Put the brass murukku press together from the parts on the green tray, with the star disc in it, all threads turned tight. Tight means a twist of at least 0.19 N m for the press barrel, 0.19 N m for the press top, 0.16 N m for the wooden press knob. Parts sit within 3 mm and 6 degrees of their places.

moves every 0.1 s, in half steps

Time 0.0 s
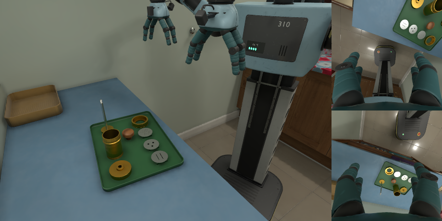C532 R491548464500600500577500436112t519434631i519566631m481566631r481434631e518508534 L529544375500600500423500564112t519566631i519434631m481434631r481566631e604502362

R504498502 L504498500
R504494502 L504494500
R502480501e498482499 L504480500e497482501
R503462499e498464499 L504462502e497464501
R503444499e496448498 L504444502e497448503
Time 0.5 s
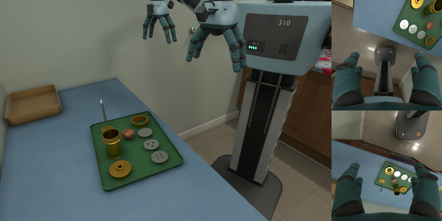C532 R491545464500600500577500436112t519434631i519566631m481566631r481434631e518505534 L529542375500600500423500564112t519566631i519434631m481434631r481566631e604499362

R504432500e497442497 L504432502e496442505
R504432502e497444497 L503434499e497442503
R504438502e498444499 L503438499e497444503
R504442500e498444499 L502444501e497444501
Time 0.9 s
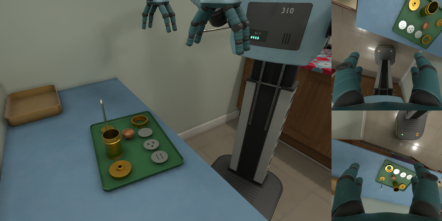C532 R491535464500600500577500436112t519434631i519566631m481566631r481434631e517496534 L529531375500600500423500564112t519566631i519434631m481434631r481566631e604490362

R504452500e500444500 L504452502e499446497
R504466500e500456500 L504468502e499460497
hold
hold
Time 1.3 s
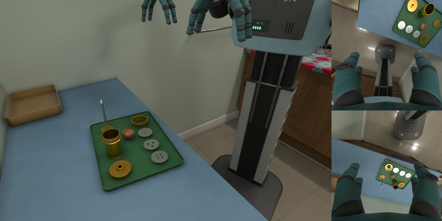C532 R491529464500600500577500436112t519434631i519566631m481566631r481434631e518489534 L529525375500600500423500564112t519566631i519434631m481434631r481566631e604483362

R502496501
hold
hold
hold
B501501501
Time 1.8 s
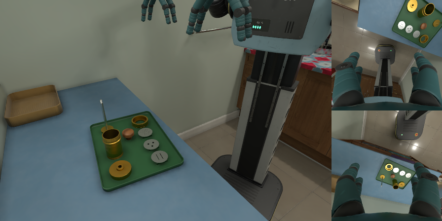C532 R491529464500600500577500436112t519434631i519566631m481566631r481434631e518488534 L529525375500600500423500564112t519566631i519434631m481434631r481566631e604483362

B508506503
B519515507
B531524511
B539530514
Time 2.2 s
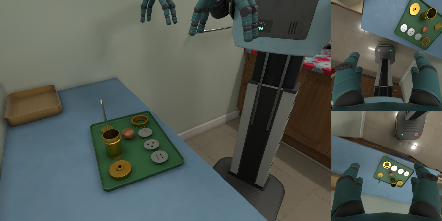C532 R491529454500600499578499437112t519434631i519566631m481566631r481434631e516488522 L531525366500600499422501563112t519566631i519434631m481434631r481566631e606483352

B544534516
L501500494 B546536516
B543534515
B537529514
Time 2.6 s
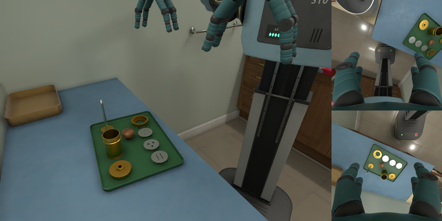C532 R490529421500600501581500441112t519434631i519566631m481566631r481434631e512488494 L534526335500600501419500559112t519566631i519434631m481434631r481566631e610483328

B528522511
B517513506
hold
hold
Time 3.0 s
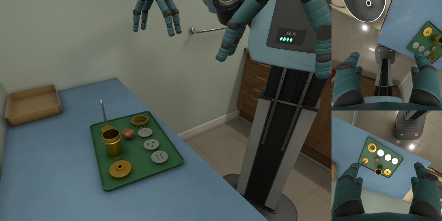C532 R491529408500600501582500443112t519434631i519566631m481566631r481434631e512488482 L537525323500600501418500557112t519566631i519434631m481434631r481566631e612482318

hold
hold
hold
hold
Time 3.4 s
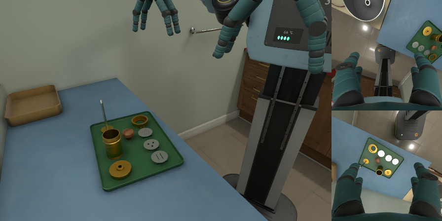C532 R491529410500600500582500443112t519434631i519566631m481566631r481434631e511488482 L536525325500600500418500557112t519566631i519434631m481434631r481566631e612483318

hold
hold
hold
hold
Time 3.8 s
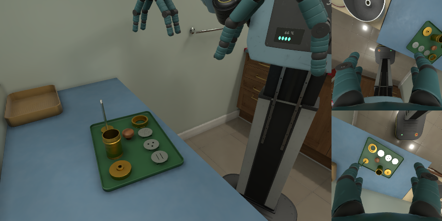C532 R491529410500600500582500443112t519434631i519566631m481566631r481434631e511488482 L536525325500600500418500557112t519566631i519434631m481434631r481566631e612483318

hold
hold
E494500
E474501
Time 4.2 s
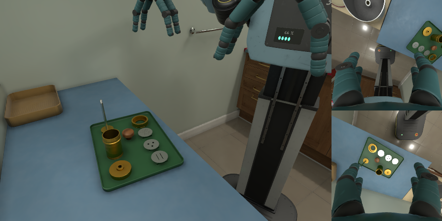C532 R491529409500600500582500443112t519434631i519566631m481566631r481434631e511488482 L536525324500600500418500557112t519566631i519434631m481434631r481566631e612483318

E443503
E417504
E407505
E419504
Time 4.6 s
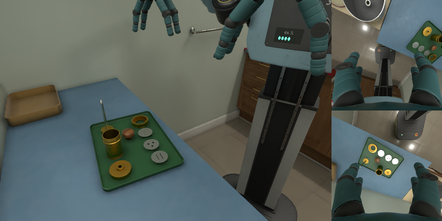C532 R491529410500600500582500443112t519434631i519566631m481566631r481434631e511488482 L536525325500600500418500557112t519566631i519434631m481434631r481566631e612483318

E448503
hold
hold
hold
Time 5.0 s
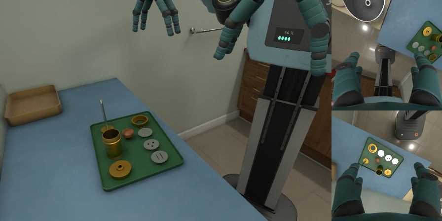C532 R491529409500600500582500443112t519434631i519566631m481566631r481434631e511488482 L536525324500600500418500557112t519566631i519434631m481434631r481566631e612483318

hold
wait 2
R502514496500498500500t500507500i500493500m500493500r500507500
R498532492500496500500t500512500i500488500m500488500r500512500
R494560484500494500500t500511500i500489500m500489500r500511500
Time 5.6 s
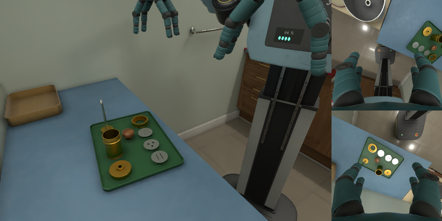C532 R490531409500600500582500443102t519441632i519560632m481560632r481440632e511489481 L537525324500600500418500557112t519566631i519434631m481434631r481566631e612483318

R490584476500492500500t500511499i500489499m500489499r500511499
R488606470500490500500t500511500i500489500m500489500r500511500
R484622464500488502500t500511500i500489500m500489500r500511500
R484630462498486502500t500512500i500488500m500488500r500512500
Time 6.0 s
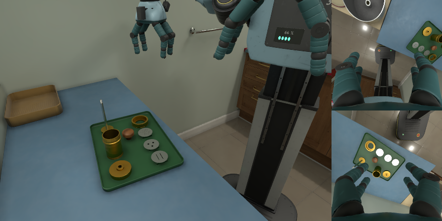C532 R488546404501600501585500447075t519455631i519546631m481546631r481454631e505493479 L536525324500600500418500557112t519566631i519434631m481434631r481566631e612483318

R484634462498486502500t500512500i500489500m500489500r500511500
R484636462498486502500t500512500i500489500m500489500r500511500
R484636462498486502500t500505500i500490500m500490500r500510500
R484636460498486502500t500504500i500495500m500495500r500505500
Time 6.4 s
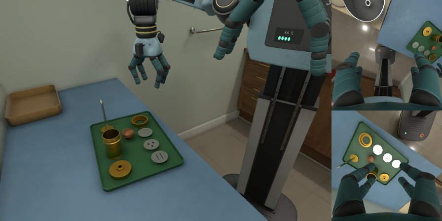C532 R484568398501600501589500454049t519469631i519534631m481534631r481466631e496502473 L536525324500600500418500557112t519566631i519434631m481434631r481566631e612483318

R484636460498486502500t500501500i500499500m500499500r500501500
R484636460498486502500t500506499i500493499m500493499r500507499
R484634462498486502500t500501500i500499500m500499500r500501500
R486624466500488502500t500504499i500493499m500493499r500507499
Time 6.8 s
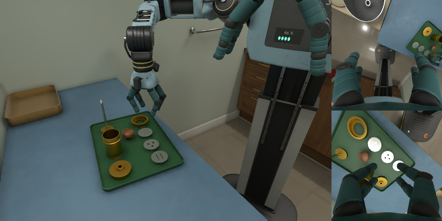C532 R481590392501600500592499462040t519473631i519529631m481529631r481471631e491521466 L536525324500600500418500557112t519566631i519434631m481434631r481566631e612483318

R490610472500490504500t500498500i500501500m500501500r500499500
R494586480500492504500i500501500m500501500r500499500
R498562488498492504500
R500536494
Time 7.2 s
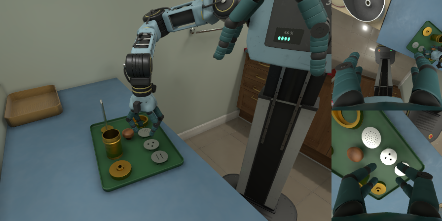C532 R479606388501600500594500467041t519471631i519529631m481529631r481471631e491534461 L536525324500600500418500557112t519566631i519434631m481434631r481566631e612483318

hold
hold
R502500500500500500500
hold
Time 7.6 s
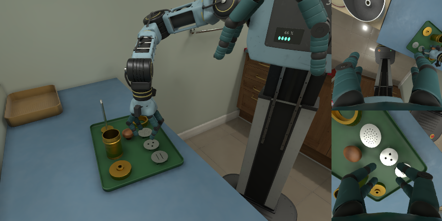C532 R479608387500600500595500468042t519471631i519529631m481529631r481471631e491535461 L536525324500600500418500557112t519566631i519434631m481434631r481566631e612483318

hold
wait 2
R504498502
R506496502
hold
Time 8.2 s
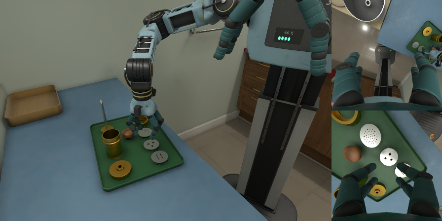C532 R479608387500600500595500468042t519471631i519529631m481529631r481471631e491535461 L536525324500600500418500557112t519566631i519434631m481434631r481566631e612483318

hold
hold
R512504512
R520514520
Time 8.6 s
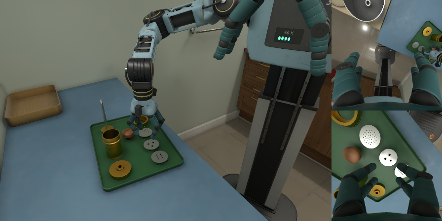C532 R480608388500600500595500468042t519471631i519529631m481529631r481471631e491534461 L536525324500600500418500557112t519566631i519434631m481434631r481566631e612483318

R522532522
R518548518
R512558510
R506560506
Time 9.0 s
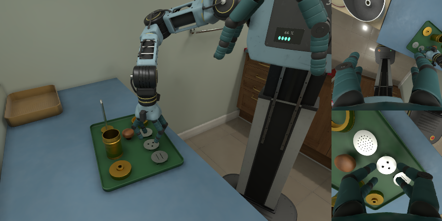C532 R483616391500600500595500468042t519471631i519529631m481529631r481471631e491535463 L536525324500600500418500557112t519566631i519434631m481434631r481566631e612483318

R504552502
R504540502
hold
R502510502
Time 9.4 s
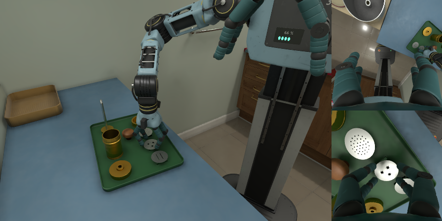C532 R483622391500600500595500468042t519471631i519529631m481529631r481471631e492539462 L536525324500600500418500557112t519566631i519434631m481434631r481566631e612483318

hold
R502500500
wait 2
Rt500504500i500495500m500495500r500505500
hold
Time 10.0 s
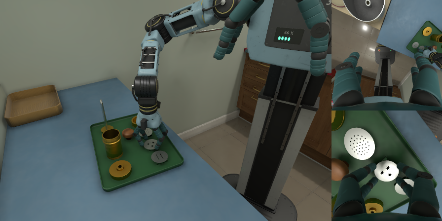C532 R483623391500600500595500468042t519471631i519529631m481529631r481471631e492539461 L536525324500600500418500557112t519566631i519434631m481434631r481566631e612483318

Rt500505500i500495500m500495500r500505500
Rt500504500i500495500m500495500r500505500
Rt500504500i500495500m500495500r500505500
Rt500504500i500495500m500498500r500505500
Rt500503499i500494498m500494498r500506498
Rt500507498i500488496m500488496r500512496
Rt500511497i500482494m500482494r500517494
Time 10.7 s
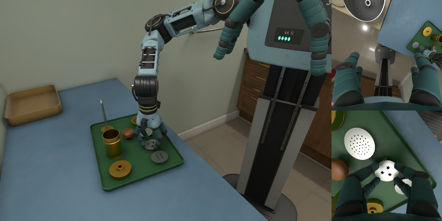C532 R483623391500600500595500468031t519476631i519523631m481523631r481477631e492539461 L536525324500600500418500557112t519566631i519434631m481434631r481566631e612483318

Rt500511497
R502490502500498500500
R502476504500496500500
R496460518500490500500
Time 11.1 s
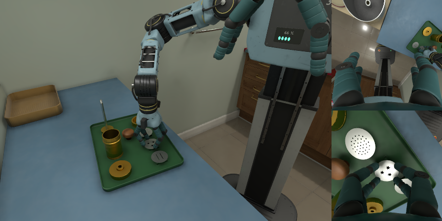C532 R483622391500600500595500469030t519477631i519523631m481523631r481477631e492538462 L536525324500600500418500557112t519566631i519434631m481434631r481566631e612483318

R488448540500482500500
R477452570500478500500
R465468600500474500500
R459486620500474500500
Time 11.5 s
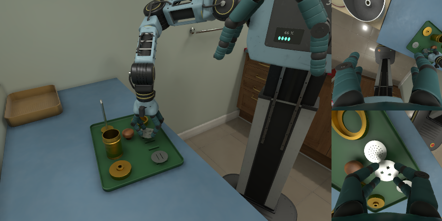C532 R479615400500600500598500479030t519477631i519523631m481523631r481477631e491523467 L536525324500600500418500557112t519566631i519434631m481434631r481566631e612483318

R455494628500474500500
R455496624502474500500
R457496614502478502500
R467502592502482502500
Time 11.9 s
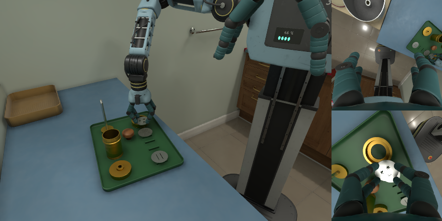C532 R472615420500600500600500494030t519477631i519523631m481522631r481477631e493505469 L536525324500600500418500557112t519566631i519434631m481434631r481566631e612483318

R477510564500486502500
R490516536
hold
R502506506502498500500
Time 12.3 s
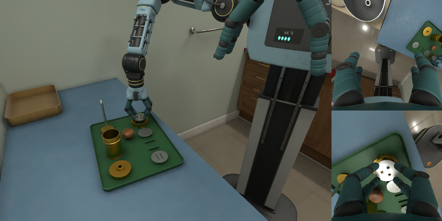C532 R468617428500600500600500500030t519477631i519523631m481523631r481477631e494502469 L536525324500600500418500557112t519566631i519434631m481434631r481566631e612483318

hold
hold
hold
hold
hold
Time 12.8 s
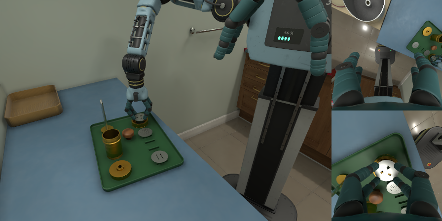C532 R468617428500600500600500500030t519477631i519523631m481523631r481477631e494502469 L536525324500600500418500557112t519566631i519434631m481434631r481566631e612483318

R500504500
R498508498
R498512498
R500512500
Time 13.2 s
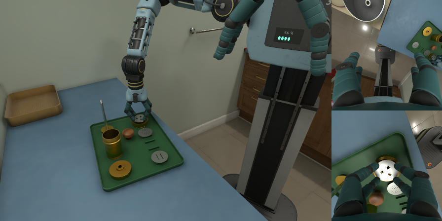C532 R468618428500600500600500500030t519477631i519523631m481523631r481477631e494504469 L536525324500600500418500557112t519566631i519434631m481434631r481566631e612483318

R502508500
hold
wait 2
Ri500483494
Rt499507498i500488496m500489496r500512496
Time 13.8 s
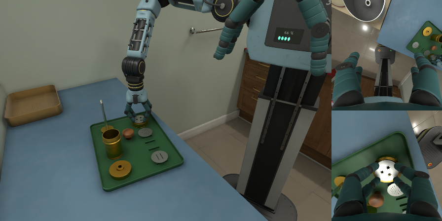C532 R468619428500600500600500500030t519477631i519523631m481523631r481477631e493505469 L536525324500600500418500557112t519566631i519434631m481434631r481566631e612483318

Rt499499500i500499499m500499499r500501499
Rt499494500i500506500m500507500r500494500
Rt499493500i500507500m500508500r500493500
Ri500507500r500493500
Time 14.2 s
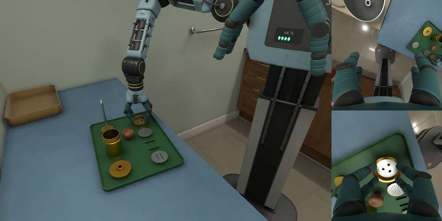C532 R468619428500600500600500500041t518471631i519528631m481528631r481472631e493505469 L536525324500600500418500557112t519566631i519434631m481434631r481566631e612483318

Rt500498500r500496500
Ri500501500m500501500r500499500
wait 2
R502482500500498500500t500491500i500509500m500509500r500491500
R500462494500494500500
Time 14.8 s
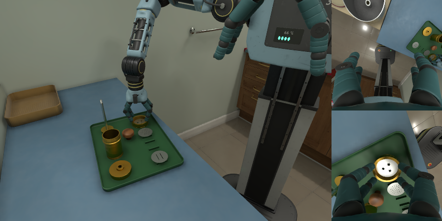C532 R468618428500600500600500501052t518465631i519534631m481534631r481466631e494505469 L536525324500600500418500557112t519566631i519434631m481434631r481566631e612483318

R492440476500490500500
R485428452500486500500
R473428420500484500500
R465436394500482500500
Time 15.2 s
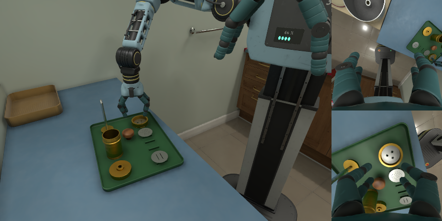C532 R465608419500600501600500508061t518461631i519539631m481538631r481461631e494501469 L537525324500600500418500557112t519566631i519434631m481434631r481566631e612483318

R457442378498480500500
R453444373498480500500
R451444373498482500500
R453448375500484500500
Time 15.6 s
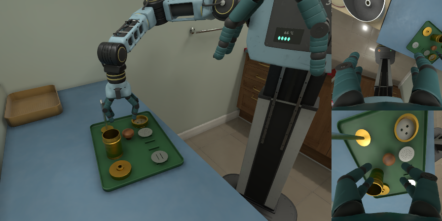C532 R457599399500600500598500519062t518461631i519539631m481539631r481461631e491521466 L536525324500600500418500557112t519566631i519434631m481434631r481566631e612483318

R459460384500484502500
R467478398500484502500
R479500426500486502500
R490518456
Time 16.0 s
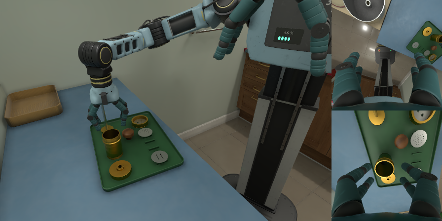C532 R451596383501600500596499527062t518461631i519539631m481539631r481461631e489541451 L536525324500600500418500557112t519566631i519434631m481434631r481566631e612482318

R498520480
L504498504
hold
hold
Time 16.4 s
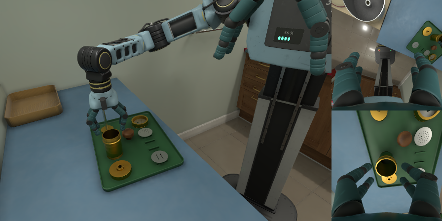C532 R451598382500600500596500528062t518461631i519539631m481539631r481461631e489543448 L536525325500600500418500557112t519566631i519434631m481434631r481566631e612482318

hold
hold
hold
hold
R502516500
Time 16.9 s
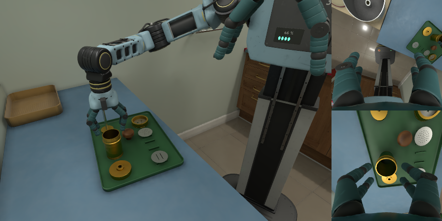C532 R451598382500600500596500528062t518461631i519539631m481539631r481461631e489543448 L536525325500600500418500557112t519566631i519434631m481434631r481566631e612482318

R500536498
R502556498
R502564498
R502558500
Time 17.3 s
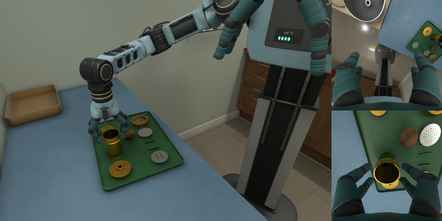C532 R451607381501600500596499528062t518461631i519539631m481539631r481461631e490546447 L536525324500600500418500557112t519566631i519434631m481434631r481566631e612482318

R502546500
R502526502
R504512502
hold
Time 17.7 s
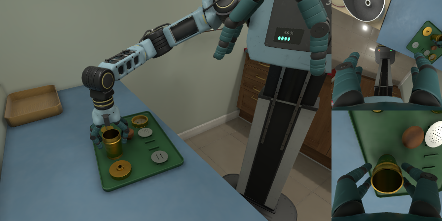C532 R451612381500600500596500528062t518461631i519539631m481539631r481461631e491548446 L536525325500600500418500557112t519566631i519434631m481434631r481566631e612482318

hold
hold
Rt500505500i500495500m500495500r500505500
hold
Rt500505500i500495500m500495500r500505500
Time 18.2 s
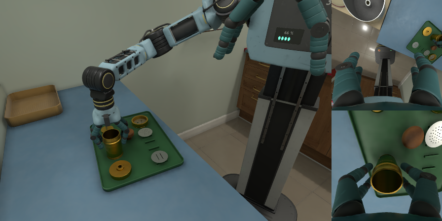C532 R451612382500600500596500528055t518465631i519536631m481536631r481464631e491548446 L536525324500600500418500557112t519566631i519434631m481434631r481566631e612482318

Rt500505500i500495500m500495500r500505500
Rt500505500i500495500m500495500r500505500
Rt500505500i500495500m500495500r500505500
Rt500499500i500499500m500495500r500505500
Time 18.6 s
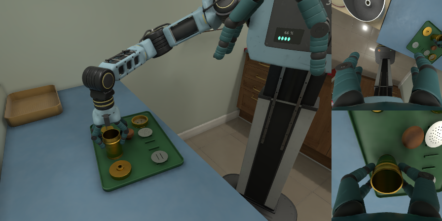C532 R451612382500600500596500528047t518469631i519532631m481531631r481470631e491548446 L536525325500600500418500557112t519566631i519434631m481434631r481566631e612482318

Rt500501500m500499500r500501500
Rt500511497i500483496m500484496r500516496
Rt500523493i500468489m500469489r500531489
R502496500t500529489i500458481m500459481r500541481
R504478500500498500500t500527490
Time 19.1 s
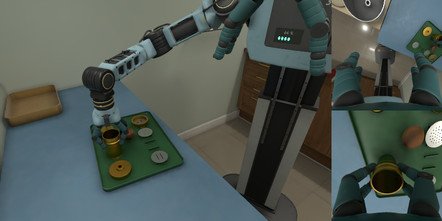C532 R450612381500600500596500528040t519472630i519529631m481528631r481473631e491548446 L536525324500600500418500557112t519566631i519434631m481434631r481566631e612482318

R504458504500494500500r500538482
R510432518500490502500t499525491
R518414538500486502500
R529420574500484500500
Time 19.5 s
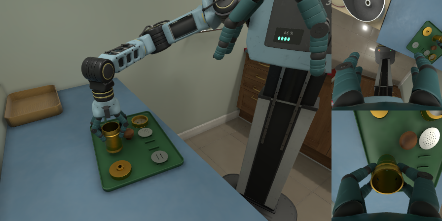C532 R451604384499600500595501533040t519473630i519529631m481528631r481473631e490544450 L536525324500600500418500557112t519566631i519434631m481434631r481566631e612482318

R541440606500482500500
R551466627502480498500
R559484635502480498500e519276572
R561492637502480498500e532276536
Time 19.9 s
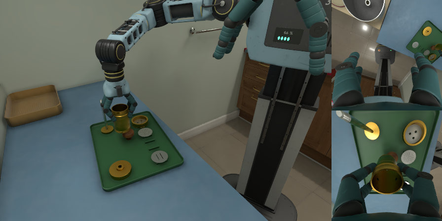C532 R458597402499600500590501543040t519473630i519529631m481528631r481473631e491518467 L536525325500600500418500557112t519566631i519434631m481434631r481566631e612482318

R559498639502484498500e546312518
R553508631500488498500e546368510
R543520612500490498500
R529530580500492498500
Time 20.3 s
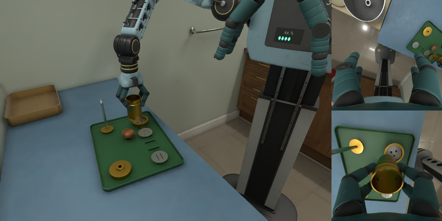C532 R466599422499600500586501551040t519473630i519529631m481528631r481473631e498493470 L537525324500600500418500557112t519566631i519434631m481434631r481566631e612483318

R517532546
R510524520502496500500
hold
hold
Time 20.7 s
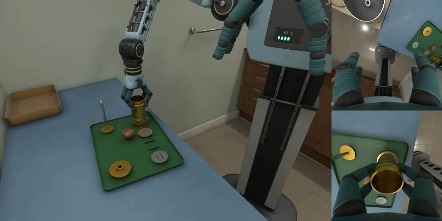C532 R468604428500600500585500553040t519473630i519529631m481528631r481473631e498492470 L536525325500600500418500557112t519566631i519434631m481434631r481566631e612483318

hold
R504496502
hold
hold
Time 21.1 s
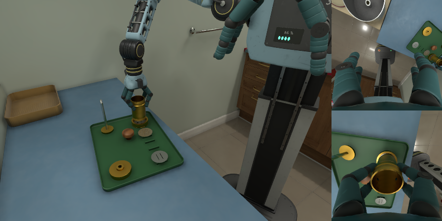C532 R468604428500600500585500553040t519473630i519529631m481528631r481473631e498492470 L536525325500600500418500557112t519566631i519434631m481434631r481566631e612482318

hold
hold
R504506500
R504514502
R504518502
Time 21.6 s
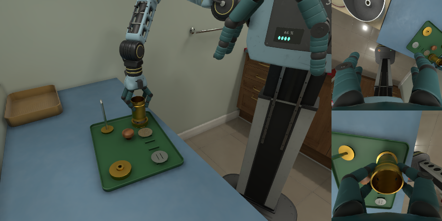C532 R468605428500600500585500553040t519473630i519529631m481528631r481473631e498493470 L536525324500600500418500557112t519566631i519434631m481434631r481566631e612482318

R502516502
R502510500
hold
hold
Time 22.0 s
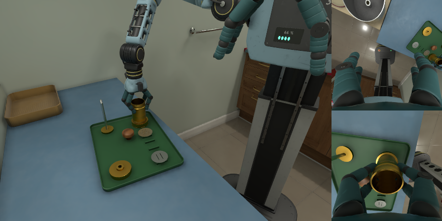C532 R468607428500600500585500553040t519473630i519528631m481528631r481473631e497495470 L536525325500600500418500557112t519566631i519434631m481434631r481566631e612482318

hold
hold
R504492500
R504484500
R504484500t499525492i501460481m501461481r501538481
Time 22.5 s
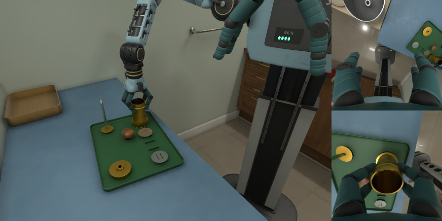C532 R468607428500600500585500553040t519473630i519528631m481528631r481473631e497495470 L536525325500600500418500557112t519566631i519434631m481434631r481566631e612483318

hold
hold
hold
hold
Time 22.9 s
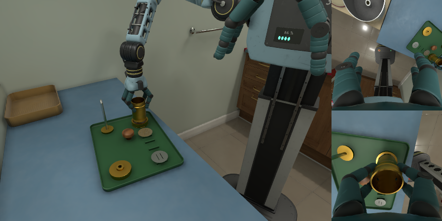C532 R468606428500600500585500553040t519473630i519528631m481528630r481473630e498494470 L536525324500600500418500557112t519566631i519434631m481434631r481566631e612482318

R502500500i501460481m501461481r501538481
R502504498i501460481m501461481r501538481
R504508498i501460481m501461481r501538481
R504508498i501460481m501461481r501538481
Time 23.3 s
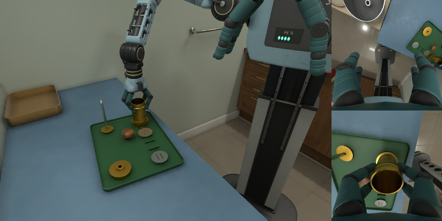C532 R468607427500600500585500553040t519473630i519528631m481528630r481473630e497495470 L536525325500600500418500557112t519566631i519434631m481434631r481566631e612482318

Ri501460481m501461481r501538481
Ri501460481m501461481r501538481
Ri501460481m501461481r501538481
Ri501460481m501461481r501538481
Ri501460481m501461481r501538481
Ri501460481m501461481r501538481
R504502500i502460481m502461481r502538481
R504508500i502460481m502461481r502538481
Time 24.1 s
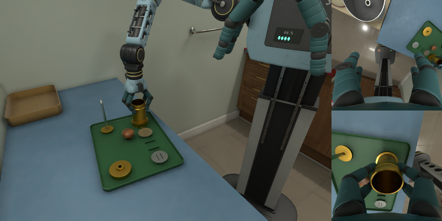C532 R468608427500600500585500553040t519473630i519528631m481528630r481473630e497496470 L536525325500600500418500557112t519566631i519434631m481434631r481566631e612482318

R502512500500524500500i502460481m502461481r502538481
R502508500500568500500i502460481m502461481r502538481
R502504502500610500500i502460481m502461481r502538481
R502504502500634500500i502460481m502461481r502538482
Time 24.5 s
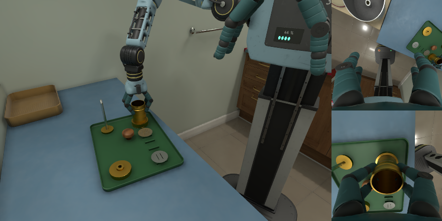C532 R468609427500600500596500527040t519473630i519528631m481528630r481473630e496497470 L537525325500600500418500557112t519566631i519434631m481434631r481566631e612482318

R502504502500644500500i502460481m502461481r502538481
R502504502500646500500i502460481m502461481r502538481
R502504502500648500500i502460481m502461481r502538481
R502504502500648500500i502460481m502461481r502538481e494500490
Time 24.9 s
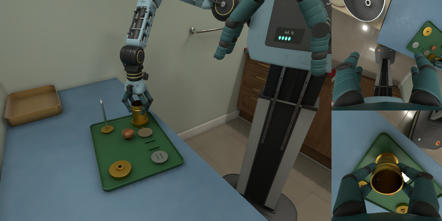C532 R468609428500600500586500450040t519473630i519528631m481528630r481473630e496497469 L537525324500600500418500557112t519566631i519434631m481434631r481566631e612483318

R502504502500648500500i502460481m502461481r502538481
R502504502500648500500i502460481m502461481r502538481
R504504502500648500500i502460481m502461481r502538481
R504504502500648500500i502460481m502461481r502538481
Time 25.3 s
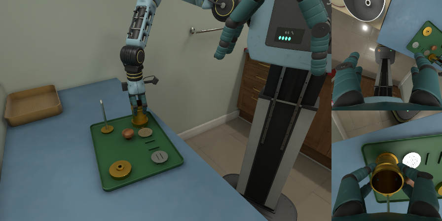C532 R468609428500600500522500402040t519473630i519528631m481528630r481473630e496496468 L537525324500600500418500557112t519566631i519434631m481434631r481566631e612483318

R504504502500648500500i502460481m502461481r502538481
R504504502500648500500i502460481m502461481r502538481
R504504502500648500500i502460481m502461481r502538481
R504504502500648500500i502460481m502461481r502538481
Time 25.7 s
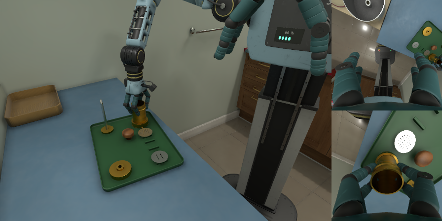C532 R468610428499600500443500418040t519473630i519528631m481528630r481473630e496495468 L537525325500600500418500557112t519566631i519434631m481434631r481566631e612483318

R504504502500648500500i502460481m502461481r502538481e494500490
R506504502500648500500i502460481m502461481r502538481
R506504500500648500500t499524492i502460481m502461481r502538481
R504504500498650500500i502460481m502461481r502538481
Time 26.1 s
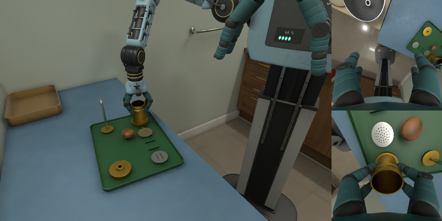C532 R468610428499600501401500486040t519473630i519528631m481528630r481473630e495494466 L537525324500600500418500557112t519566631i519434631m481434631r481566631e612482318

R504502500498650500500i502460481m502461481r502538481
R504502500498648500500i502460481m502461481r502538481e496496490
R504504500500648500500i502460481m502461481r502538481
R504502500500648500500i502460481m502461481r502538481
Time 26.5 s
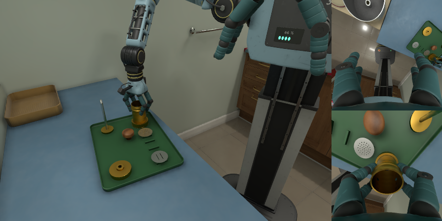C532 R468610428500600500422500563040t519473630i519528631m481528630r481473630e495493465 L537525325500600500418500557112t519566631i519434631m481434631r481566631e612483318

R504502500500648500500i502460481m502461481r502538481
R504502500498648500500i502460481m502461481r502538481
R504502500498624500500i502460481m502461481r502538481
R504502500500580500500i502460481m502461481r502538481
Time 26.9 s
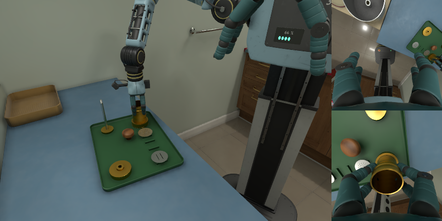C532 R468610428500600500491500600040t519473630i519528631m481527630r481473630e494492464 L536525325500600500418500557112t519566631i519434631m481434631r481566631e612483318

Ri502460481m502461481r502538481
Ri502460481m502461481r502538481
Ri502460481m502461481r503538481
Ri503460481m503461481r503538481
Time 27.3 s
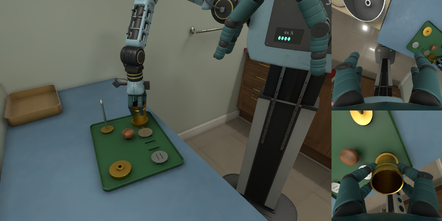C532 R468610427500600500508500600040t519473630i519528631m481528630r481473630e494492463 L536525325500600500418500557112t519566631i519434631m481434631r481566631e612483318

R504504500t499519495i502469488m502469488r502530488
R504500500t500506499i501489498m501489498r501511498
R504498500t500499500i500501500m500501500r500499500
Rt500497500i500503500m500503500r500497500
R504498500500494500500t500496500i500504500m500504500r500495500
R502494502500454500500t499494500i500505500m500506500r500493500e500498500
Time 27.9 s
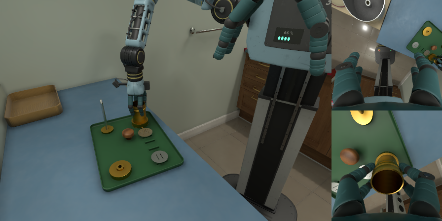C532 R468610427500600500506500600049t519468630i519533631m481532631r481469631e494492463 L536525324500600500418500557112t519566631i519434631m481434631r481566631e612483318

R502492502500410500500t499494501i500505500m500506500
R502494502500374500500t500497501i500503500m500503500
R502496502500358500500i500501500
R502498502498352500500
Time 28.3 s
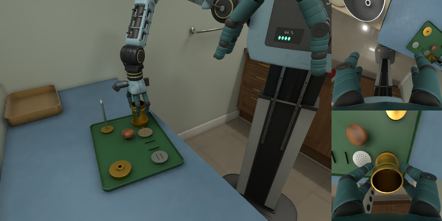C532 R468609428500600500442500582056t519464631i519536631m481536631r481464631e495492465 L536525324500600500418500557112t519566631i519434631m481434631r481566631e612482318

R502498500498350500500
R502500500500350500500
R502498500500350500500
R502498500500350500500
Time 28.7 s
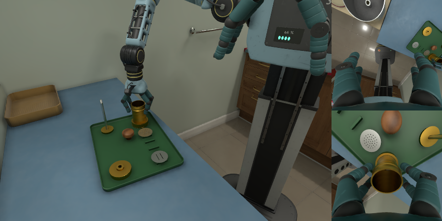C532 R468609428500600500401500512056t519464631i519536631m481536631r481464631e495494467 L536525325500600500418500557112t519566631i519434631m481434631r481566631e612482318

R504498502500350500500
R502498500500350500500
R504500500500350500500
R502500500500350500500e500504502
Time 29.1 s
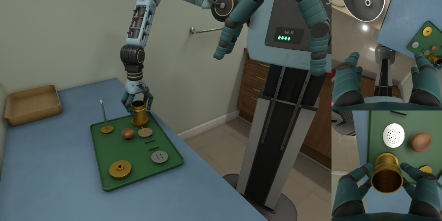C532 R468609428500600500425500434056t519464631i519536631m481536631r481464631e496495468 L536525325500600500418500557112t519566631i519434631m481434631r481566631e612482318

R502498500500350500500
R502498500500350500500
R502498500500350500500
R504498502500350500500
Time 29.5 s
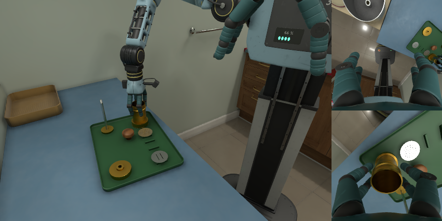C532 R468609428500600500499500400056t519464631i519536631m481536631r481464631e496495469 L536525324500600500418500557112t519566631i519434631m481434631r481566631e612483318

R502498502500350500500
R504498502500350500500
R502498500500350500500
R502498500500350500500
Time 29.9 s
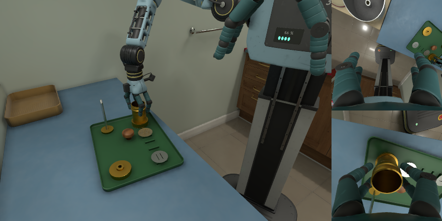C532 R468609428500600500574500433056t519464631i519536631m481536631r481464631e496496470 L536525325500600500418500557112t519566631i519434631m481434631r481566631e612483318

R502498500500350500500
R504498500500352500500
R504498500500352502500
R504498500500350502500
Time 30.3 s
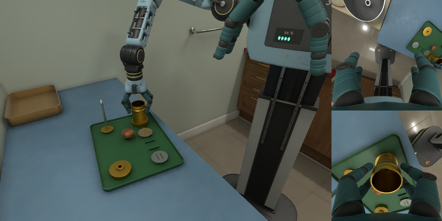C532 R468609428500600500600500509056t519464631i519536631m481536631r481464631e497497470 L536525325500600500418500557112t519566631i519434631m481434631r481566631e612483318

R502500500500358500500
R502498500500396500500
R502498500500442500500
hold
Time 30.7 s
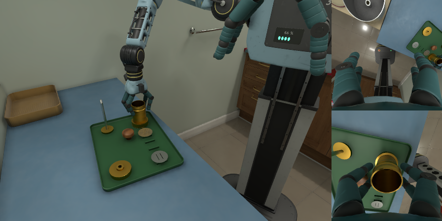C532 R468609428500600500580500560056t519464631i519536631m481536631r481464631e497497471 L536525324500600500418500557112t519566631i519434631m481434631r481566631e612483318

hold
hold
hold
Rt499505500i500495500m500495500r500505500
hold
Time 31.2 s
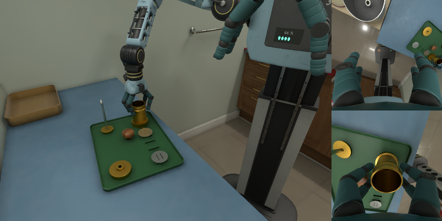C532 R468609428500600500579500561052t519467631i519534631m481534631r481466631e497497471 L536525325500600500418500557112t519566631i519434631m481434631r481566631e612483318

Rt500505500i500495500m500495500r500505500
Rt500505500i500495500m500495500r500505500
Rt501500500i500495500m500499500r500505500
Rt500505499i500492499m500492499r500508499
Rt500516495i500476493m500476493r500523493
Rt500526491i500463485m500462485r500537485
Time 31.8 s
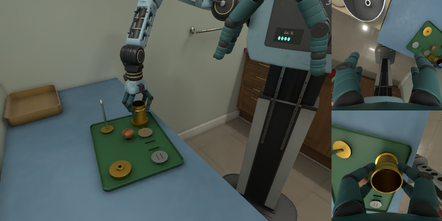C532 R468609428500600500579500561044t519470631i519530631m481530631r481470631e497497471 L536525325500600500418500557112t519566631i519434631m481434631r481566631e612483318

R502500500500524500500t500528490i500460482m500460482r500540482
R504506500500568500500
R504508500500610502500t499525491
R504508500500636502500e494502492
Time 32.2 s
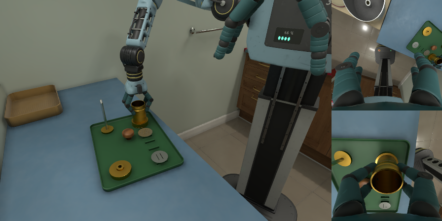C532 R468609428500600500593500536040t520472630i519528630m481528630r481473630e496498471 L537525325500600500418500557112t519566631i519434631m481434631r481566631e612483318

R504508500500646500500
R504508500500650500500
R504508500500650500500
R504508500500650500500
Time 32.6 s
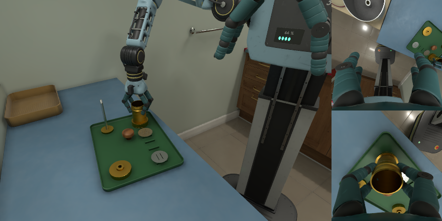C532 R468610428500600500590500456040t520472630i519528630m481528630r481472630e496497470 L537525325500600500418500557112t519566631i519434631m481434631r481566631e612483318

R504508500500650500500
R504508500500650500500
R504506498500650500500
R504506498500650500500
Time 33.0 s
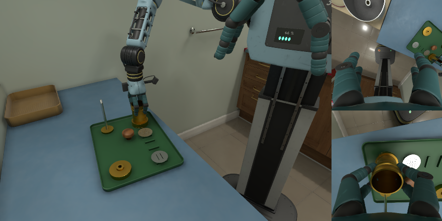C532 R468610428499600500528500404040t520472630i519528630m481528630r481472630e496497469 L537525325500600500418500557112t519566631i519434631m481434631r481566631e612483318

R504506498500650500500
R504506498500650500500
R504506498500650498500
R504506498500652498500
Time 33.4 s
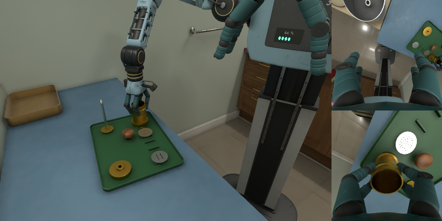C532 R468610428499600500448500415039t520472630i519528630m481528630r481472630e496497469 L537525325500600500418500557112t519566631i519434631m481434631r481566631e612483318

R502506498500652500500
R502506500500650500500e494500492
R502506500498650500500
R502506500498650500500
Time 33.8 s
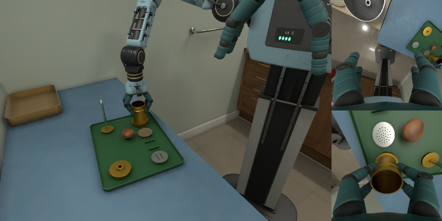C532 R468610428499600500402500482039t520472630i519528630m481528630r481472630e496496468 L537525325500600500418500557112t519566631i519434631m481434631r481566631e612483318

R502506500498650500500
R502506500500650500500
R502506500500650500500
R502506500500652500500
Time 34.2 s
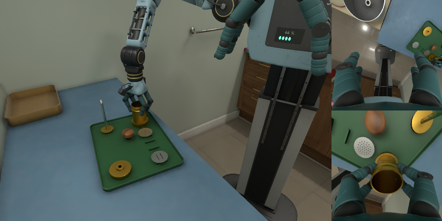C532 R468610428500600501421499561039t520472630i519528630m481528630r481472630e495496467 L537525325500600500418500557112t519566631i519434631m481434631r481566631e612483318

R502506500498652500500
R502506500498650500500e496498492
R502506502498626500500
R502506502500580500500
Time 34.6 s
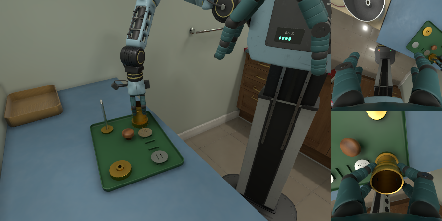C532 R468610428500600500490500600039t520472630i519528630m481528630r481472630e495495467 L537525325500600500418500557112t519566631i519434631m481434631r481566631e612483318

R502506502500540500500i501462482m501462482r501538482
Ri501462482m501462482r501538482
Ri501462482m501461482r501538482
Ri501462482m501461482r501538482
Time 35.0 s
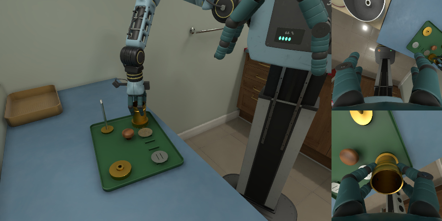C532 R468610428500600500508500600039t520472630i519528630m481528630r481472630e495495466 L537525324500600500418500557112t519566631i519434631m481434631r481566631e612483318

Ri501462482m501462482r501538482
Rt499519495i501470489m501470489r501530489
R502502502t500507499i500489498m500489498r500511498
R502500502t500499500i500501500m500501500r500499500
R502498500t500497500i500503500m500503500r500497500
R502498500500492502500t500496500i500504500m500504500r500496500
R502496500500452502500t499494500i500506500m500506500r500494500
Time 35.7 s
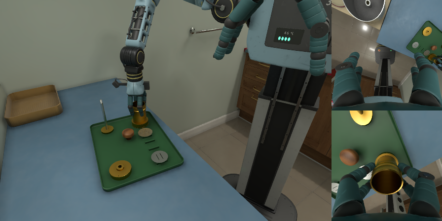C532 R468610428500600500507500600047t520469630i519531630m481532630r481468631e495494466 L536525325500600500418500557112t519566631i519434631m481434631r481566631e612483318

R504494500500408500500r500494500
R504496500500374500500t499497501r500497501
R504498500500358500500i500501501m500501501
R502498502500352500500
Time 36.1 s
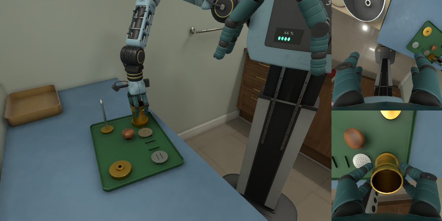C532 R468610428500600500450500587056t519464631i519536631m481536631r481464631e495495467 L536525325500600500418500557112t519566631i519434631m481434631r481566631e612483318

R502498500500352500500
R502498500500350500500
R504500500500350500500
R504498500500350500500
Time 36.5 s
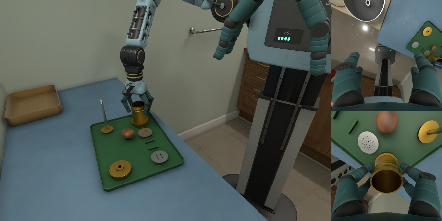C532 R468610427500600500402500521056t519464631i519536631m481536631r481464631e496496468 L536525325500600500418500557112t519566631i519434631m481434631r481566631e612483318

R502498502500350500500
R502498502500350500500
R502498502500350500500
R502500500500350500500
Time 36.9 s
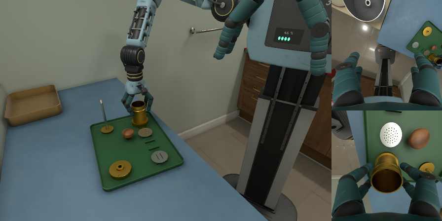C532 R468610428500600500419500441056t519464631i519536631m481536631r481464632e496496469 L536525324500600500418500557112t519566631i519434631m481434631r481566631e612483318

R502498500500350500500
R502498500500350500500
R504498500500352500500
R504500500500352500500e498502498
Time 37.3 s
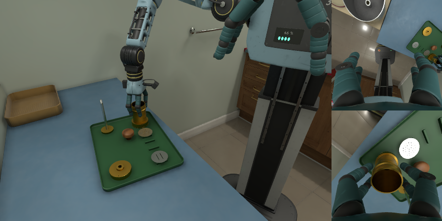C532 R468609428500600500489500401056t519464631i519536631m481536631r481464632e496497470 L536525325500600500418500557112t519566631i519434631m481434631r481566631e612483318

R504500500500350500500
R502498500500350500500
R502498500500350500500
R502498500500350500500
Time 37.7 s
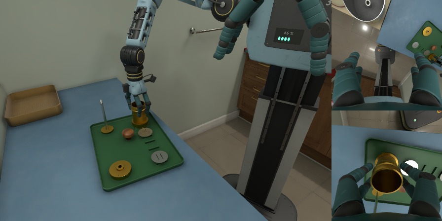C532 R468610427500600500567500425056t519464631i519536631m481536631r481464632e496497470 L536525324500600500418500557112t519566631i519434631m481434631r481566631e612483318

R502498500500350502500
R502498500500350502500
R504498502500350502500
R504498502500350500500
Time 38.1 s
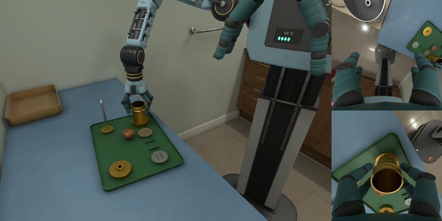C532 R468610427500600500600500500056t519464631i519536631m481536631r481464632e497498471 L536525325500600500418500557112t519566631i519434631m481434631r481566631e612483318

R504498500500358500500
R502498500500396500500
hold
hold
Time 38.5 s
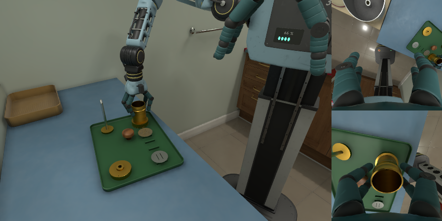C532 R468610427500600500581500559056t519464631i519536631m481536631r481464632e497498471 L536525325500600500418500557112t519566631i519434631m481434631r481566631e612483318

hold
hold
hold
Rt500505500i500495500m500495500r500505500
hold
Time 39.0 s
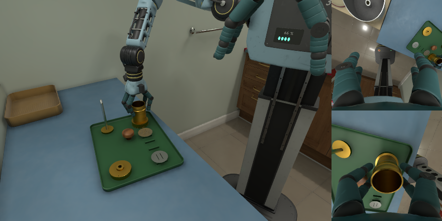C532 R468609427500600500579500562054t519465631i519535631m481535631r481465632e497498471 L536525325500600500418500557112t519566631i519434631m481434631r481566631e612483318

Rt500505500i500495500m500495500r500505500
Rt500505500i500495500m500495500r500505500
Rt500505500i500499500m500494500r500506500
Rt500505499i500492498m500492498r500508498
Rt500515496i500475493m500476493r500524493
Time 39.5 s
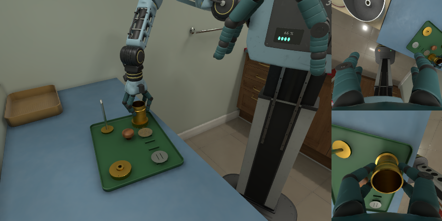C532 R468610427500600500579500561045t519470631i519531631m481531632r481470632e497498471 L536525324500600500418500557112t519566631i519434631m481434631r481566631e612483318

Rt500525491i500461484m500462484r500537484
R504500500500524500500t500527490i500458481m500459481r500541481
R504506500500568502500i500460481
R504508500500610502500r500539481
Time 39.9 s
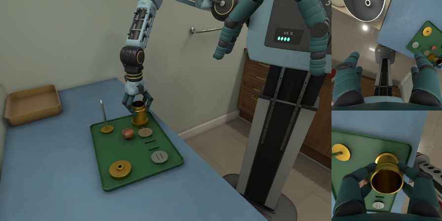C532 R468610428500600500586500551039t519473630i519528631m481528631r481473631e497498471 L536525325500600500418500557112t519566631i519434631m481434631r481566631e612483318

R504508500500636500500
R504508500500646500500
R504508500500650500500
R504508500500650500500
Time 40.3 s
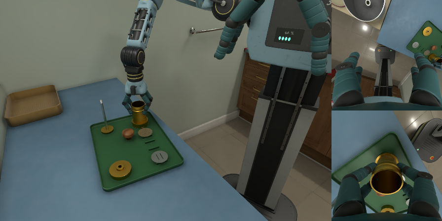C532 R468610428500600500597500477039t520473630i519528631m481527630r481472631e496498471 L537525325500600500418500557112t519566631i519434631m481434631r481566631e612483318

R504508500500650500500
R504508500500650500500
R504508500500652498500e494502494
R504508500500652498500
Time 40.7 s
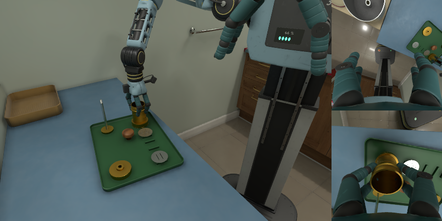C532 R468610428499600500548500412039t520473630i519528631m481527630r481472631e496498470 L537525325500600500418500557112t519566631i519434631m481434631r481566631e612483318

R504506500500650500500
R504506500500650500500
R504506500500650500500
R504506500500650500500
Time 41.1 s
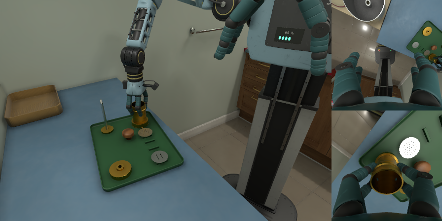C532 R468610428500600500467500406039t520473630i519528631m481527630r481472631e496498470 L537525325500600500418500557112t519566631i519434631m481434631r481566631e612483318

R504506500500650500500
R504506500498650500500
R504506498498652500500
R504506498498652500500
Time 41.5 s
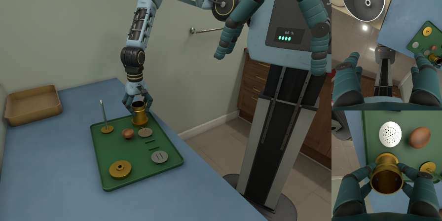C532 R468610428500600500408500462039t520473630i519528631m481527630r481472631e496497469 L537525325500600500418500557112t519566631i519434631m481434631r481566631e612483318

R504506498500650500500
R504506498500650500500
R502506498500650500500
R502506500498650500500
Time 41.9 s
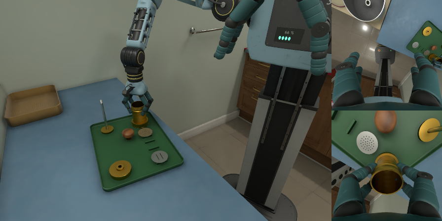C532 R468610428500600501410500543039t520473630i519528631m481528630r481473631e496498469 L537525325500600500418500557112t519566631i519434631m481434631r481566631e612483318

R502506500498650500500
R502506500500650500500
R502506500500650500500
R502506500500626500500
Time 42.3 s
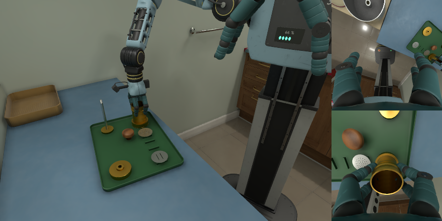C532 R468611428500600500471500596039t520473630i519528631m481527630r481473631e495497469 L537525324500600500418500557112t519566631i519434631m481434631r481566631e612483318

R502506500500582500500
Ri501461482m501461482r501539482
Ri501461482m501461482r501539482
Ri501461482m501461482r501539482
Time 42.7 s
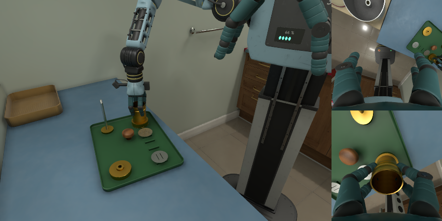C532 R468611428500600500506500600039t520473630i519528631m481527630r481473631e495497469 L537525325500600500418500557112t519566631i519434631m481434631r481566631e612483318

Ri501461482m501461482r501539481
Rt499519494i501469488m501469488r501531488
R502502500t500507499i500489498m500489498r500511498
R502498500t500499500i500501500m500501500r500499500e498494494
Rt500497500i500503500m500503500r500497500
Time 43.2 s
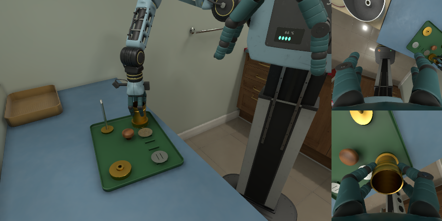C532 R468610428500600500507500600043t520471630i519531631m481530631r481470631e495497469 L536525325500600500418500557112t519566631i519434631m481434631r481566631e612483318

R502498500500492502500t500495500i500504500m500504500r500496500
R504496500500452502500t499493500i500506500m500506500r500493500
R504494500500406500500m500506500r500493500
R504494500500372500500i500503500m500504500r500496500
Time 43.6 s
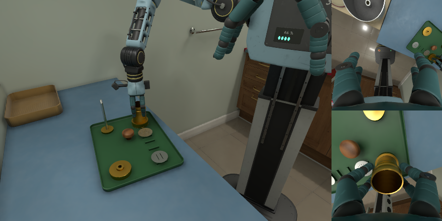C532 R468610427500600500477500597055t519464630i519536631m481536631r481464631e495496468 L536525325500600500418500557112t519566631i519434631m481434631r481566631e612482318

R504496500500356500500t500499501m500501500r500499500
R502498500500350500500t500500501
R502500500500348500500
R502500500500348500500
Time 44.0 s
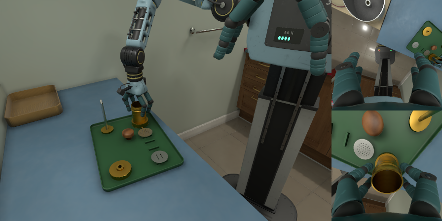C532 R468610427500600500412500548056t519464631i519536631m481536631r481463631e496497469 L536525324500600500418500557112t519566631i519434631m481434631r481566631e612482318

R504498502500348500500
R504498502500348500500
R502498500500346500500
R502498500500346500500
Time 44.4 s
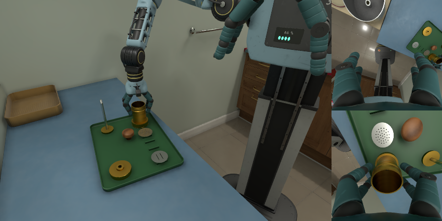C532 R468610427500600500403500476056t519464631i519536631m481536631r481463631e496497470 L536525325500600500418500557112t519566631i519434631m481434631r481566631e612482318

R502498500500346500500
R502498502500348500500
R502500500500348500500
R502498500500348500500
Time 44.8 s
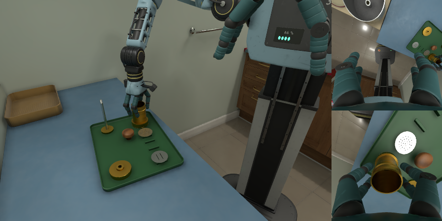C532 R468610427500600500464500407056t519464631i519536631m481536631r481463631e496497470 L536525325500600500418500557112t519566631i519434631m481434631r481566631e612482318

R504498500500348500500
R504498502500348500500
R504498500500346500500
R502498500500346500500
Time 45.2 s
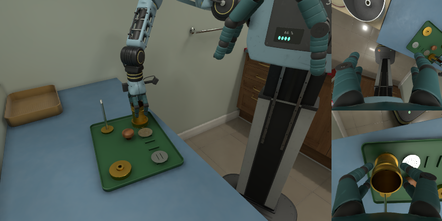C532 R468610427500600500547500412056t519464631i519536631m481536631r481463631e496498471 L536525325500600500418500557112t519566631i519434631m481434631r481566631e612482318

R502498500500346500500
R502500500500348502500
R502500500500348502500
R504498500500348502500
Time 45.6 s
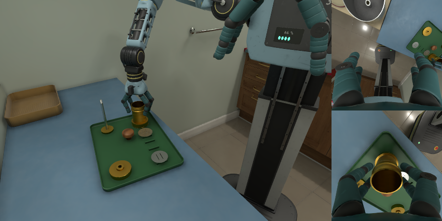C532 R468610427500600500597500478056t519464631i519536631m481536631r481463631e497498471 L536525325500600500418500557112t519566631i519434631m481434631r481566631e612482318

R504498500500348500500
R502498502500346500500
R502498502500354500500
R502498502500394502500
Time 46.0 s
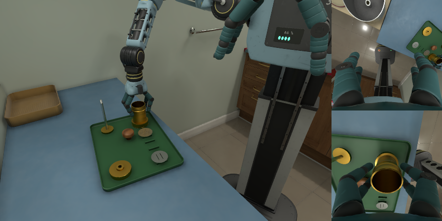C532 R468610427500600500582500557056t519464631i519536631m481536631r481463631e497499471 L536525325500600500418500557112t519566631i519434631m481434631r481566631e612482318

hold
R504498500500476500500
hold
R502498500500498500500
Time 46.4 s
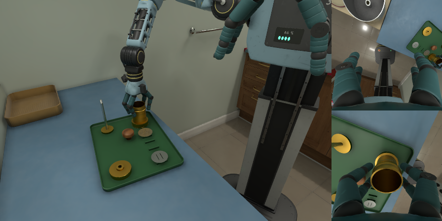C532 R468610427500600500571500570056t519464631i519536631m481536631r481463631e497499471 L536525325500600500418500557112t519566631i519434631m481434631r481566631e612482318

hold
Rt500505500i500495500m500495500r500505500
hold
Rt500505500i500495500m500495500r500505500
Rt500505500i500495500m500495500r500505500
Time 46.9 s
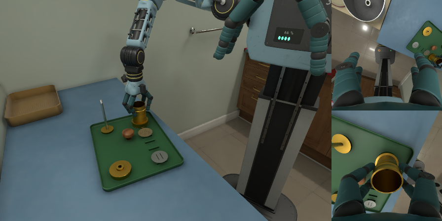C532 R468610427500600500571500570048t519469631i519532631m481532631r481468631e497499471 L536525325500600500418500557112t519566631i519434631m481434631r481566631e612482318

Rt500505500i500495500m500495500r500505500
Rt499500500i500501500m500501500r500505500
Rt500510497i500485497m500485497r500515497
Rt500521493i500469490m500469490r500530490
Rt500529489i500458481m500458481r500540481
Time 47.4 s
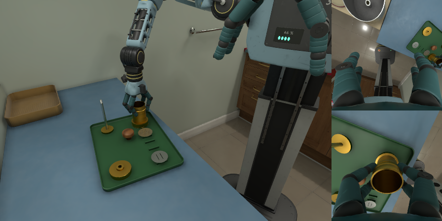C532 R468610427500600500571500570041t519472630i519529631m481529631r481472631e497499471 L536525324500600500418500557112t519566631i519434631m481434631r481566631e612483318

hold
R504500500500524500500t499526490
R504506500500568500500
R504510500500608500500
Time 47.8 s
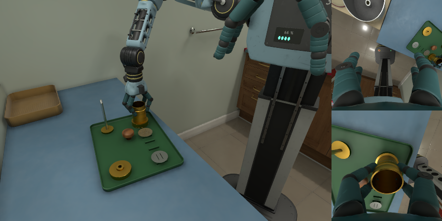C532 R468610428500600500584500555040t519473630i519529631m481528631r481473631e497499471 L537525325500600500418500557112t519566631i519434631m481434631r481566631e612482318

R504510500500634500500
R504512500500644500500
R504516500500646500500
R504518500500648500500
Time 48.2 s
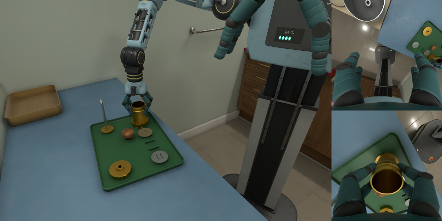C532 R468611428500600500598500479040t519473630i519528630m481528630r481473631e496499471 L537525325500600500418500557112t519566631i519434631m481434631r481566631e612483318

R504522500500648500500
R504526500500648498500
R504530500500648498500
R502530500500648498500
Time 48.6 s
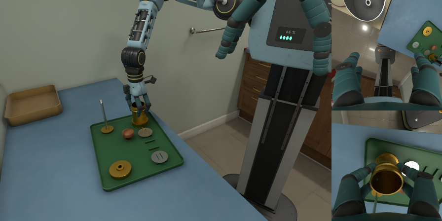C532 R468611428499600500551501414039t519472630i519528630m481527630r481472630e496500471 L537525325500600500418500557112t519566631i519434631m481434631r481566631e612483318

R502530500500648498500
R502528500500648498500
R502528500498648498500
R502528500498648498500
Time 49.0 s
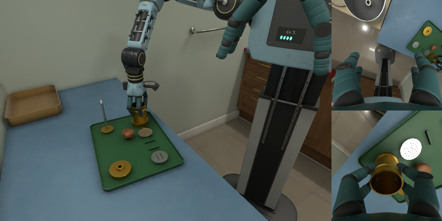C532 R468611428499600501472500404039t519472630i519528630m481527630r481472630e496500471 L537525325500600500418500557112t519566631i519434631m481434631r481566631e612483318

R502528500498648498500
R502528500498648498500
R502528500498648498500
R502528498498648498500
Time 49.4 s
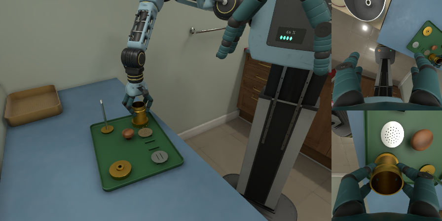C532 R468611428499600501411500455039t519472630i519528630m481527630r481472630e496501471 L537525325500600500418500557112t519566631i519434631m481434631r481566631e612483318

R502528500498648498500
R502526500498648500500
R502526500498648500500
R502524502500624498500
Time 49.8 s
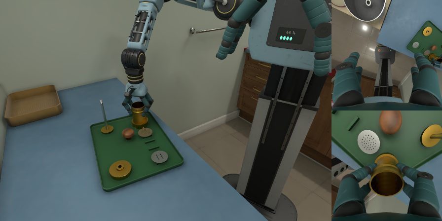C532 R468612427499600500406499534038t520473629i519527630m481528630r481472630e496501471 L537525324500600500418500557112t519566631i519434631m481434631r481566631e612483318

R502522504498580498500
hold
R502520504500516500500
hold
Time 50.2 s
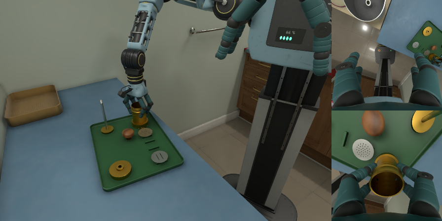C532 R468612427499600500417499556038t520473629i519527630m481528630r481472630e496501471 L537525324500600500418500557112t519566631i519434631m481434631r481566631e612483318

R502520504
hold
R502520504500510498500
R502524504500546498500
R502526504500588498500
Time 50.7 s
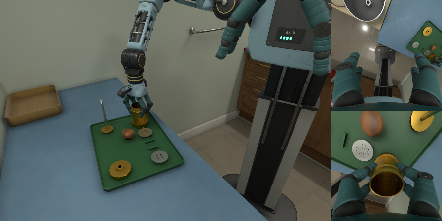C532 R468612427499600500421499561038t520473629i519527630m481528630r481472630e496501471 L537525324500600500418500557112t519566631i519434631m481434631r481566631e612483318

R502526504500620498500
R502524504500636500500
R502524504500640500500
R502524506500634500500
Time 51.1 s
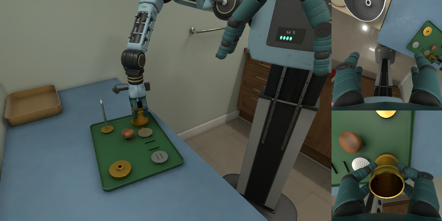C532 R468613427499600500477499597038t520473629i519527630m481528630r481473630e495502471 L537525324500600500418500557112t519566631i519434631m481434631r481566631e612483318

R502522506498598498500
R502522504500558498500
hold
hold
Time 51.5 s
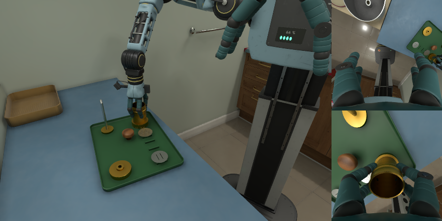C532 R468613427500600500519500598038t520473629i519527630m481528630r481473630e495502471 L537525324500600500418500557112t519566631i519434631m481434631r481566631e612483318

hold
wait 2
R502510504t499513497i500480494m500479494r500521494
R502502504t500499500i500499500m500499500r500499500
R502500504t500498500i500502500m500502500r500498500
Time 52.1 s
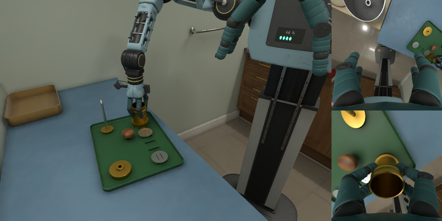C532 R468613427500600500520500598040t520472629i519528630m481529630r481471630e496501471 L537525324500600500418500557112t519566631i519434631m481434631r481566631e612483318

R502496504500500500500t500496500i500504500m500504500r500496500
R502480502500486500500t500492500i500509500m500509500r500492500e504480498
R502456500500468500500t499490501i500510501m500510501r500491501e510462498
R498422498500438500500t499493501i500507501m500507501r500492501e522444502
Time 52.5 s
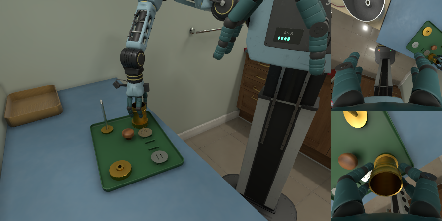C532 R468610428500600500514500599056t520464630i519536630m481536630r481463630e496498471 L536525325500600500418500557112t519566631i519434631m481434631r481566631e612483318

R490398496500412500500t499497501r500497501
R466386492500388500500
R440390487500372500500r500501500
R408408481500364498500
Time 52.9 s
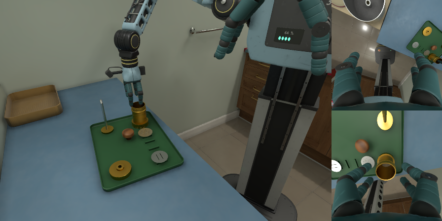C532 R463594426499600501460499591062t519461631i519539631m481539631r481460631e501490472 L537525324500600500418500557112t519566631i519434631m481434631r481566631e612483318

R384428475500364498500
R374448473500374498500
R380464473498388500500
R410484481498414500500
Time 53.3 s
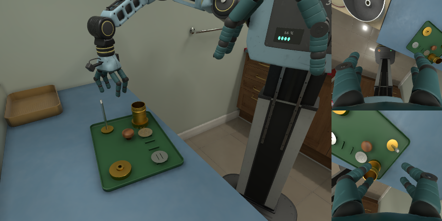C532 R444584422500600500409500542062t519461631i519539631m481539631r481461631e496501472 L536525325500600500418500557112t519566631i519434631m481434631r481566631e612483318

R442502489500438500500
R472508496500464502500
hold
hold
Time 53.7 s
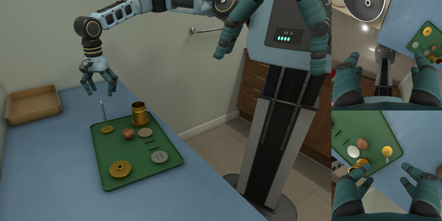C532 R436584420500600500401500516062t519461631i519539631m481539631r481461631e493510469 L536525325500600500418500557112t519566631i519434631m481434631r481566631e612482318

hold
hold
R502500500
hold
hold
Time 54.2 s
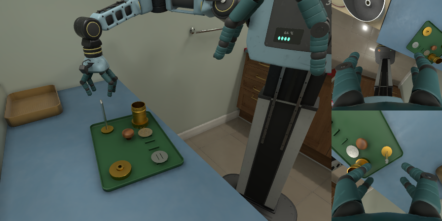C532 R436584420500600500401500515062t519461631i519539631m481539631r481461631e493511469 L536525324500600500418500557112t519566631i519434631m481434631r481566631e612483318

hold
R502512500t500512500i500488500m500488500r500512500
R502526500
R502540500t500512500i500488500m500488500r500512500
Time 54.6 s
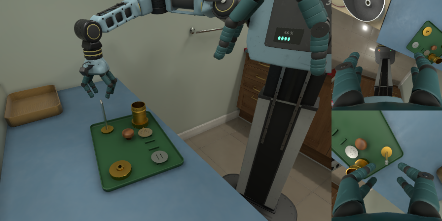C532 R436587420500600500401500516042t519471631i519530631m481530631r481470631e492512469 L536525325500600500418500557112t519566631i519434631m481434631r481566631e612483318

R502546502t500511500i500489500m500488500r500512500
R504542502t500507499i500489498m500489498r500511498
R504532502t500503500i500496500m500496500r500504500
R504518500t500506498i500490497m500490497r500510497
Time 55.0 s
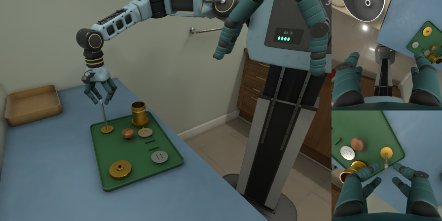C532 R436594420500600500401500515025t519479631i519520630m481520631r481480630e492515468 L536525325500600500418500557112t519566631i519434631m481434631r481566631e612483318

Rt500514495i500480492m500479492r500521492
Rt500503500i500495499m500495499r500505499
Rt500495503i500508503m500507503r500492503
Rt500492503i500512504
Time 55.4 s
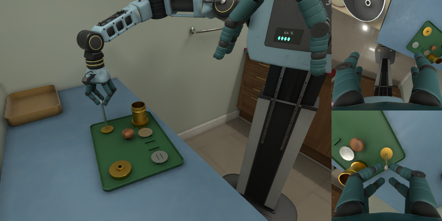C532 R436594420500600500401500516017t519482631i519516630m481514630r481485630e492516468 L536525324500600500418500557112t519566631i519434631m481434631r481566631e612483318

Ri500509503
Rt500499500i500503501m500504501
hold
Ri500499500
hold
Rt500505500i500495500m500495500r500505500
R504498502i500495500
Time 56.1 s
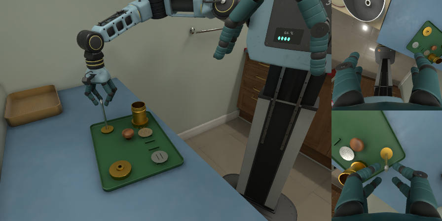C532 R436594420500600500401500516022t519481631i519519631m481519631r481481631e492516468 L536525325500600500418500557112t519566631i519434631m481434631r481566631e612483318

Rt500505500i500495500m500495500r500505500
Rt500505500i500495500m500495500r500505500
Rt500505500i500495500m500495500r500505500
Rt500505500i500495500m500495500r500505500
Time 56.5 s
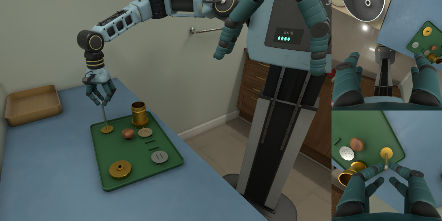C532 R436594420500600500401500516009t519488631i519513631m481513631r481487631e492515468 L536525325500600500418500557112t519566631i519434631m481434631r481566631e612483318

Rt500500499i500495500m500495500r500505500
Rt500499500i500499500m500495500r500505500
Rm500495500r500505500
Rt500503499i500495498m500497498r500503498
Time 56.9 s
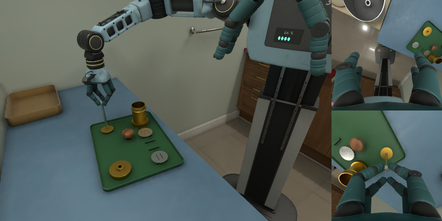C532 R436594420500600500401500516008t519487631i519512632m481507632r481493631e492515468 L536525324500600500418500557112t519566631i519434631m481434631r481566631e612483318

Rt500509496i500486494m500489494r500510494
Rt500514494i500479490m500482490r500518490
Rt500515493i500477488m500480489r500520489
Rm500481489
R504490502500496500500
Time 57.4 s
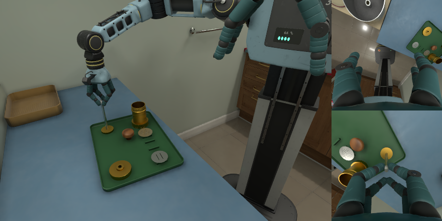C532 R436595420500600500401500516004t519489630i519509631m481505630r481495630e492515468 L536525324500600500418500557112t519566631i519434631m481434631r481566631e612483318

R504478502500488500500
R504462502500476500500
R506444502500466500500
R512426502500454500500
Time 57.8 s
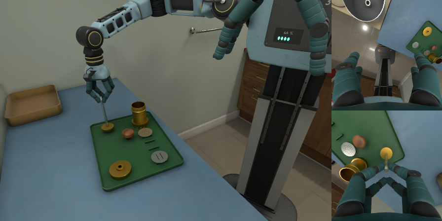C532 R436590421500600500400500505004t519489630i519509631m481505630r481495630e492513469 L536525325500600500418500557112t519566631i519434631m481434631r481566631e612483318

R524412506500442500500
R538404512500432500500
R554406517500426500500
R568412521500426500500
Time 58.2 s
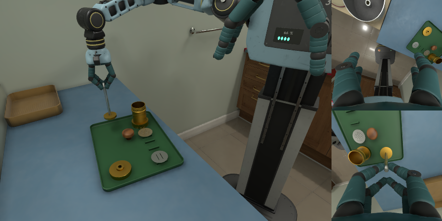C532 R440576422499600500404499470004t519489630i519509631m481505630r481495630e496501472 L536525324500600500418500557112t519566631i519434631m481434631r481566631e612483318

R580424525500428498500
R588436529500432498500
R592446531500436496500
R586454529500442496500
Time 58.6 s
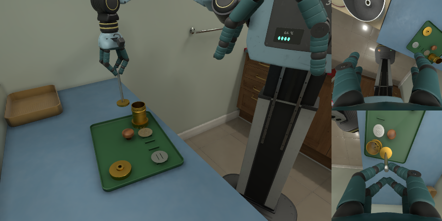C532 R453565426499600500423499436004t519489630i519509631m481505630r481495630e507489478 L536525324500600500418500557112t519566631i519434631m481434631r481566631e612483318

R576460525500450498500
R560474519500460498500
R542492512500470498500
R526506506500480498500
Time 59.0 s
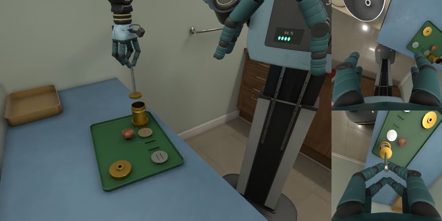C532 R463561429499600500441499419004t519489630i519509631m481505630r481495630e515485482 L537525325500600500418500557112t519566631i519434631m481434631r481566631e612483318

R514514502
R506512502
R504510502500498498500
R504506502
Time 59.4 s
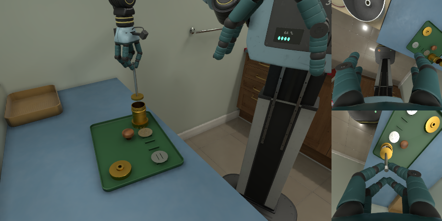C532 R464563430500600500445500417004t519489630i519509631m481505630r481495630e515485483 L536525325500600500418500557112t519566631i519434631m481434631r481566631e612483318

hold
hold
hold
hold
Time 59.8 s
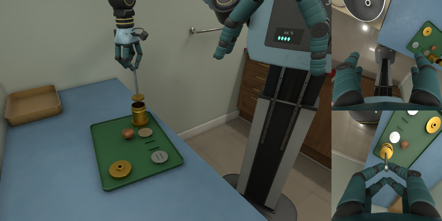C532 R464564430500600500445500416004t519489630i519509631m481505630r481495630e515485483 L536525325500600500418500557112t519566631i519434631m481434631r481566631e612483318

hold
hold
hold
hold
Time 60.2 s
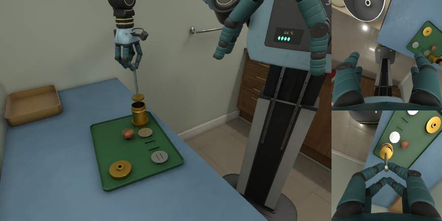C532 R464564430500600500445500416004t519489630i519509631m481505630r481495630e515485483 L536525325500600500418500557112t519566631i519434631m481434631r481566631e612483318

hold
hold
R502510496
R502522494
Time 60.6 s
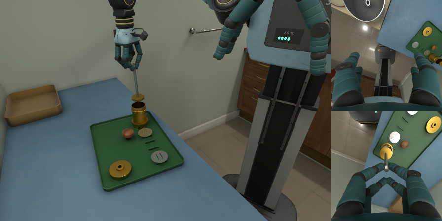C532 R464564430500600500445500416004t519489630i519509631m481505630r481495630e515485482 L536525325500600500418500557112t519566631i519434631m481434631r481566631e612483318

R502530494
R502530498
R504526500
R504520500
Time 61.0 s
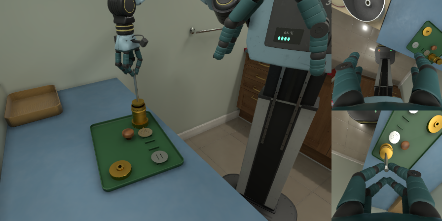C532 R464570429500600500445500416004t519489630i519509631m481505630r481495630e513487482 L536525324500600500418500557112t519566631i519434631m481434631r481566631e612483318

hold
R504504500
hold
hold
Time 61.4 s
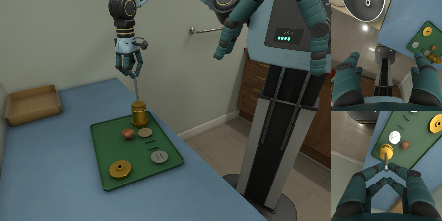C532 R464571429500600500445500416004t519489630i519509631m481505630r481495630e512487481 L536525324500600500418500557112t519566631i519434631m481434631r481566631e612483318

hold
R504512500
R502528500
R502548500
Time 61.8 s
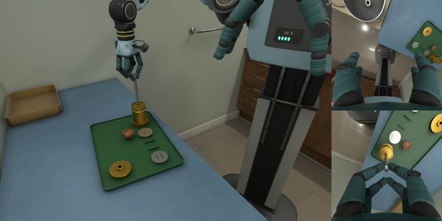C532 R464574429500600500445500416004t519489630i519509631m481505630r481495630e511488481 L536525325500600500418500557112t519566631i519434631m481434631r481566631e612483318

R502562500
R504570502
R504572502
R504564502
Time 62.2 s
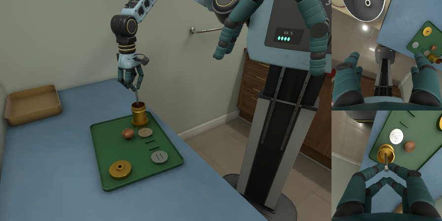C532 R464586429501600500445500416004t519489630i519509631m481505630r481495630e507491480 L536525325500600500418500557112t519566631i519434631m481434631r481566631e612483318

R504550500
R506538500
R504526500
R504516500
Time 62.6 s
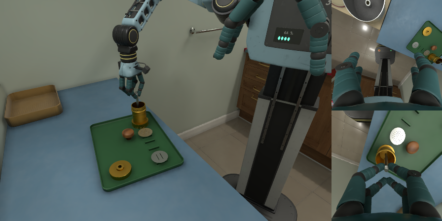C532 R464593429500600500445500416004t519489630i519509631m481505630r481495630e504494478 L536525325500600500418500557112t519566631i519434631m481434631r481566631e612483318

hold
hold
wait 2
R502500500t500510496i500483492m500485493r500514493
Rt500503499i500494498m500495498r500505498
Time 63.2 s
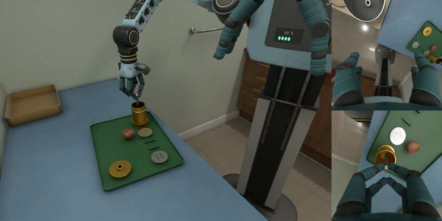C532 R464593429500600500445500416005t519488631i519510631m481506630r481494630e504494478 L536525325500600500418500557112t519566631i519434631m481434631r481566631e612483318

Rt500499500i500501500m500501500r500499500
Rt500497500i500503500m500503500r500497500
Rt500496500i500505500m500505500r500495500
Rt500491500i500511499m500511500r500489500
Rt500490500i500508500m500511501r500490501
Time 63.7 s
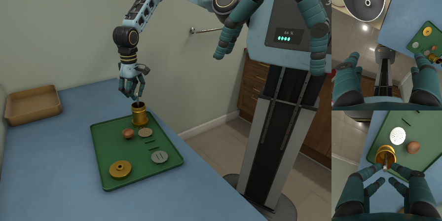C532 R464593429500600500445500416020t519481631i519517631m481514631r481486630e504495478 L536525325500600500418500557112t519566631i519434631m481434631r481566631e612483318

Rt500495500r500492501
Rt500501500m500504500
Rm500502500
hold
Rr500499500
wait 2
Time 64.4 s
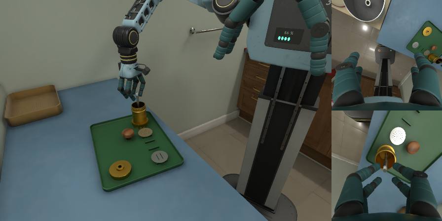C532 R464593429500600500445500416024t519480631i519520631m481520631r481480631e504495478 L536525325500600500418500557112t519566631i519434631m481434631r481566631e612483318

R504482500500486500500t500488500i500512500m500513500r500487500
R502464498500470502500t500477500i500523500m500523500r500477500
R502442492500444502500t500480500i500520500
R502430482500422500500
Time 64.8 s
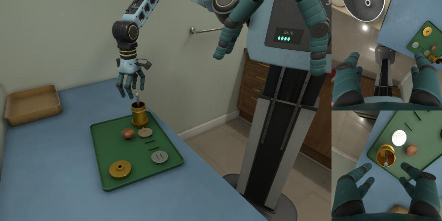C532 R464588428499600500462500407064t519459631i519539632m481539631r481461631e505493479 L536525325500600500418500557112t519566631i519434631m481434631r481566631e612483318

R500436462500400500500
R499454440500384500500
R497488414500378500500
R495520394500380500500
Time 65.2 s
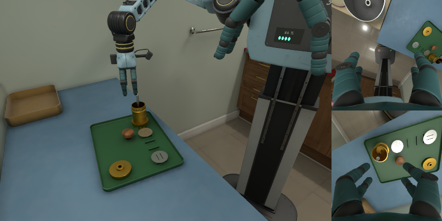C532 R463581418500600500524500403068t519457631i519542631m481542631r481458631e503496478 L537525325500600500418500557112t519566631i519434631m481434631r481566631e612483318

R493546382500384500500
R495560376500390500500
R495566374500394502500
R497570374498396502500
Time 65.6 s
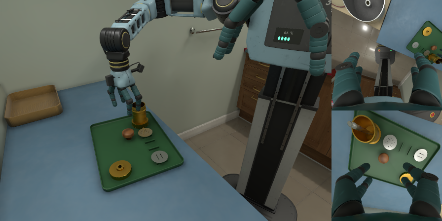C532 R462590401501600501572500430069t519457631i519542631m481542631r481458631e492515469 L536525324500600500418500557112t519566631i519434631m481434631r481566631e612483318

R495570374498396502500
R497572374498396502500
R497572372500396502500
R497570374500398504500
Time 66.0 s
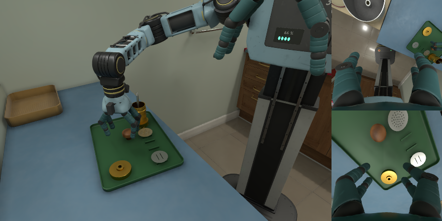C532 R461603378502600500599498488069t519457631i519542631m481542631r481458631e488537451 L536525325500600500418500557112t519566631i519434631m481434631r481566631e612483318

R497564384498406504500
R499556400498416504500
R499548428498436504500
R500540456498456504500
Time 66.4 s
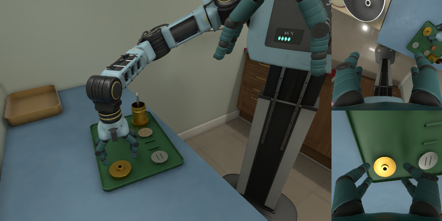C532 R460612363501600501595499532069t519457631i519542631m481542631r481458631e489546434 L536525324500600500418500557112t519566631i519434631m481434631r481566631e612482318

R500526480498476504500
hold
hold
hold
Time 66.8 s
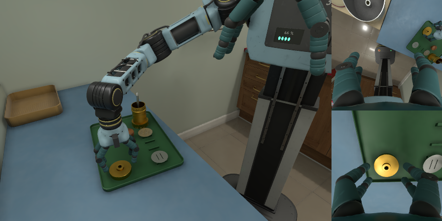C532 R460615361500600500592500539069t519457631i519542631m481542631r481458631e490548431 L536525325500600500418500557112t519566631i519434631m481434631r481566631e612482318

hold
R502512500
R500526500
R500540500
R500546500
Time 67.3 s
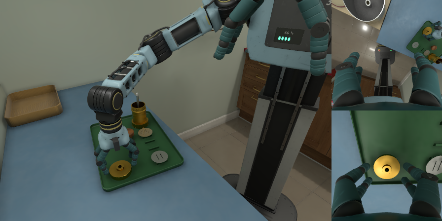C532 R460618361500600500592500539069t519457631i519542631m481542631r481458631e490549430 L536525324500600500418500557112t519566631i519434631m481434631r481566631e612482318

R502542500
R504534500
hold
hold
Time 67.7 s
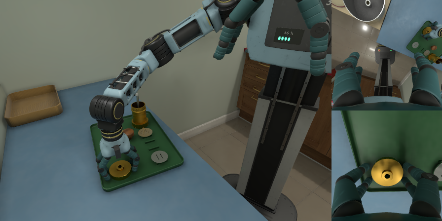C532 R460624361500600500592500539069t519457631i519542631m481542631r481458631e491551428 L536525324500600500418500557112t519566631i519434631m481434631r481566631e612482318

R502502500
hold
hold
hold
Rt500505500i500495500m500495500r500505500
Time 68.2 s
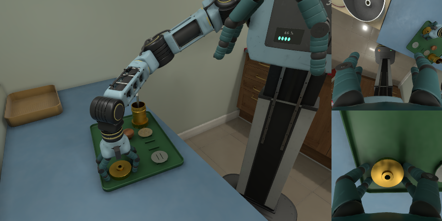C532 R460625361500600500592500539069t519457631i519542631m481542631r481458631e492551428 L536525324500600500418500557112t519566631i519434631m481434631r481566631e612482318

hold
Rt500505500m500495500r500505500
Rt500505500i500500499m500495500r500505500
Rt500505500i500501500m500495500r500505500
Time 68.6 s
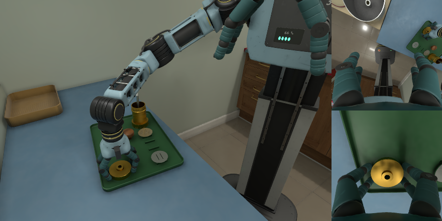C532 R460625361500600500592500539060t519463631i519539631m481538631r481463631e492551428 L536525325500600500418500557112t519566631i519434631m481434631r481566631e612482318

Rt500500501m500500499r500505500
Rt500499500r500505500
Rt500506499i500491499m500491499r500508499
Rt500518496i500473495m500473495r500525494
Rt500527492i500459487m500459487r500539485
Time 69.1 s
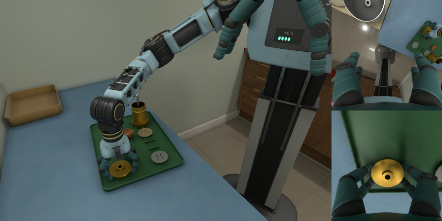C532 R460625361500600500592500539056t519466631i519538631m481536631r481467631e492551428 L536525324500600500418500557112t519566631i519434631m481434631r481566631e612482318

R504488504t500529491i500457485m500457484r500542482
R504472508500498500500m500457484
R506452524500496500500t499527492r500541483
R509436550500494500500e481464558
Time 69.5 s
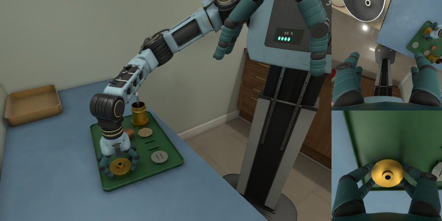C532 R460622362500600500592500540054t519467630i519537631m481536631r481468631e491550431 L536525324500600500418500557112t519566631i519434631m481434631r481566631e612482318

R513424578500494500500
R517416602502494500500
R519414616502492498500
R519412622502492498500
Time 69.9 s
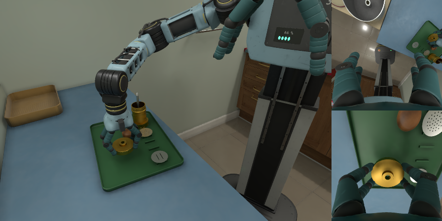C532 R461610376499600500590501543054t519467630i519537631m481536631r481468631e488540447 L536525325500600500418500557112t519566631i519434631m481434631r481566631e612482318

R521412626502492498500
R521412626502492498500
R521412626500492498500
R521412626500492498500
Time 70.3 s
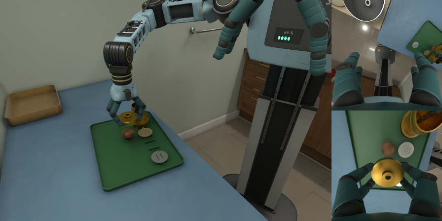C532 R464596396499600500588501547054t519467630i519537631m481536631r481468631e490521466 L536525325500600500418500557112t519566631i519434631m481434631r481566631e612482318

R521412626502492498500e563354575
R521412626502494498500e579366567
R521428620502494498500
R519460608500494498500
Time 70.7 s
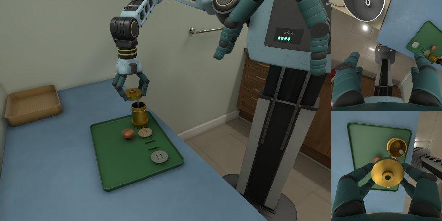C532 R467583416499600500586501551054t519467630i519537631m481536631r481468631e502498478 L536525324500600500418500557112t519566631i519434631m481434631r481566631e612483318

R515494584500494498500
R509518552
R504524526
R502518510
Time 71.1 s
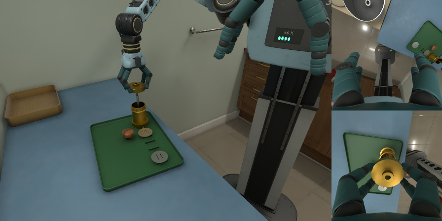C532 R468584427500600500585501553054t519467630i519537631m481536631r481468631e508492481 L536525325500600500418500557112t519566631i519434631m481434631r481566631e612483318

hold
hold
hold
hold
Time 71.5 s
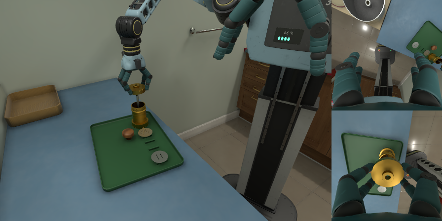C532 R468585427500600500585500553054t519467630i519537631m481536631r481468631e508492481 L536525325500600500418500557112t519566631i519434631m481434631r481566631e612483318

hold
hold
R504510498
R504524498
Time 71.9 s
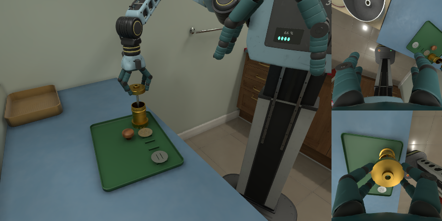C532 R468586427500600500585500553054t519467630i519537631m481536631r481468631e508492481 L536525325500600500418500557112t519566631i519434631m481434631r481566631e612483318

R504532498
R504532498
R504528500
R504524500
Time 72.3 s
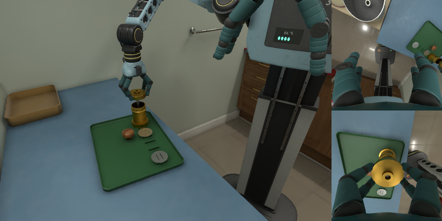C532 R468592427500600500585500553054t519467630i519537631m481536631r481468631e505494479 L536525325500600500418500557112t519566631i519434631m481434631r481566631e612483318

R504516500
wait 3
Rt499526493i501457485m501457483r501540483
hold
R502504502
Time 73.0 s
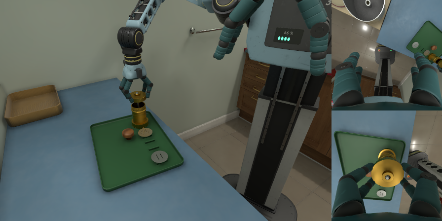C532 R468594426500600500585500553054t519467630i519537631m481536631r481468631e504495479 L536525325500600500418500557112t519566631i519434631m481434631r481566631e612483318

R502518502
R502530502
R502534500
R502530500
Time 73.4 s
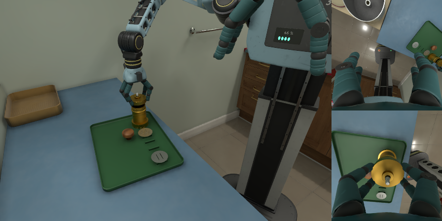C532 R468598427500600500585500553054t519467630i519537631m481536631r481468631e503497478 L536525325500600500418500557112t519566631i519434631m481434631r481566631e612483318

R502524500
R504518500
hold
hold
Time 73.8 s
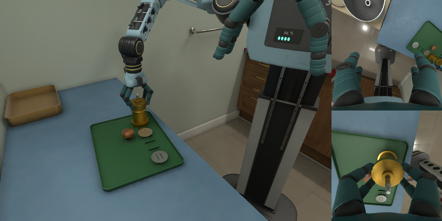C532 R468602427500600500585500553054t519467630i519537631m481536631r481468631e501499477 L536525325500600500418500557112t519566631i519434631m481434631r481566631e612483318

hold
hold
R502502500
R502508500500506500500i501457485m501457483r501540483
R502508502500546500500i501457485m501457483r501540483
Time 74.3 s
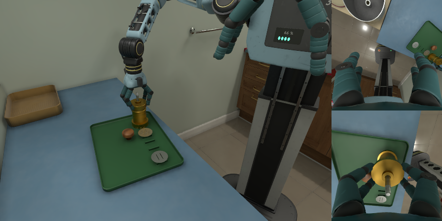C532 R468602427500600500585500553054t519467630i519537631m481536631r481468631e501500477 L536525325500600500418500557112t519566631i519434631m481434631r481566631e612483318

R502504502500590500500i501457485m501457483r501540483
R502504504500626500500i501458485m501457483r501540483
R502504504500642500500i501458485m501457483r501540483
R502504504500648500500i501458485m501457483r501540483
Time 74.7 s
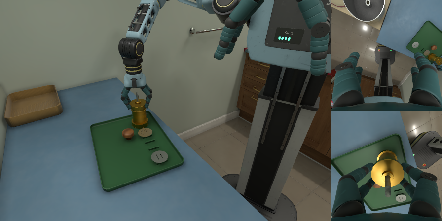C532 R468603427500600500600500498054t519467630i519537631m481536631r481468631e501500477 L536525324500600500418500557112t519566631i519434631m481434631r481566631e612483318

R502504504500650500500i501458485m501457483r501540483
R504504504502652500500i501458485m501457483r501540483
R504504502502652500500i501458485m501457483r501540483
R506504502502652500500i501458485m501457483r501540483
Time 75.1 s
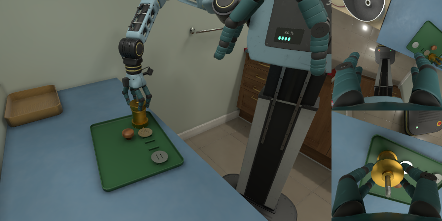C532 R468603427500600500565500424054t519467630i519537631m481536631r481468631e501499477 L537525325500600500418500557112t519566631i519434631m481434631r481566631e612483318

R506504502500650500500i501458485m501457483r501540483
R506504502500650500500i501458486m501458483r501540484
R506504500500650500500i501458486m501457483r501540484e498508502
R506504500500652500500i502458485m501457483r501540484
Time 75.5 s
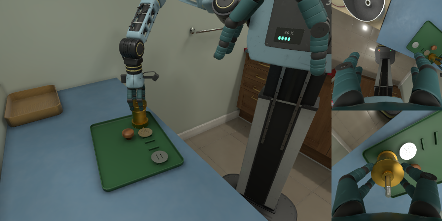C532 R468603428500600500488500401054t519467630i519537631m481535631r481468631e501499477 L537525325500600500418500557112t519566631i519434631m481434631r481566631e612483318

R506504500500652500500i502458485m501458483r501540484
R506504498500652500500i502458486m501458483r502540484
R506504498500650498500i502458485m502457483r502540483
R504504498498650500500i502458485m502457483r502540484
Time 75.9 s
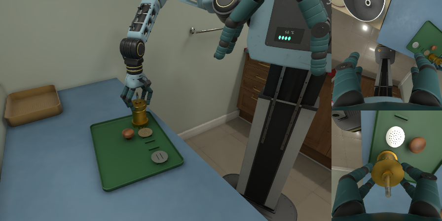C532 R468603428499600500418500443054t519467630i519537631m481535631r481468631e501499477 L537525325500600500418500557112t519566631i519434631m481434631r481566631e612482318

R504504496498650500500i502458485m502457483r502540484
R504504496500652500500i502458485m502458483r502540484
R502504496500652500500i502458485m502458483r502540484
R502504496500650500500i502458485m502457483r502540484
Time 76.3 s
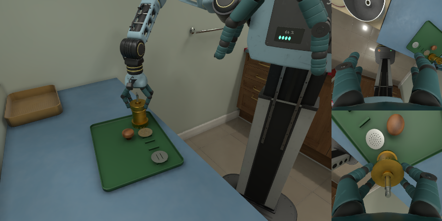C532 R469603427500600501403500523054t519467630i519537631m481535631r481468631e500499476 L537525325500600500418500557112t519566631i519434631m481434631r481566631e612482318

R502504496498650500500i502458485m502457483r502540484
R500504496498650500500i502458485m502457483r502540484
R500504498498644500500i502458485m502457482r502540483
R500504498500606500500i502458485m502457482r502540483
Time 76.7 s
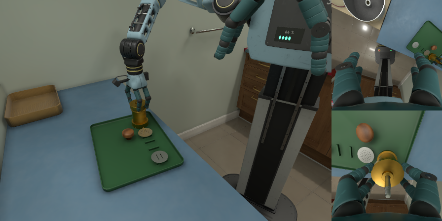C532 R469603427500600500451500587054t519467630i519537631m481536631r481468631e500499476 L537525325500600500418500557112t519566631i519434631m481434631r481566631e612483318

Ri502458485m502457482r502540483
Ri502458485m502457482r502540483
Ri502458485m502457482r502540483
Ri502458485m502457482r502540483
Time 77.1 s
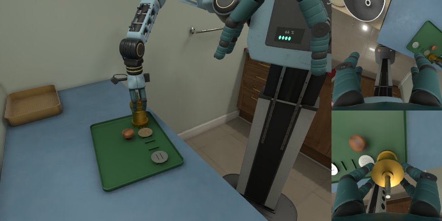C532 R469603427500600500475500597054t519467630i519537631m481536631r481468631e500499476 L537525325500600500418500557112t519566631i519434631m481434631r481566631e612482318

Ri502458485m502457482r502540483
R500502500t499514498i501477496m501477495r501522495
R500498500t500499500i500499500m500499500r500499500
Rt500498500i500502500m500502500r500498500
R502498500t500496500i500504500m500503500r500496500
R502496500500476502500t500494500i500505500m500505500r500493500
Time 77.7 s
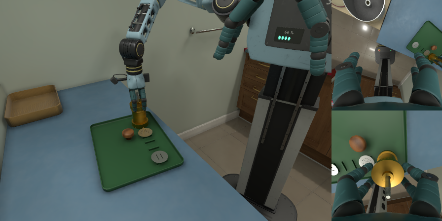C532 R468603427500600500474500597061t519463630i519541631m481539631r481464631e500499476 L536525325500600500418500557112t519566631i519434631m481434631r481566631e612482318

R502492502500432502500r500492500e504502504
R502490504500390500500i500501500r500495500e506504508
R502492504500364500500i500498500m500500501r500498500e504504506
R502496502500354500500t500500501
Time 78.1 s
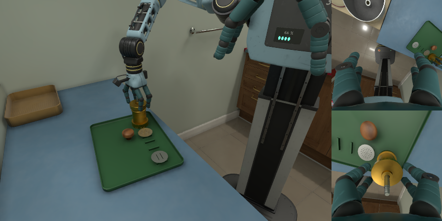C532 R468602427500600500425500567067t519459630i519542631m481542631r481459631e501499477 L536525325500600500418500557112t519566631i519434631m481434631r481566631e612483318

R502498500500352500500m500499500
R502500500500350500500m500499500
R502498500500350500500
R502498500500350500500
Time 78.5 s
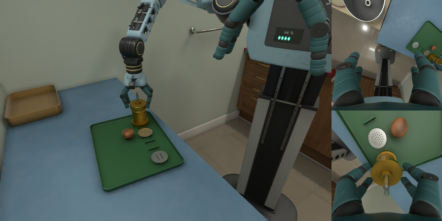C532 R468602427500600500401500489066t519459631i519541631m481541631r481459631e501499477 L536525324500600500418500557112t519566631i519434631m481434631r481566631e612482318

R504498500500350500500
R504498500500350500500
R502500500500350500500
R502500502500352500500
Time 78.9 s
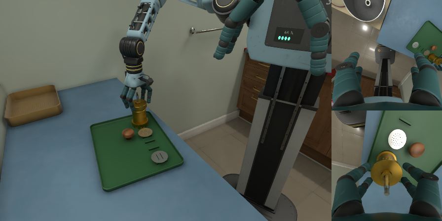C532 R468602427500600500442500419066t519459631i519541631m481541631r481459631e501498477 L536525325500600500418500557112t519566631i519434631m481434631r481566631e612482318

R502498502500352500500
R502498500502350500500
R502498500502350500500
R504498500500350500500
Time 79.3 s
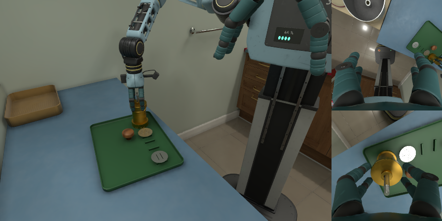C532 R468602427500600500521500402066t519459631i519541631m481541631r481459631e501499477 L536525325500600500418500557112t519566631i519434631m481434631r481566631e612482318

R504498500500350500500
R504498500500350500500
R502498500500350500500
R502498500500350500500e500510504
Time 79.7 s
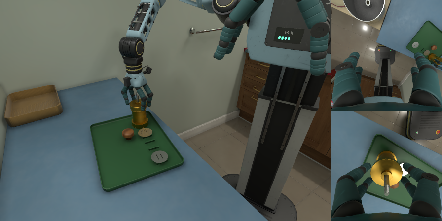C532 R468602427500600500587500450066t519459631i519541631m481541631r481459631e501499477 L536525325500600500418500557112t519566631i519434631m481434631r481566631e612482318

R502498500500350500500
R502498500500350502500
R502500502500352502500
R504500502500376500500
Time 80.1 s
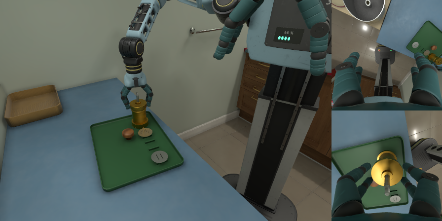C532 R468602427500600500595500531066t519459631i519541631m481541631r481459631e501499477 L536525325500600500418500557112t519566631i519434631m481434631r481566631e612482318

R504498502500420500500
hold
hold
hold
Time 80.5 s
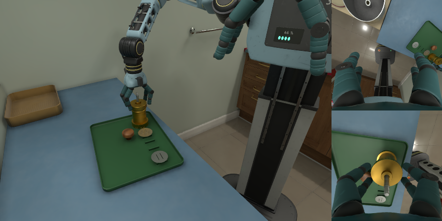C532 R468602427500600500584500554066t519459631i519541631m481541631r481459631e501499478 L536525325500600500418500557112t519566631i519434631m481434631r481566631e612482318

hold
Rt500505500i500495500m500495500r500505500
hold
Rt500505500i500495500m500495500r500505500
Rt500501500i500495500m500495500r500505500
Rt500505499i500492499m500492499r500508499
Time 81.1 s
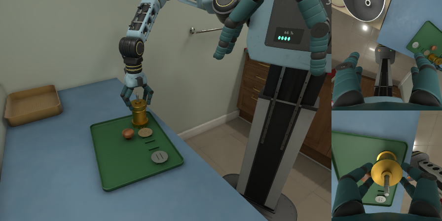C532 R468602427500600500584500554057t519463631i519537631m481537631r481463631e501499478 L536525325500600500418500557112t519566631i519434631m481434631r481566631e612482318

Rt500516497i500476495m500476495r500524495
Rt500527493i500461488m500461488r500539488
Rt499529491i500457484m500458484r500543484
R502500500500508500500m500458484
R502504500500546500500t499527492
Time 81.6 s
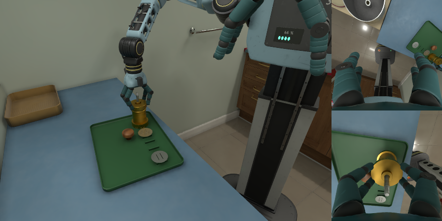C532 R468602427500600500585500553052t520467630i519535631m481535631r481465631e501499477 L536525324500600500418500557112t519566631i519434631m481434631r481566631e612482318

R504510500500592500500
R504510500500626500500
R504510500500642500500
R504508500500648500500
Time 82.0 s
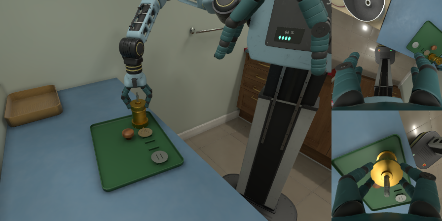C532 R468602427500600500600500498052t520466630i519535631m481534631r481465631e501499477 L537525325500600500418500557112t519566631i519434631m481434631r481566631e612482318

R504508500500650500500
R504508500500650500500
R504508500500650500500
R504508500500650500500
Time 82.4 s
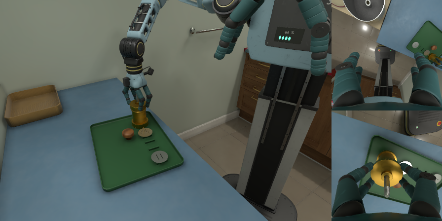C532 R468603427499600500566500424052t520466630i519535631m481534631r481465631e501499477 L537525325500600500418500557112t519566631i519434631m481434631r481566631e612483318

R504508498500652498500e496512500
R504508498500652498500
R504508498500652498500
R504508498500650500500
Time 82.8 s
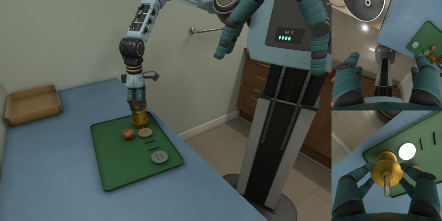C532 R468603427500600500487500401052t520466630i519535631m481534631r481465631e501500477 L537525325500600500418500557112t519566631i519434631m481434631r481566631e612483318

R504508498500650500500
R502508498500650500500
R502508498500650500500
R502508498500650500500
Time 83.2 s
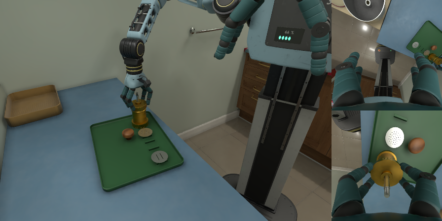C532 R468603427499600500418500443052t520466630i519535631m481534631r481465631e501499477 L537525325500600500418500557112t519566631i519434631m481434631r481566631e612483318

R502508498498650500500
R502508498498650500500
R502508498498650500500
R502508498500652498500
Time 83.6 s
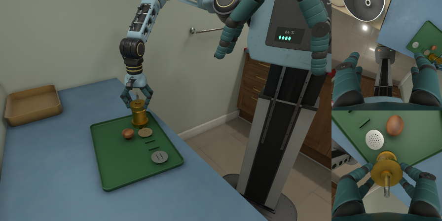C532 R468603427499600500403499522052t520466630i519535631m481534631r481466631e500499477 L537525325500600500418500557112t519566631i519434631m481434631r481566631e612483318

R502508500500652498500
R502508500500652500500e500510504
R502508500500642500500e500510504
R502508500500604500500e498506500
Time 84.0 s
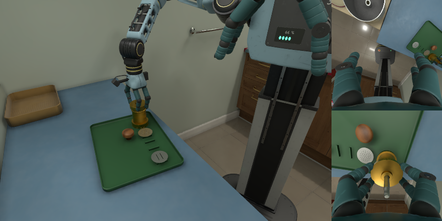C532 R468603427500600501451499587052t520466630i519535631m481535631r481466631e501500477 L537525324500600500418500557112t519566631i519434631m481434631r481566631e612483318

Re496506498
hold
hold
hold
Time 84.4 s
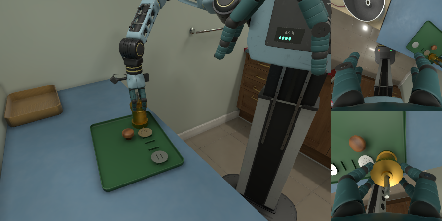C532 R468603427500600501474499597052t520466630i519535631m481535631r481466631e500500477 L537525325500600500418500557112t519566631i519434631m481434631r481566631e612483318

R502506500498502500500
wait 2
Rt498526493i501458484m501459484r501541484
R502504500t499514498i501477495m501478495r501522495
R502500500t501500500i500501500m500500501r500501500
R502498500t500498500i500502500m500502500r500498500
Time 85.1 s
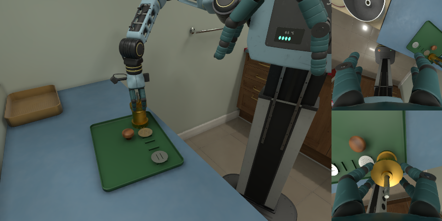C532 R468603427500600500475500597054t520466630i519536631m481536631r481465631e501500477 L537525324500600500418500557112t519566631i519434631m481434631r481566631e612483318

Rt500496500i500503500m500503500r500496500
R502498500500474502500t499494500i500504500m500505500r500495500
R504496500500430502500t499494501i500505500r500495500
R504496500500388500500t499497501i500502500r500497500
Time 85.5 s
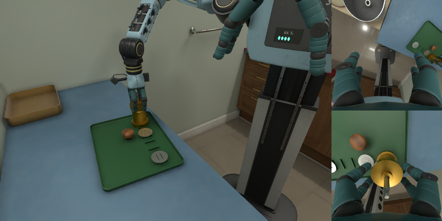C532 R468603427500600500469500595063t520461630i519540631m481540631r481461631e501499477 L536525325500600500418500557112t519566631i519434631m481434631r481566631e612483318

R504496500500364500500m500501500r500499500
R502498500500356500500
R502498500500352500500
R502498500500352500500
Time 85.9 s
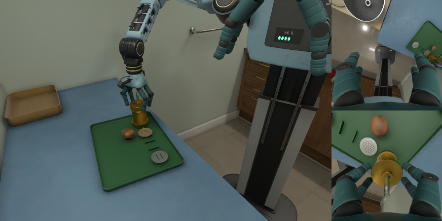C532 R468603427500600500409500540066t519459631i519541631m481542631r481459631e501499477 L536525324500600500418500557112t519566631i519434631m481434631r481566631e612483318

R504498500500350500500
R504500500500350500500
R504500500500350500500
R502500500500350500500
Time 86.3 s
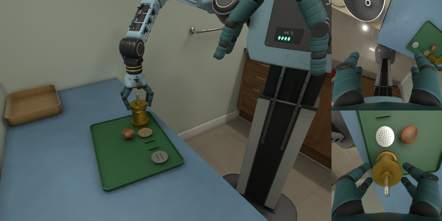C532 R468603427500600500409500459066t519459631i519541631m481542631r481459631e501499477 L536525325500600500418500557112t519566631i519434631m481434631r481566631e612483318

R502498500500350500500
R502498502500350500500
R502498502500350500500
R504498502500352500500e500508502
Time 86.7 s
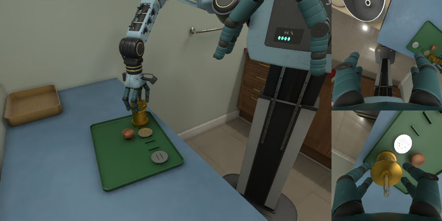C532 R468603427500600500470500405066t519459631i519541631m481542631r481459631e501499477 L536525325500600500418500557112t519566631i519434631m481434631r481566631e612483318

R502498500500352500500
R502498500500350500500
R502500500500350500500
R504500500500350500500
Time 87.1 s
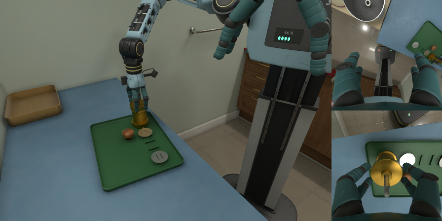C532 R468603427500600500541500409066t519459631i519541631m481542631r481459631e501500477 L536525325500600500418500557112t519566631i519434631m481434631r481566631e612483318

R504498500500350502500
R502498500500350502500
R502498500500350502500
R502498500500350500500
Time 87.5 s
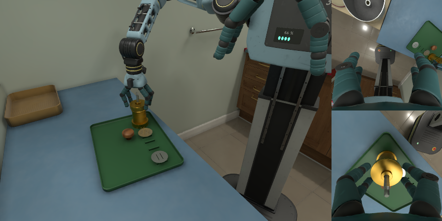C532 R468603427500600500598500480066t519459631i519541631m481542631r481459631e501500477 L536525325500600500418500557112t519566631i519434631m481434631r481566631e612483318

R504498500500350500500
R504498502500376500500
R502498502500420500500
hold
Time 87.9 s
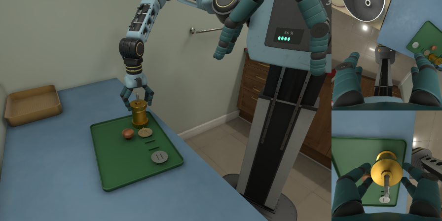C532 R468603427500600500587500549066t519459631i519541631m481542631r481459631e501499477 L536525324500600500418500557112t519566631i519434631m481434631r481566631e612483318

R502498500
hold
hold
Rt500505500i500495500m500495500r500505500
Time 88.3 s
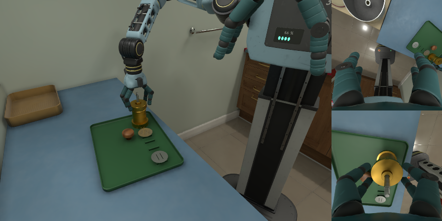C532 R468603427500600500584500554066t519459631i519541631m481542631r481459631e501500477 L536525325500600500418500557112t519566631i519434631m481434631r481566631e612483318

hold
Rt500505500i500495500m500495500r500505500
Rt500505500i500499500m500495500r500505500
Rt499500500m500499500r500505500
Rt500505499i500491499m500491499r500508499
Rt500517497i500473495m500474495r500524495
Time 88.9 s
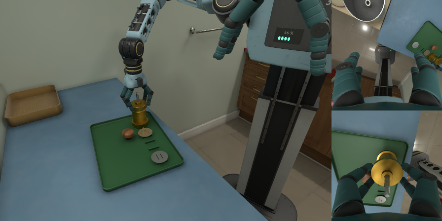C532 R468603427500600500584500554057t519464631i519537631m481536631r481465631e501500477 L536525324500600500418500557112t519566631i519434631m481434631r481566631e612483318

Rt500527493i500459487m500460487r500539487
R504500500500508502500t500529492i500457484m500457484r500542484
R502504500500546502500
R504508500500592502500
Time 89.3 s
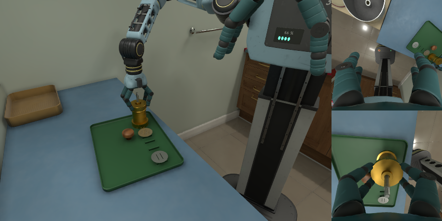C532 R468603427500600500591500543053t520466630i519536631m481534631r481466631e501500477 L536525324500600500418500557112t519566631i519434631m481434631r481566631e612483318

R502510502500626500500
R502510502500642500500e496512500
R502508502500648500500e498512502
R504508502500650500500
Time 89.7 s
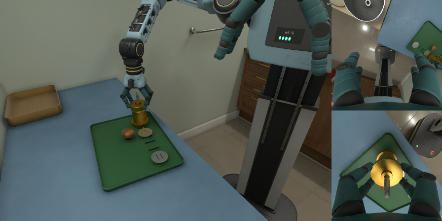C532 R468603427500600500594500467053t520466630i519535631m481534631r481466631e501500477 L537525324500600500418500557112t519566631i519434631m481434631r481566631e612483318

R504508502500650500500
R504508500500650500500
R504508500500652500500
R504508500500652500500
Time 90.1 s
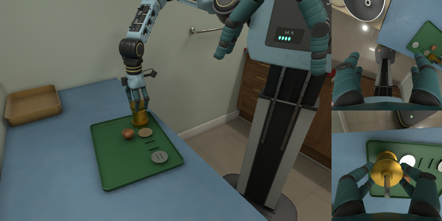C532 R468603427500600500539500408053t520466630i519535631m481534631r481466631e501500477 L537525325500600500418500557112t519566631i519434631m481434631r481566631e612483318

R504508500500652500500
R504508500500650500500
R504508500500650500500
R504508498500650500500
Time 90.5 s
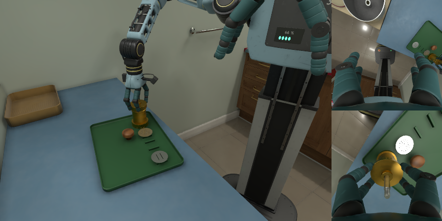C532 R468603427499600500457500410053t520466630i519535631m481534631r481466631e501500477 L537525325500600500418500557112t519566631i519434631m481434631r481566631e612483318

R504508498500650498500
R504508498500650498500
R504508498500650498500
R504508498500652500500e498510502
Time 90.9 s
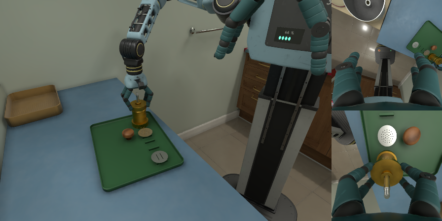C532 R468603427500600500404500471053t520466630i519535631m481534631r481466631e500500477 L537525325500600500418500557112t519566631i519434631m481434631r481566631e612483318

R504508498500652500500
R502508498500650500500
R502508498500650500500
R502508498498650500500
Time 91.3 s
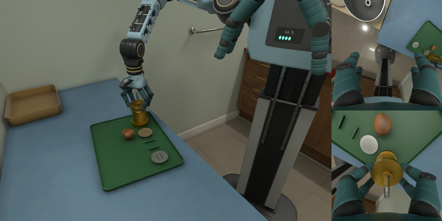C532 R468603427500600501414499552053t520466630i519535631m481534631r481466631e500500477 L537525325500600500418500557112t519566631i519434631m481434631r481566631e612483318

R502508498498650500500
R502508498498644500500
R502508498500604500500
R500508498500560500500
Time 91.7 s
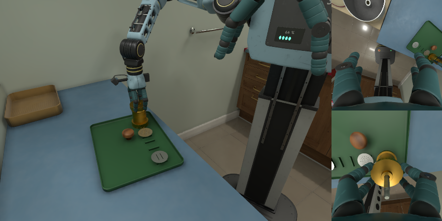C532 R468603427500600501469499595053t520466630i519535631m481534631r481466631e500500477 L537525325500600500418500557112t519566631i519434631m481434631r481566631e612483318

hold
hold
hold
hold
R502502500t499514497i501477495m501478495r501522495
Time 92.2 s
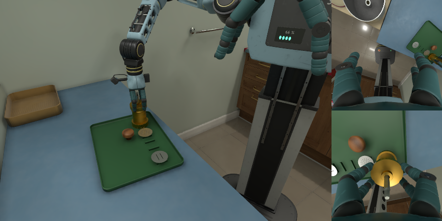C532 R468603427500600501475499597053t520466630i519535631m481534631r481466631e500500477 L537525325500600500418500557112t519566631i519434631m481434631r481566631e612483318

R502500500t500499500i500501500m500499500r500500501
R502498500t500498500i500502500m500502500r500498500
R502498500498492500500t500496500i500503500m500503500r500496500
R502498500498452500500t500495500i500505500m500505500r500494499
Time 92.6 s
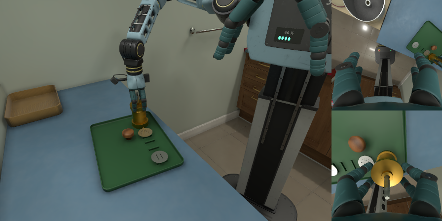C532 R468603427500600500475500597059t520463630i519538631m481538631r481463631e501500477 L536525324500600500418500557112t519566631i519434631m481434631r481566631e612483318

R502496500500408500500t499495500i500505500
R502496500500374500500t499497501i500502500m500503500r500497500
R502496500500358500500m500501500
R502498500500354500500i500499500
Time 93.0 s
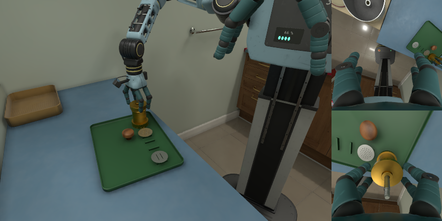C532 R468603427500600500425500566068t519458631i519542631m481541631r481459631e501500477 L536525324500600500418500557112t519566631i519434631m481434631r481566631e612482318

R502498500500352500500
R504498500500350500500
R504498500500350500500e502506504
R504498502500350500500
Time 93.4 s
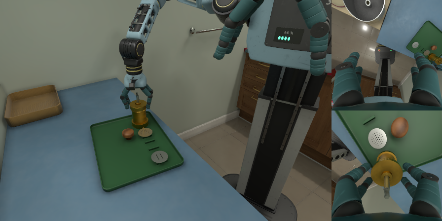C532 R468603427500600500401500489067t519458631i519541631m481541631r481458631e501500477 L536525324500600500418500557112t519566631i519434631m481434631r481566631e612483318

R502498502500350500500
R502498502500350500500
R502500500500350500500
R502500500500350500500
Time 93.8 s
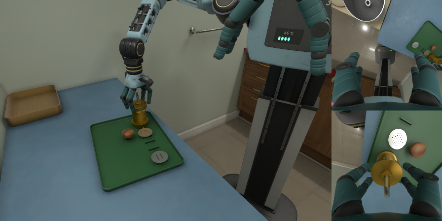C532 R468603427500600500442500419067t519458631i519541631m481541631r481458631e501500477 L536525325500600500418500557112t519566631i519434631m481434631r481566631e612483318

R502500500500350500500
R504498500500352500500
R504498500500352500500
R504498500500350500500
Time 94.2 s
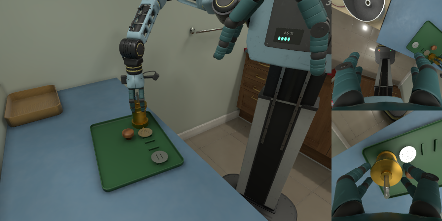C532 R468603427500600500521500402067t519458631i519541631m481541631r481458631e501500477 L536525325500600500418500557112t519566631i519434631m481434631r481566631e612483318

R502498500500350500500
R502498500500350500500
R502498500500350500500
R502498500500350502500
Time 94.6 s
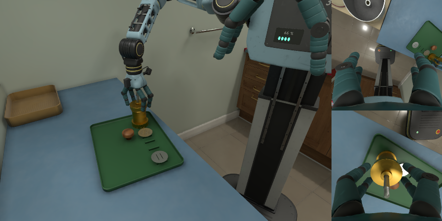C532 R468603427500600500587499450067t519458631i519541631m481541631r481458631e501500477 L536525325500600500418500557112t519566631i519434631m481434631r481566631e612483318

R502498500500350502500
R504498502500350502500
R504498502500358500500e500508504
R504498500500398500500
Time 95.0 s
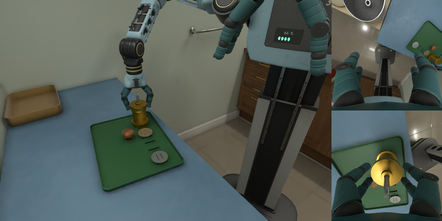C532 R468603427500600500595500531067t519458631i519541631m481541631r481458631e501500477 L536525325500600500418500557112t519566631i519434631m481434631r481566631e612483318

R502500500500442500500
hold
hold
hold
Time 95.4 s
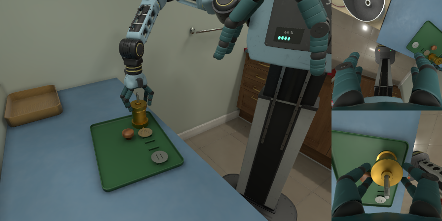C532 R468603427500600500584500554067t519458631i519541631m481541631r481458631e501501478 L536525325500600500418500557112t519566631i519434631m481434631r481566631e612482318

hold
Rt500504500i500494500m500495500r500505500
hold
Rt500505500m500495500r500505500
Rt500505500i500499500m500495500r500505500
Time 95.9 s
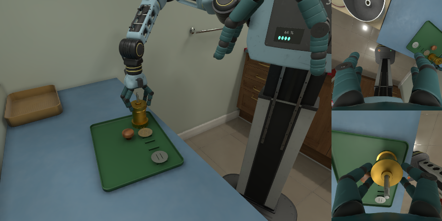C532 R468603427500600500584500554059t519463631i519538631m481537631r481463631e501501478 L536525325500600500418500557112t519566631i519434631m481434631r481566631e612482318

Rt500505500m500499500r500505500
Rt500505499i500491499m500492499r500508499
Rt500515497i500473495m500474495r500524495
Rt500525493i500459487m500459487r500538487
R504500500500526502500t500528492i500456484m500457484r500542484
R502506500500570502500
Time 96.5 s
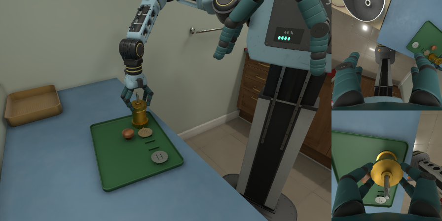C532 R468603427500600500586500551053t520466631i519535631m481534631r481466631e501501478 L536525325500600500418500557112t519566631i519434631m481434631r481566631e612482318

R502508500500610500500t499527492
R502508500500636500500
R502508500500646500500
R502508500500650500500
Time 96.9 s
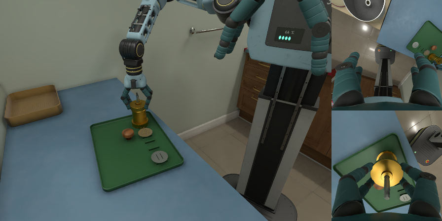C532 R468603427500600500599500487053t520466631i519535631m481534631r481466631e501501477 L537525325500600500418500557112t519566631i519434631m481434631r481566631e612482318

R502508500500650500500
R502508500500650500500
R502508500500650500500
R502508500500650500500
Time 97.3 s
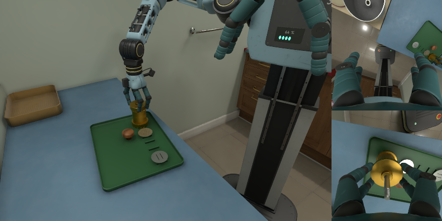C532 R468604427500600500557500418053t520466631i519535631m481534631r481466631e500500477 L537525325500600500418500557112t519566631i519434631m481434631r481566631e612483318

R502508500500650500500
R502508500500650500500e498510500
R502508500500650500500
R502508500500650500500
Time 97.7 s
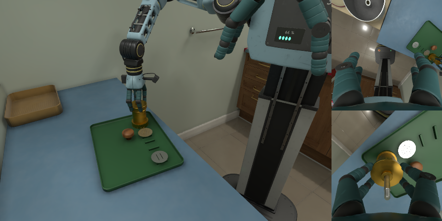C532 R468604427499600500477500403053t520466631i519535631m481534631r481466631e501501477 L537525325500600500418500557112t519566631i519434631m481434631r481566631e612483318

R502508500500652498500
R502510500500652498500
R502512500500650500500
R502516500500650500500
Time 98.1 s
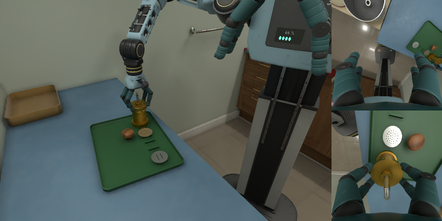C532 R468604427500600500412500452053t519466631i519535631m481534631r481466631e500501477 L537525325500600500418500557112t519566631i519434631m481434631r481566631e612483318

R502518500500650500500
R502520500500650500500
R502522500498652498500
R502522502498652498500
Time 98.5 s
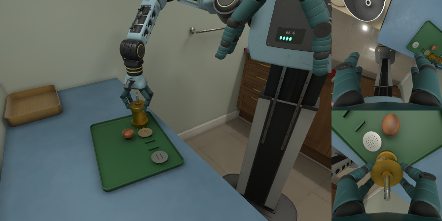C532 R468604427499600500405499532053t519466630i519535631m481534631r481466631e500501477 L537525324500600500418500557112t519566631i519434631m481434631r481566631e612483318

R504522502498652498500
R504522504500652498500e494516498
R504522502500626498500e496518502
R502522502500582498500e496516502
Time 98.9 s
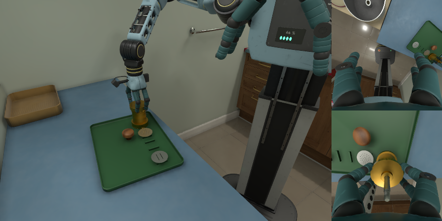C532 R468604427499600500458500591053t519466630i519535631m481534631r481466631e500501477 L537525324500600500418500557112t519566631i519434631m481434631r481566631e612483318

Re494512498
R502520502
hold
hold
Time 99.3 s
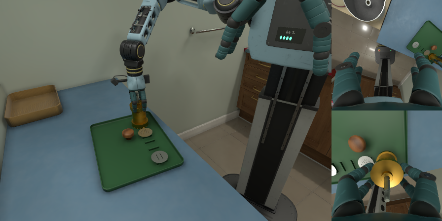C532 R468604427499600500474500597053t519466630i519535631m481534631r481466631e500502477 L537525324500600500418500557112t519566631i519434631m481434631r481566631e612483318

R502508502t499521495i500467490m500467490r500532490
R502500504t500507499i500488498m500488498r500511498
R502498502t500499500i500501500m500501500r500499500
R502496502500500500500t500497500i500503500m500503500r500497500
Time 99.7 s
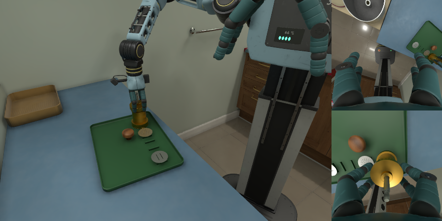C532 R468604427500600500474500597057t520464630i519537631m481536631r481464631e500501477 L536525324500600500418500557112t519566631i519434631m481434631r481566631e612483318

R504484502500488500500t500496500i500505500m500505500r500496500
R502470500500470500500t499493500i500507500m500507500r500493500
R500452492500446500500t499494501i500505500r500493500
R498444482500424500500t499497501i500502500m500503500r500496500
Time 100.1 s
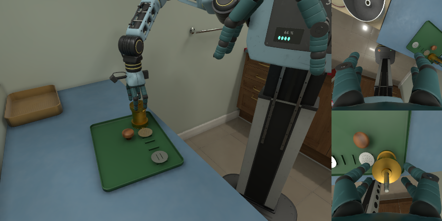C532 R468599426500600500457500590070t519457631i519543631m481542631r481457631e502499478 L536525325500600500418500557112t519566631i519434631m481434631r481566631e612482318

R490450466500402500500r500499500
R483464450500386500500t500501500r500501500
R475484432500378500500
R471504418500374500500
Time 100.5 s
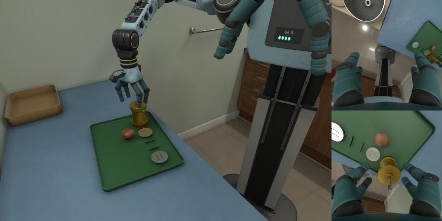C532 R465594418500600500412500548069t519457631i519543631m481543631r481457631e500502477 L536525325500600500418500557112t519566631i519434631m481434631r481566631e612482318

R471524414500374500500
R473542418498376500500
R479562434498390502500
R486574454498408502500
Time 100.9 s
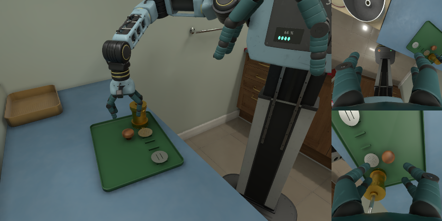C532 R460601405501600500401501483069t519457631i519543631m481543631r481457631e493515470 L536525324500600500418500557112t519566631i519434631m481434631r481566631e612482318

R494570476500434502500
R500556490500456502500
R502536498500476502500
hold
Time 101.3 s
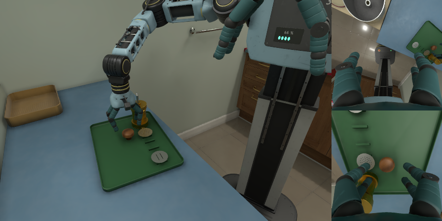C532 R459610403500600500409501459069t519457631i519543631m481543631r481457631e490523465 L536525325500600500418500557112t519566631i519434631m481434631r481566631e612482318

hold
hold
hold
R504512498t500506500i500494500m500494500r500507500
R504526496t500512500i500487500m500488500r500513500
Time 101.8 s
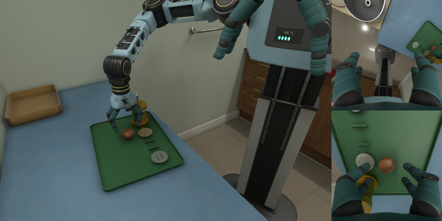C532 R459611403500600500409500458066t519459631i519541631m481542631r481459631e490523465 L536525324500600500418500557112t519566631i519434631m481434631r481566631e612482318

R504540496t500512500m500488500
R504546498t500507499i500488499m500489499r500511499
R504542500t500503500i500497500m500496500r500503500
R504534500t500508499i500489498m500489498r500511498
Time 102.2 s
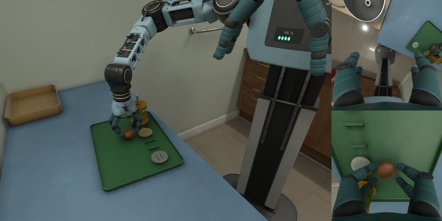C532 R459618403500600501409500459042t519470631i519528630m481529631r481471630e490527463 L536525324500600500418500557112t519566631i519434631m481434631r481566631e612482318

Rt500500501i500501501m500500501r500499501
R502508500
hold
Rt500499500
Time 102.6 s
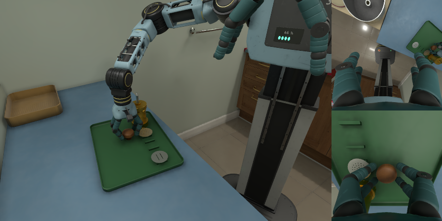C532 R460621403500600500409500459042t519471631i519529631m481528631r481471631e490529463 L536525324500600500418500557112t519566631i519434631m481434631r481566631e612482318

Ri500501500r500499500
hold
Rt500505500i500495500m500494500r500506500
Rr500505500
Rt500505500i500494500m500494500r500506500
Rt500506500i500494500m500494500r500506500
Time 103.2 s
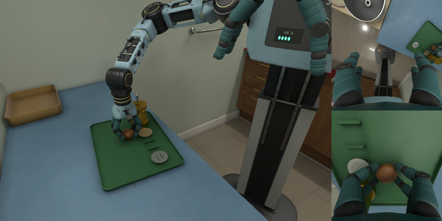C532 R459621403500600500409500459033t519476631i519525631m481524632r481475631e490529463 L536525325500600500418500557112t519566631i519434631m481434631r481566631e612482318

Rt500506500i500494500m500494500r500506500
Rt500501499i500499499m500498499r500502499
Rt500510496i500484494m500482493r500516494
Rt500520491i500469485m500468484r500531485
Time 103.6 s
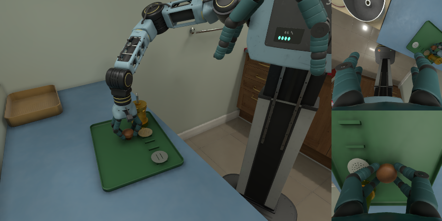C532 R459621403500600500409500459027t519478631i519522631m481522631r481478631e490529463 L536525325500600500418500557112t519566631i519434631m481434631r481566631e612482318

Rt500527487i500461477m500459476r500539477
R504498500i500462478m500461477r500538478
R504488500t499524489i500463479
R504470500t498522490
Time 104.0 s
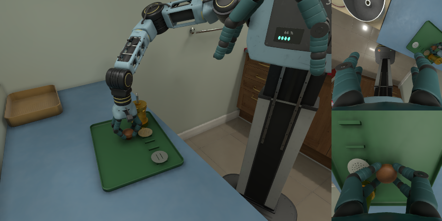C532 R460620402500600500409500459021t521482629i519519630m481520631r481480630e490528463 L536525325500600500418500557112t519566631i519434631m481434631r481566631e612482318

R502442502500496500500
R504414502500492500500
R506398510500466500500
R510400518500428500500
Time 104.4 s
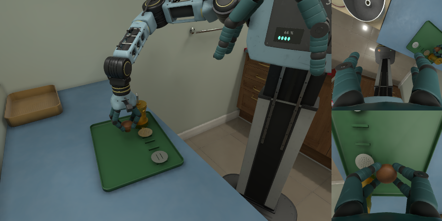C532 R460609403499600500412500453021t521482629i519519630m481520631r481480630e491522466 L536525324500600500418500557112t519566631i519434631m481434631r481566631e612482318

R514412528500394500500
R516426532500374498500
R516436536502366498500
R516440536502364498500e524456528
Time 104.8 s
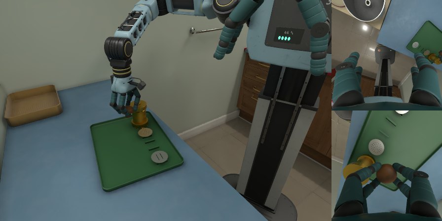C532 R461596408499600500456499410021t521482629i519519630m481520631r481480630e494512471 L536525325500600500418500557112t519566631i519434631m481434631r481566631e612482318

R516442536502362498500
R516444536500362498500
R516444538500362500500
R516444538500362500500
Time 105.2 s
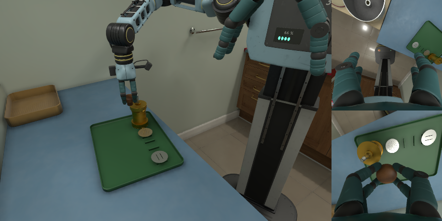C532 R463587413500600500531500405021t521482629i519519630m481520631r481480630e499504476 L536525324500600500418500557112t519566631i519434631m481434631r481566631e612483318

R516442536500362500500i501463479m501461477r501538479
R518442536502362500500t497522491i501463479m501461477r501538478
R516442534502362500500
R516444536502362500500i501463479m501461477r501538478
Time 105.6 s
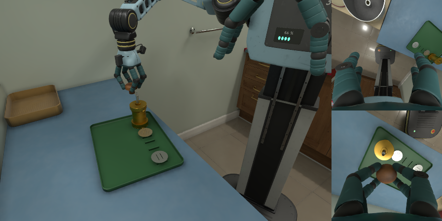C532 R465578419499600500588501453022t520482629i519519630m481520631r481480630e505497480 L536525325500600500418500557112t519566631i519434631m481434631r481566631e612483318

R516444536502362498500t498522490i501463479m501461477r501538478
R516448536500364498500i501463479m501461477r501538478
R516474532500380500500i501463479m501461477r501538478
R512520524500408500500i502463479m502461477r502538478
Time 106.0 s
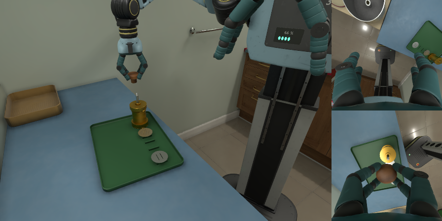C532 R468570425500600500597500526022t520482629i519519630m481520631r481479630e511494484 L536525325500600500418500557112t519566631i519434631m481434631r481566631e612483318

R508552514500442500500i502463479m502461477r502538478
R504562508502470500500i502463479m502461477r502538478
R504548504i502463479m502461477r502538478
Ri502463479m502461477r502538478
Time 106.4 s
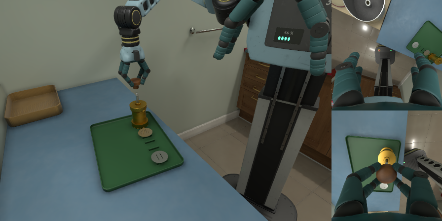C532 R468578427500600500587500549022t520482629i519519630m481520631r481479630e510495484 L536525325500600500418500557112t519566631i519434631m481434631r481566631e612483318

Ri502463479m502461477r502538478
Ri502463479m502461476r502538478
Ri502463479m502461476r502538478
Ri502463479m502461477r502538478
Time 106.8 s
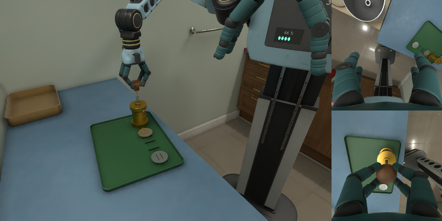C532 R468580427500600500587500550022t520482629i519519630m481520631r481479630e510495484 L537525325500600500418500557112t519566631i519434631m481434631r481566631e612483318

Ri502463479m502461477r502538478
Ri502463479m502461477r502538478
Ri502463479m502461477r502538478
Ri502463479m502461477r502538478
Ri502463479m502461477r502538478
Ri502463479m502461477r502538478
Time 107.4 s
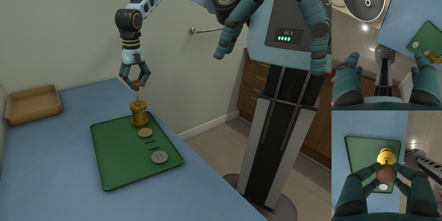C532 R468580427500600500587500550022t520482629i519519630m481520631r481479630e510495484 L536525325500600500418500557112t519566631i519434631m481434631r481566631e612483318

R502500500i502463479m502461477r502538478
R502506500i502463479m502461477r502538478
R502514502i503463479m502461477r502538478
R502518502i503463479m503461477r503538478
R502516500i503463479m503461477r503538478
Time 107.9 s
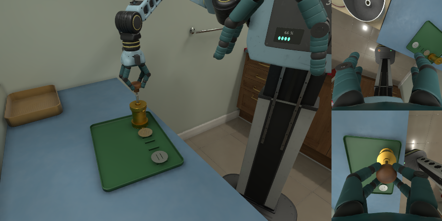C532 R468582427500600501587500550022t520482629i519519630m481520631r481479630e509495484 L536525325500600500418500557112t519566631i519434631m481434631r481566631e612483318

R502510500t497522491i503463479m503461476r503538478
Ri503463479m503461476r503538478
Ri503463479m503461476r503538478
Ri503463479m503461476r503538477
Ri503463479m503461476r503538477
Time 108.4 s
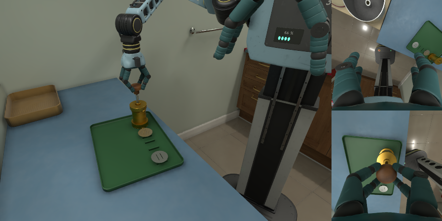C532 R468583427500600500587500550022t520481630i519519630m481520631r481479630e509496483 L536525325500600500418500557112t519566631i519434631m481434631r481566631e612483318

Ri503463479m503461476r503538477
R504502500i503463479m503461476r503538477
R504508500i503463479m503461476r503538477
R504512500500524500500i503463479m503461476r503538477
R504510500500568500500i503463479m503461476r503538477
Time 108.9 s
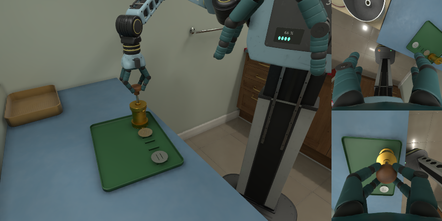C532 R468584427500600500590500544022t520481630i519519630m481520631r481480630e508496483 L537525325500600500418500557112t519566631i519434631m481434631r481566631e612483318

R504508500500608500500i503463479m503461476r503538477e496506500
R502508500500634500500i503464479m503461476r503538477
R502508500500644500500i503464479m503461476r503538477
R502508500500646500500i503464479m503461476r503538477
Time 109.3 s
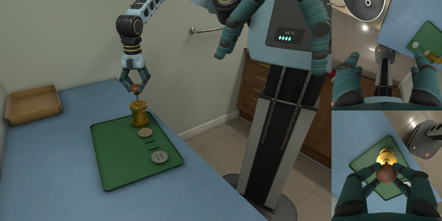C532 R468585427500600500599501484022t520481630i519519630m481520631r481479630e508496483 L537525325500600500418500557112t519566631i519434631m481434631r481566631e612483318

R504508498500648500500i503464479m503461476r503538477
R504508498498648500500i503464479m503461476r503538477
R502508498498648500500i503464479m503461476r503538477
R502508498498648500500i503464479m503461476r503538477
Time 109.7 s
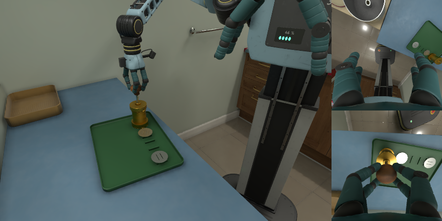C532 R468585427499600500548501412022t520481630i519519630m481520631r481479630e508495482 L537525325500600500418500557112t519566631i519434631m481434631r481566631e612483318

R502508498500648498500i504464479m503461476r503538477
R502508498500648498500i504464479m503461476r503538477
R502508500498648498500i504464479m503461476r504538477
R502508500498648500500i504464479m504461476r504538477e496502496
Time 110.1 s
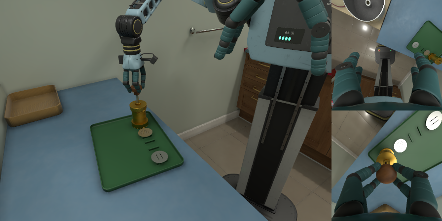C532 R468585426500600500468500405022t520481630i519519630m481520631r481479630e507494481 L537525325500600500418500557112t519566631i519434631m481434631r481566631e612483318

R502508500498650500500i504464479m504461476r504538477e496502496
R502508500500650500500i504464479m504461476r504538477e496502498
R500508500498648500500i504464479m504461476r504538477
R500508500498648500500i504464479m504461476r504538477
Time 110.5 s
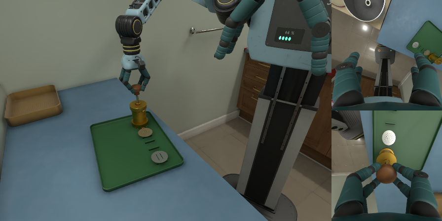C532 R468585427500600500409500459022t520481630i519519630m481520631r481479630e507494481 L537525325500600500418500557112t519566631i519434631m481434631r481566631e612483318

R502508500498648500500i504464479m504461476r504538477
R502508500500648500500i504464479m504461476r504538477
R502508500500648500500i504464479m504461476r504538478
R502508500500648500500i504464479m504461476r504538478
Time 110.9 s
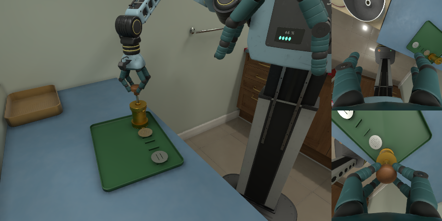C532 R468585427500600500408500539022t520481630i519519630m481520631r481479630e507492480 L537525325500600500418500557112t519566631i519434631m481434631r481566631e612483318

R502508502500648500500i504464479m504461476r504538477
R502508502500648500500t497522491i504464479m504461476r504538477
R502508502500648502500i504464479m504461476r504538477
R502508500500650502500i504464479m504461476r504538477
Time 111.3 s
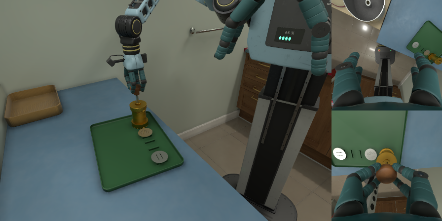C532 R468585427500600500466500594022t520481630i519519630m481520631r481480630e507491479 L537525325500600500418500557112t519566631i519434631m481434631r481566631e612483318

R504508500500624502500i504464479m504461476r504538477
R504508500500580500500i504464479m504461476r504538477
R502508502500540500500i504464479m504461476r504538477
Ri504464479m504461476r504538477
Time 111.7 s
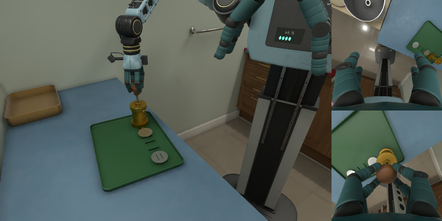C532 R468585427500600500509500600022t520481630i519519630m481520631r481480630e507489479 L537525325500600500418500557112t519566631i519434631m481434631r481566631e612483318

Ri504464479m504461476r504538477
Ri504464479m504461476r504538477
R502506500t498517494i502471486m502469484r502531485
R502504500t499506498i501490496m501489496r501511496
R502500500t500499500i500501500m500501500r500499500
Rt500497500i500503500m500503500r500497500
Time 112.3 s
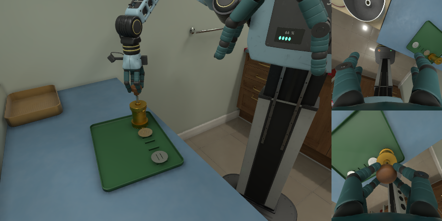C532 R468585427500600500511500599024t520480630i519521630m481522631r481478630e507489479 L537525325500600500418500557112t519566631i519434631m481434631r481566631e612483318

R504498500500492500500t500495500i500504500m500504500r500496500
R506492500500454500500t499493500i500506500m500506500r500494500
R506486498500410500500t499493501i500506501m500506500r500494500
R506486498500376500500t499496501m500503500r500497501
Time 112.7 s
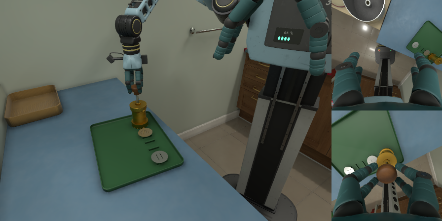C532 R468584427500600500491500600037t519473630i519526630m481528631r481472631e508489479 L536525325500600500418500557112t519566631i519434631m481434631r481566631e612483318

R504492500500362500500
R502496500500356500500i500501500r500501500
R502500502500354500500
R502498500500354500500
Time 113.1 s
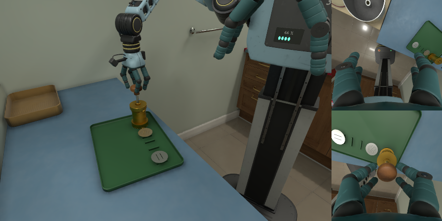C532 R468583427500600500423500564041t519471631i519529631m481529631r481471631e508491480 L536525325500600500418500557112t519566631i519434631m481434631r481566631e612483318

R502498500500354500500e500518510
R502498500500352500500
R504500500500352500500
R502500500500352500500
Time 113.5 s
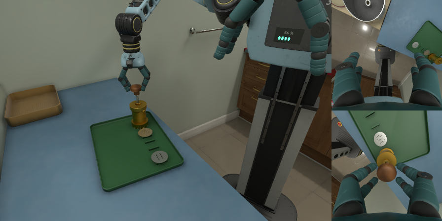C532 R468583427500600500401500487041t519471631i519529631m481529631r481472631e508493482 L536525325500600500418500557112t519566631i519434631m481434631r481566631e612483318

R502498500500354500500
R502498502500354500500
R504498502500354500500
R504498500500354500500
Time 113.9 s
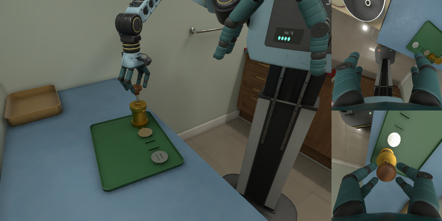C532 R468583427500600500442500418041t519471631i519529631m481529631r481472631e509494482 L536525324500600500418500557112t519566631i519434631m481434631r481566631e612483318

R504498500500354500500
R502500500500352500500
R502500500500352500500
R502500500500352500500
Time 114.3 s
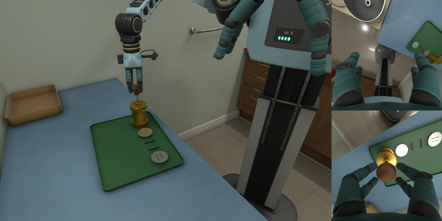C532 R468583427500600500520500402041t519471631i519529631m481529631r481472631e509495483 L536525325500600500418500557112t519566631i519434631m481434631r481566631e612483318

R504498500500354500500
R504498500500354502500
R504498500500354502500
R504498500500354502500
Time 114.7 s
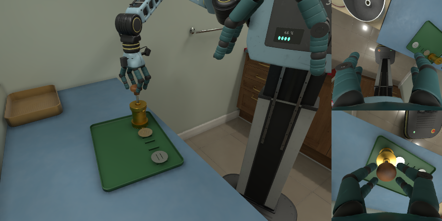C532 R468583426500600500586500448041t519471631i519529631m481529631r481472631e509496483 L536525325500600500418500557112t519566631i519434631m481434631r481566631e612483318

R502498502502352500500e498514504
R502498502502352500500
R502498502500360500500
R502498500500400500500
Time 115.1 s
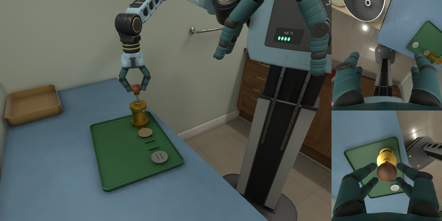C532 R468583427500600500596500527041t519471631i519529631m481529631r481472631e509497484 L536525324500600500418500557112t519566631i519434631m481434631r481566631e612483318

R504498500500444500500
hold
hold
hold
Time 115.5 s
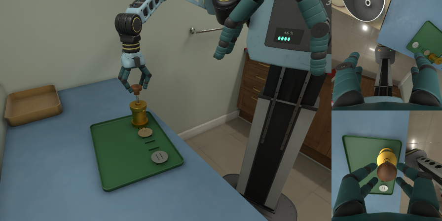C532 R468583427500600500587500549041t519471631i519529631m481529631r481472631e509497484 L536525325500600500418500557112t519566631i519434631m481434631r481566631e612483318

hold
Rt500505500i500495500m500495500r500505500
hold
Rt500505500i500495500m500495500
Rt500505500i500495500m500495500r500504500
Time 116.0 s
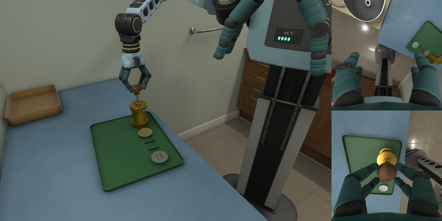C532 R468583427500600500587500549032t519476631i519524631m481524631r481476631e509497484 L536525325500600500418500557112t519566631i519434631m481434631r481566631e612483318

Rt500505500i500495500m500495500r500504500
Rt500499500i500501500m500501500r500504500
Rt500505498i500492498m500492498r500507498
Rt500516494i500476491m500476491r500522491
Rt500520492i500469486m500470486r500528487
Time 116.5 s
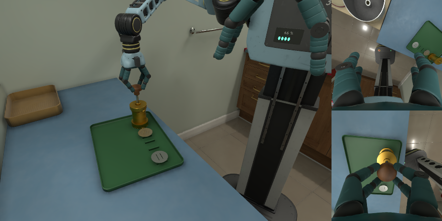C532 R468583427500600500587499549026t519479630i519521631m481521631r481480630e509497484 L536525325500600500418500557112t519566631i519434631m481434631r481566631e612483318

Ri500471487m500472487
R502502500500524502500
R502508500500568502500t499517494
R502512502500608500500t499517494i500471486m500472487r500529487
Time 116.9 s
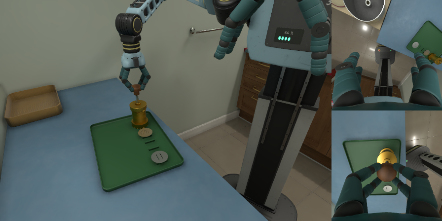C532 R468583427499600500595500531023t520482629i519520631m481520630r481480630e509497484 L537525325500600500418500557112t519566631i519434631m481434631r481566631e612483318

R502512502500632500500t499519493i500467483m500468484r500532484
R502512502498644500500t499522491i500464480m500465481r500535481
R502512502498646500500t498523490i500462478m500464479r500537479
R502512502498648498500t498522490
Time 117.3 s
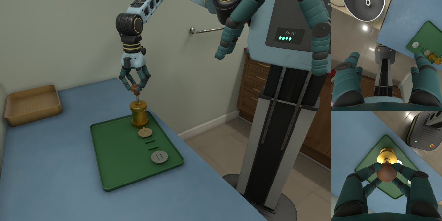C532 R468583427499600500590501456022t520482629i519520631m481519630r481481630e509496483 L537525324500600500418500557112t519566631i519434631m481434631r481566631e612483318

R502512502498648498500e494504496
R502512500500648498500e494506498
R502512500500648498500
R502512502498648500500
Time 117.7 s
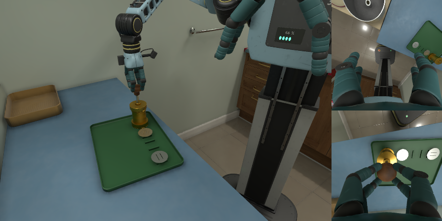C532 R468583427500600501529501404021t520483629i519520631m481519630r481481630e508496483 L537525324500600500418500557112t519566631i519434631m481434631r481566631e612483318

R502512502498648500500
R502512502498648500500
R502512500498648500500
R502512500498650500500
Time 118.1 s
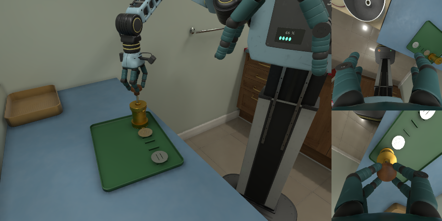C532 R468583427500600500459500409021t520483628i519520631m481519630r481481630e508495482 L537525324500600500418500557112t519566631i519434631m481434631r481566631e612483318

R504512502500650500500
R504512502500648500500
R502512500500648500500
R502512500500648500500e496500498
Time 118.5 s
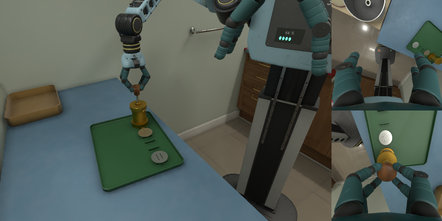C532 R468583427500600500402500479021t520483628i519520631m481519630r481481630e508493481 L537525324500600500418500557112t519566631i519434631m481434631r481566631e612483318

R502512500500648500500e496502498
R504512500500648502500
R504512500500648502500
R502512500500648500500
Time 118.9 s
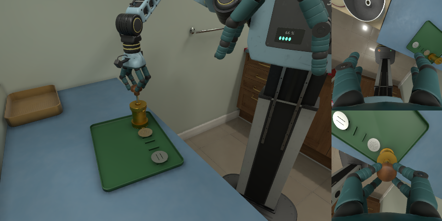C532 R468583427500600500418500557021t520483628i519520631m481519630r481481630e508493481 L537525325500600500418500557112t519566631i519434631m481434631r481566631e612483318

R502512500500648500500
R502512502500648500500
R502512502500648500500
R502512500500624500500
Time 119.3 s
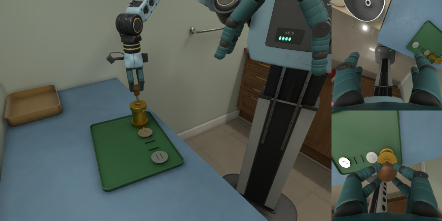C532 R468583427499600499485500599021t520483628i519520631m481519630r481481630e508491480 L537525324500600500418500557112t519566631i519434631m481434631r481566631e612483318

R502512500500580498500
R502512500502540498500
hold
hold
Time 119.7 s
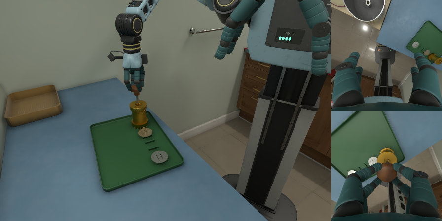C532 R468583427500600500510500599021t520483628i519520631m481519630r481481630e508490480 L537525325500600500418500557112t519566631i519434631m481434631r481566631e612483318

hold
hold
R504506502500500500500t499516493i500471485m500472486r500528486
R504500502t500506499i500489497m500490497r500510497
Rt500499500i500501500m500501500r500499500
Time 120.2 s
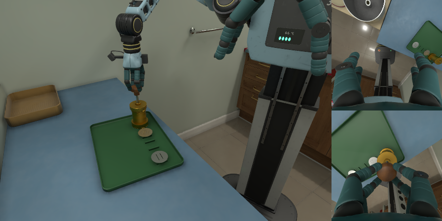C532 R468583427499600500510500599022t520483629i519521631m481520630r481480630e508490480 L537525324500600500418500557112t519566631i519434631m481434631r481566631e612483318

R502500500500492498500t500497500i500503500m500503500r500497500
R504500500500456500500t499495500i500504500m500504500r500495500
R504500502500412500500t499491502i500506500m500506500r500494500
R504500502500376500500t499490503i500506500m500506501r500493501
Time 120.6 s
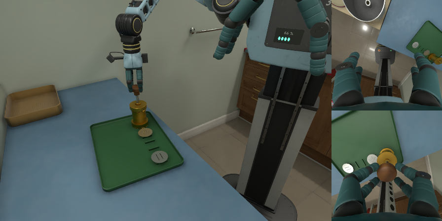C532 R468584427500600500491500600032t520477629i519525631m481525630r481475631e508490480 L536525325500600500418500557112t519566631i519434631m481434631r481566631e612483318

R502498500500360500500i500503500m500504501r500496501
R502498500500356500500t499498500
R502498500500354500500t499501500
R502498500500354500500
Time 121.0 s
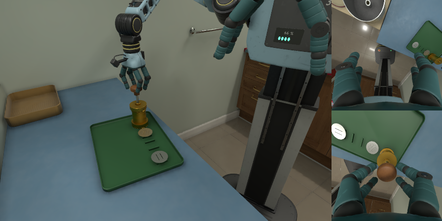C532 R468583427500600500417500555041t518472631i519528631m481529631r481471631e508492481 L536525325500600500418500557112t519566631i519434631m481434631r481566631e612483318

R504500502500352500500
R504498500500352500500
R504498500500354500500
R502498500500354500500
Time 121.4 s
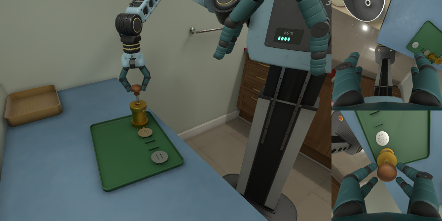C532 R468583427500600500403500477040t518472631i519528631m481529631r481471631e508493482 L536525325500600500418500557112t519566631i519434631m481434631r481566631e612483318

R502500500500354500500
R502500502500352500500e498516506
R502500502500352500500
R502498500500354500500
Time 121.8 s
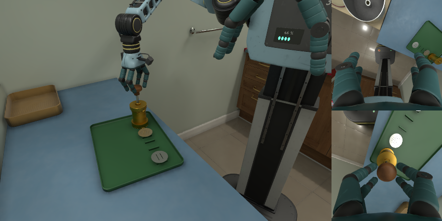C532 R468584427500600500451500413040t518472631i519528631m481529631r481471631e509495483 L536525325500600500418500557112t519566631i519434631m481434631r481566631e612483318

R504498500500354500500
R504498500500354500500
R504498500500352500500
R502498500500352500500
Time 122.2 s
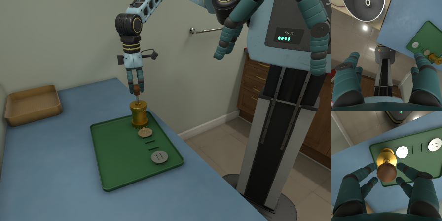C532 R468583427500600500530500405040t518472631i519528631m481529631r481471631e509496483 L536525324500600500418500557112t519566631i519434631m481434631r481566631e612483318

R502498500500354500500
R502500500500354500500
R504500502500354500500
R504498502500352502500
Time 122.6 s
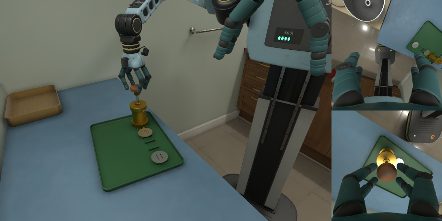C532 R468584427500600500590500457040t518472631i519528631m481529631r481471631e508496483 L536525325500600500418500557112t519566631i519434631m481434631r481566631e612483318

R504498502500352502500
R502498500500354502500e500512504
R502498500500362500500
R502498500500400500500
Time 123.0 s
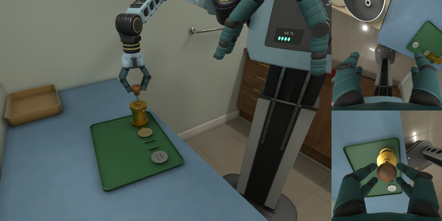C532 R468583427500600500594500535040t518472631i519528631m481529631r481471631e509498484 L536525324500600500418500557112t519566631i519434631m481434631r481566631e612483318

R504498500500442500500
R504498500
hold
hold
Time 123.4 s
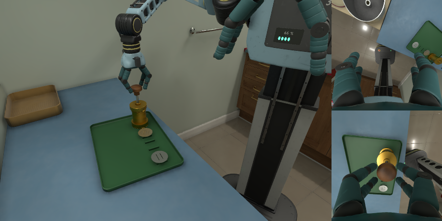C532 R468583427500600500587500550040t518472631i519528631m481529631r481471631e509498484 L536525324500600500418500557112t519566631i519434631m481434631r481566631e612483318

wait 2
Rt500505500i500495500m500495500r500506500
hold
Rt500505500i500495500m500495500r500506500
Rt500505500i500495500m500495500r500506500
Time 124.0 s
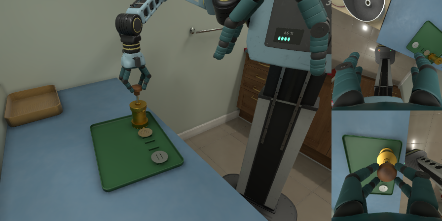C532 R468583427500600500587500550031t518477631i519524631m481524631r481477632e509498484 L536525325500600500418500557112t519566631i519434631m481434631r481566631e612483318

Rt501500500i500495500m500495500r500506500
Rt500504499i500493498m500493498r500508498
Rt500515494i500478491m500477491r500523490
Rt500521492i500471487m500471487r500530486
R502502500500524500500r500529486
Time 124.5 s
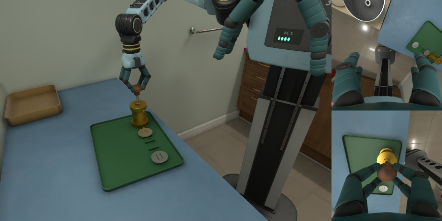C532 R468584427500600500587500549024t519481630i519521630m481521631r481480631e509498484 L536525325500600500418500557112t519566631i519434631m481434631r481566631e612483318

R502508500500568500500t499517494
R502510500500610500500m500472487
R502510500500634500500t499518493i500469485m500469485r500531484
R502510500500644500500t499521491i500466482m500465482r500535481
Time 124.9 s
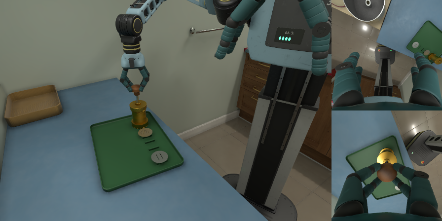C532 R468584427500600500600500494023t520481630i519520630m481520630r481480631e508497484 L537525324500600500418500557112t519566631i519434631m481434631r481566631e612483318

R502510500500646500500t499523489i500463478m500463478r500538477
R502510500500648500500
R502510500498648500500i500463479e496502498
R502508500498648500500m500463479r500537478e496504498
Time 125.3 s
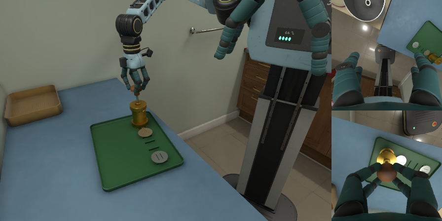C532 R468584427499600500564501423022t520482629i519520630m481520630r481481631e508497483 L537525325500600500418500557112t519566631i519434631m481434631r481566631e612483318

R502508500498648500500
R502510502500648500500
R502510502500648500500
R502508500500648500500
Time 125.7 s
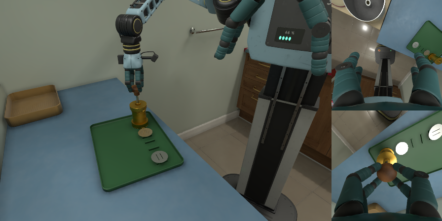C532 R468584427500600501488501401022t520482629i519520630m481520630r481481631e508496483 L537525324500600500418500557112t519566631i519434631m481434631r481566631e612483318

R502508500498648500500
R502510502498648500500
R502510502498648500500
R502508502500648500500
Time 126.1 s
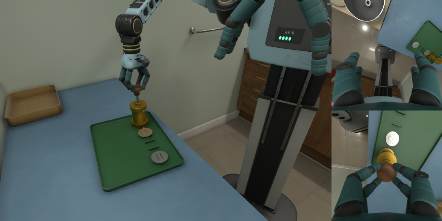C532 R468584427500600500419500441022t520482629i519520630m481520630r481481631e508495482 L537525325500600500418500557112t519566631i519434631m481434631r481566631e612483318

R502508500500648500500e496502498
R502510500500648500500
R502510502500648500500t498522490i501463479m501463479r501537477
R502510502500648500500i501463479m501463479r501537477
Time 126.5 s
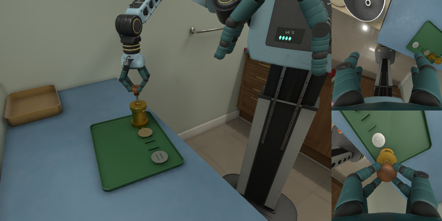C532 R468584427500600500402500519022t520482629i519520630m481520630r481481630e508494482 L537525325500600500418500557112t519566631i519434631m481434631r481566631e612483318

R502510502500648500500i501463479m501463479r501537477
R502510502500648500500i501463479m501463479r501537478
R502510502500648500500i501463479m501463479r501537478
R502510502500648500500i501463479m501463479r501537478
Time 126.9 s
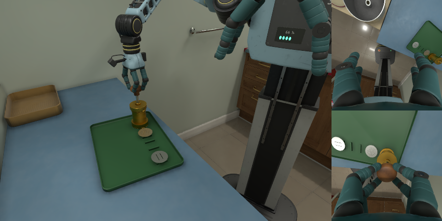C532 R468584427500600500447500585022t520482629i519520630m481520630r481481630e508493481 L537525324500600500418500557112t519566631i519434631m481434631r481566631e612483318

R502510502500648500500i502463479m502463479r502537478
R502510500500624500500i502463479m502463479r502537478
R502510500500580500500i502463479m502463479r502537478
Ri502463479m502463479r502537478
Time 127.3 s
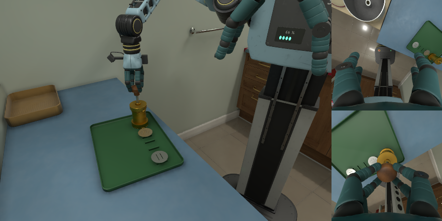C532 R468584427500600500507500600022t520482629i519520630m481520630r481481630e508491480 L537525324500600500418500557112t519566631i519434631m481434631r481566631e612483318

Ri502463479m502463479r502537478
Ri502463479m502463479r502537478
Ri502463479m502463479r502537478
R504508502t499517494i502471486m502471486r502530485
R504504502t499506499i501489497m501489497r501511497
R502500502t500499500i500501500m500501500r500499500
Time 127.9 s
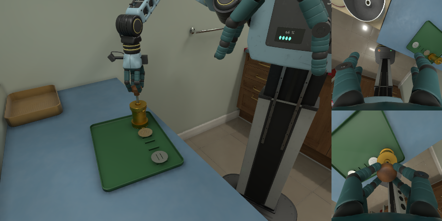C532 R468584427499600500510500599023t520481630i519521630m481521630r481480631e508491480 L537525324500600500418500557112t519566631i519434631m481434631r481566631e612483318

Rt500497500i500503500m500503500r500497500
R502500502500494500500t500496500i500505500m500504500r500496500
R504498500502456500500t499493501i500506500m500505500r500493500
R504494500500410500500t499492501i500506500m500506500r500493500e500512506
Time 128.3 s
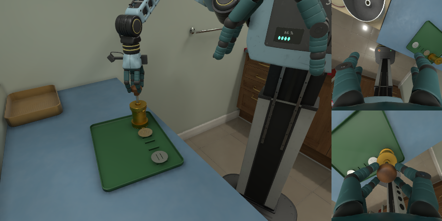C532 R468584427500600500505500600034t520476630i519526631m481525631r481475631e508491480 L536525325500600500418500557112t519566631i519434631m481434631r481566631e612483318

R504494500500376500500t499495501i500503501m500503501
R504496500500360500500t499499500m500501500r500499500
R504498500500356500500
R502500500500354500500
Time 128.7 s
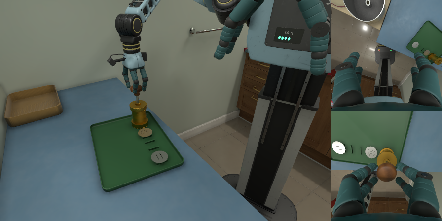C532 R468584427500600500437500578041t518472631i519529631m481528631r481471631e508493482 L536525325500600500418500557112t519566631i519434631m481434631r481566631e612482318

R502500500500354500500
R502498500500354500500
R504498502500352500500
R504498502500352500500
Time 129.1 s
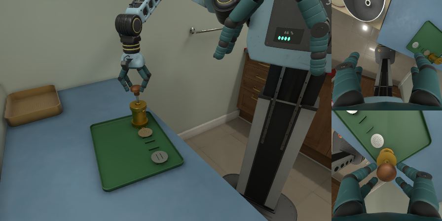C532 R468584427500600500400500507041t518472631i519529631m481528631r481471631e508494482 L536525325500600500418500557112t519566631i519434631m481434631r481566631e612483318

R504498500500352500500
R502500500500354500500
R502500500500354500500e498514504
R502500500500354500500
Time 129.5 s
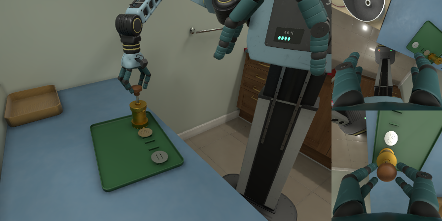C532 R468584427500600500427500432041t518472631i519529631m481528631r481471631e508495483 L536525324500600500418500557112t519566631i519434631m481434631r481566631e612483318

R502498500500354500500
R502498500500354500500
R504498502500352500500
R504498502500352500500
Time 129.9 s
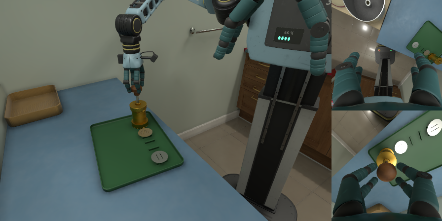C532 R468584427500600500500500400041t518472631i519529631m481528631r481471631e508496483 L536525325500600500418500557112t519566631i519434631m481434631r481566631e612483318

R504498502500352500500
R502498500500354500500
R502498500500354500500
R502498500500354502500
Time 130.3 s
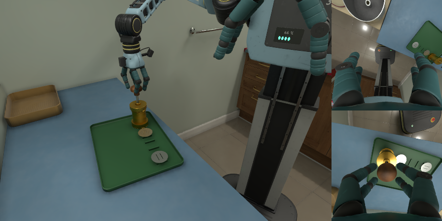C532 R468584427500600500573500432041t518472631i519529631m481528631r481471631e509497484 L536525325500600500418500557112t519566631i519434631m481434631r481566631e612483318

R502498500500354502500e500512504
R504498500500352502500
R504500500500352500500
R504500500500360500500
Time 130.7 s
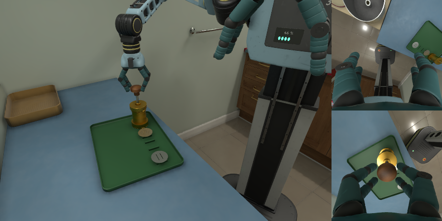C532 R468584427500600500600500507041t518472631i519529631m481528631r481471631e509498484 L536525325500600500418500557112t519566631i519434631m481434631r481566631e612483318

R502498500500400500500
R502498500500444500500
hold
hold
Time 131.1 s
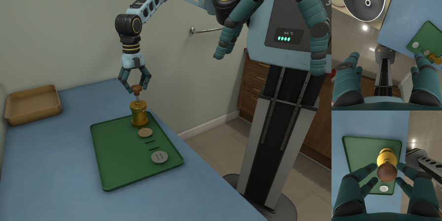C532 R468584427500600500588500548041t518472631i519529631m481528631r481471631e509498484 L536525324500600500418500557112t519566631i519434631m481434631r481566631e612483318

hold
hold
Rt500504500i500494499m500496500r500505500
hold
Rt500504500m500496500r500505500
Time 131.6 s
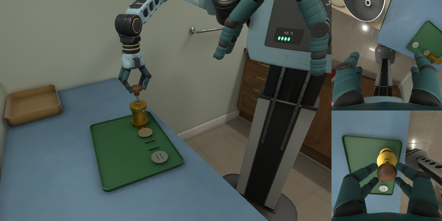C532 R468584427500600500587500550034t518475631i519525631m481526631r481474631e509498484 L536525325500600500418500557112t519566631i519434631m481434631r481566631e612483318

Rt500504500i500495500m500496500r500505500
Rt500504500m500496500r500505500
Rt500499500i500501500m500501500r500502500
Rt500509497i500486495m500485495r500515495
Rt500519493i500470487m500470487r500529487
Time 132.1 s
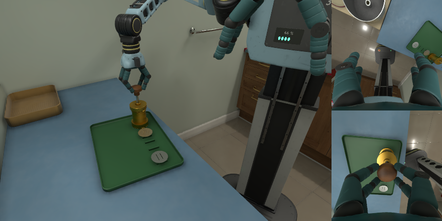C532 R468584427500600500587500549028t518478630i519522631m481523631r481479631e509498484 L536525325500600500418500557112t519566631i519434631m481434631r481566631e612483318

Rt500522491i500466483m500466484r500533483
Rt500516494i500473488m500474489r500527488
R504502502500524502500r500527487
R504510502500566500500t499514495i500472487m500474488r500529486
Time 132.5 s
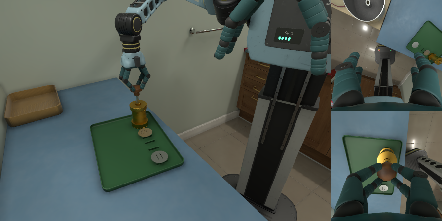C532 R468583427500600500588500547017t519483628i519517629m481517629r481483630e509498484 L537525325500600500418500557112t519566631i519434631m481434631r481566631e612483318

R502518502500608500500i500478490m500478490r500523489
R502518502500634498500
R502518502500644498500i500477489r500524488
R502518502500648498500r500524489e494506498
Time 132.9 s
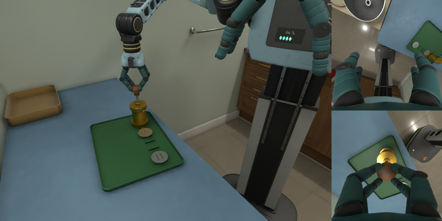C532 R468583427499600500599501485017t519483628i519517629m481517629r481483629e509497484 L537525324500600500418500557112t519566631i519434631m481434631r481566631e612483318

R502518502500648498500
R502518502500648500500
R502518502500648498500
R502518502500648498500
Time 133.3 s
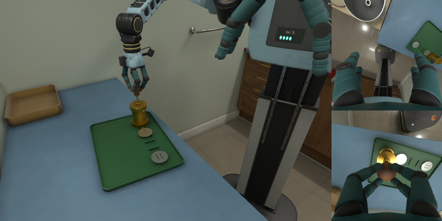C532 R468583427499600500556501417017t519483628i519517629m481517629r481483629e508497484 L537525324500600500418500557112t519566631i519434631m481434631r481566631e612483318

R502518502500648498500
R502518502500648500500
R502518502500648500500
R504518502498650500500
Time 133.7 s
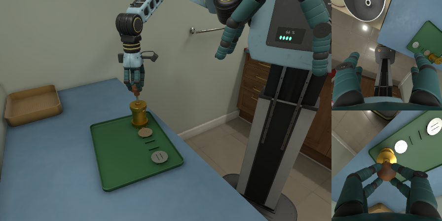C532 R468583427499600500488500401017t519483628i519517629m481517629r481483629e508496483 L537525324500600500418500557112t519566631i519434631m481434631r481566631e612483318

R504518502498650498500e496504498
R502518502498648498500
R502518502500648498500
R502518502500648500500
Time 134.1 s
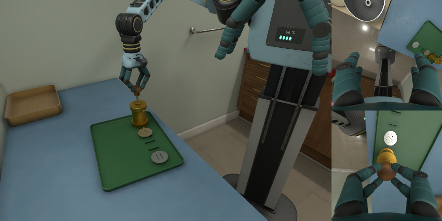C532 R468583427500600500413500450017t519483628i519517629m481517629r481483629e508496483 L537525324500600500418500557112t519566631i519434631m481434631r481566631e612483318

R504518500500648500500
R502518500498648500500
R502518500498648500500
R502518502498648500500
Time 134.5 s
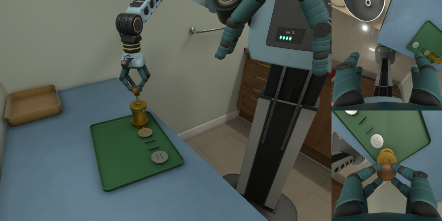C532 R468583427499600500404499529017t519483628i519517629m481517629r481483629e508494482 L537525324500600500418500557112t519566631i519434631m481434631r481566631e612483318

R502518502500648498500t499513495i500476489m500476489r500525488
R502518500500648498500
R502518500500650500500t499514495i500475488m500476488r500526487e494504496
R502518502500650500500t499515494i500474487m500475487r500527486
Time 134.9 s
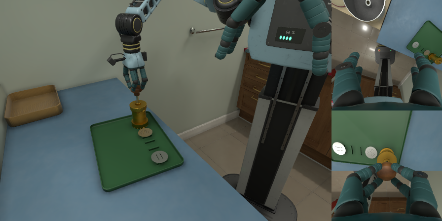C532 R468583427500600500456499590017t519483628i519517629m481517629r481483629e508493481 L537525324500600500418500557112t519566631i519434631m481434631r481566631e612483318

R502518502498624500500i500473487m500473487r500528486
R502518502498580500500t499516493i500472485m500472486r500529485
Rt499517493i500471485m500471485r500530484
Rt499518492i500470484m500470484r500531483
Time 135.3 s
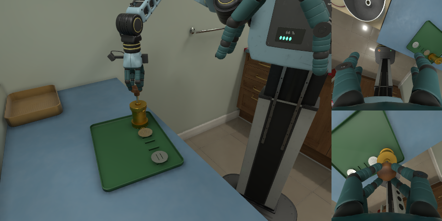C532 R468583427499600500507500600017t519483628i519517629m481517629r481483629e508493481 L537525324500600500418500557112t519566631i519434631m481434631r481566631e612483318

Ri500469483m500469483r500532482
Rt499519491i500468482m500469482r500533481
R502516500t499515494i500474488m500475488r500526487
R502508500t500505498i500491497m500491497r500509497
R502500500t500499500i500501500m500501500r500499500
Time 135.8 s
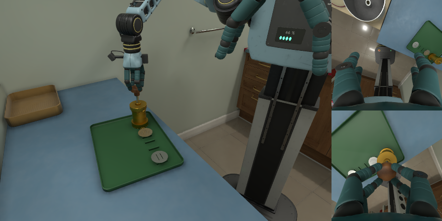C532 R468583427499600500510500599017t520483628i519517629m481517629r481483629e508493481 L537525324500600500418500557112t519566631i519434631m481434631r481566631e612483318

Rt500497500i500503500m500503500r500497500
R502500502500494500500t500495500i500505500m500505500r500495500
R502502502500456500500t499491502i500509501m500509501r500491501
R504504502500412500500t499490503i500510502m500510502r500490502
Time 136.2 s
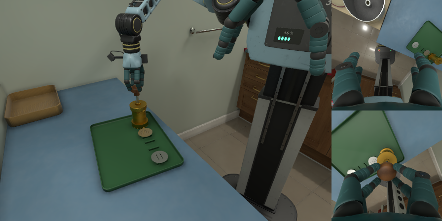C532 R468583427500600500508500600026t520479628i519521629m481521629r481479629e508493482 L536525325500600500418500557112t519566631i519434631m481434631r481566631e612483318

R502502500500376500500t499494502m500509502
R504500500500360500500i500503501m500504501r500497501
R502500500500356500500m500501500
R504500500500354500500m500499500r500501500
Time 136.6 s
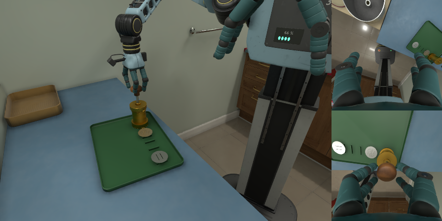C532 R468584427500600500437500578041t519472631i519529631m481529631r481471631e508494482 L536525325500600500418500557112t519566631i519434631m481434631r481566631e612483318

R502500500500354500500
R504498500500352500500
R502498502500352500500
R504500502500354500500
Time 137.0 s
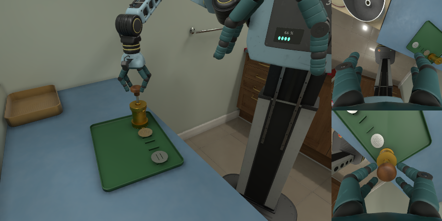C532 R468584427500600500400500507041t518472631i519529631m481529631r481471631e508495482 L536525324500600500418500557112t519566631i519434631m481434631r481566631e612483318

R502500502500354500500e500514506
R504500500500354500500
R502498500500352500500
R502498500500352500500
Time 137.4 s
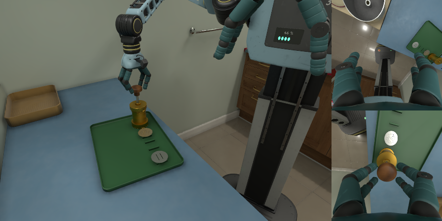C532 R468584427500600500427500432041t518472631i519529631m481528631r481472631e509496483 L536525325500600500418500557112t519566631i519434631m481434631r481566631e612483318

R502498500500354500500
R502498500500354500500
R504500500500354500500
R504500500500354500500
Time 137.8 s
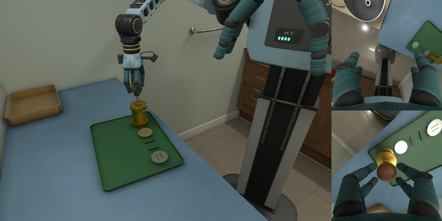C532 R468584427500600500500500400041t518472631i519529631m481528631r481472631e509497484 L536525325500600500418500557112t519566631i519434631m481434631r481566631e612483318

R504498500500352500500
R502498502500352500500
R502498502500352500500
R502498500500354502500
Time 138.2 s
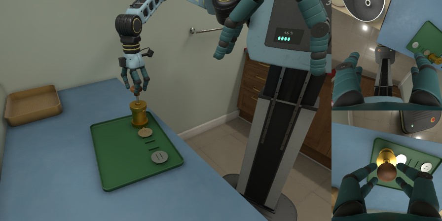C532 R468584427500600500566500425041t518472631i519529631m481528631r481472631e509497484 L536525325500600500418500557112t519566631i519434631m481434631r481566631e612483318

R504498500500354502500e498512502
R504500500500354502500
R504500500500354500500
R502498500500360500500
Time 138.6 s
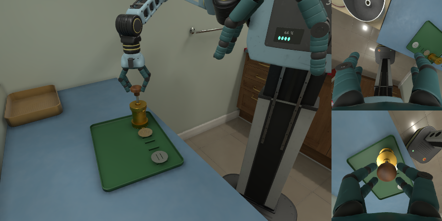C532 R468584427500600500600500507041t518472631i519529631m481528631r481472631e509498484 L536525325500600500418500557112t519566631i519434631m481434631r481566631e612483318

R502498502500398500500
hold
hold
R504498500
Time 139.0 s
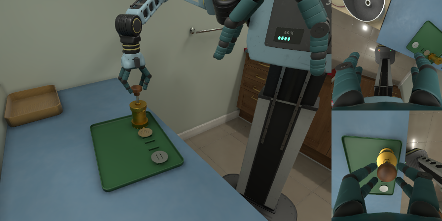C532 R468584427500600500587500549041t518472631i519529631m481528631r481472631e509499484 L536525324500600500418500557112t519566631i519434631m481434631r481566631e612483318

hold
hold
Rt500505500i500495500m500495500r500505500
hold
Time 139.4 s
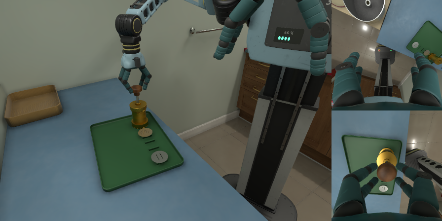C532 R468584427500600500587500549036t518474631i519527631m481526631r481474631e509499484 L536525324500600500418500557112t519566631i519434631m481434631r481566631e612483318

Rt500505500i500495500m500495500r500505500
Rt500505500i500495500m500495500r500506500
Rt500502500i500495500r500505500
Ri500499500m500499500r500501500
Rt500510497i500485495m500484495r500516495
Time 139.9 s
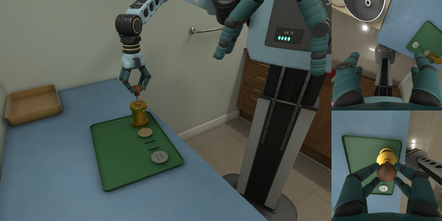C532 R468584427500600500587500549029t519478631i519523631m481523631r481477632e509499484 L536525325500600500418500557112t519566631i519434631m481434631r481566631e612483318

Rt500520492i500470487m500470487r500531486
Rt500527487i500461478m500461478r500540477
Rt500524488
R504508502500524500500t499519491i500468481m500468482r500533480
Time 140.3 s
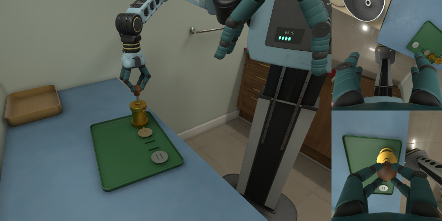C532 R468583427500600500587500549016t520484628i519517630m481517629r481483630e509498485 L537525324500600500418500557112t519566631i519434631m481434631r481566631e612483318

R502514502500566500500t499520491i500467481m500467481r500534480
R502518502500608500500t499520490i500467480r500534479
R502518502500632500500
R502518502500644500500e494504496
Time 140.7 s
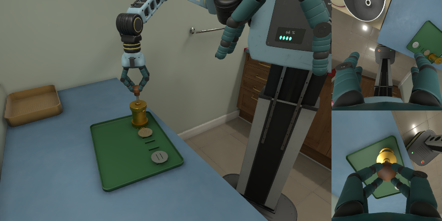C532 R468583427499600500600501505016t520484628i519517629m481517629r481483630e509498484 L537525324500600500418500557112t519566631i519434631m481434631r481566631e612483318

R502518502500648498500e494506496
R502518502500648498500e494506496
R502518502500648498500e494504496
R502518502500648498500
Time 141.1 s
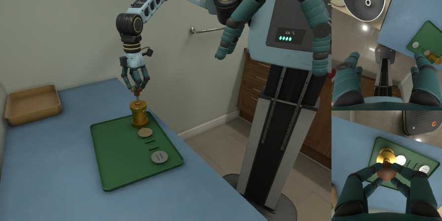C532 R468583427499600500564500424016t520484628i519517629m481517629r481483630e509498484 L537525324500600500418500557112t519566631i519434631m481434631r481566631e612483318

R502518500500648498500
R502518500500648498500
R502518500500648498500
R502518502500648498500
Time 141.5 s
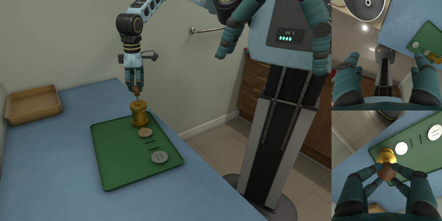C532 R468583426499600500488500401016t520484628i519517629m481517629r481483630e508497484 L537525324500600500418500557112t519566631i519434631m481434631r481566631e612483318

R502518502500650498500
R502518500500650498500
R502518500500648498500e494504498
R502518500500648500500e494504498
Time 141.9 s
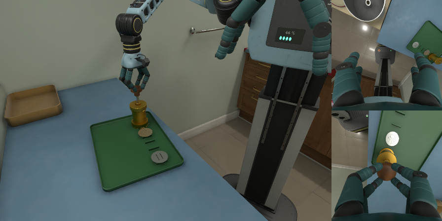C532 R468583426499600500419500441016t520484628i519517629m481517629r481483630e508496483 L537525324500600500418500557112t519566631i519434631m481434631r481566631e612483318

R502522500498648500500e494502496
R502524500498648500500e494502496
R502528500498648498500
R502530500498648498500
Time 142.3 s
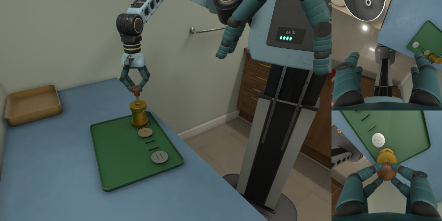C532 R468583427499600500402499519016t520485628i519517629m481517629r481483630e508496483 L537525325500600500418500557112t519566631i519434631m481434631r481566631e612483318

R500534500498650498500
R500536500498650498500
R500538500498650498500
R500538500498650498500
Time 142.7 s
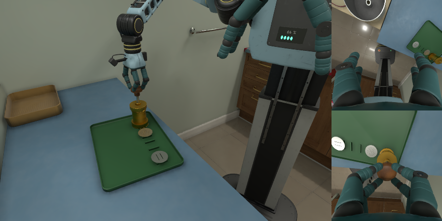C532 R468584427499600500447499585016t520485628i519517629m481517629r481483629e508495482 L538525325500600500418500557112t519566631i519434631m481434631r481566631e612483318

R494504500500496500500
R494504500500472500500
hold
hold
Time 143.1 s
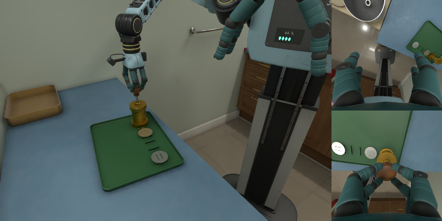C532 R468584427499600501446499584016t520485628i519517629m481517629r481483629e508494482 L537525324500600500418500557112t519566631i519434631m481434631r481566631e612483318

hold
R500504500
hold
R502500500
hold
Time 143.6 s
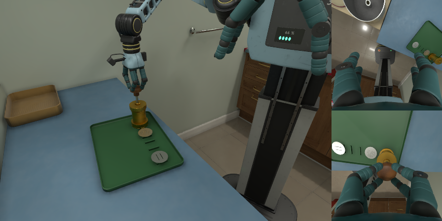C532 R468583427499600500445499584016t520485628i519517629m481517629r481483629e508494482 L537525324500600500418500557112t519566631i519434631m481434631r481566631e612483318

R502498500
R502502500500500500500
R504508500498500498500
R504514500
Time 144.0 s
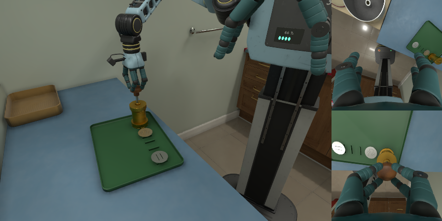C532 R468584427500600500445500584016t520485628i519517629m481517629r481483629e508494482 L537525325500600500418500557112t519566631i519434631m481434631r481566631e612483318

R504520500
R504524500500524500500
R502526500500556498500
R502528500498586498500
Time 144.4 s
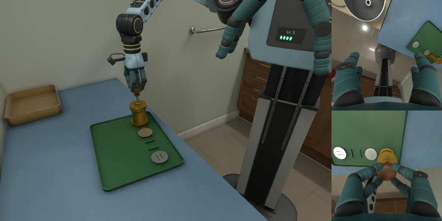C532 R468584427499600500460499592016t520485628i519517629m481517629r481483629e508494482 L537525324500600500418500557112t519566631i519434631m481434631r481566631e612483318

R500528502498600498500
R500528502498604498500
R500528500498600498500
R500528500500578498500e492510498
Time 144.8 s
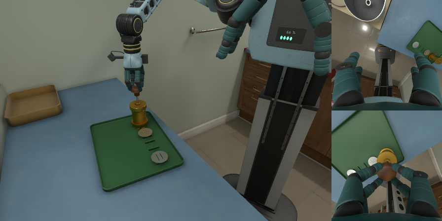C532 R468584427499600500514500599016t520485628i519517629m481517629r481483629e508493481 L537525324500600500418500557112t519566631i519434631m481434631r481566631e612483318

hold
hold
hold
hold
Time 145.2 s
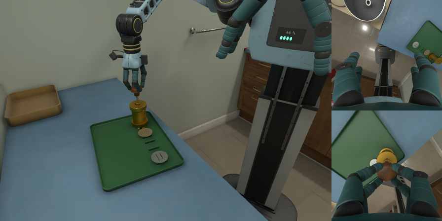C532 R468584427499600500526500596016t520485628i519517629m481517629r481483629e508494481 L537525324500600500418500557112t519566631i519434631m481434631r481566631e612483318

hold
R500514500t499518492i500468482m500468482r500532482
R500502500t499505498i500483493m500483493r500517493
R500498500t498485503i500509501m500509501r500490501
R502496502498500500500t498473503i500525502m500525502r500475502
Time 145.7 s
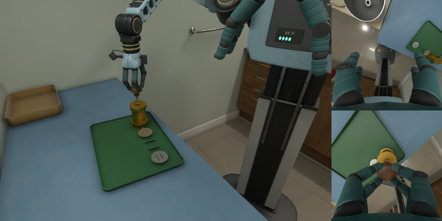C532 R468583427500600500527500596019t520482629i519517629m481517629r481482629e508494482 L536525324500600500418500557112t519566631i519434631m481434631r481566631e612483318

R504482502498490500500t499471502i500529502m500529502r500472501
R506458502498474500500t500483500m500525500
R512430502500452500500t500495500i500508500m500509500r500492500
R520414504500432500500t500501500m500501500
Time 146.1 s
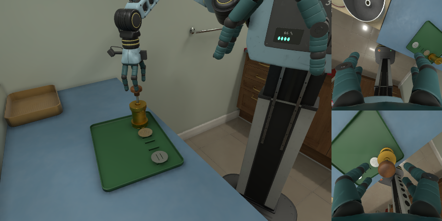C532 R468580427500600500519500598072t519455631i519544631m481545631r481457631e511492483 L536525325500600500418500557112t519566631i519434631m481434631r481566631e612483318

R546422510500414500500i500499500r500501500
R574442517500402500500m500498500
R596464521500398500500
R602478523500402500500
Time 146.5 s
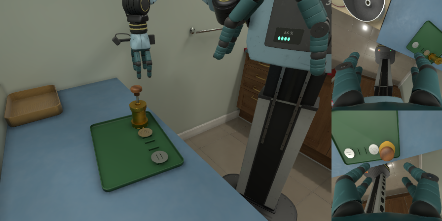C532 R477568429499600500466500594070t519457631i519544631m481544631r481457631e521488488 L536525324500600500418500557112t519566631i519434631m481434631r481566631e612483318

R590488519500420498500
R568494515500440498500
R542496508500464498500
hold
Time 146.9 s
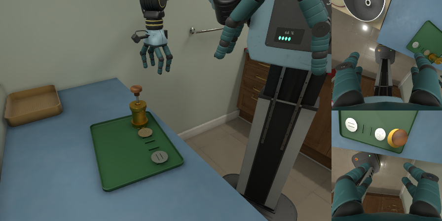C532 R489566432499600500433500574070t519457631i519543631m481543631r481457631e531486491 L537525325500600500418500557112t519566631i519434631m481434631r481566631e612483318

hold
hold
hold
hold
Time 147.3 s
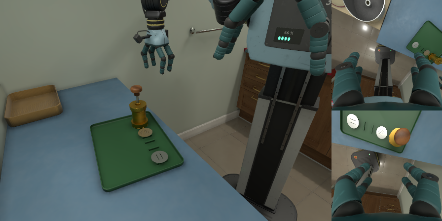C532 R490566432500600500431500572070t519457631i519543631m481543631r481457631e531486492 L536525325500600500418500557112t519566631i519434631m481434631r481566631e612483318

hold
hold
hold
hold
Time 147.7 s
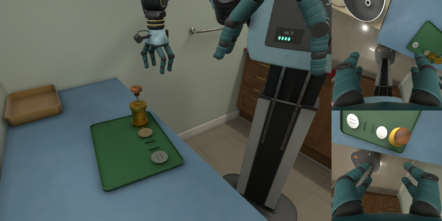C532 R490566432500600500431500572070t519457631i519543631m481543631r481457631e531486492 L536525325500600500418500557112t519566631i519434631m481434631r481566631e612483318

hold
hold
hold
hold
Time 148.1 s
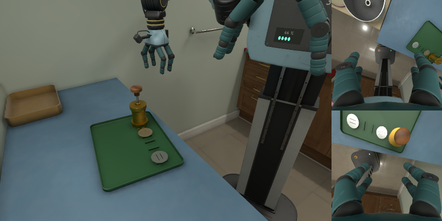C532 R490566432500600500431500572070t519457631i519543631m481543631r481457631e531486492 L536525325500600500418500557112t519566631i519434631m481434631r481566631e612483318

done
